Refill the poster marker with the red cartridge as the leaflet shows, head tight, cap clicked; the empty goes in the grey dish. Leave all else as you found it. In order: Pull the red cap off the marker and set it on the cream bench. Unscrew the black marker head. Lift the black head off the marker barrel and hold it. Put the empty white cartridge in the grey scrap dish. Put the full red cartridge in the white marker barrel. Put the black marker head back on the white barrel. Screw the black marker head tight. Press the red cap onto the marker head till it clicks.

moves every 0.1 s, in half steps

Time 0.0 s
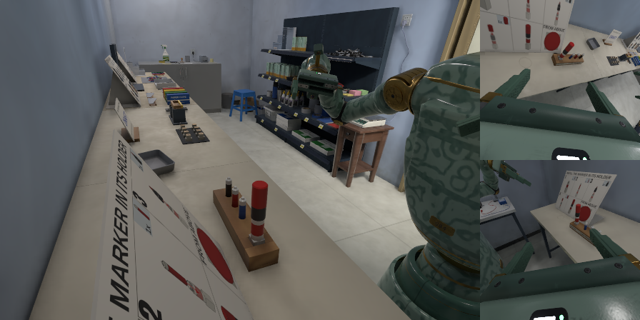C526 R550536427480529407402485516110e605567513 L569530322423556529514470594110e642540255

hold
B501499500
B504498500
L500500500 B509496499
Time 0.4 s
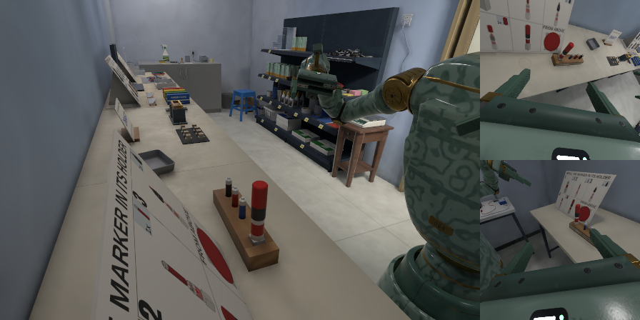C526 R549536428480529407402485516110e604567513 L568530322423556529514470594110e641540255

R498500500 B513493499
B516491499
B519490499
B523488498
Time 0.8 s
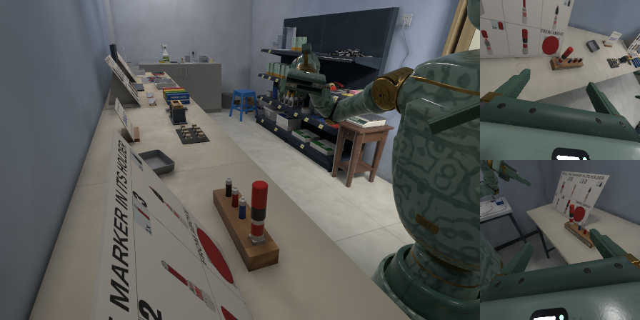C526 R540536429479529407403485517110e596566514 L559530324423556529514470594110e633540256

B525487498
B527486498
B529485498
B529485498
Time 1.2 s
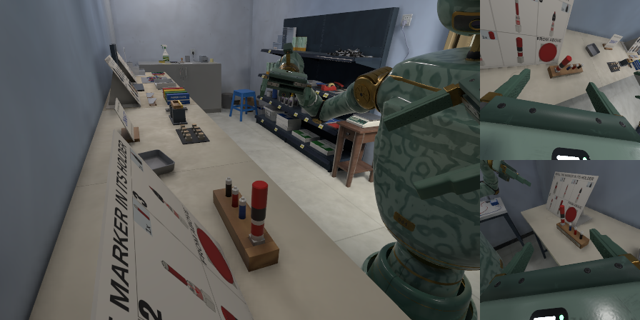C526 R527536432479529407403485517110e584566517 L545530327423556530515470594110e619540258

B529484498
B527485498
B526486499
B524487499
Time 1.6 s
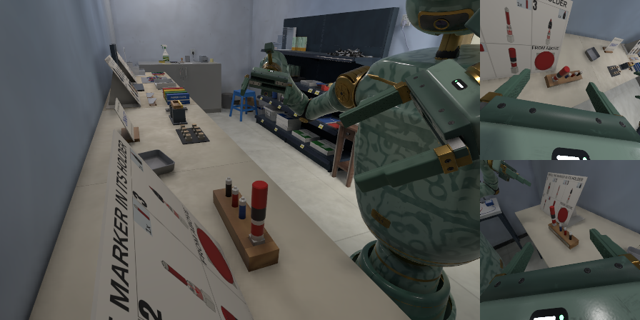C526 R515536435479529407403485518110e571566520 L533530330423556530515470594110e605540261

B522489498
B519490498
B515492499
B511494500
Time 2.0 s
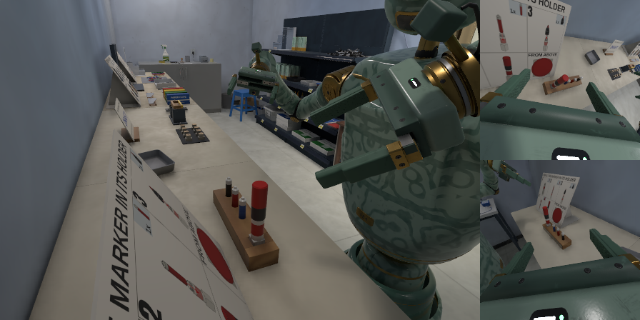C526 R506536437478529407403485518110e563566522 L523530332423556531516470594110e595540263

B507497500
hold
hold
hold
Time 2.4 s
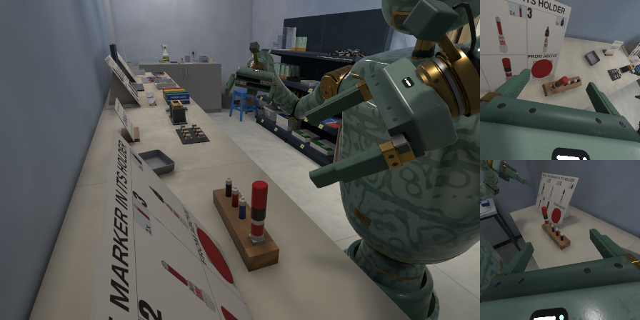C526 R504536437478529407403485518110e561566522 L521530332423556531516470594110e593540263

hold
hold
hold
R497502496500500500460 L498502500500500502460
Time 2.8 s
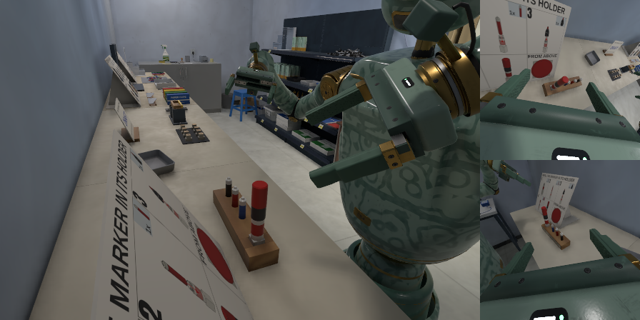C526 R504536437478529407403485518110e561566522 L521530332423556531516470594110e593540263

R478512471499498496460 L477524497503500510460
R458522443499496492460 L455546492506500517460
R455524434501496490473 L452554486505502520476
R463518436503498490500e445418512 L462550487505502522500
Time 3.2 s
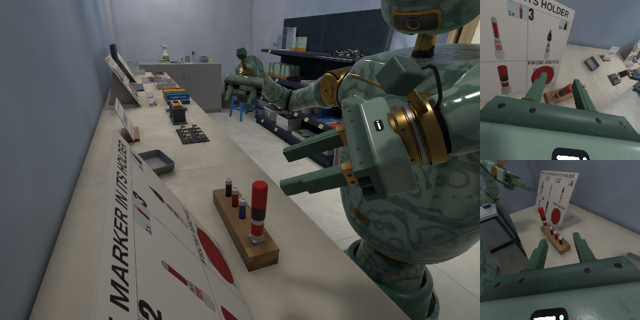C526 R496541425483531407402491515050e552558523 L512539330418546533520469593050e597551265

R470514440503498492500 L470546488505502522500
R477512449503500492500e454422500 L482538486503502520500
R480510460503504494500e460476487 L490530485500502516500
R485504464503502495500e456520476 L496526488500502514500
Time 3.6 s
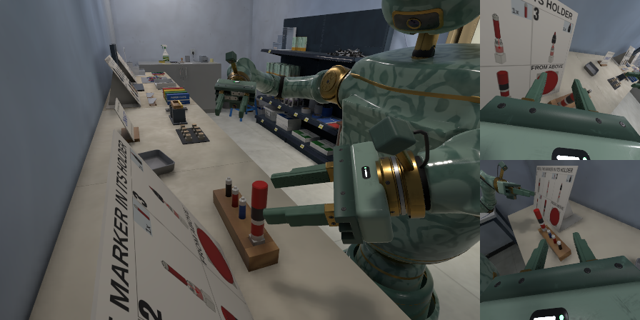C526 R492543415485535407401496515050e542544523 L509547327413534536526470592050e605562267

R487504461503500495500e451536466 L497526490500504514500
R486504455505502493500e448538461 L498526486500504514500
R487506435509502491500 L509534479498508518500e564518509
R490504411515504488500 L523544473495514525500e589496504
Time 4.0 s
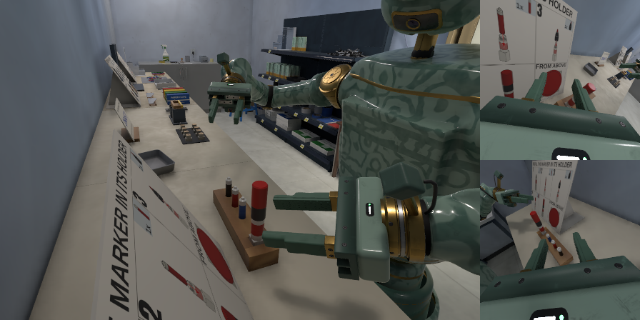C526 R489545402487541410401502515050e529552513 L510554323411523540534475590050e616567269

R499502403518506487500 L533542473493516525500e589442484
R506498412519508489500 L536530485493518521500e561374461
R510498424517508492500 L533520493492518517500
R513498436517508492500 L527516494491516511500
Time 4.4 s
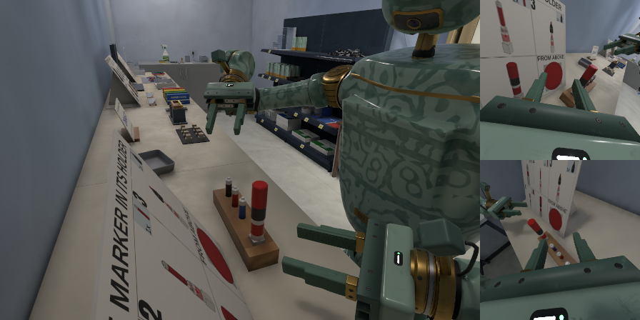C526 R490545383486554417402507521050e511551493 L517561320414513550548486587050e629545263

R516500443519508491500 L525514495493516507500
R518498443519510493500 L528514500493520507500
R526498438523512493500e459446419 L530520514491526505500
R534500435529514490500 L523522523488528504500
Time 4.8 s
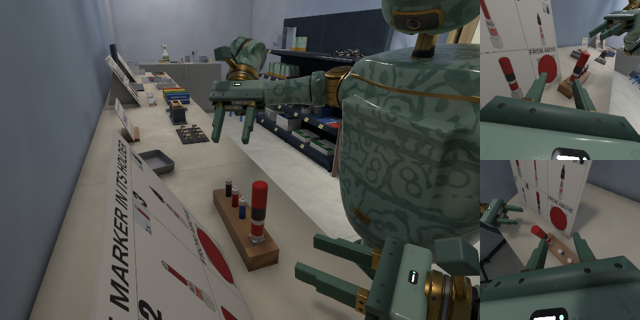C526 R495545370484568428405509530050e502543476 L522565321422513562562494578050e629535262

R538504440531516490500 L511522533488530502500
R541506446531518492500 L499524540488532500500
R542508454531518492500 L489526550488532498500e449548499
R545510460533518491500 L478528558487532496500
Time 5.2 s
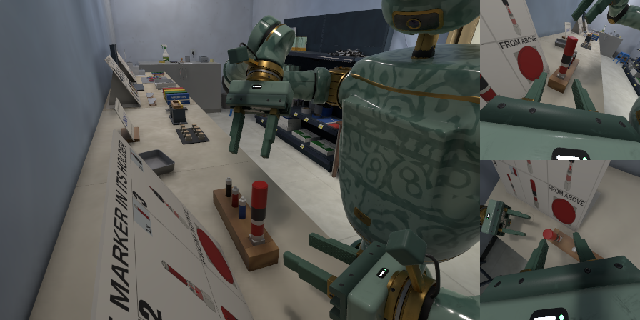C526 R504547358481584449410506544050e498528455 L521570331439519577579500562050e622544262

R544512468531520494500 L468528561487530494500
R543512476531520494500 L462528560489526493500
R530508486522512495500 L473516540494518497500
L490504515
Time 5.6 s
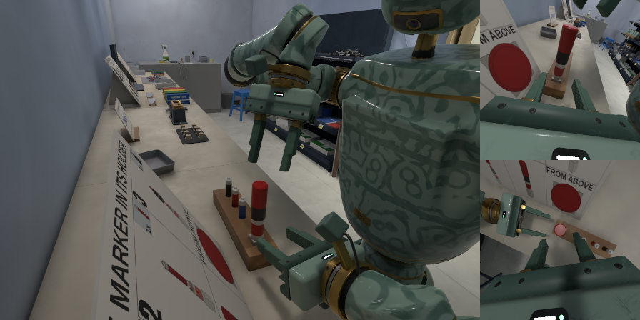C526 R511549354480593469416500555050e500518438 L514575341454525585588500548050e606553264

L500498502498500500500
hold
R500502500 L500500502
R495522493 L489506520
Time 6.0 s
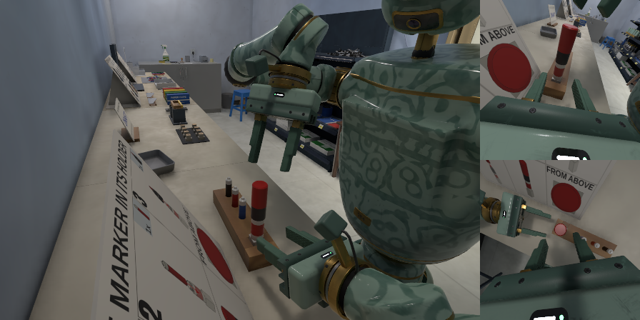C526 R511550354480593468416500554050e500518438 L514575342454526585588500548050e605553264

R490548483 L475512542
R487556482 L472514548
R488544484 L477512539
R492530489 L484508528
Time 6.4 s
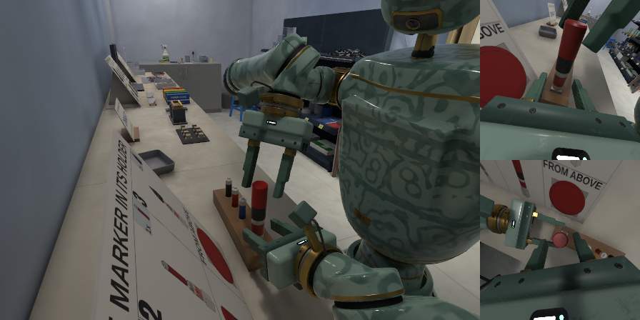C526 R508561350480593468416500554050e500524436 L508578351454526585588500548050e597557266

R495522493 L491506521
R497516494 L494504515
R499510496 L495500509
L499500504
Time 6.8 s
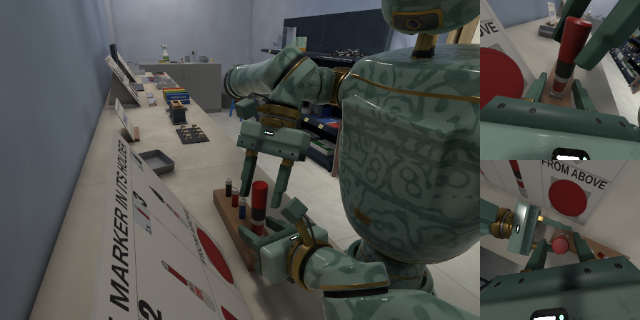C526 R507564349480593468416500554050e500527435 L507579354454526585588500548050e593558268

L500500502
hold
R500500500500502500460 L500498500500500500460
R500500500500502500460 L502498500500500500460
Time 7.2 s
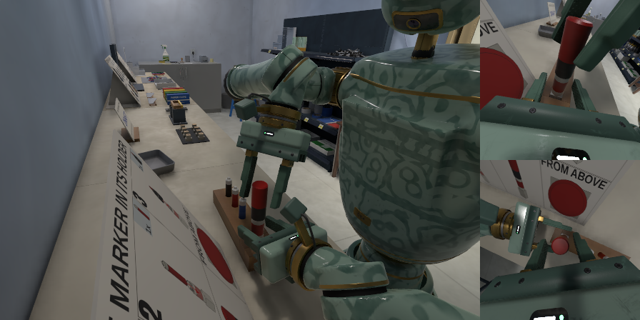C526 R507564349479593468416500555035e500527435 L507579354454526585588500548035e593558268

R502498502500500500460 L502498500500500500460
R502498502500500500490 L500500500500500500490
R502498502500500500490 L500500500500500500490
R502494502500500500490 L502500500500500500490
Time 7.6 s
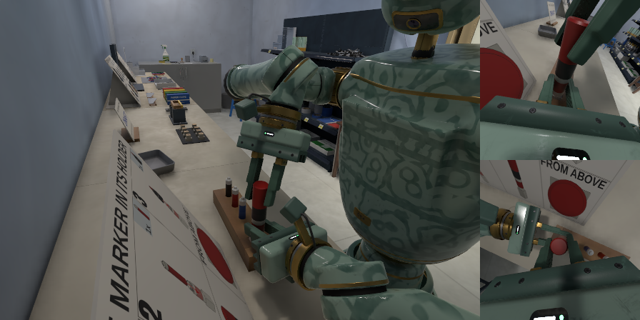C526 R507564349479593469416500555027e500527435 L507579354454526585588500548022e593558268

R502486502
R502474500
R502462502
R503450508
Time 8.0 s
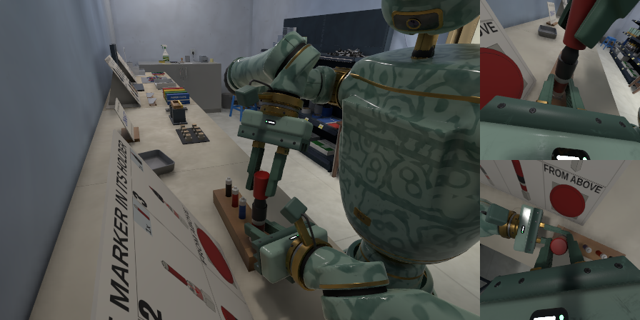C526 R508558349479593468416500555027e500524435 L507579354454526585588500548022e593558268

R504436518 L500500500500500500518
R515456548500504500500
R527490583500508500500
R532518601500508500500e486522577
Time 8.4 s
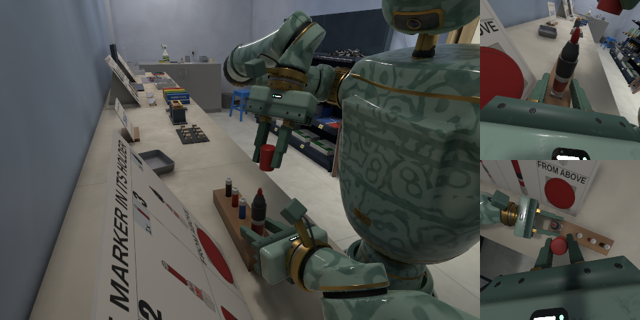C526 R511551359478592468418500557027e499518443 L507579354454526585588500548040e593559268

R532534601502508498500 L502496500
R528558585502508498500 L515490476
R523578567502506500500 L531480447498500498500
R516594540502504500500 L540470436491498493500
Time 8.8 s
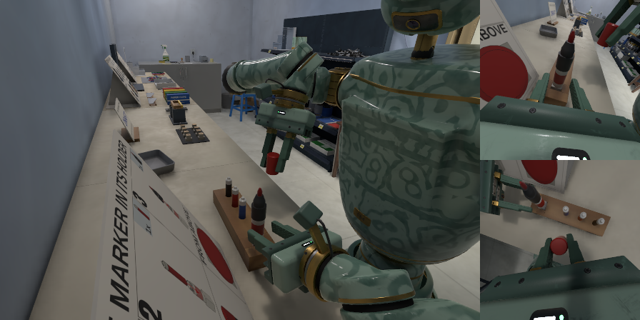C526 R516565378476592470421500562027e498527458 L511577346454528584588500548040e598556266

R508604517 L536462441480498487500
R503606506 L530462454474498483500
R502594502 L524464466471498482500
R502560502 L521466473471498480500
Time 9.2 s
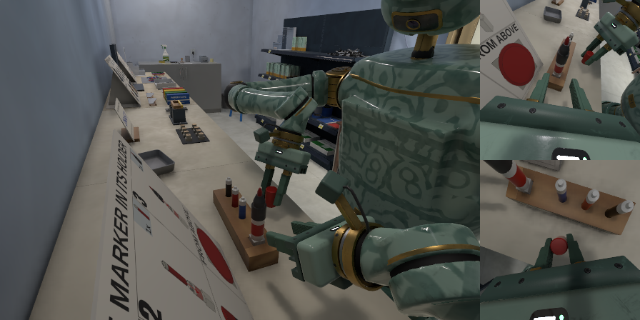C526 R517587379477593471422500562027e498541461 L517569337457549576587499550040e605543261

R502522502 L521466473471496480500
L521464473471496482500e495456497
L519464473471498482500
L512476482480498487500
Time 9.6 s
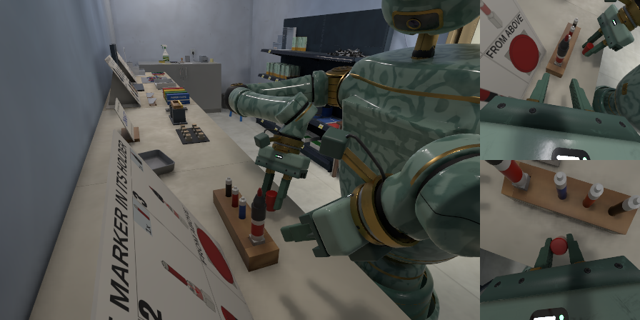C526 R517588379476592470422500562027e499543461 L521562331463569562585498553040e604534261

hold
R500500500 L502498500
hold
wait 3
L502498502
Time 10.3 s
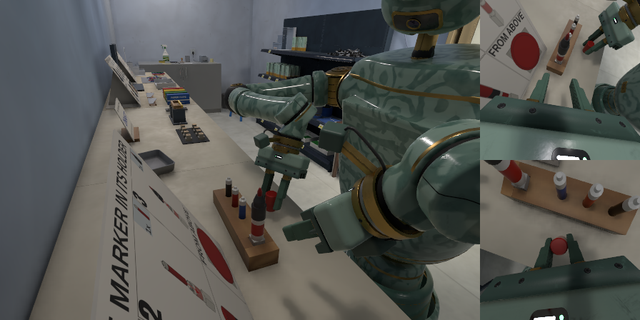C526 R517588379476592470422500562027e499543461 L521561331464571561585497553040e603533261

hold
hold
R500508500
R500518500
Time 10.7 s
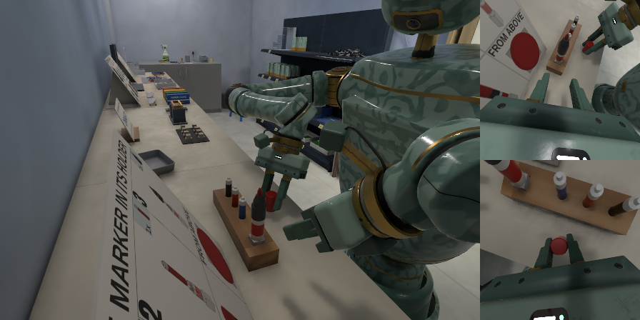C526 R517589379476593470422500562027e499543461 L522561331464571561585497553040e603533261

R500520500
R502516500 L500498502498500500506
R502512500 L495494509494498497500
R500508502 L490492515487498492500
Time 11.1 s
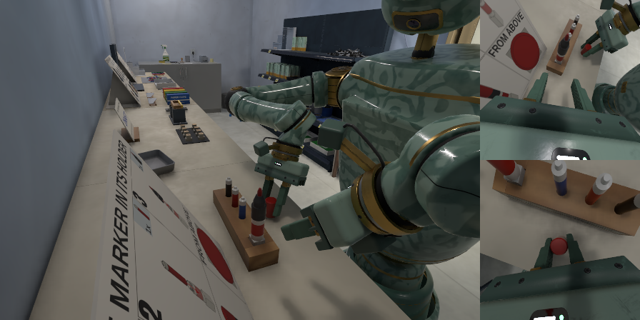C526 R517592379476593470422500562027e499545461 L521561331464572559584498554046e602533261

R500506502 L488490518485498490500
R500504502500500500520 L490488517485498490500
R502502500 L490488517485498490500
R502494500498498500500 L491490519485498490500
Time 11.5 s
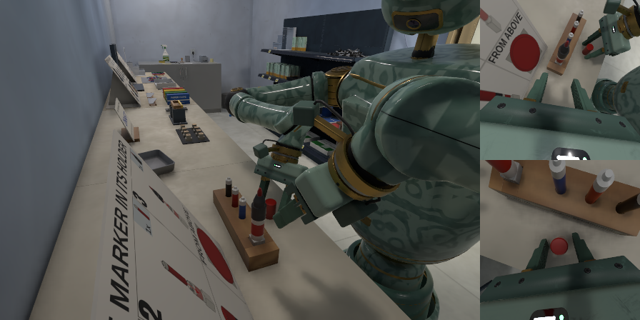C526 R517593379476592470422500562047e499546462 L519559335469580551584497555046e591529263

R502462498490490501500 L491488519485498490500
R501426496482480502500 L490488517485498490500
R501410494478474505500 L490488517485500490500
R499416492476474505500 L490488517485500490500
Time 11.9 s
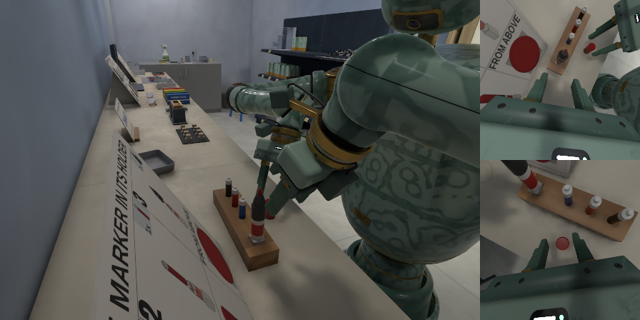C526 R517583379479589460416504554047e500542468 L517557338475588541583497556046e580524267

R494430489475472505500 L490488517485498490500
R490446487475472505500 L490488517483498490500
R486458488474472504500 L490488517483498490500
R484466486476472503500 L490486517485498490500
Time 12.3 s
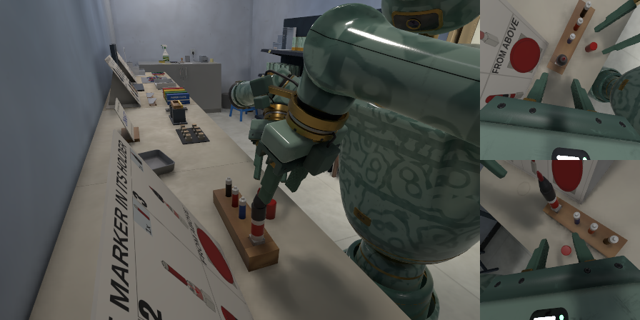C526 R515568376487578438406509531047e502543477 L514554342482594528582498558046e571517273

R482474486476472505500 L490488517485498490500
R482478486475472505500 L490488517485498492500
R480480487474472504500 L490488517485498490500
R480482487474472504500 L490488517485498490500
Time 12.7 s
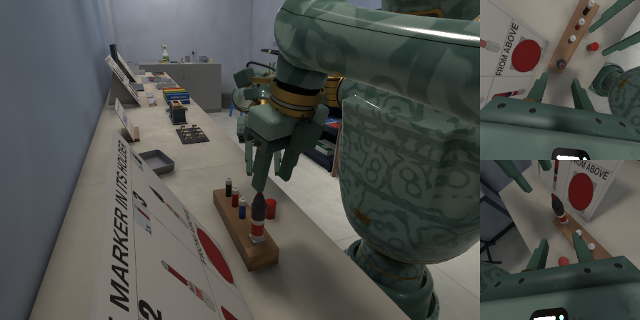C526 R511563373500565424401510509047e506548484 L512551346490598517581499559046e563510281

R480486487475474505500 L490492515485498490500
R480488485475474505500 L492496517485498490500
R480490485474472504500 L492502517485500490500
R480490487476472503500 L492512515485500492500
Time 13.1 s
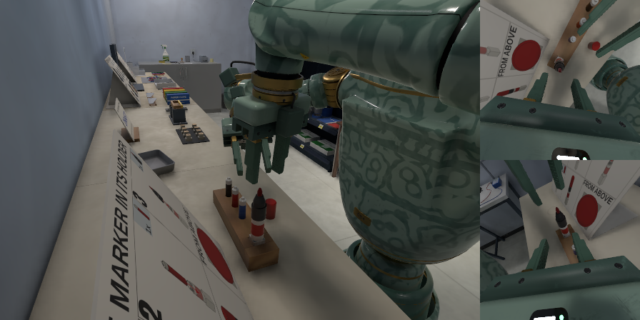C526 R506561370515550415401506487047e508554485 L509551350497600505580499560046e556505290

R478490489475472505500 L493524511489498495500
R480492489476474505500 L499532506
R489496491486484504500 L500522502
L502506500500500500500
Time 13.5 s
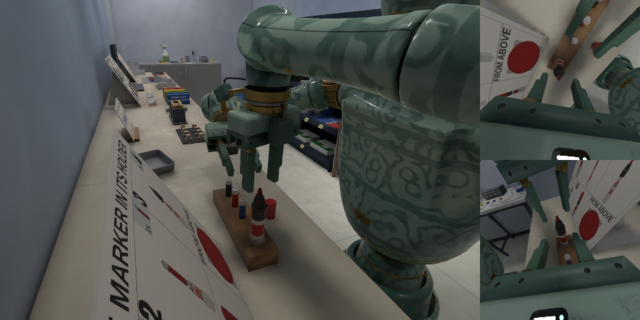C526 R502559367528538412405501470047e508559482 L508556351500600500579500561046e553506294

R502498502498500500500 L502498500
hold
R502500500
hold
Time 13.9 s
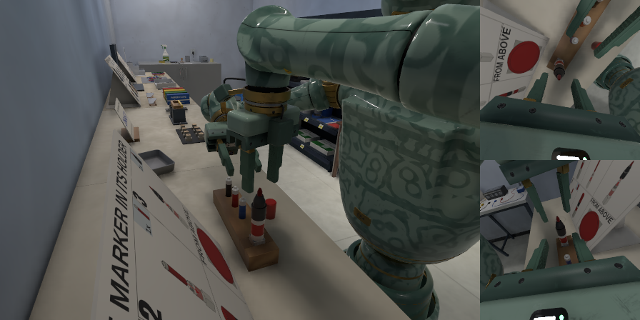C526 R502559367529537412405500469047e509560482 L508556351500600500579500561046e553506294

hold
hold
hold
R502498500
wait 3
L502528500
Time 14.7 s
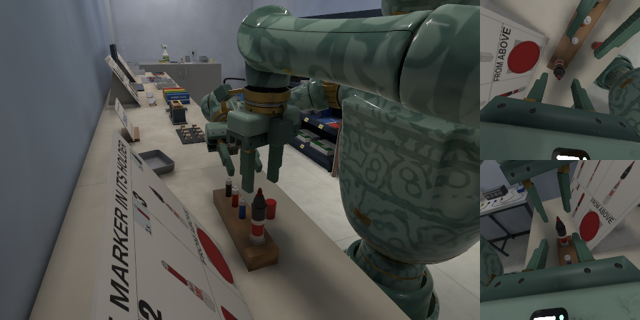C526 R502559367529537412405500469047e509560482 L508556351500600500579500561046e553506294

L502556498
L500558498
R502500500 L500544498
L502530500
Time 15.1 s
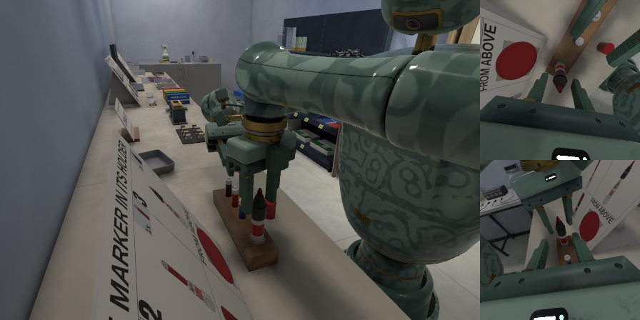C526 R502559367529537412405500469047e509560482 L508568351500600500579500561046e552512292

L502520500
L502514500
L502508500
L500502500
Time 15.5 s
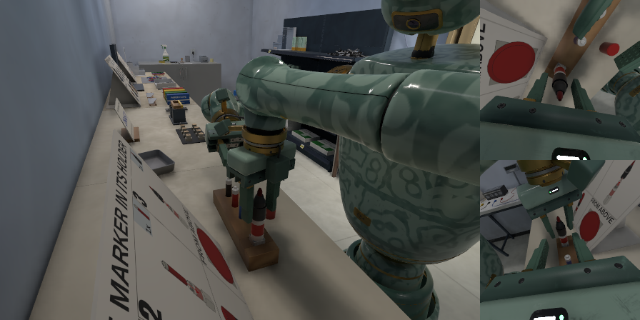C526 R502559367529537412405500469047e509560482 L508571351500600500579500561046e552514292

L500500500
hold
L502498500500500500460
L502498500500500500460
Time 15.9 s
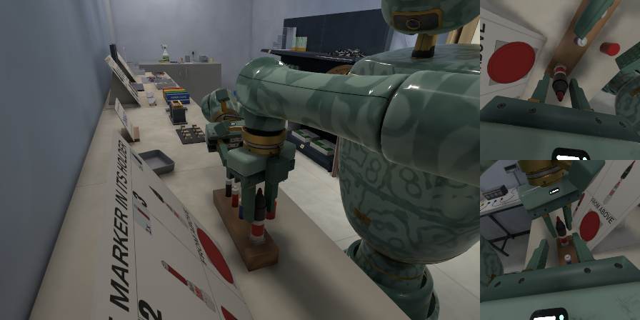C526 R502559367529537412405500469047e509560482 L508571350500600500579500561025e552514292

L502498502500500500462
hold
L500500500500494500500
L500500500500456500500
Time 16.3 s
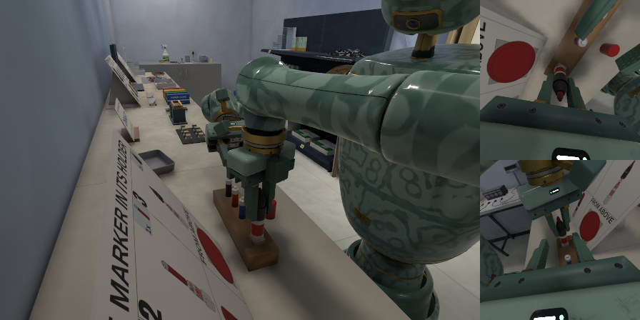C526 R502559367529537412405500469047e509560482 L508571351500600500576500565025e551514292

L502498500500416500500
L502498500500398500500
L502498500500396500500
L500500500500394500500
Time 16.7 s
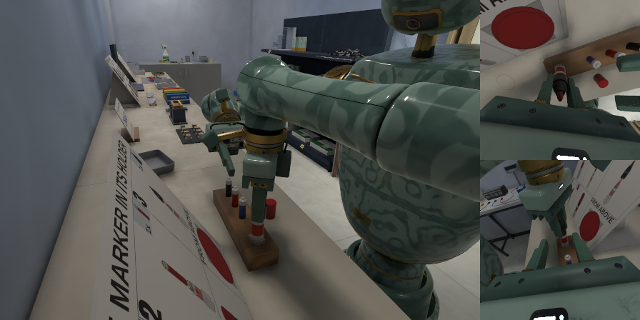C526 R502559367529537412405500469047e509560482 L508571351500600500510500599025e551517291

L500500500500394498500
L502498500500394498500
L502500500500394500500
L502500500500396500500
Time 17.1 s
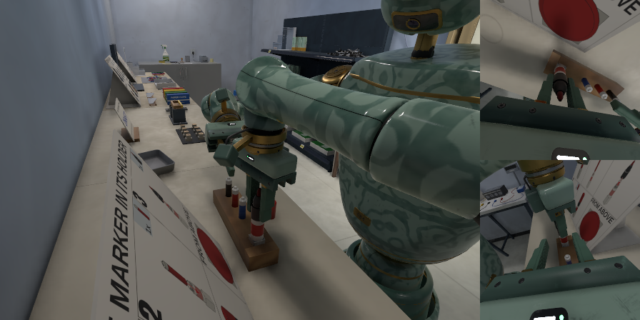C526 R502559367529537412405500469047e509560482 L508571351500600500436500577025e550521291

L502500500500396500500
L502500500500394498500
L502500500500396498500
L502500500498394498500
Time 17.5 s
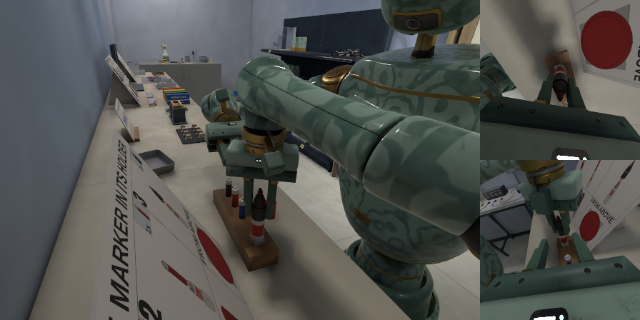C526 R502559367529537412405500469047e509560482 L508571351500600500400500508025e550526291

L502500500498394500500
L502500500500394500500e497530505
L502500498500404498500
L500500498500440498500
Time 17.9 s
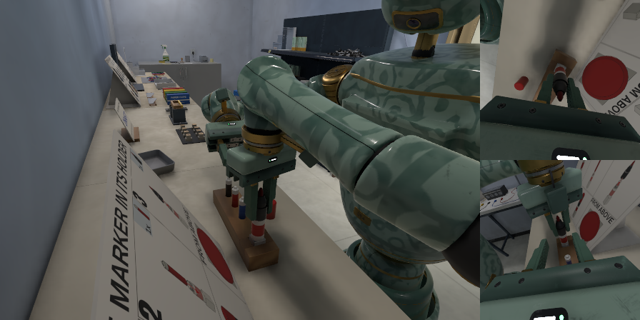C526 R502559367529537412405500469047e509559482 L508571351500600500420500439025e549531292

L502500500500480500500
L502500500
L502500500498500500500
hold
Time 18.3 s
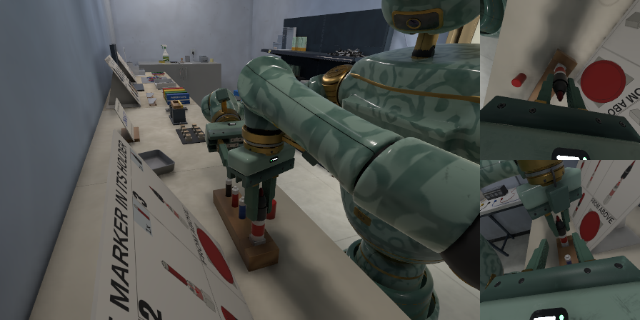C526 R502559367529537412405500469047e509559482 L508571351500600500423500436025e549532292

L502500498500500500510
hold
hold
hold
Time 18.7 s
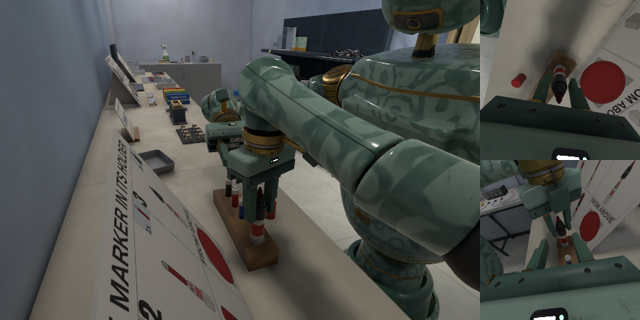C526 R502559367529537412405500469047e509559482 L508571350500600500423500436035e549532292

L500498502498508500500
L500498502498546500500
L500498502500588500500
L502500500500608500500
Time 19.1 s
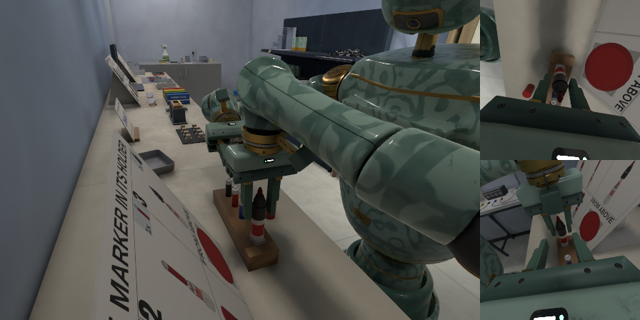C526 R502559367529537412405500469047e509559482 L508571351500600500403500476035e549529292

L502498500500610500500
L500498500500610500500
L500498500500610500500
L502498500500612500500
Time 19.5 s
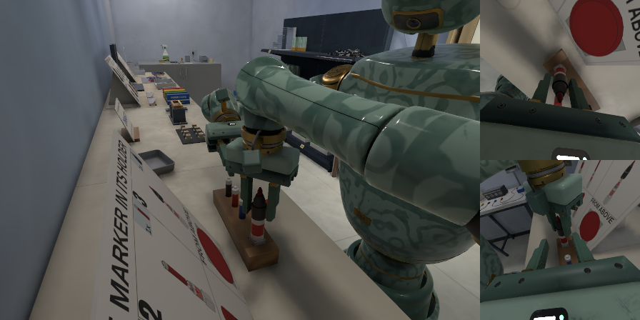C526 R502559367529537412405500469047e509559482 L508571351500600500417500556035e550523292

L502498500500610500500
L500498500500610500500
L500498502500610502500
L502498502500610502500
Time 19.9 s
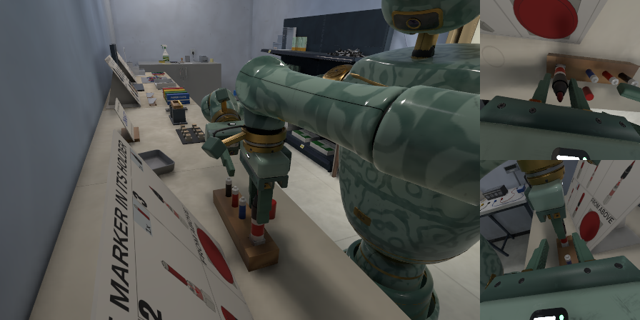C526 R502559367529537412405500469047e509559482 L508571351500600500487500599035e551518292

L502500500500608500500e502490500
L500500500500608500500
L500498500500610500500
L502498500500610500500
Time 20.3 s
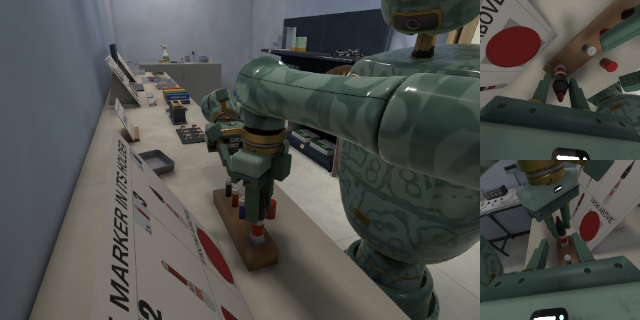C526 R502559367529537412405500469047e509560482 L508571350500600500556500583035e551515292

L502498502500610500500
L500498500500610500500
L500498500500610500500
L502498500500612500500
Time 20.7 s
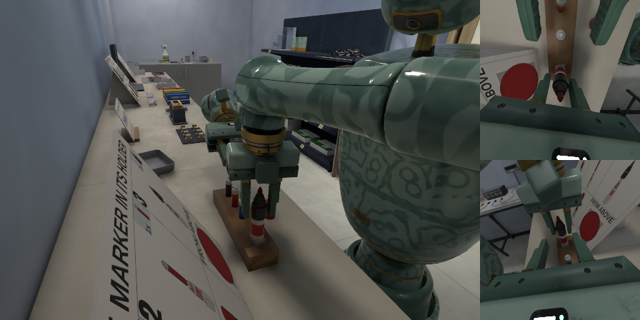C526 R502559367529537412405500469047e509560482 L508571351500600500600500503035e552511293

L502500500500610500500
L500500500500610500500
L500498502500610500500
L502498502500610500500
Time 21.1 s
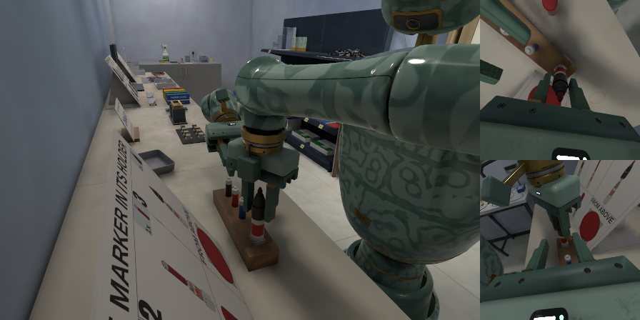C526 R502559367529537412405500469047e509560482 L508571351500600500570500428035e552508293

L502498500500612500500
L500498500500610500500
L500498500500604500500
L502500500500564500500
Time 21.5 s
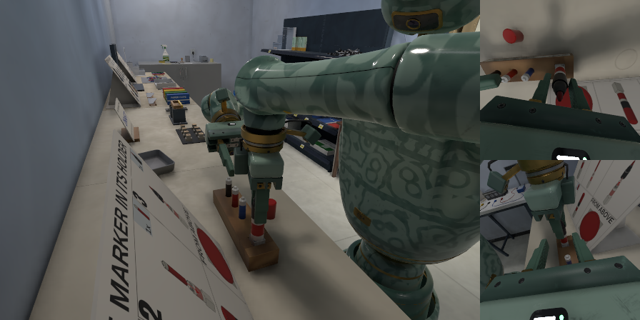C526 R502559367529537412405500469047e509560482 L508571350500600500500500400035e553506294

hold
hold
hold
L500498502500500500465
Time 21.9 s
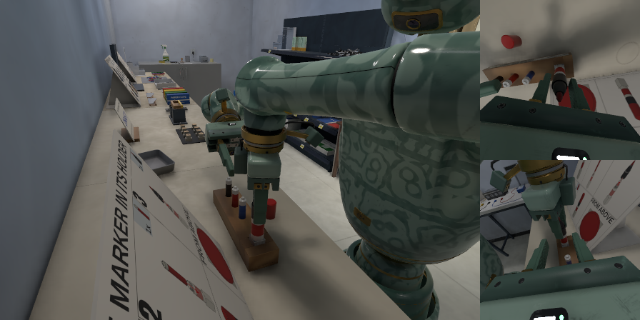C526 R502559367529537412405500469047e509560482 L508571350500600500496500400030e553506294

hold
hold
hold
L502498500500474500500
L502498500500430500500
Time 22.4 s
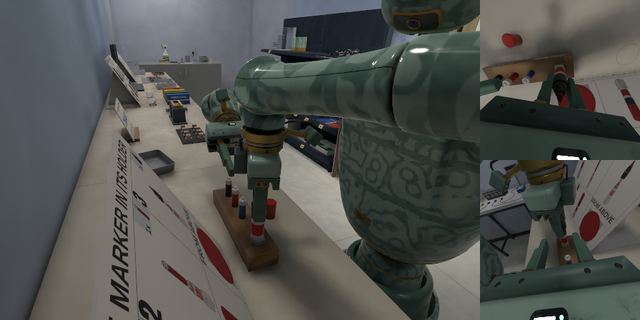C526 R502559367529537412405500469047e509560482 L508571351500600500504500400026e553506294

L502498500500400500500
L502500500500390500500
L502500500500388500500
L502498500500388500500
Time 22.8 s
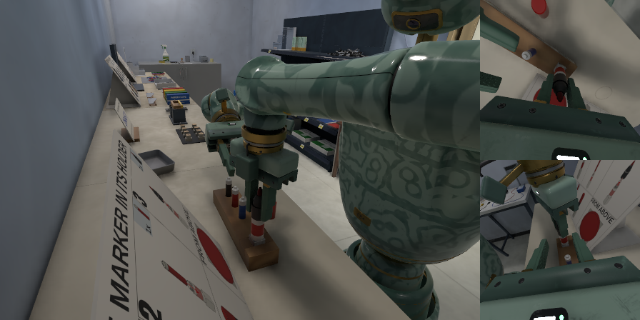C526 R502559367529537412405500469047e509560482 L508571351500600500574500433026e552508293

L502498500500390500500
L502498500500390500500
L502500500500390500500e495522497
L502500500500390500500
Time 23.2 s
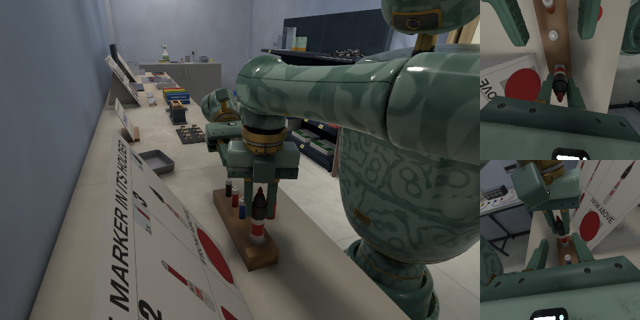C526 R502559367529537412405500469047e509559482 L508571351500600500600500499026e552511293

L502498500500388500500
L502498500500390500500
L500500500500390500500
L500500500500388500500
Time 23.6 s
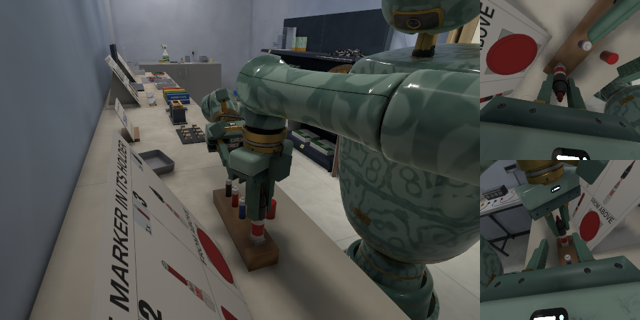C526 R502559367529537412405500469047e509559482 L508571351500600500568500573026e551515292

L502498500500390498500
L502498500500390500500
L502500500500390500500
L502500500500390500500
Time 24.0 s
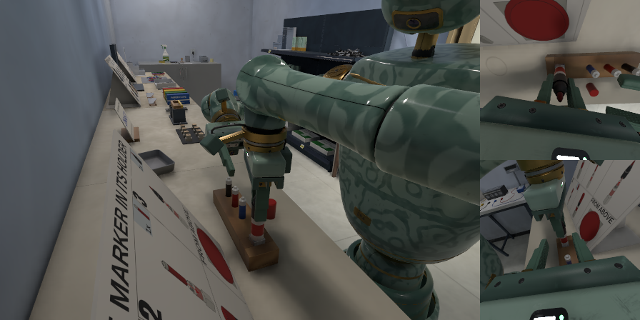C526 R502559367529537412405500469047e509559482 L508571351500600500481500598026e551518291

L502498500500388498500
L502498500500390498500
L502500500500390500500
L502500500500390500500
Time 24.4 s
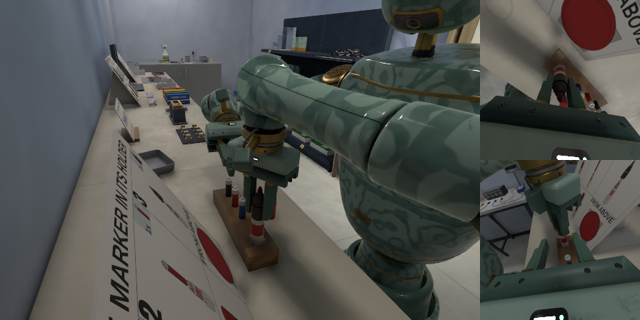C526 R502559367529537412405500469047e509559482 L508571351499600500414499551026e550523291

L502500500500390498500
L502500500500390498500
L502500500500388498500
L502500500500390500500
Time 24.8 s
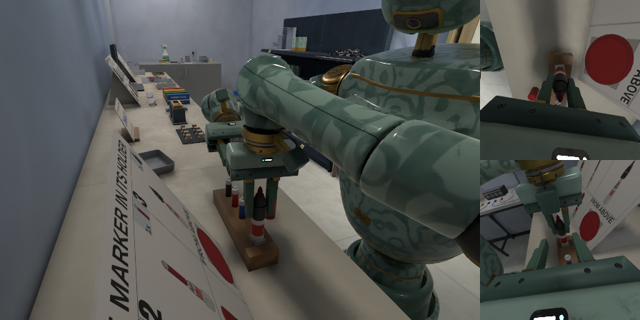C526 R502559367529537412405500469047e509559482 L508571351500600500405500470026e550528292

L502500500500416500500e496526503
L502500500500458498500
hold
hold
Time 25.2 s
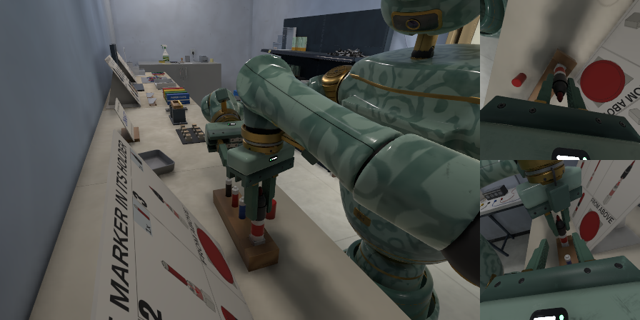C526 R502559367529537412405500469047e509560482 L508571351500600500423500436026e549531292

hold
L502500500500500500510
hold
hold
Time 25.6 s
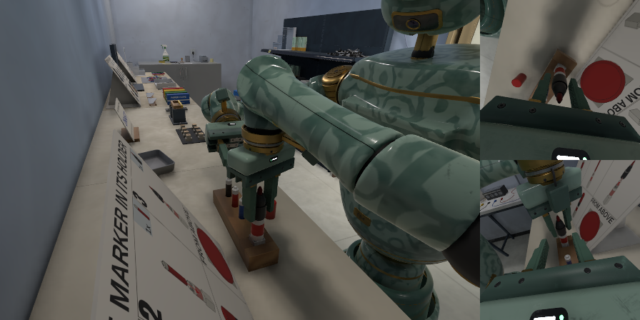C526 R502559367529537412405500469047e509560482 L508571351500600500423500436036e549531292

hold
L500498500500524500500
L500498500500570500500
L502498500500600500500
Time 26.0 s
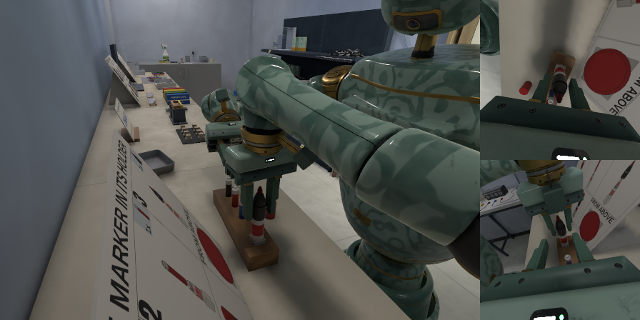C526 R502559367529537412405500469047e509560482 L508571350500600500406500466036e549529292

L502498502500608502500
L500498502500610502500
L500498500500612500500
L502498500500612500500
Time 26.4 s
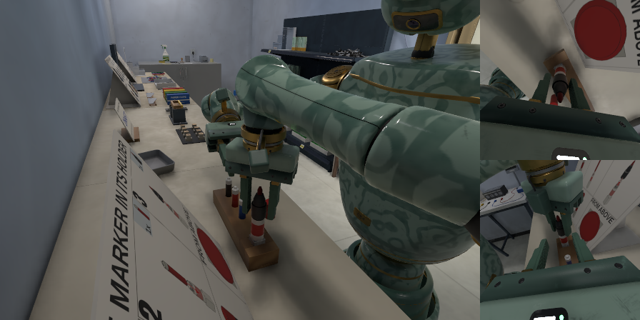C526 R502559367529537412405500469047e509560482 L508571351500600500407500538036e550523292

L502498500500610502500
L500498500500610502500
L500498500500610500500
L500498502500610500500
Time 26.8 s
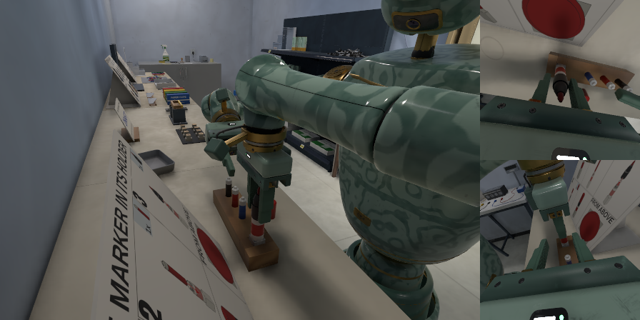C526 R502559367529537412405500469047e509560482 L508571350500600500476500597036e551518292

L502498502500612500500
L502498500500610500500
L500498500500608502500
L500500500500610502500
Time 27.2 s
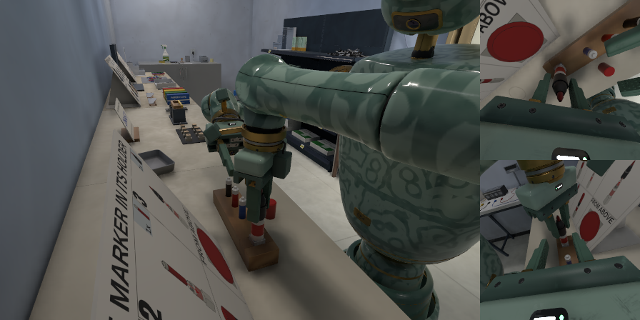C526 R502559367529537412405500469047e509560482 L508571351500600500555500583036e551514292

L502500500500610500500
L502498500500612500500
L502498500500610500500
L502498502500610500500
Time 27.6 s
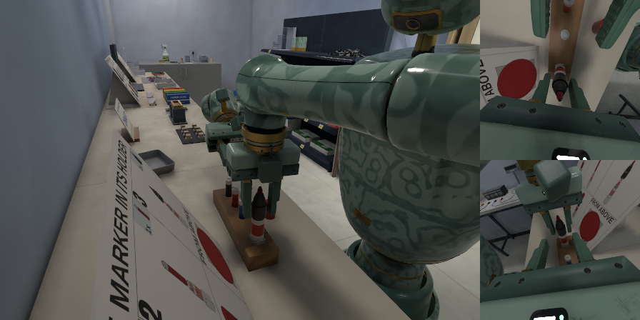C526 R502559367529537412405500469047e509560482 L508571350500600500597500524036e552510293

L500498502500610500500
L500498500500610500500
L500500500500610500500
L502498500500610500500
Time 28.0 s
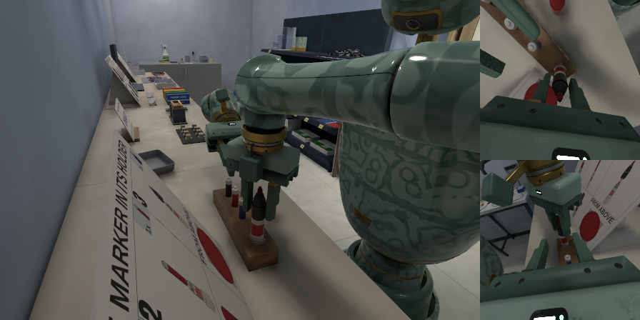C526 R502559367529537412405500469047e509560482 L508571351500600500577500436036e552508293

L502498500500612500500
L502500500500610500500
L500500502500608500500
L500498502500584500500
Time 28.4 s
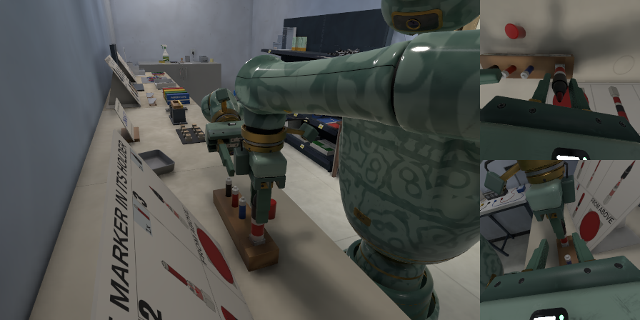C526 R502559367529537412405500469047e509560482 L508571351500600500514500401036e553506294

L502498500500542500500
hold
hold
hold
L500498502500498500464
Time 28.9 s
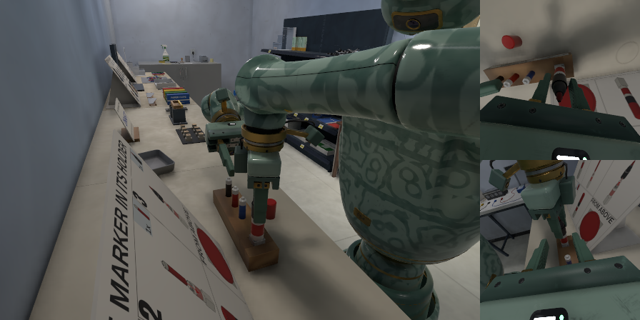C526 R502559367529537412405500469047e509560482 L508571350500600500496500400036e553505294

hold
hold
hold
L502500500500476500500
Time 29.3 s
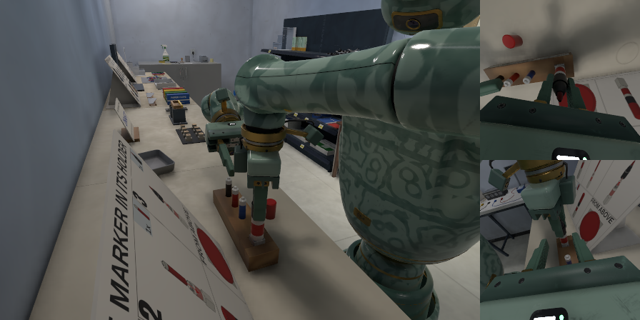C526 R502559367529537412405500469047e509560482 L508571351500600500496500400026e553505294

L502500500500432500500
L502500500500400500500
L502500500500390500500e497518494
L502500500500390500500
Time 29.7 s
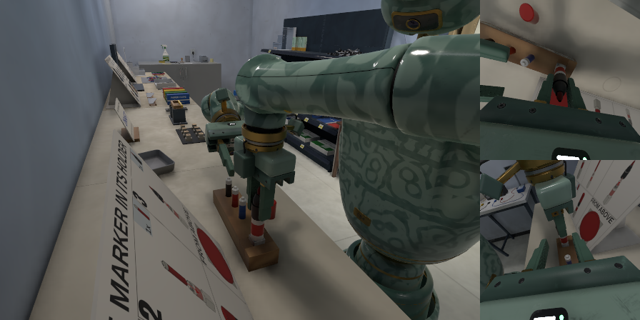C526 R502559367529537412405500469047e509560482 L508570351500600500558500418026e553507293

L502500500500390500500
L502500500500390500500
L502500500500388498500
L502500500502388498500
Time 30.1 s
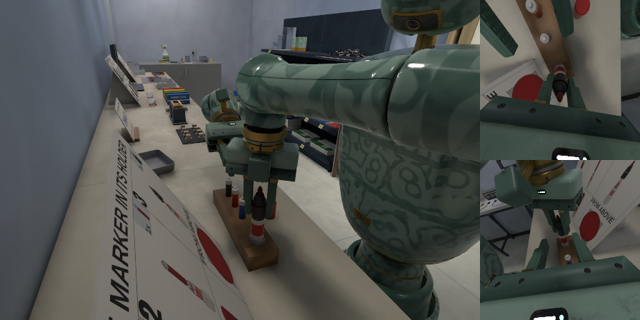C526 R502559367529537412405500469047e509560482 L508570351500600500599500488026e552510293

L502500500500388500500
L502500500500390500500
L502500500500390500500
L502500500500390498500
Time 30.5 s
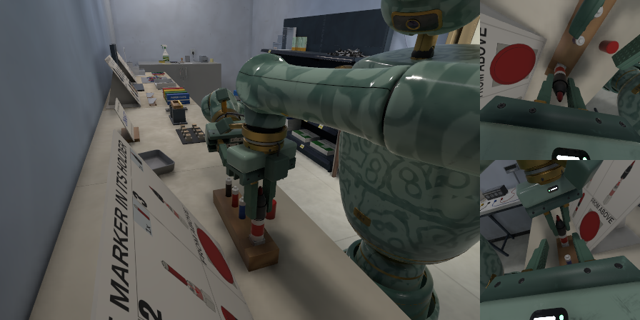C526 R502559367529537412405500469047e509560482 L508570351499600500575501566026e552513292

L502500500500388498500
L502500500500390500500
L502500500500390500500
L502500500502390500500
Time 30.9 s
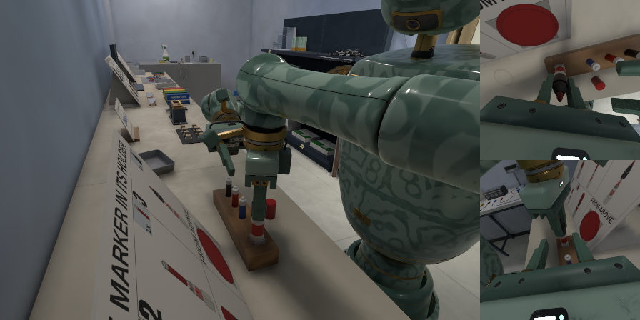C526 R502559367529537412405500469047e509560482 L508570351500600500512500599026e551516292

L502500500500390500500
L502500500500388498500
L502500500500390498500
L502500500500390500500e496528501
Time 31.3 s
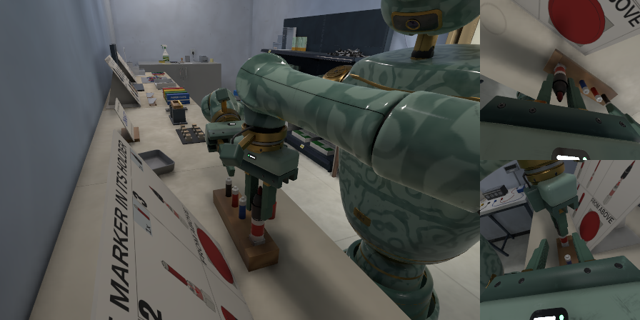C526 R502559367529537412405500469047e509560482 L508570351500600500434500575026e551520291

L502500500500390500500
L502500500500390498500
L500500500500388498500
L500500500500390498500
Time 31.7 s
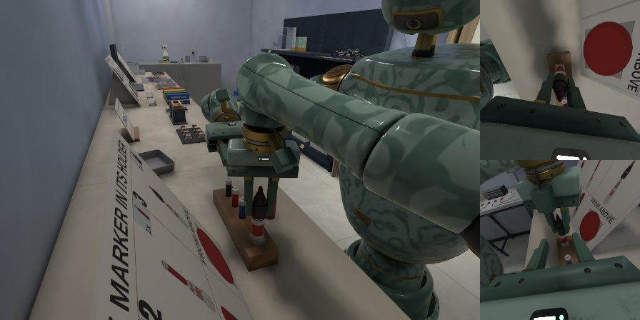C526 R502559367529537412405500469047e509560482 L508570351500600500400500501026e550526292

L502500500500390500500
L502500500500416500500
L502500500500458500500
hold
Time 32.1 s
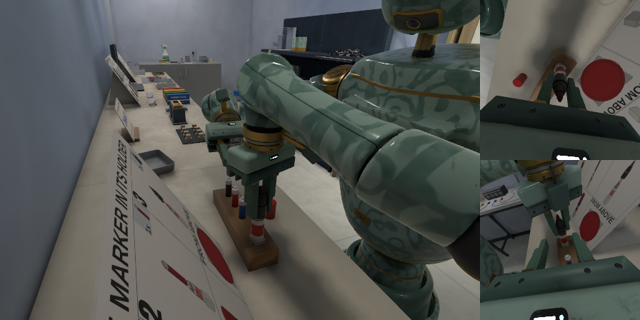C526 R502559367529537412405500469047e509559482 L508570351500600501422500438026e549530292

hold
L502500500498500500510
hold
hold
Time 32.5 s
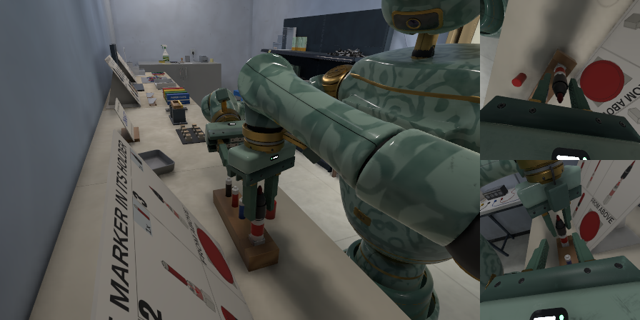C526 R502559367529537412405500469047e509560482 L508570351500600500423500436036e549530292

hold
L500498500500508500500
L500498500500546500500
L500500500500588500500
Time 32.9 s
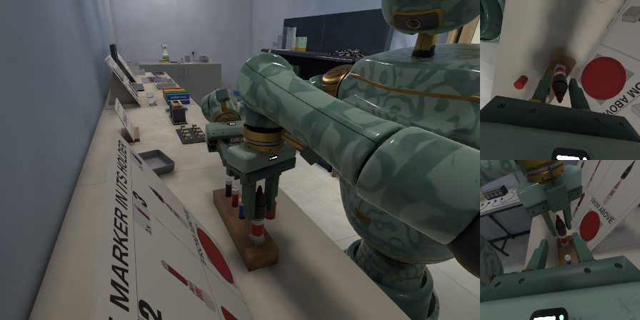C526 R502559367529537412405500469047e509560482 L508570351500600500414500448036e549529292

L502500500500606500500
L502498500500612500500
L500498502500612500500
L500498502500610500500
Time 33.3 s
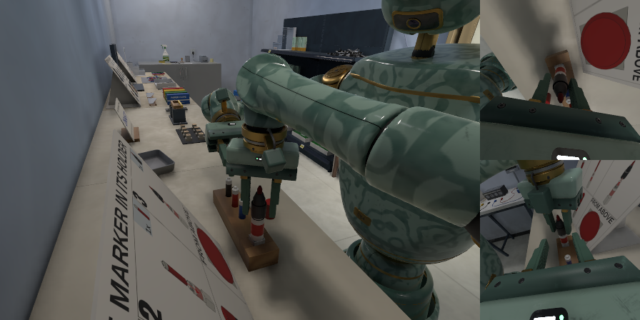C526 R502559367529537412405500469047e509559482 L508570350500600500402500517036e550523292

L500498500500610500500
L502498500500612502500
L502498500500610502500
L502498500500610500500
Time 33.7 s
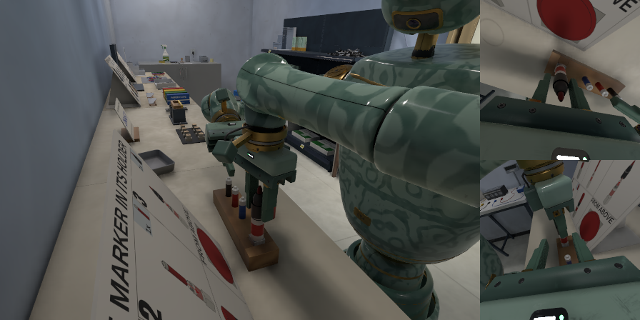C526 R502559367529537412405500469047e509560482 L508570350500600500456500590036e551518291

L500500502500612500500
L500500502500610500500
L500498500500610500500e502492500
L502498500500608500500
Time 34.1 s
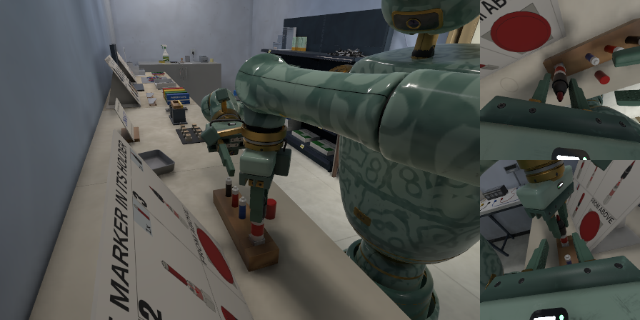C526 R502559367529537412405500469047e509560482 L508570351500600500538500593036e551514292

L502498500500610500500
L502498500500612500500
L500498500500610502500
L500498500500610500500
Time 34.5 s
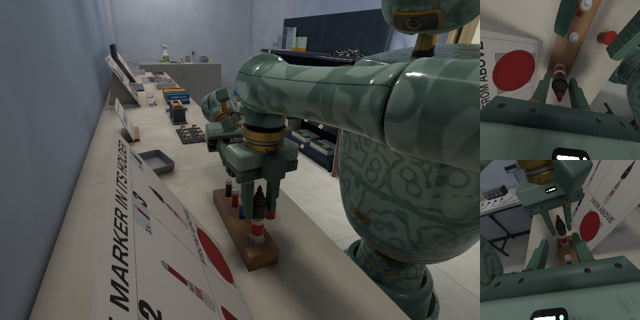C526 R502559367529537412405500469047e509560482 L508570351500600500594500535036e552511292

L500498500500612500500
L502500502500610500500
L502498502500610500500
L502498500500610500500
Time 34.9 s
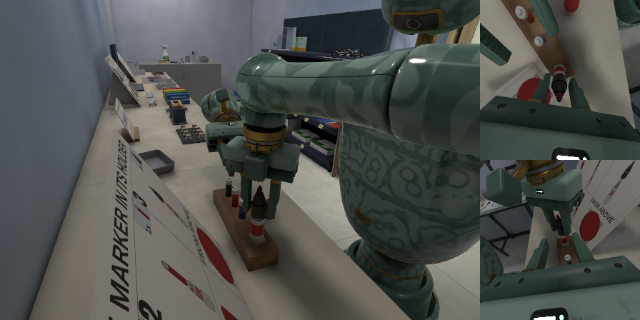C526 R502559367529537412405500469047e509560482 L508570351500600500589500454036e552508293

L500498500500610500500
L500500500500610500500
L500500500500610500500
L502498502500602500500
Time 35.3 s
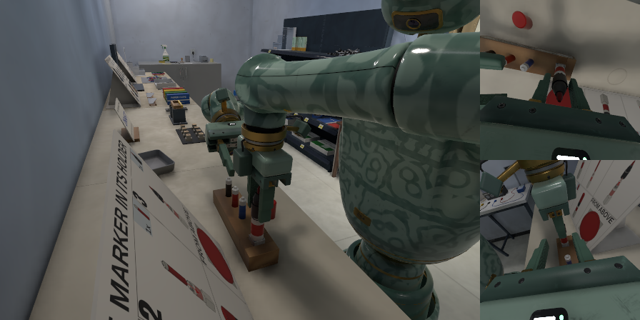C526 R502559367529537412405500469047e509560482 L508570351500600500525500403036e553506294

L502498500500566500500
hold
hold
hold
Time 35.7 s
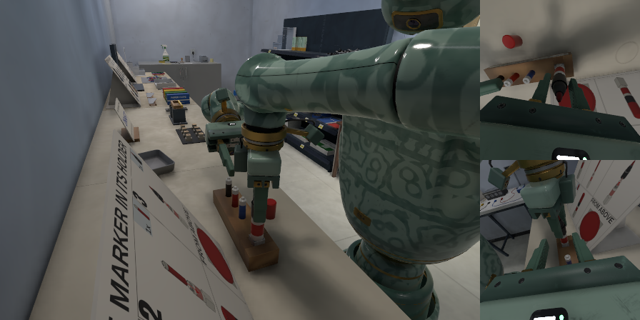C526 R502559367529537412405500469047e509560482 L508570350500600500496500400036e553505294

L500498502500500500464
hold
hold
L502500500
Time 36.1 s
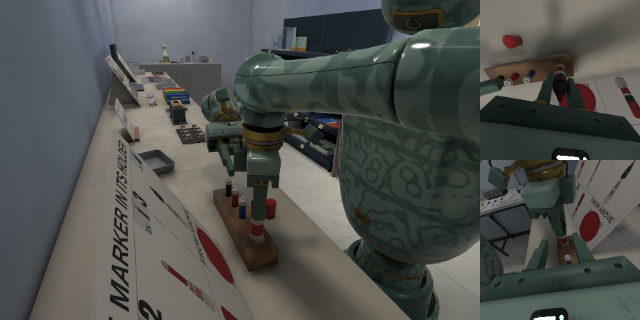C526 R502559367529537412405500469047e509560482 L508570351500600500496500400025e553505294

L502500500500474500500
L502500500500430500500
L502500500500400500500
L502500500500392500500
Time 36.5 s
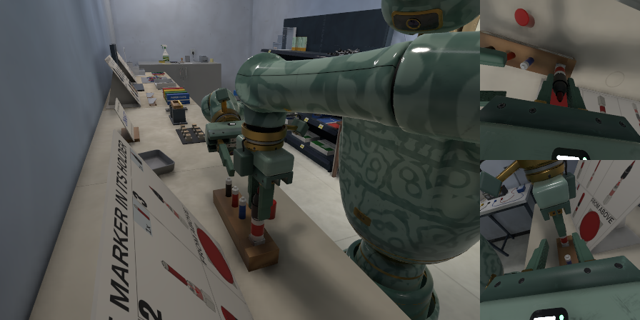C526 R502559367529537412405500469047e509560482 L508570351500600500549500413025e553506294

L500500500500390500500
L500500500500390500500
L502500500500390500500
L502500500500388500500
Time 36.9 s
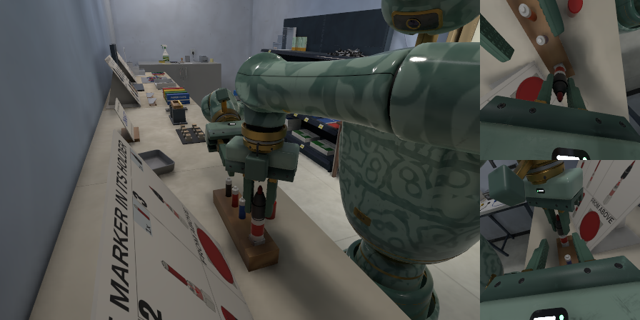C526 R502559367529537412405500469047e509560482 L508570351500600500595500468025e552508293

L502500500500388500500
L502500500500388500500
L502500500500390500500
L502500500500388500500
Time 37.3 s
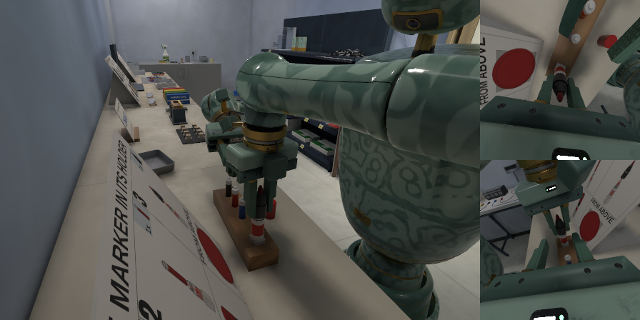C526 R502559367529537412405500469047e509560482 L508570351500600500582500558025e552511292

L502500500500390498500
L502500500500390498500e495524497
L502500500500388498500
L502500500500388500500
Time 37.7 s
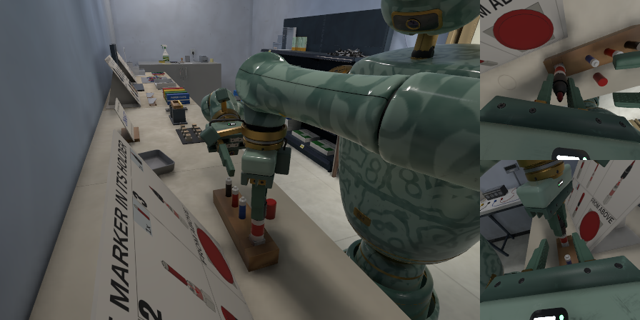C526 R502559367529537412405500469047e509560482 L508570351500600500512500599025e551515292

L502500500500390500500
L502500500500388500500
L502500500500390498500
L502500500500390498500
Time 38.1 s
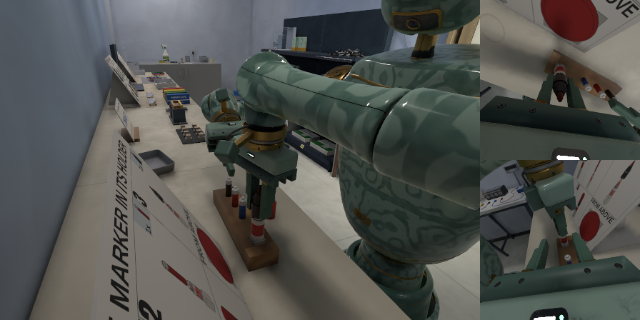C526 R502559367529537412405500469047e509560482 L508570351500600500442500582025e551519291

L502500500500390498500
L502500500500388500500
L502500500500388500500
L502500500500388498500
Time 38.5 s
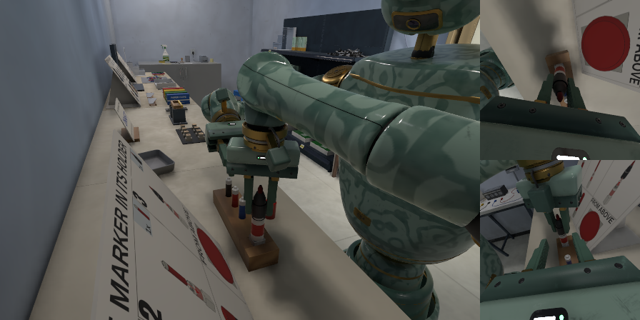C526 R502559367529537412405500469047e509560482 L508570351500600500400500501025e550524291

L502500500500390498500
L502500500500390500500
L500498500500414500500
L500492500500460500500
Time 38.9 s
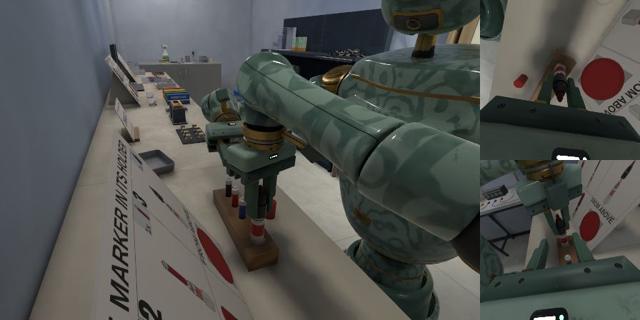C526 R502559367529537412405500469047e509560482 L508569350500600500422500437025e549528292

L500484500500490500500
L502472502
L502474502
L502486502
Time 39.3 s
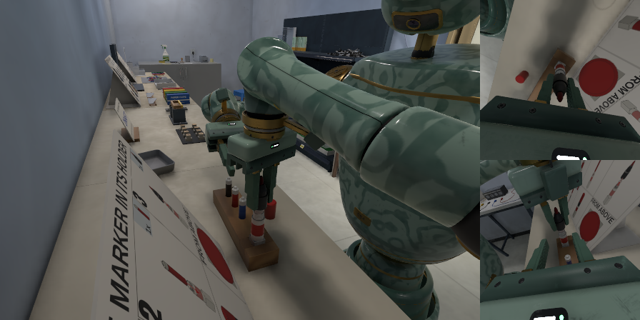C526 R502559367529537412405500469047e509560482 L508565351500600500423500436025e549526292

hold
hold
hold
L502462498
L503430492500500502500
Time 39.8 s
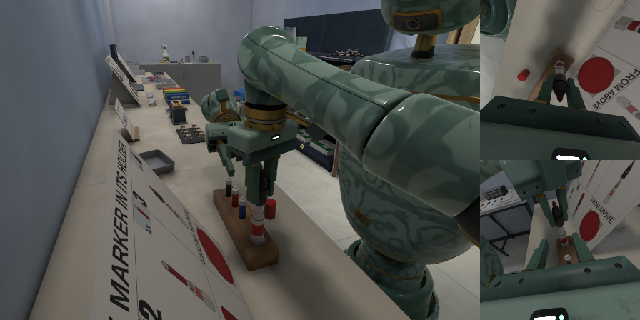C526 R502559367529537412405500469047e509560482 L508559350500600500423500436025e549523292

L516436466497500506500
R503502495 L530462435495500511500
R512514466 L537486416494500513500
R520524437 L540500410494500513500
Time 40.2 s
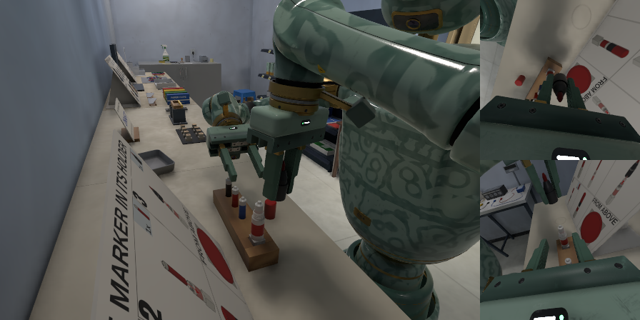C526 R503560364529537412405500469047e508560480 L514553339492600497423492436025e559517283

R521526431 L542504408494500513500
R520524439 L542506408492500513500
R514518458 L540506410492500513500
R510512472 L540504410492500515500
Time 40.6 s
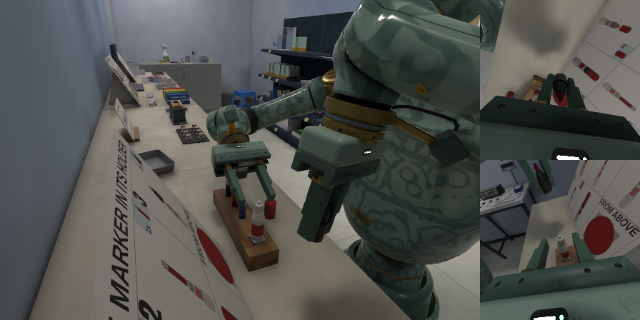C526 R507566351529537412405500469047e506564469 L523554316480598492425480437025e577520269

R506506483 L539504414494500513500
R505502489 L536504424493500511500
L522502455
R502500500 L508500487498498502500
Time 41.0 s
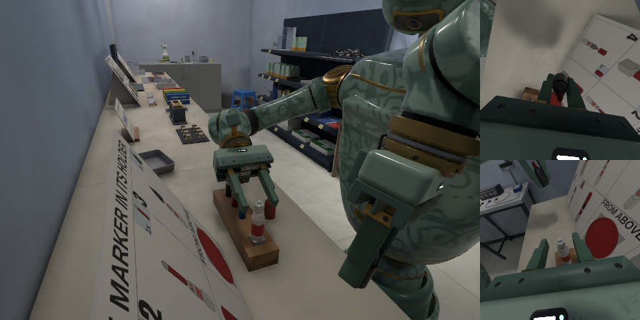C526 R508567349529537412405500469047e506564466 L529555303474596489426473438025e595523262

hold
R500500502500500500460
R500498500500500500460
R500498500500500500460
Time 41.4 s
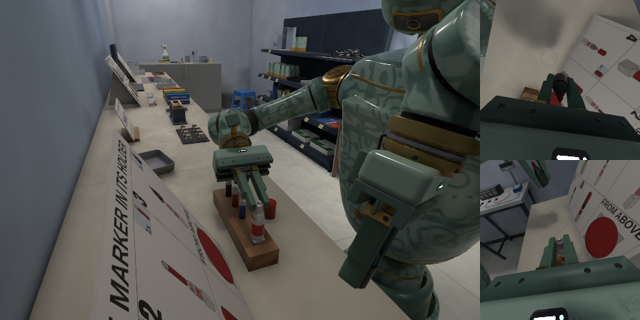C526 R508567349529537412405500469013e506564466 L529555303473596489427472438025e595523262

hold
R502496502
R502480502
R502458500
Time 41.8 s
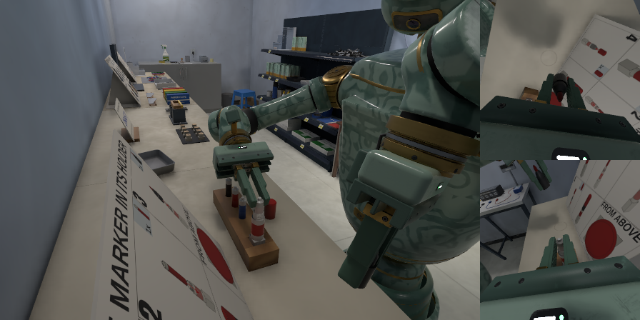C526 R508565349529537412405500469013e506563466 L529555303474596489427472438025e595523262

R500432500
R499412504502502500500
R486416518506510497500
R472434534507520495500
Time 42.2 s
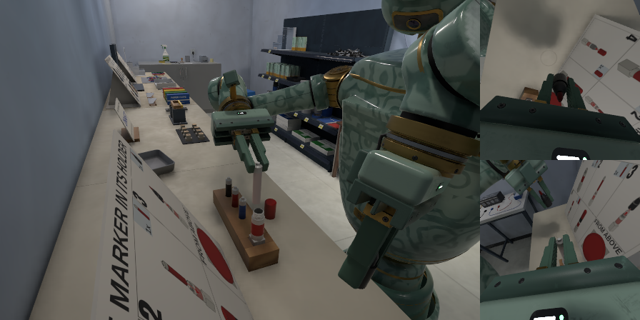C526 R506547351524539411403502474013e502554466 L529555303473596489427472438025e595523262

R460466546509526491500
R451494553513532490500
R449508555515534490500
R449510557513534490500
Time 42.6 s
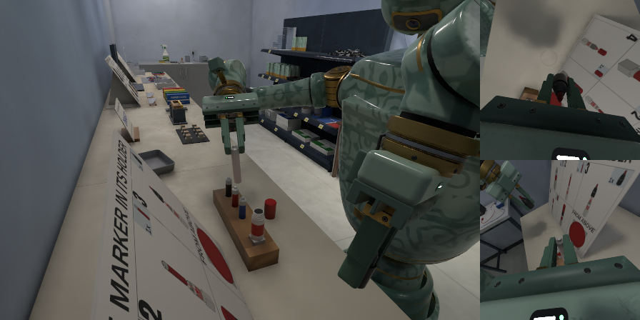C526 R495546363506546412401511498013e503548476 L529555304474596489427472438025e595523262

R449510557513532490500
R449512557515532490500
R449512557515534490500
R450510559515534490500
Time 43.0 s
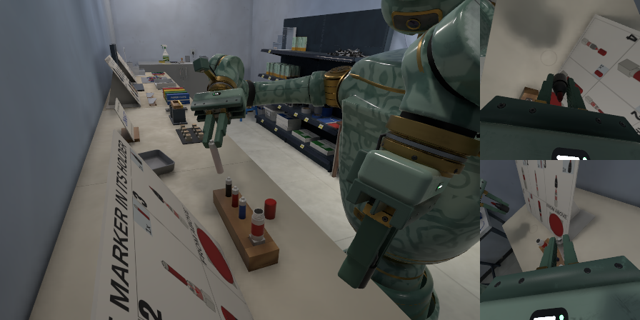C526 R484548375489555417405517525013e506544486 L529555303474596489427472438025e595523262

R452510559515534490500
R452512559515534490500
R452512559515532490500
R452510559515532490500
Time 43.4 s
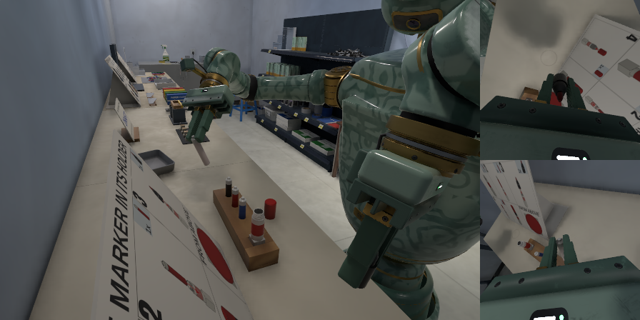C526 R473551388474565428415521549013e508540492 L529555304473596489427472438025e595523262

R452510561513534490500
R452510561513534490500
R452510561515534490500
R454510561515534488500
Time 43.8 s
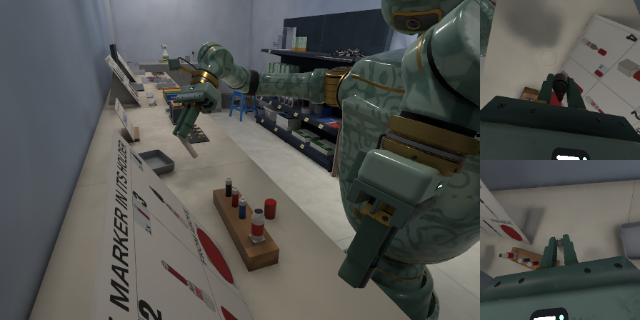C526 R462553402463574444433521571013e510536496 L529555304473596489427472438025e595523262

R454510563515534490500
R454510563515534490500
R454510561515534490500
R454510561515534490500
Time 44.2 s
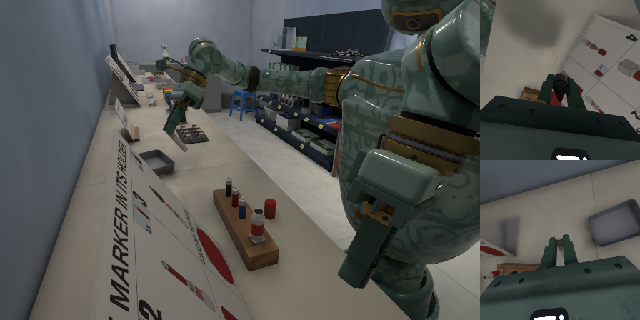C526 R451556415458582462455517588013e510533496 L529555304473596489427472438025e595523262

R456508563515534490500
R456508563515534490500
R456510563515532490500
R456512563515532490500
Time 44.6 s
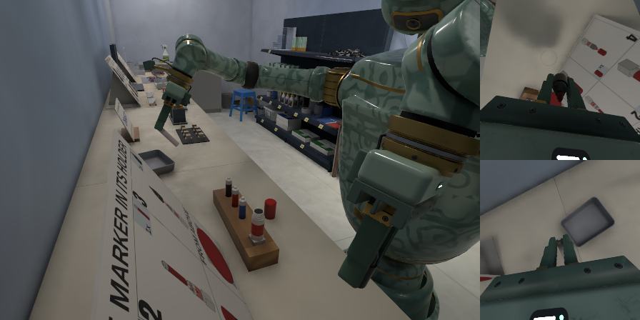C526 R441558429457589482479510597013e509529494 L529555304473596489427472438025e595523262

R456518561515534490500
R459526558513532490500
R466546549511526492500
R477562535509520495500
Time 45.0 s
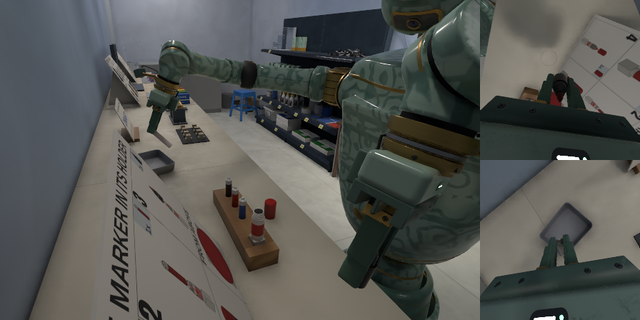C526 R434564440461592497499503600013e507528490 L529555304473596489427472438025e595523262

R489544520
R497514505
hold
R502498500500500500500
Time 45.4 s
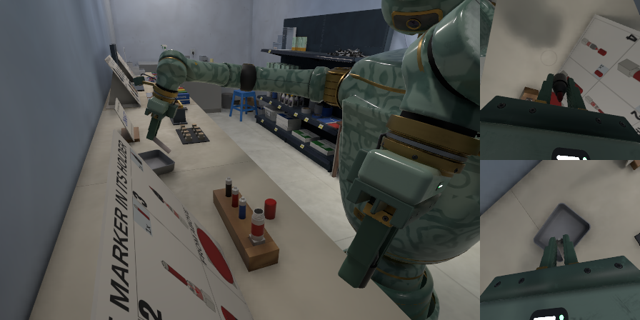C526 R432570442462593501504500600013e506530490 L529555304473596489427472438025e595523262

R500504498
R493528493
R486554490
R485564494
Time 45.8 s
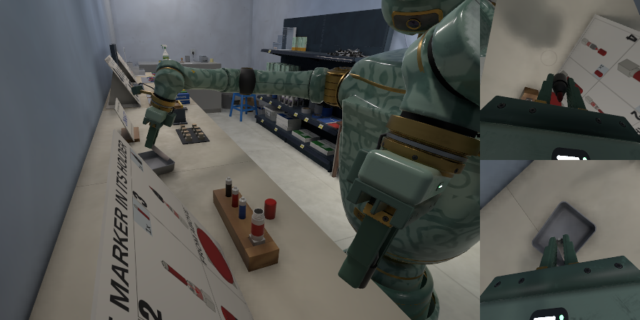C526 R430578441463593501504500600013e505533488 L529555303474596489427472438025e595523262

R486560498
R482546500 L502498500
R482536500
R484532500
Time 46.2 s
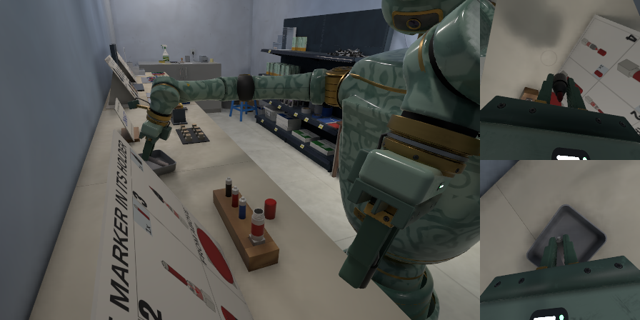C526 R426588441463593501504500600013e504538485 L529555303473596489427472438025e595523262

R488526502
R492520501
R494516501
R496512501
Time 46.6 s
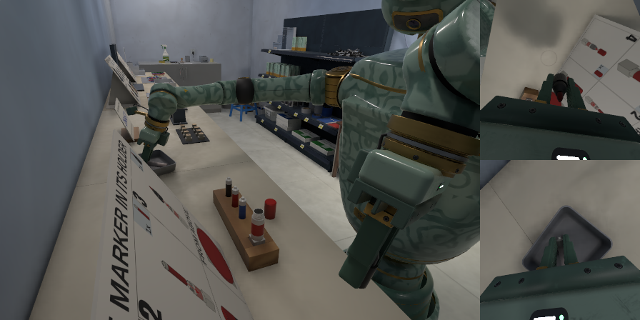C526 R425592441463593501504500600013e504541483 L529555303473596489427472438025e595523262

R496510501500500502517
hold
hold
hold
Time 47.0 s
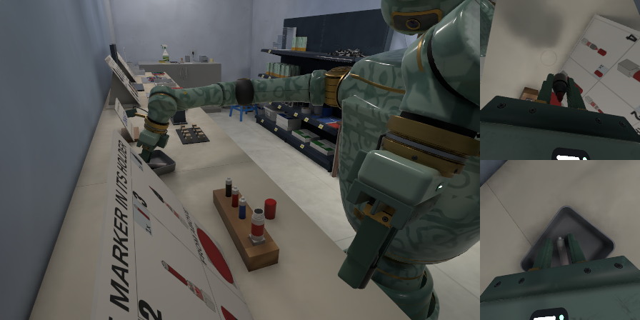C526 R424593441462593501504500600030e504541483 L529555303474596489427472438025e595523262

R502490500
R500458500
R502420500
R508396497
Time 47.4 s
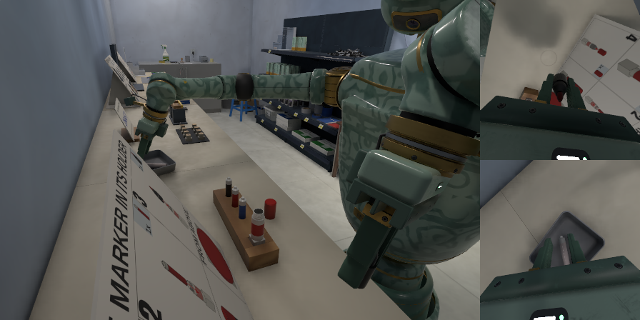C526 R424581441462592501504500600030e503537483 L529555303474596489427472438025e595523262

R517394490500496500500
R538410471500488498500
R558430454500482498500
R575458443502478498500
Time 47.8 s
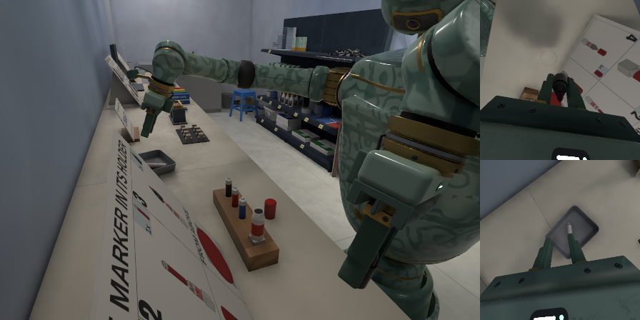C526 R434563433462592497494500600030e504527485 L529555303474596489427472438025e595523262

R586484436502474498500
R591498429500472498500
R591502429500472498500
R592504431500472498500
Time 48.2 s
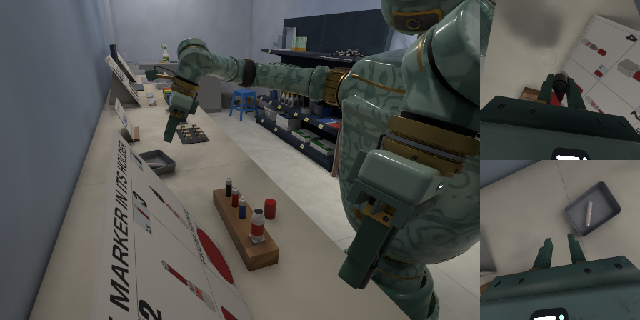C526 R453563418464593491474499597030e505527487 L529555303474596489427472438025e595523262

R591506429500474498500
R591506429501474496500
R591504429501472496504
R591504429500472498500
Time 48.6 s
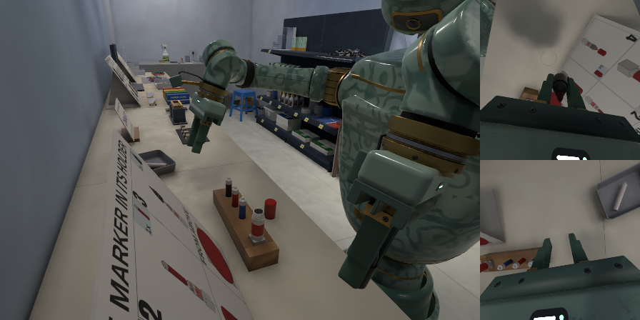C526 R472563403467593485455499589034e503527483 L529555303474596489427472438025e595523262

R594504431500472498500
R592504431500472498500
R591504429500472498500
R588504434499474496500
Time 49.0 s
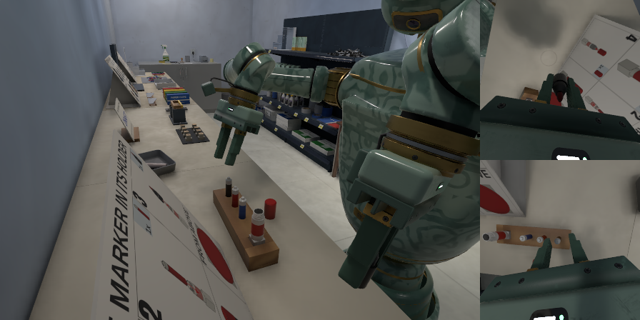C526 R490564390471593479440499580034e500526473 L529555303474596489427472438025e595523262

R577504443499476496500
R548502465500486498500
R516500488
hold
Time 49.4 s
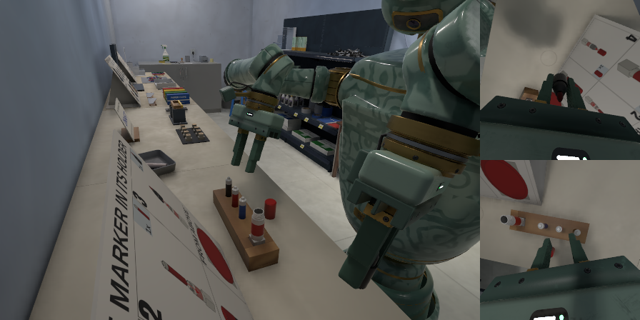C526 R500565382475594477432500573034e498526465 L529555303473596489427472438025e595523262

hold
hold
hold
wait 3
R493526493
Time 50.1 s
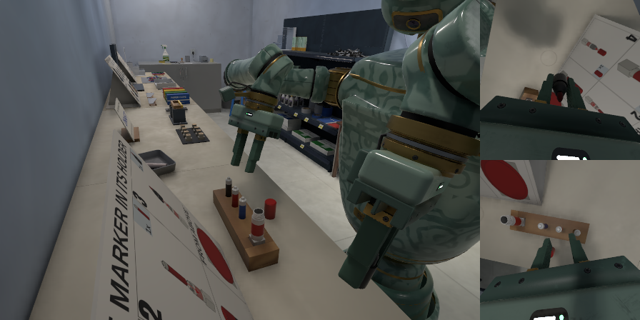C526 R500565382475594476432500573034e498526465 L529555303473596489427472438025e595523262

R488550487
R488552485
R490540489498498500500
R495526493
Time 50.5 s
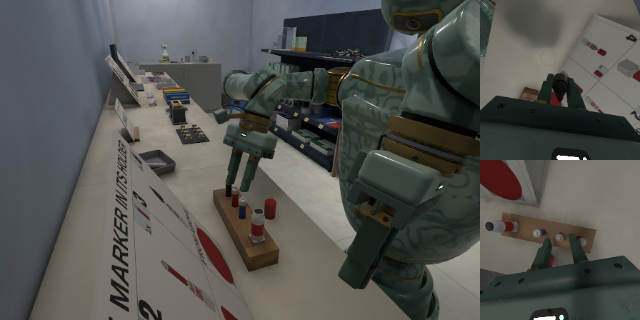C526 R498576379475594476431500572034e498533463 L529555303474596489427472438025e595523262

R497518496
R497512496
R498508498
R500504500
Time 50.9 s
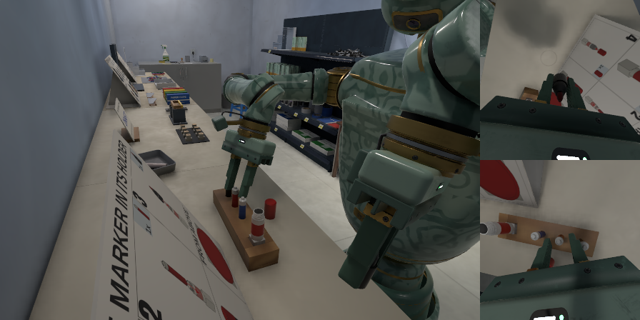C526 R497579378475594476431500572034e498535463 L529555303474596489427472438025e595523262

hold
hold
R500498500500500500466
hold
hold
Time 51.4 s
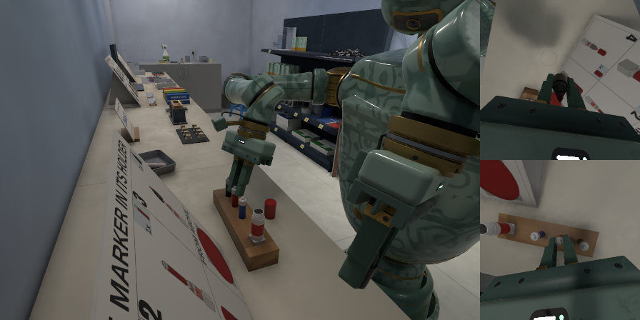C526 R497579378475594476431500572013e498535463 L529555303474596489427472438025e595523262

hold
R502496500
R502482500
R502464500
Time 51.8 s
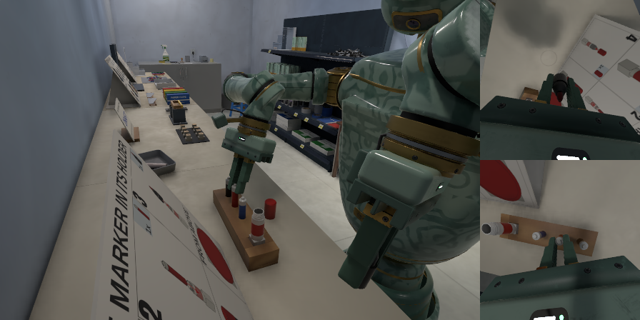C526 R497577378475594476431500572013e498534463 L529555303474596489427472438025e595523262

R500442502
R500424502
R502412500
R505408493
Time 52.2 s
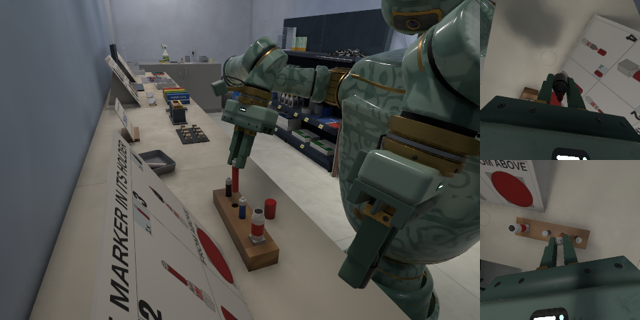C526 R497559378475594475431501572013e498524462 L529555303474596489427472438025e595523262

R512420472502494500500
R521440447502486500500
R528466424500482502500
R533490413498480502500
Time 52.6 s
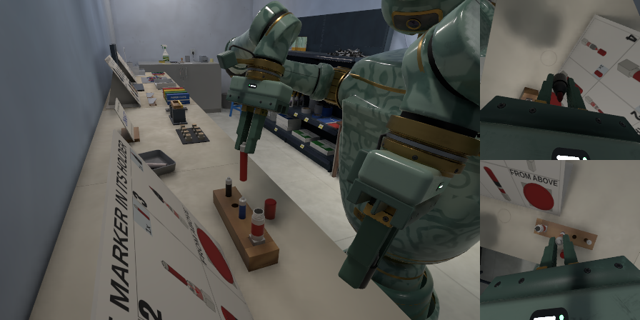C526 R502548365478594474424500565013e499515451 L529555303474596489427472438025e595523262

R533502413498480500500
R530506421498482500500
R523516446498488500500
R512524472498494500500e501524476
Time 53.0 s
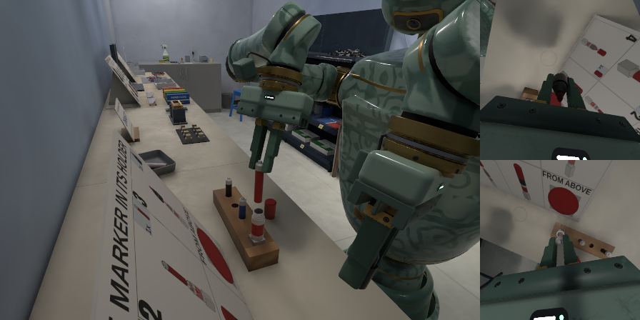C526 R507551351481594472417500556013e501515436 L529555303473596489427472438025e595523262

R503516490
R502506498
hold
hold
R500500500
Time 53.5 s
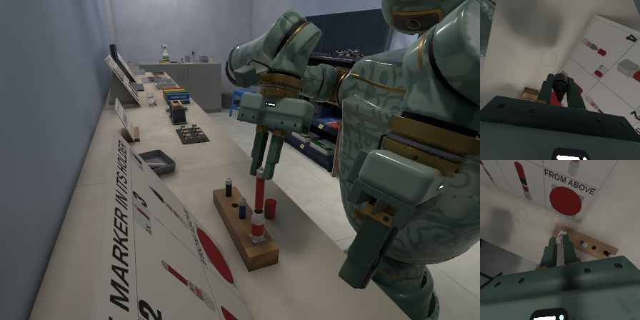C526 R508552350481594471417500556013e501517435 L529555303473596489427472438025e595523262

R500504500
R500510500500498500500
R502518500
R502536500
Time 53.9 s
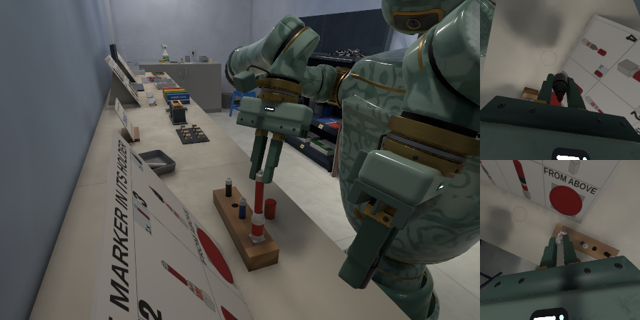C526 R508555350481594471416500555013e501519435 L529555303474596489427472438025e595523262

R502552502
R500554502
R500544500
R502530500
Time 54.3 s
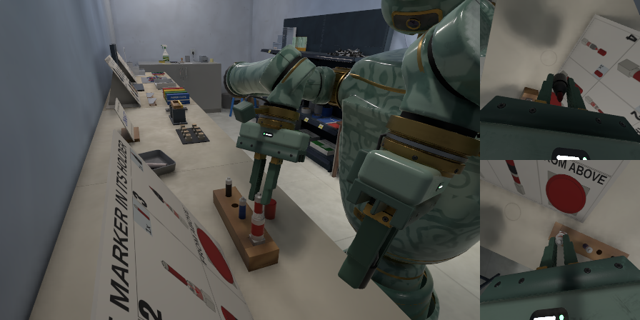C526 R508565350481594471416500555013e500526435 L529555303474596489427472438025e595523262

R502518500500500500519
R500508502
R500502502
hold
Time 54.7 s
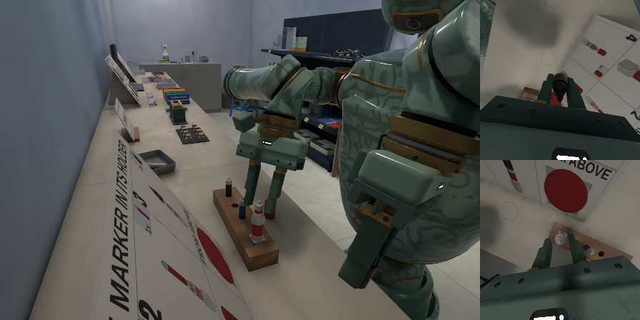C526 R507568350481594471416500555032e500527436 L529555303473596489427472438025e595523262

R502494502
R500464502
R499436508500502500500 L499500506
R492432531500506500500 L486500532501500496500
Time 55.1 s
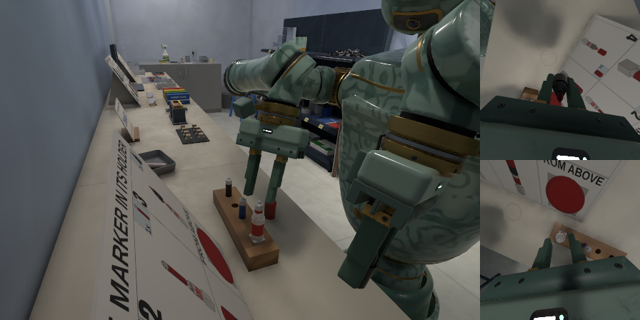C526 R507561351481594471417500555032e500523436 L529555304474596489427472438025e594523263

R482452559500510500500 L474500562505500489500
R475478580500514500500 L465500582506500487500
R472502593500516500540e491510584 L462498588506502487500
R473510595500516500540e496518587 L464498590506502487500
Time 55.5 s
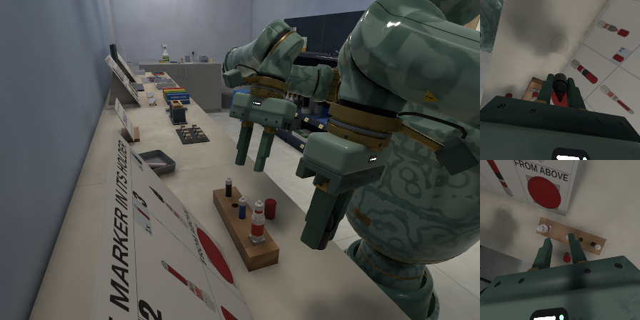C526 R503555364479594472421500562032e498520450 L523555317481598492425480437025e576521270

R474512594502518500540 L464500590506500487500
R474512592502518500514 L463500588506500487500
R472514593502516500500 L463500586508500487500
R474514588500516500500 L465504585508500487500
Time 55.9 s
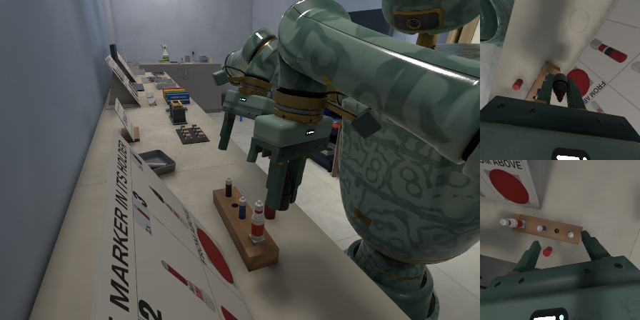C526 R496558387475594476431500572079e500523470 L514555338493600497423493436025e558519283

R478512578500514500500 L468510577506500487500
R488506548502508500500 L479522553
L489532526502500498500
L497522506502500500500
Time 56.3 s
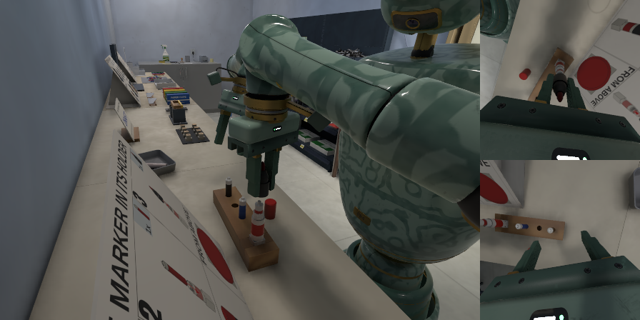C526 R493560398474594477436500577079e502525480 L509559350500600499423499436025e549522293

R502498498 L500506500
hold
hold
L502514500
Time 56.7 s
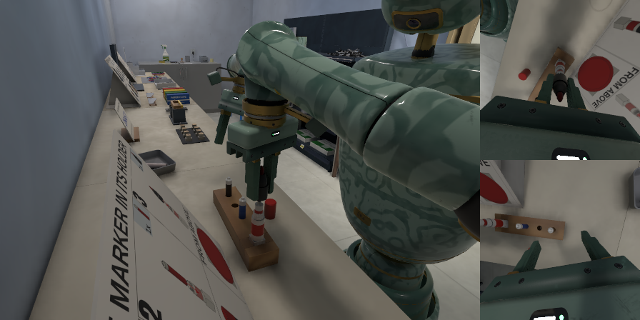C526 R493560397474594478436500577079e502524480 L508561351500600500423500436025e549522293

L500528500
L500532502
L502530502
L502524500
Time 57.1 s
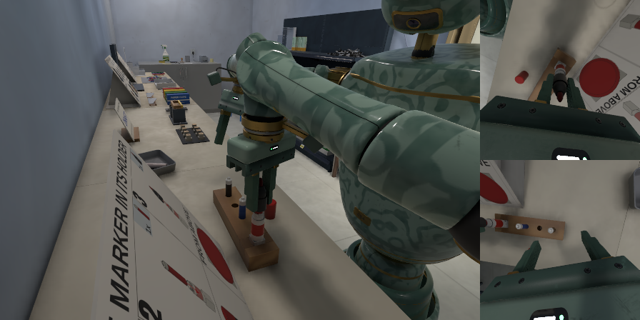C526 R493560397474594478436500577079e502524480 L508567351500600500423500436025e549527292

L502518500
L502510500
L500506500500508500500
L500504500500546500500
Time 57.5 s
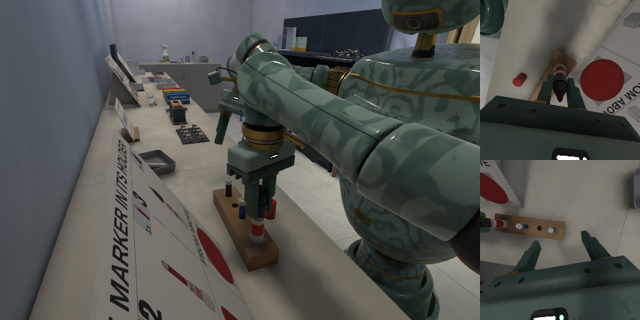C526 R493560397474594478436500577079e502524480 L508570351500600500421500438025e549528292

L500504500500588500500
L502504500500608500500
L502504500500612500500
L502504500500610500500
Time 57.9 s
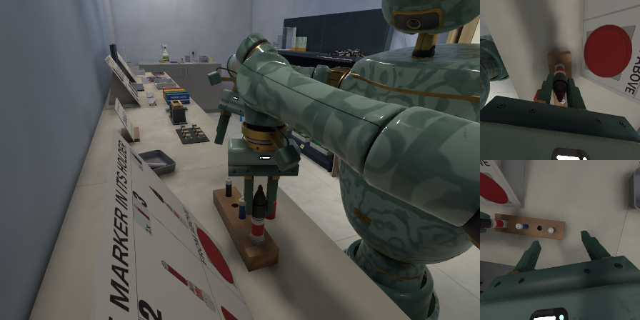C526 R493560397474594478436500577079e502524480 L508570351500600500400500506025e550523292

L502504500500612500500
L502504500500614500500
L502504500500612500500e502488500
L502504500500610500500
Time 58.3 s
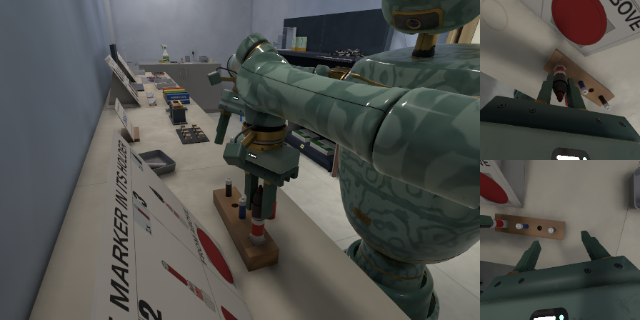C526 R493560397474594478436500577079e502524480 L508570351499600500438500578025e551519292

L502504500500612500500
L502504500500614500500
L502504500500614500500
L500504500500612500500
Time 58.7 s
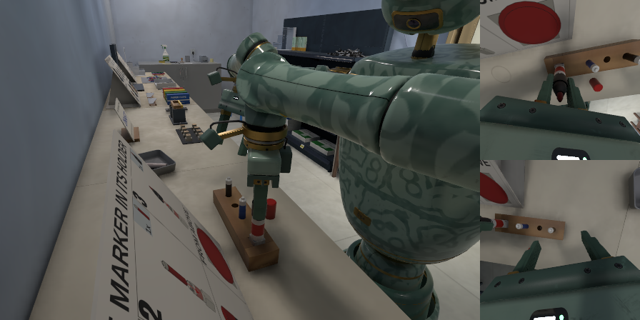C526 R493560397474594478436500577079e502524480 L508570351499600500506500600025e551515292

L500504500498612500500
L502504500498610500500
L502504500500612500500
L502504500500612500500
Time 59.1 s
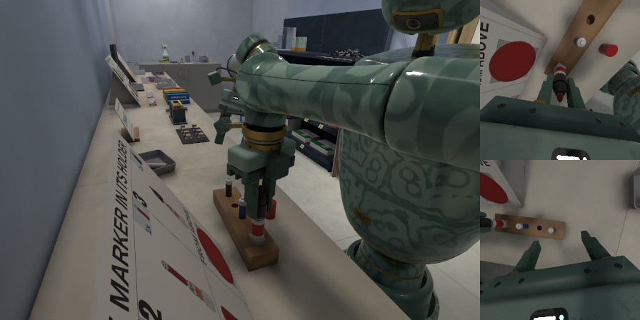C526 R493560397474594478436500577079e502524480 L508570351500600500584500554025e552511293

L500504500500612500500
L500504500500614500500
L500504500500610500500
L500504500500610500500
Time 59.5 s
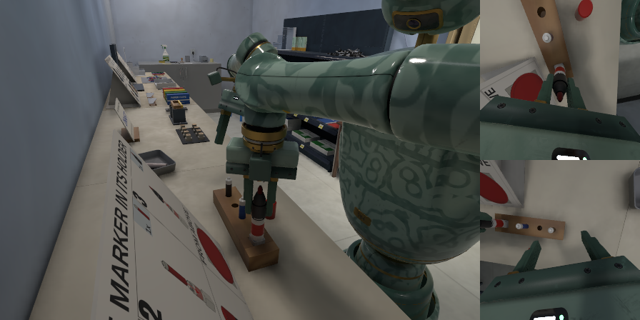C526 R493560397474594478436500577079e502524480 L508570351500600500599500483025e552508293

L500504500500612500500
L502504500500614502500
L502504500500612502500
L500504500500612500500
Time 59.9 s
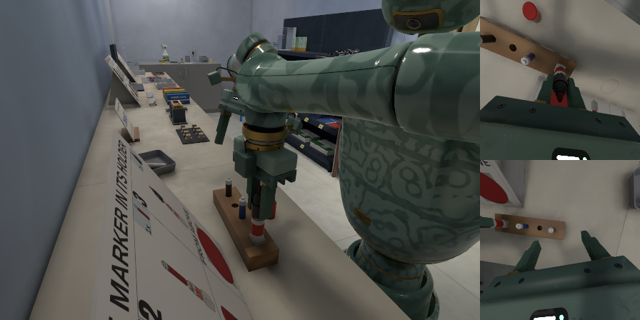C526 R493560397474594478436500577079e502524480 L509570351500600500544500410025e553506294

L500504500500602500500
L500504502500566500500
L500504502500524500500
hold
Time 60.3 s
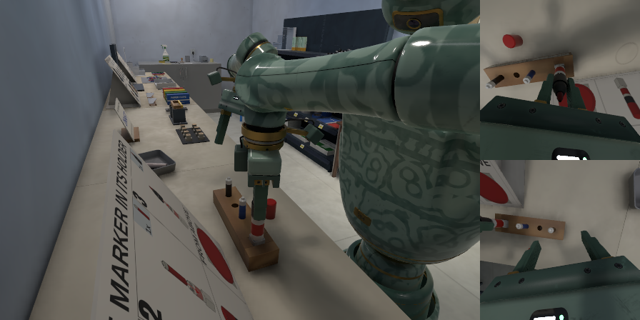C526 R493560397474594478436500577079e502524480 L508570351500600500497500400025e553504295

hold
L500504500500500502510
hold
L500504500502500500500
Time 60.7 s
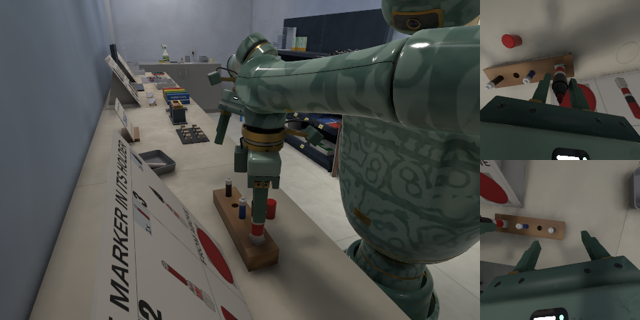C526 R493560397474594478436500577079e502524480 L508571351500600499496499400035e553505295

hold
L502498500500492500500
L502498500500454500500
L500498502500414500500
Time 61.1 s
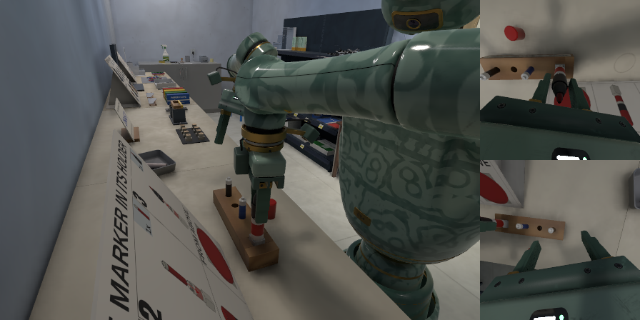C526 R493560397474594478436500577079e502524480 L508571351500600500511500401035e553505294

L500498500500394500500
L502498500500388500500
L502500500500388500500
L502500500500390500500
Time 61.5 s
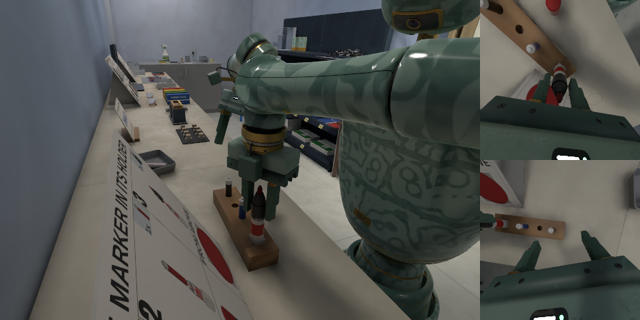C526 R493560397474594478436500577079e502524480 L508571351500600500580500440035e552507294

L500500500500390500500
L500500500500390500500
L502498502500388500500e497520494
L502498502500390500500
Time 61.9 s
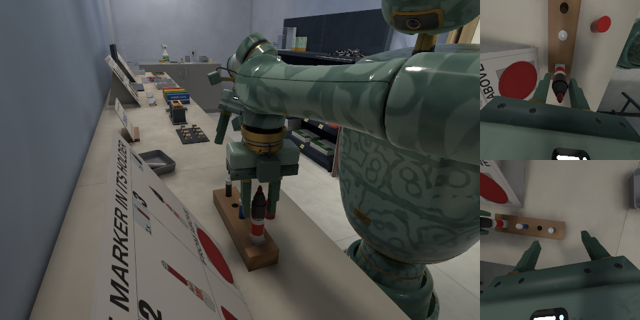C526 R493560397474594478436500577079e502524480 L508571351500600500598500520035e552510293

L502500500500390500500
L500500500500390500500
L500500500500390500500
L502500500500390500500
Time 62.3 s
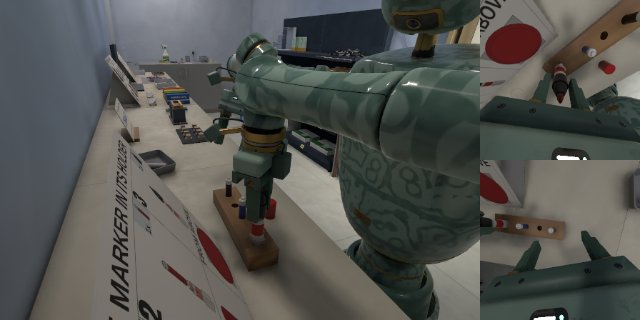C526 R493560397474594478436500577079e502524480 L508571351500600500542500591035e551514292

L502498500500390500500
L502500500500390500500
L500500500500390500500
L500500500500390500500
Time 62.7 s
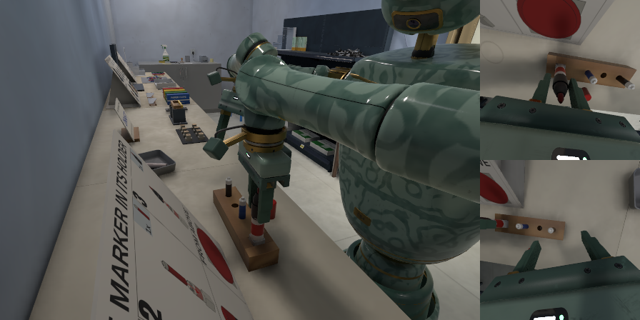C526 R493560397474594478436500577079e502524480 L508571351500600500460500592035e551517292

L502500500500388500500
L502498502500390500500
L502500500500390498500
L500500500500390498500
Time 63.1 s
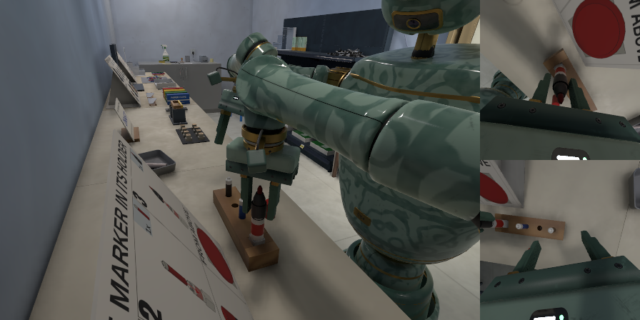C526 R493560397474594478436500577079e502524480 L508571351500600500409500542035e550522291

L500500500500390500500
L502500502500390500500
L502498500500390500500
L502498500500396500500
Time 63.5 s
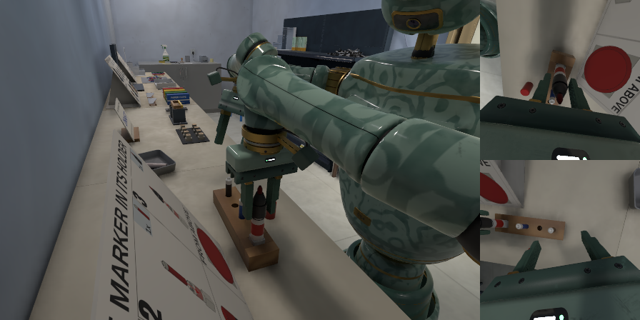C526 R493560397474594478436500577079e502524480 L508571351500600500412500452035e550527292

L502500500500436500500
L502500502500478498500
hold
L500498500
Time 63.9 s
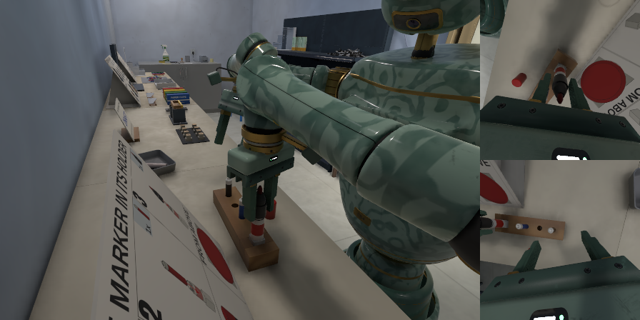C526 R493560397474594478436500577079e502524480 L508571351500600500423500436035e549528292

L500500500500502500465
hold
hold
hold
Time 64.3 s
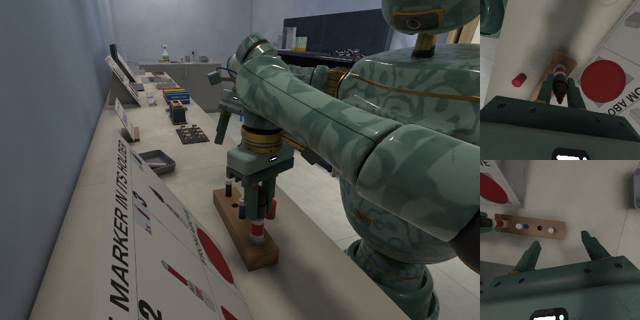C526 R493560397474594478436500577079e502524480 L508571351500600500423500437026e549528292

L502498500500508500500
L502498500500546500500
L502498500500588500500e502488498
L502500502500606500500
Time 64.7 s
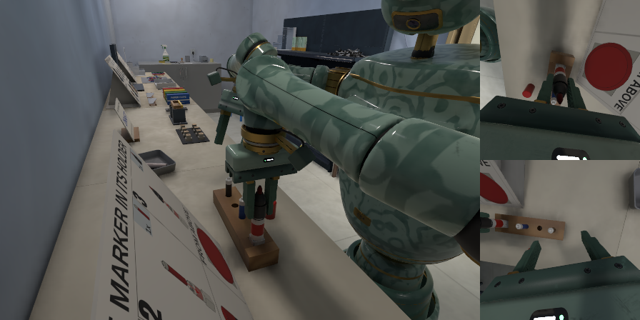C526 R493560397474594478436500577079e502524480 L508571351500600500406500466026e549527292

L502500502500610500500
L502498500500612500500
L502498500500610500500
L502498500500610500500
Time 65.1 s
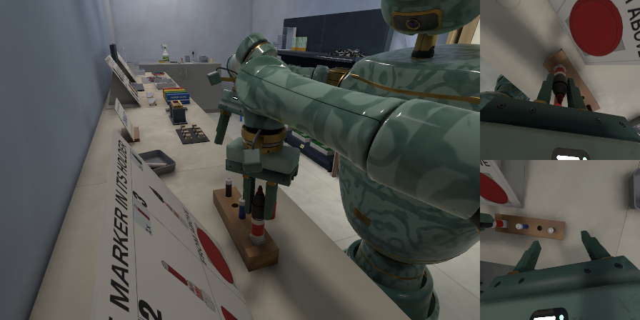C526 R493560397474594478436500577079e502524480 L508571351500600500412500547026e550522292

L502498502500610500500
L502498502500612500500
L502498502500610500500
L502498500502610500500
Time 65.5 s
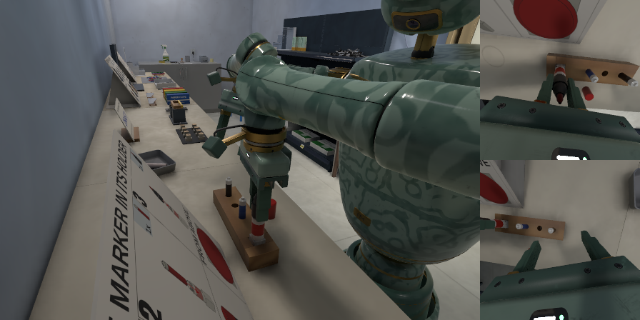C526 R493560397474594478436500577079e502524480 L508571351500600500486500599026e551517292

L502500500502610500500
L502498500500610500500
L502498502500610500500
L500498502500610500500
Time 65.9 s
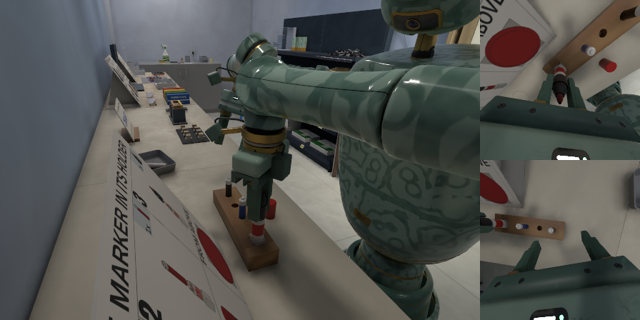C526 R493560397474594478436500577079e502524480 L508571351500600500564500577026e552513292

L502498500500610500500
L502498500500610500500
L502500500500612500500
L502500500500612500500
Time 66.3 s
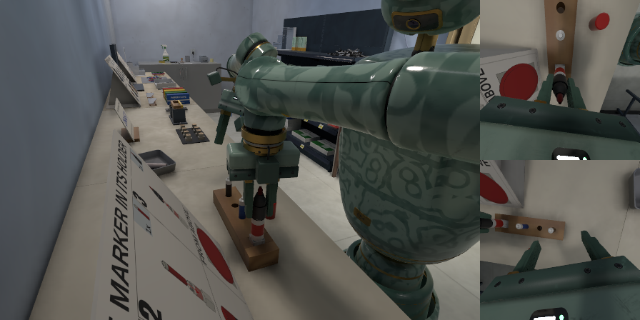C526 R493560397474594478436500577079e502524480 L508571351500600500599500514026e552510293

L502498500500610500500
L500498500498610500500
L500498502498612500500
L500498502500610500500
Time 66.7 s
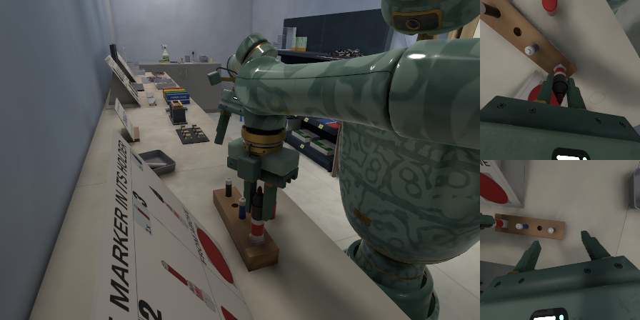C526 R493560397474594478436500577079e502524480 L508571351500600499570499428026e552507294

L502498500500612500500
L502498500500610502500
L500498500500604502500
L500498502500564500500
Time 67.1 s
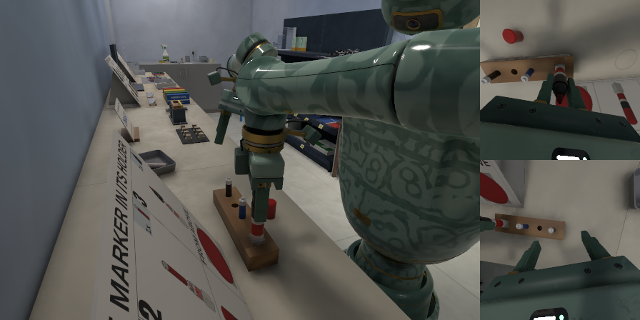C526 R493560397474594478436500577079e502524480 L508571351500600500500500400026e553505294

L500500502500522500500
hold
hold
L502498500502500500510
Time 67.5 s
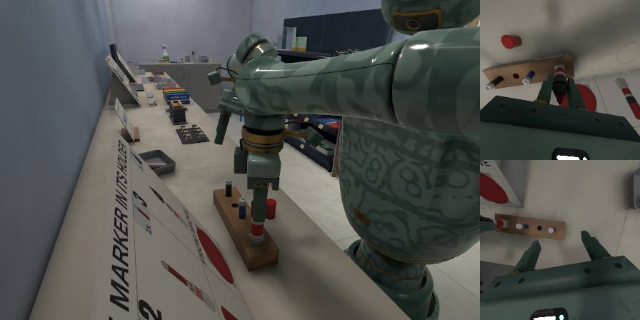C526 R493560397474594478436500577079e502524480 L508571351500600500496500400027e553505295

hold
hold
hold
L500500500500492500500
L500500500500452500500
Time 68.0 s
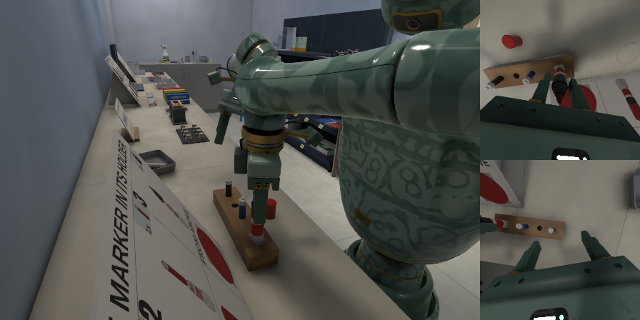C526 R493560397474594478436500577079e502524480 L508571351500600500498500400036e553505294

L500498502500412500500
L502498502500392500500
L502498500500390500500
L502500500500390500500
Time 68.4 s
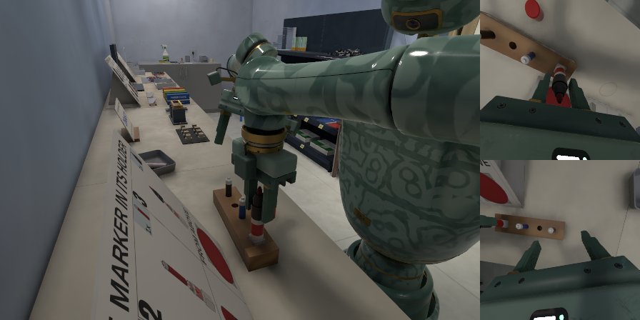C526 R493560397474594478436500577079e502524480 L508571351500600500558500418036e553507294

L500500500500388500500
L502500500500388500500
L502498500500390500500
L502498500500390500500
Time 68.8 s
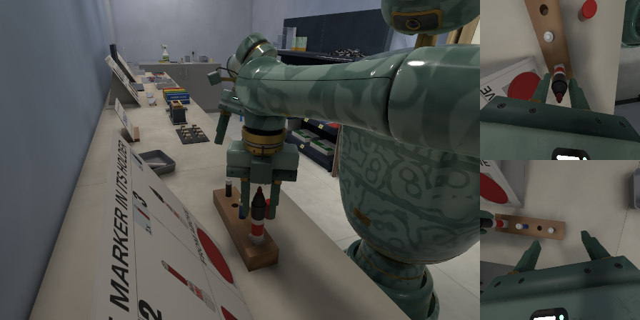C526 R493560397474594478436500577079e502524480 L508571351500600500600500499036e552509293

L500498500500388500500
L500500500500390500500e495522497
L502500500500388500500
L502500500500390500500
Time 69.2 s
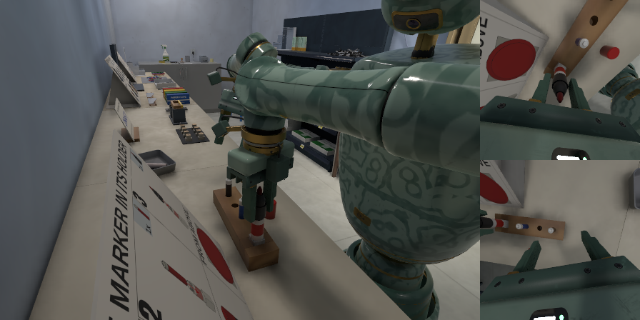C526 R493560397474594478436500577079e502524480 L508571351500600500568500573036e552513292

L502500502500390500500
L500500500500388500500
L500498500500390500500
L502498500500390500500
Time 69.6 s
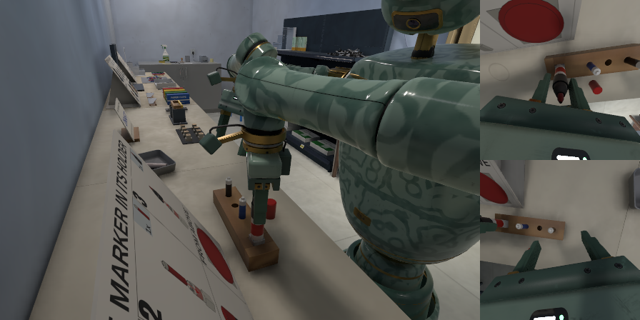C526 R493560397474594478436500577079e502524480 L508571351500600500491500600036e551516292

L502500500500390500500
L502500502500390500500
L500500500500390500500
L500500500500390500500
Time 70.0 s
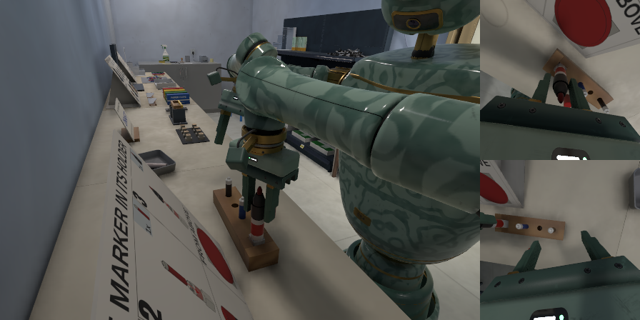C526 R493560397474594478436500577079e502524480 L508571351500600500427500568036e550521291

L502498500500388500500
L502500502500388500500
L502500502500390500500
L502498500500392498500
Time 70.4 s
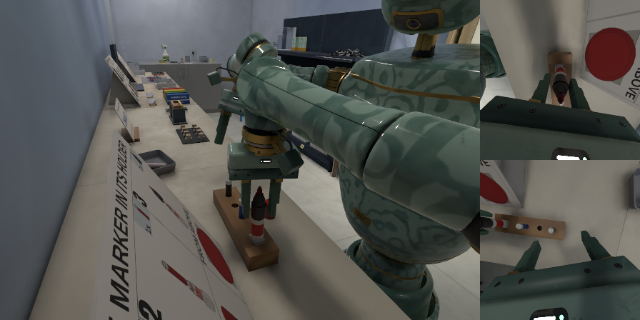C526 R493560397474594478436500577079e502524480 L508571351499600500402499480036e550525292

L502500500500398498500
L500500500500436500500
hold
hold
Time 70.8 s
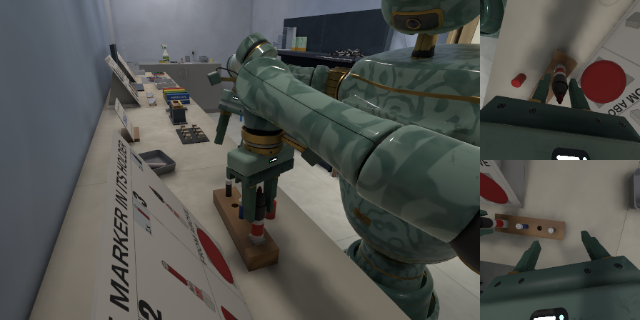C526 R493560397474594478436500577079e502524480 L508571351500600500423500436036e549528292

hold
L502498500500500500464
hold
hold
hold
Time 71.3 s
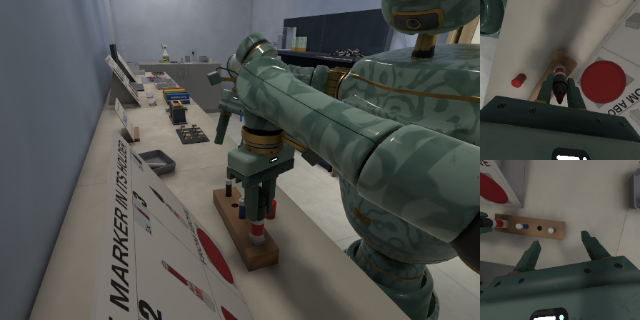C526 R493560397474594478436500577079e502524480 L508571351500600500423500436026e549528292

L500500500500526500500
L500500500500570500500
L502498502500600500500
L502498502500608502500
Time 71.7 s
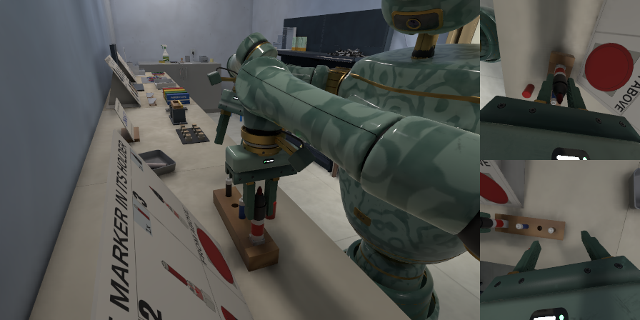C526 R493560397474594478436500577079e502524480 L508571351500600500403500476026e550525292

L502500502500610500500
L500498500500610500500
L500498500500610500500
L502498500500610500500
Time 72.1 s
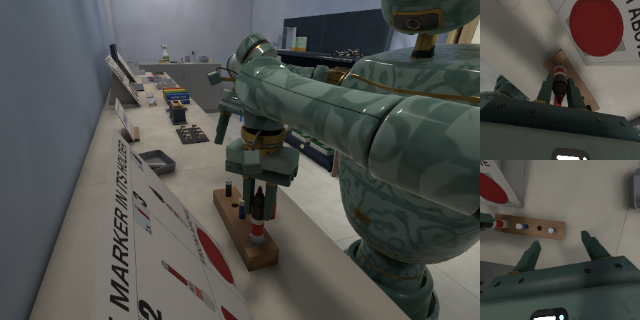C526 R493560397474594478436500577079e502524480 L508571351500600500412500547026e550520292

L502498502500610500500
L502500502500612500500
L502498502500610500500
L502498500500610500500
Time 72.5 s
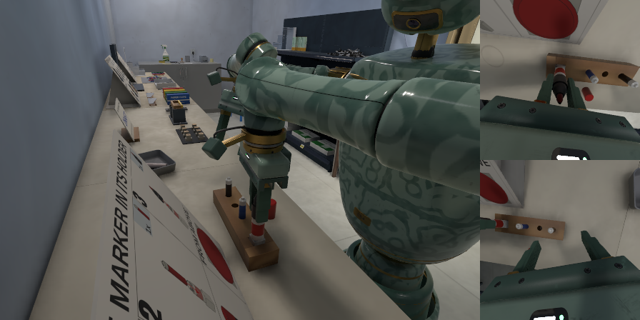C526 R493560397474594478436500577079e502524480 L508571351500600499486501599026e551515292

L502498500502612500500
L502500500500610500500
L502498502500610500500
L502498502500610500500
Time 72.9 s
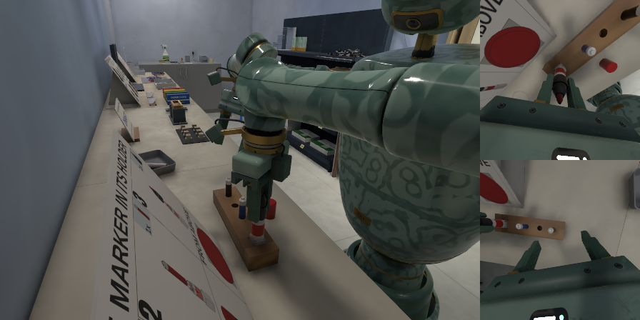C526 R493560397474594478436500577079e502524480 L508571351500600500556500583026e552512292

L502498500500610500500
L502500500500610500500
L502498500500612500500
L502498500498612500500
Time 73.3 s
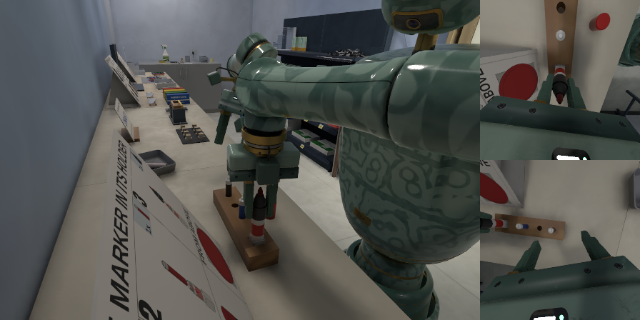C526 R493560397474594478436500577079e502524480 L508572351500600500599500515026e552509293

L500498500498612500500
L500500500500610500500
L502500500500608500500
L502498500500610500500
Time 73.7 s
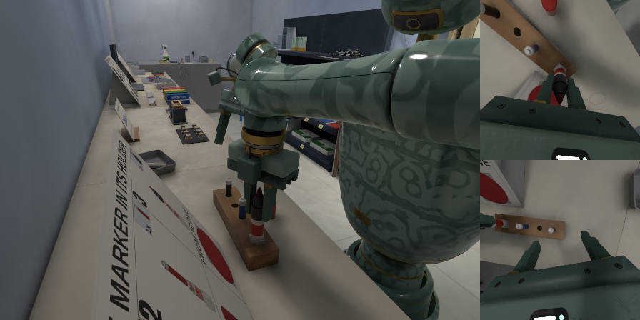C526 R493560397474594478436500577079e502524480 L508572351500600500577500436026e553507294

L500498500498612500500
L500498502498610502500
L500498502500584502500
L500498500500542500500
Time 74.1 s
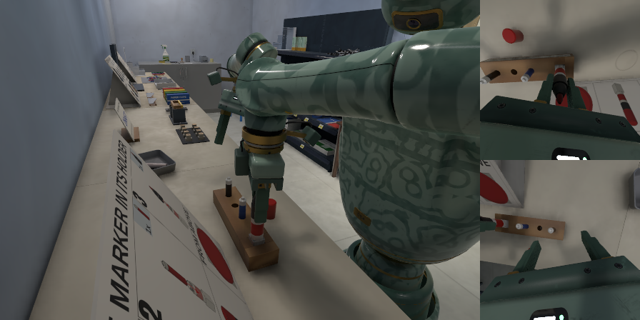C526 R493560397474594478436500577079e502524480 L508572351500600500501500400026e553505295

hold
hold
hold
L502500500500500500510
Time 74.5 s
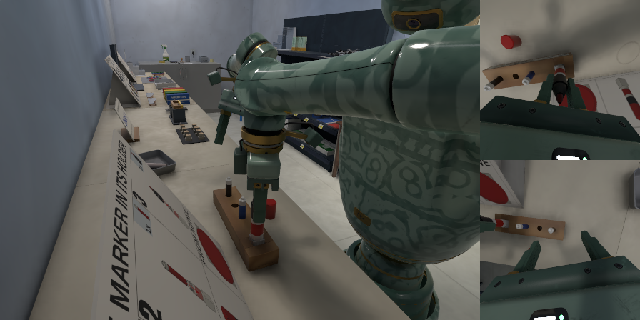C526 R493560397474594478436500577079e502524480 L508572351500600500496500400027e553504295

hold
hold
L500498502
L500498502500474502500
L500498500500430502500
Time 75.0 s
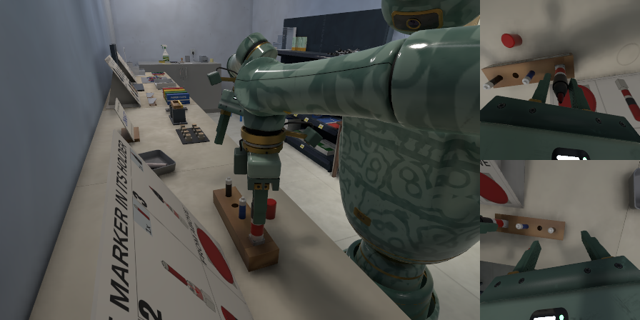C526 R493560397474594478436500577079e502524480 L508572351500600500498500400036e553505295

L502500500502400500500
L502500500502390500500
L502498500500388500500
L502498500500390500500e497518494
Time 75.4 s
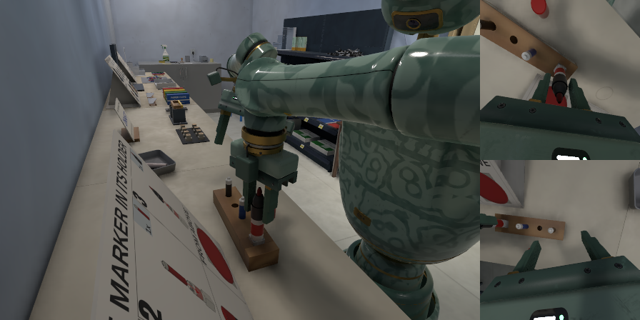C526 R493560397474594478436500577079e502524480 L508571351500600500573500432036e553507294

L500500500500390500500
L500500500500390500500
L502500502500390500500
L502498502500388500500
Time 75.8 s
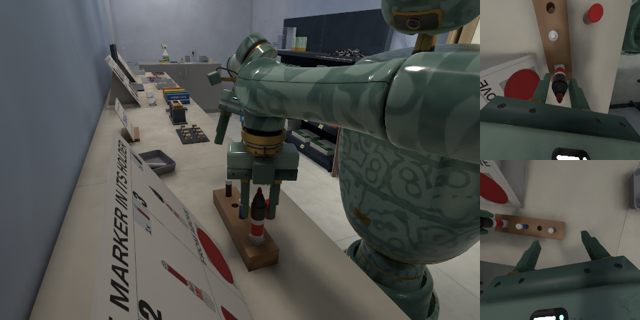C526 R493560397474594478436500577079e502524480 L508572351500600500600500509036e552510293

L502498500500388500500
L500500500500390500500
L500500500500390500500
L500498500500388500500
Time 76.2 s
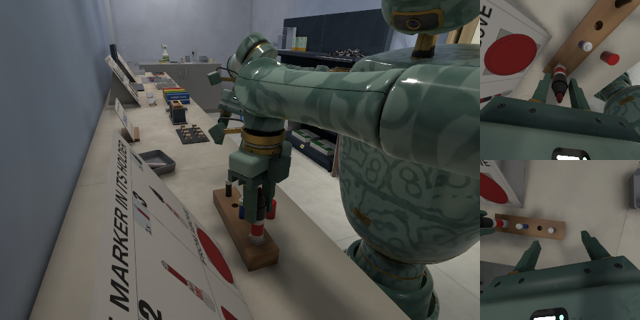C526 R493560397474594478436500577079e502524480 L508572351500600500560500580036e551513293

L502500500500390500500
L502500500500390500500
L502500500500390500500
L502498500500390500500
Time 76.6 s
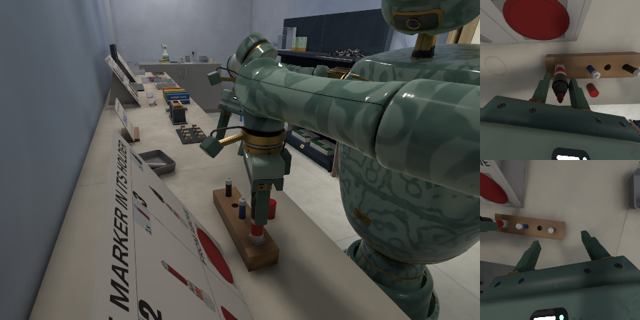C526 R493560397474594478436500577079e502524480 L508572351500600500480500598036e551517292

L502498500500390500500
L500500500500390500500
L500500500500390500500
L502500502500390500500
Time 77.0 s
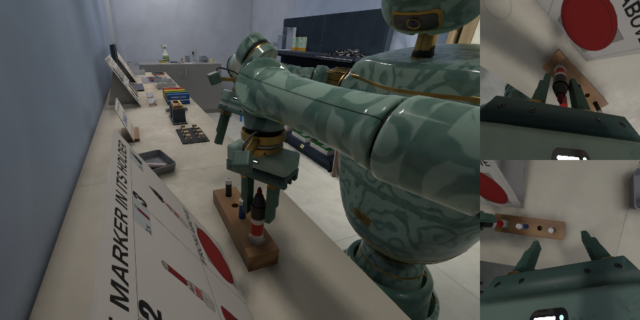C526 R493560397474594478436500577079e502524480 L508572351500600500414500552036e550521291

L502500502500388500500
L502500500500390500500
L502500500500392498500
L502498500500390498500
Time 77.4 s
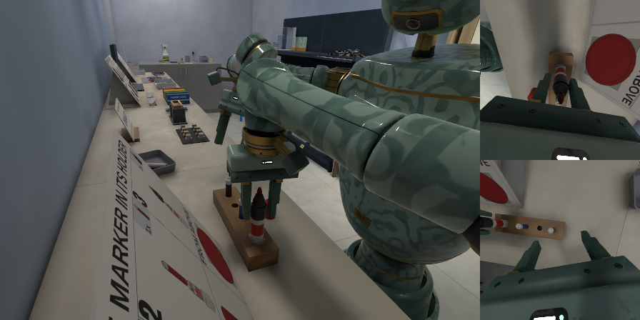C526 R493560397474594478436500577079e502524480 L508572351500600500404500471036e550526291

L500498500500414500500
L500500500500460500500
L502500500500490500500
hold
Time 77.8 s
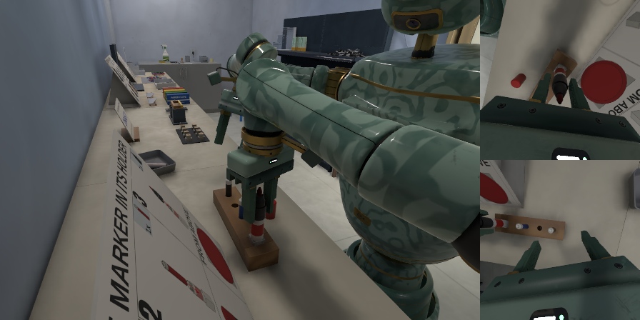C526 R493560397474594478436500577079e502524480 L508572351500600500423500436036e549528292

hold
L500498502500500500464
hold
hold
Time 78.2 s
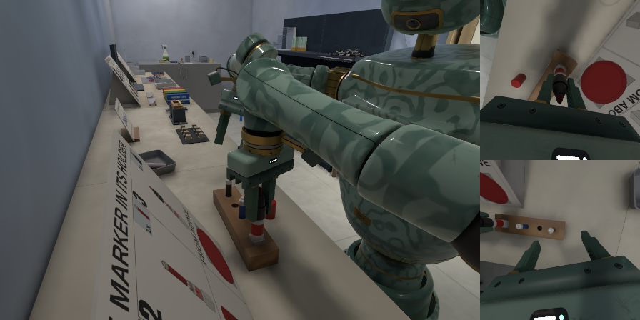C526 R493560397474594478436500577079e502524480 L508572351500600500423500436025e549528292

hold
L502500500500526500500
L502500500500570500500
L500500500500600500500
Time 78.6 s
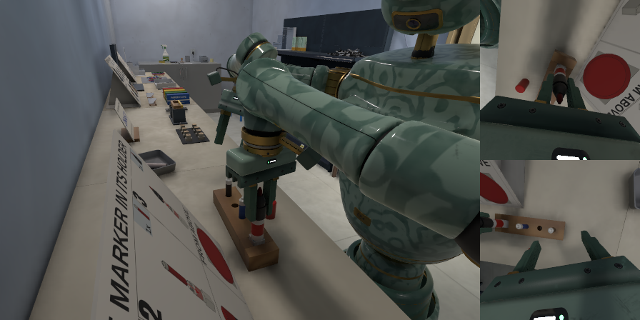C526 R493560397474594478436500577079e502524480 L508572351500600500410500456025e550526292

L500500500500610500500
L502500502500610502500
L502498502500610502500
L502498502500610500500
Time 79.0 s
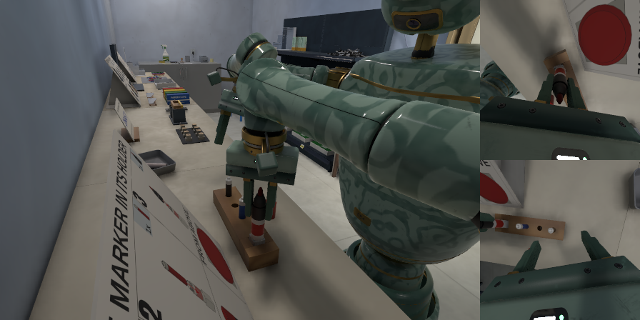C526 R493560397474594478436500577079e502524480 L508572351500600500404500527025e550521291

L500500502500610500500
L502498502500610500500
L502498500500610500500
L502500500502610500500
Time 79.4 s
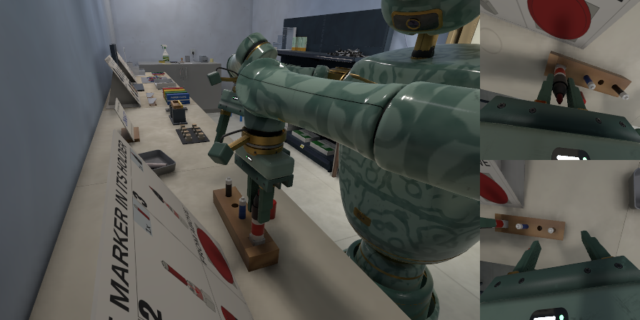C526 R493560397474594478436500577079e502524480 L508572351500600499466500594025e551516292

L502498500500608500500
L502498502500610500500
L502500502500610498500
L502500502500588500500
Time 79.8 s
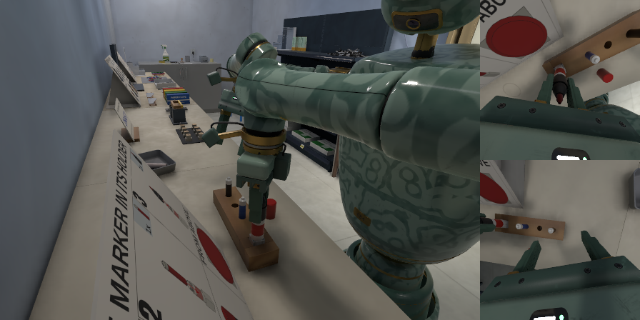C526 R493560397474594478436500577079e502524480 L508572351500600500545500589025e551513293

L502498500500542500500
L502498500500514500500
hold
hold
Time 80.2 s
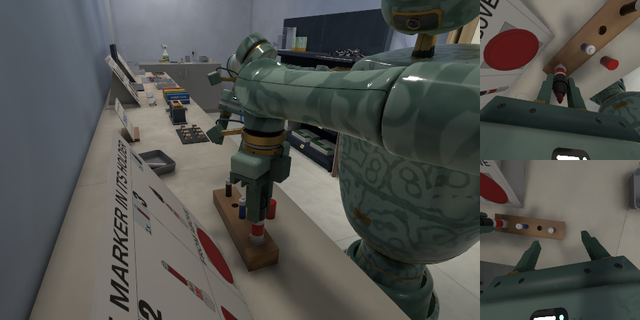C526 R493560397474594478436500577079e502524480 L508572351500600500560500580026e552512293

L502498500500504500524
hold
hold
hold
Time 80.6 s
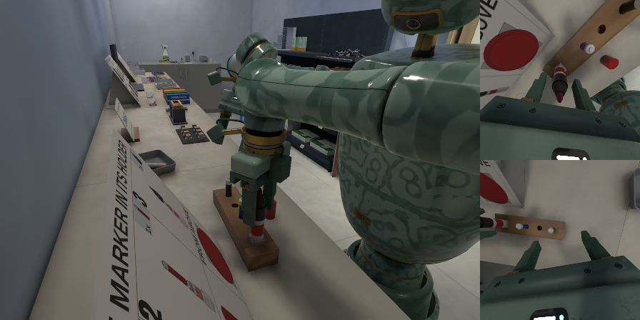C526 R493560397474594478436500577079e502524480 L508572351500600500561500579050e552512293

L500480502
L500448502
L505424493502498502500
L509416481503494506500
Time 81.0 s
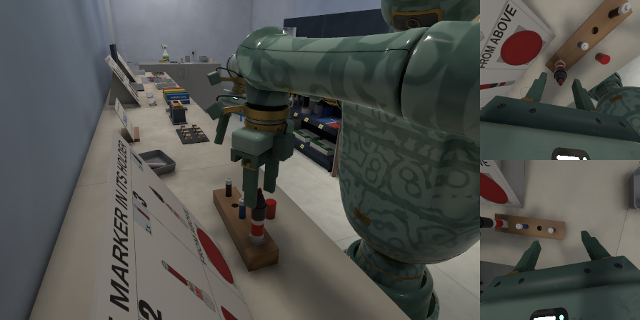C526 R493560397474594478436500577079e502524480 L508562350499600500561500579050e554507293

L516434457506488511500
L524464436508482517500
R517504490500498500471 L530488421509478521500
R547510475502490498500 L531496417509478521500
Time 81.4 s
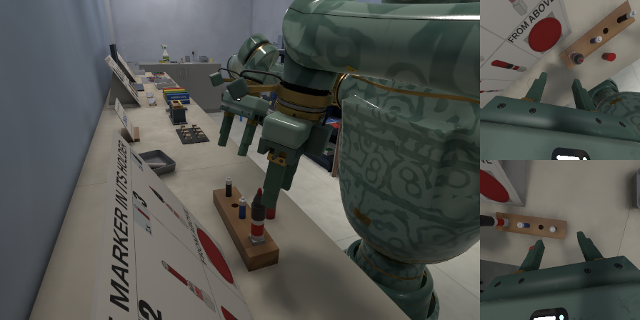C526 R495561396474594478435500576051e502525479 L514553335484599506549503587050e567505280

R574516464502484498500 L531496417509478521530
R585520456502482498500 L531496419511476521500
R583528456502482498500 L529496419509476523500
R577542459502482498500 L529498417509478521500
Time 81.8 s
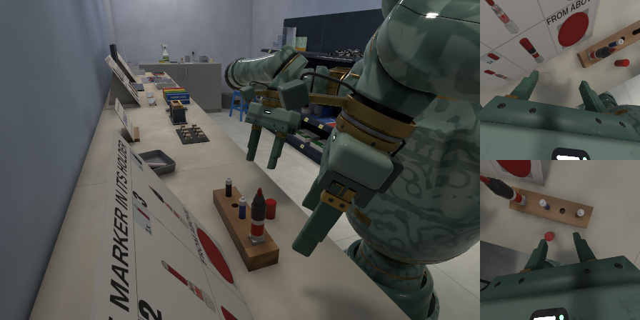C526 R511565388478595476426500568050e499526468 L520552320469595509534503594080e589513266

R562556469502486498500 L529496417509478521500
R536570483502492498500 L528496424509480519500
R515558494 L523496444506484515500
R506528499 L511498476
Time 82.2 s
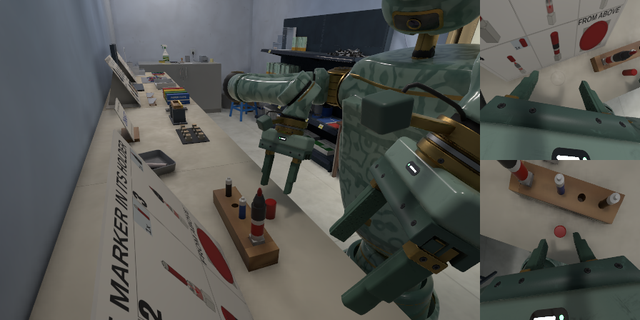C526 R520579383481595476422500562050e498533461 L526552303454588509519500598080e610521261

hold
hold
L500500500
R495514497
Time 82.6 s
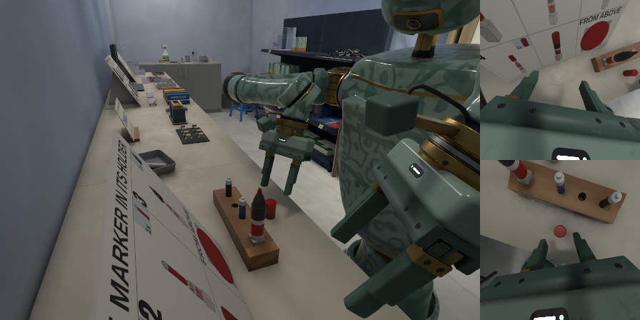C526 R520579383481595476422500562050e498534461 L526552303454588509519500598080e611521261

R491540491
R488552487
R488546489
R493534491
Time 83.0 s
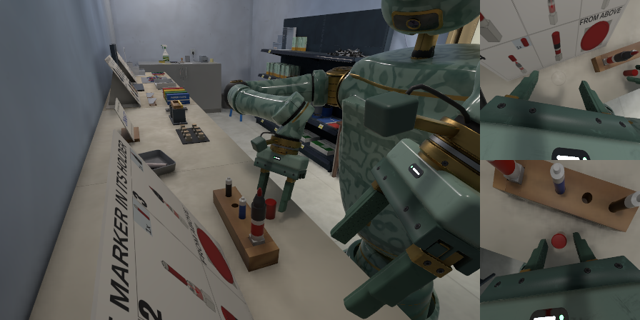C526 R518589381481595476422500562050e498540460 L525552303454588509519500598080e611521261

R495524495
R497516496
R500512498
R500506498
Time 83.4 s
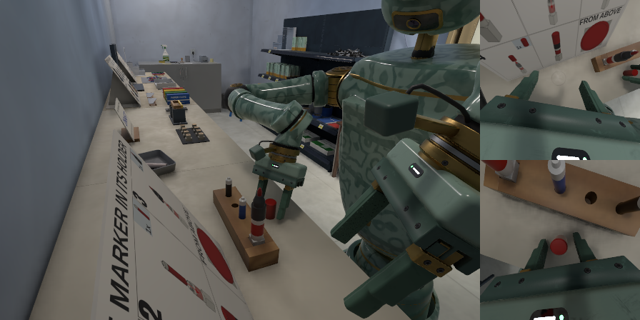C526 R517593380481595476422500562050e499543460 L525552303454588509519500598080e610521261

hold
hold
R500498500498500500460
R500498500500500500460
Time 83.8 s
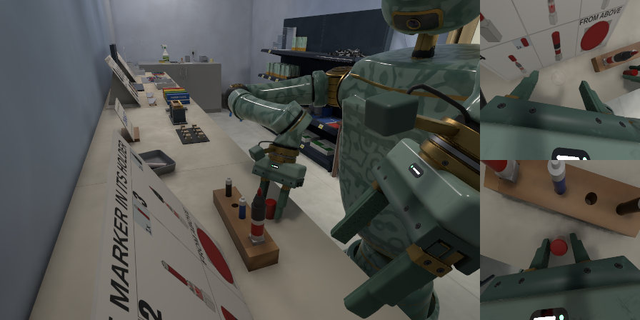C526 R517593380481595475422500562027e499543460 L525552303454588509519500598080e610521261

R502500502500500500461
hold
R500494500
R500468500
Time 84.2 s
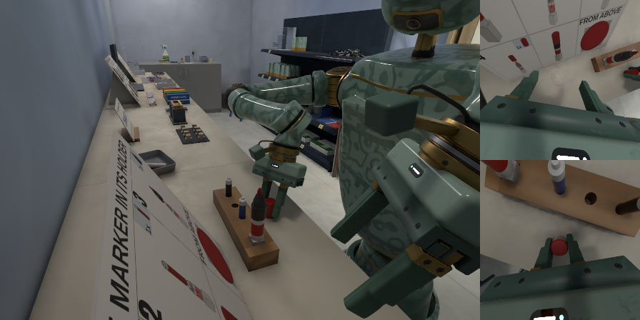C526 R517592380481595476422500562026e499543460 L525552303454588509519500598080e610521261

R500438500
R502416502
R502402502
R500394500
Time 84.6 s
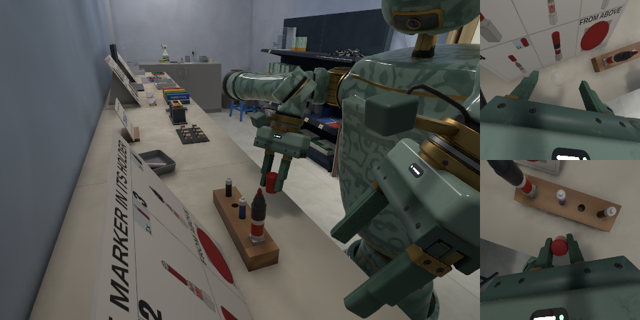C526 R517573380481595475422501562026e498532459 L525552303454588509519500598080e610521261

R499396494
R493404477e504444469
R486414455500496500500
R476440431500494500500
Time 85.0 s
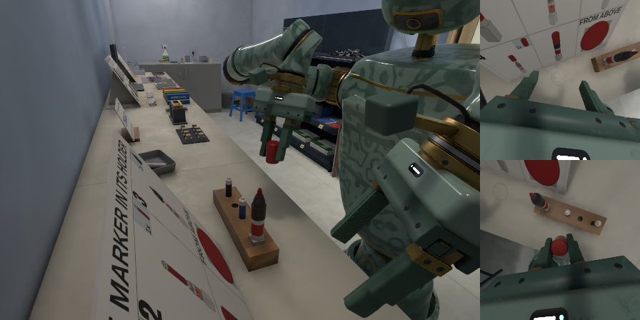C526 R515553373482595475421501561026e498519454 L526552303454588509519500598080e611521261

R472466411500492502500
R469486403498492502500 L500498500
R469498405498492502500
R476514431498494502500
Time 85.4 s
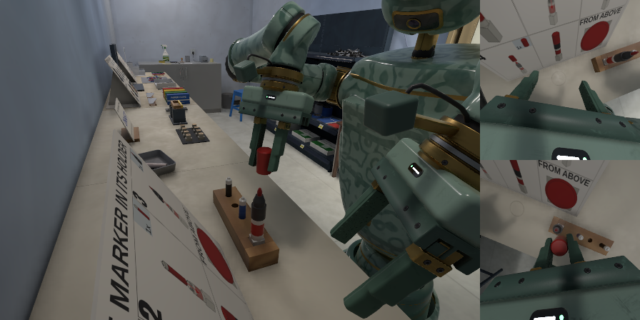C526 R508551353483595475417500556026e501515437 L525552303454588509519500598080e610521261

R486524457
R493518481498498500500
hold
hold
hold
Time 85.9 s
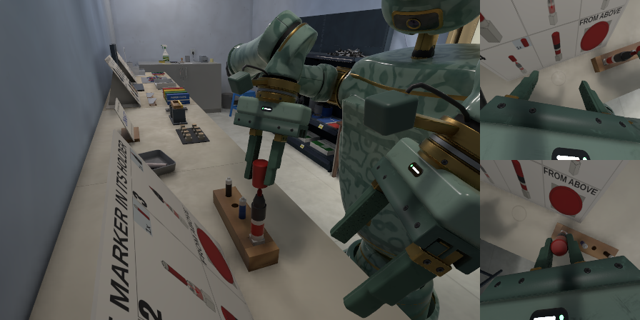C526 R507554349483595474417500555026e502517433 L525552303454588509519500598080e610521261

R500514500
R500528500
R500534500
R502534502
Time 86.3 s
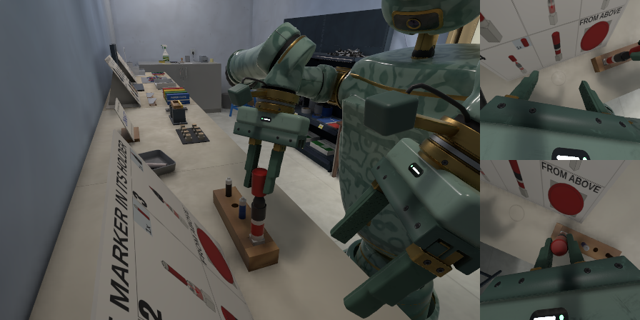C526 R507559349483595474416500555026e501520433 L525552303454588509519500598080e610521261

R502528502
R500518500
R500514500
R502510502
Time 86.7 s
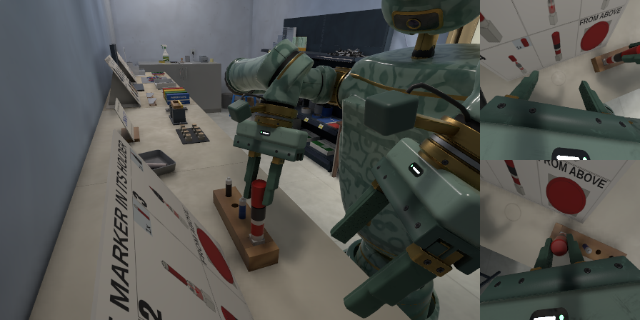C526 R507564349483595474416500555026e501523433 L525552303454588509519500598080e610521261

R502508502
R500512500
hold
hold
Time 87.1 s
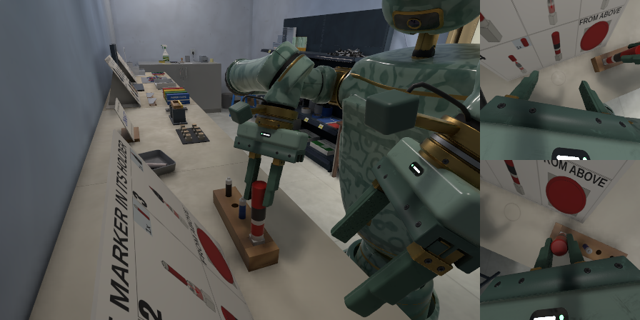C526 R507564349483595474416500555026e501523433 L526552303454588509519500598080e610521261

R500506500
R500500500
R500496500
R500492500
R502490502
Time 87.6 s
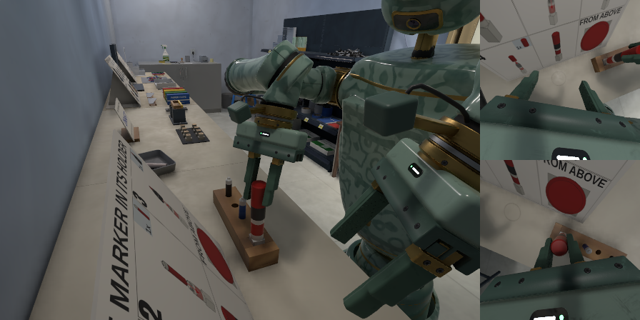C526 R507564349483595474416500555026e501523433 L525552303454588509519500598080e610521261

R502490502
hold
hold
hold
R502502500
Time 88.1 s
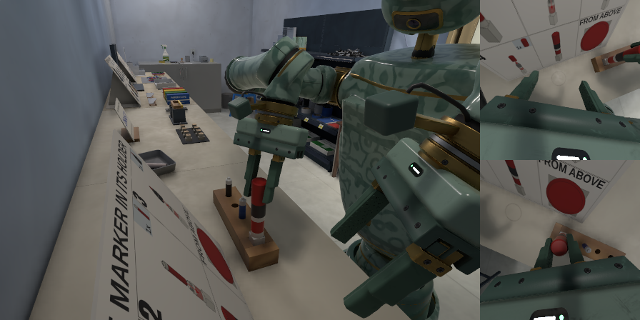C526 R507563349483595474417500555026e501522433 L525552303454588509519500598080e610521261

R502508500
R500508500
R500504500500500500533
hold
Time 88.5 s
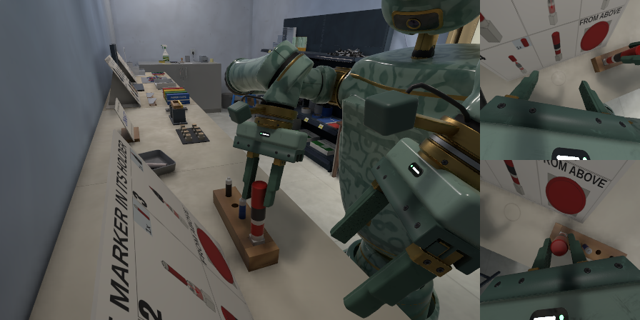C526 R507564349483595474416500555032e501523433 L525552303454588509519500598080e610521261

R502500502
hold
R503494504
R506464511
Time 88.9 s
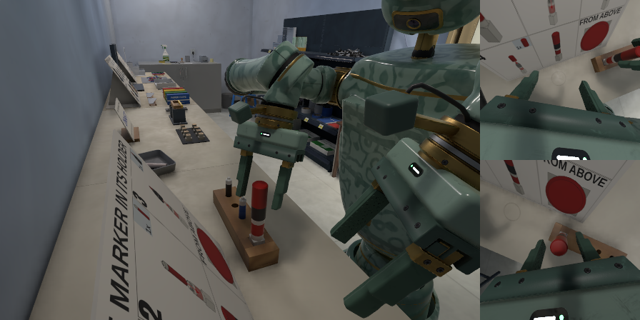C526 R507564349483595474416500555059e501523433 L525552303454588509519500598080e610521261

R509432525500500500520e500466518
R506420546
R497426565500500500500
R486442575
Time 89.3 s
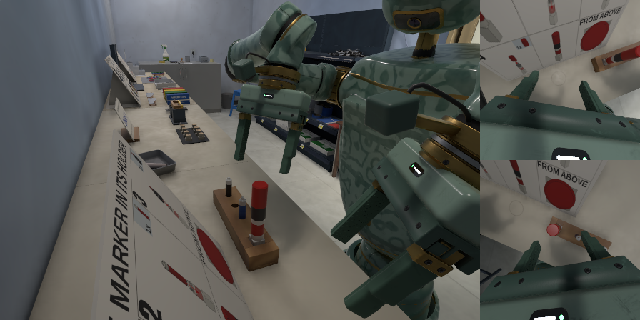C526 R507549358483595474417500555079e500515441 L526552303454588509519500598080e610521261

R484458573
R488478548
hold
hold
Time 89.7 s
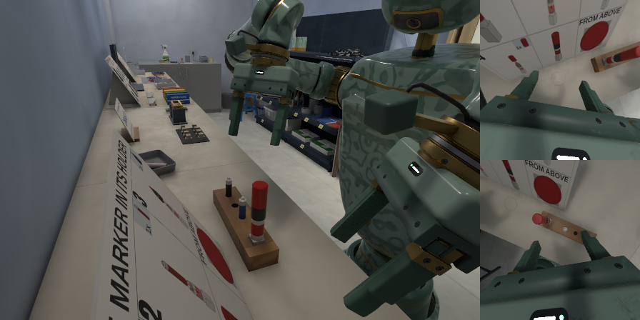C526 R505543368483595474417500555079e500512451 L525552303454588509519500598080e611521261

R502500500
hold
hold
hold
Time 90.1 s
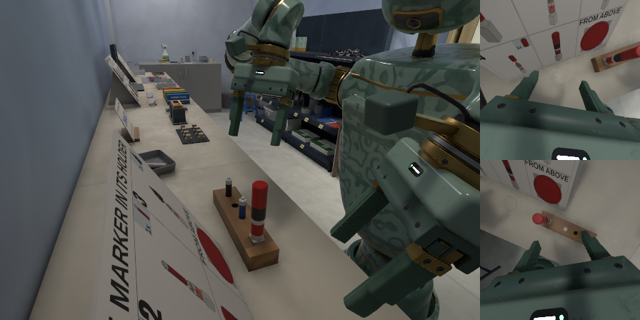C526 R505543368483595474417500555079e500512451 L525552303454588509519500598080e610521261

hold
hold
hold
hold
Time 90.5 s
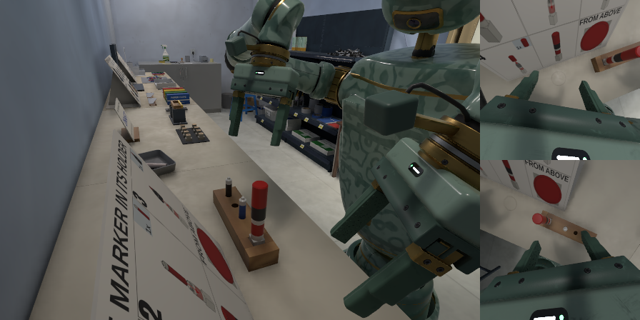C526 R505543368483595474417500555079e500512451 L525552303454588509519500598080e610521261

hold
hold
hold
hold
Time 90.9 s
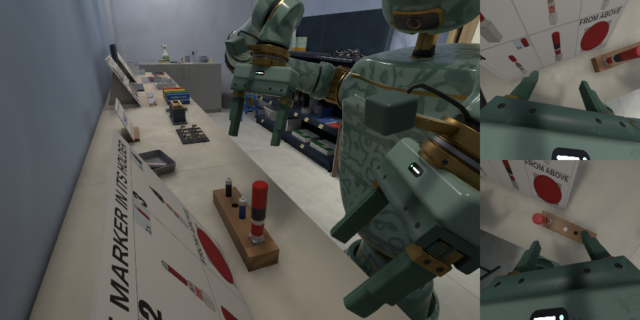C526 R505543368483595474417500555079e500512451 L525552303454588509519500598080e610521261

done
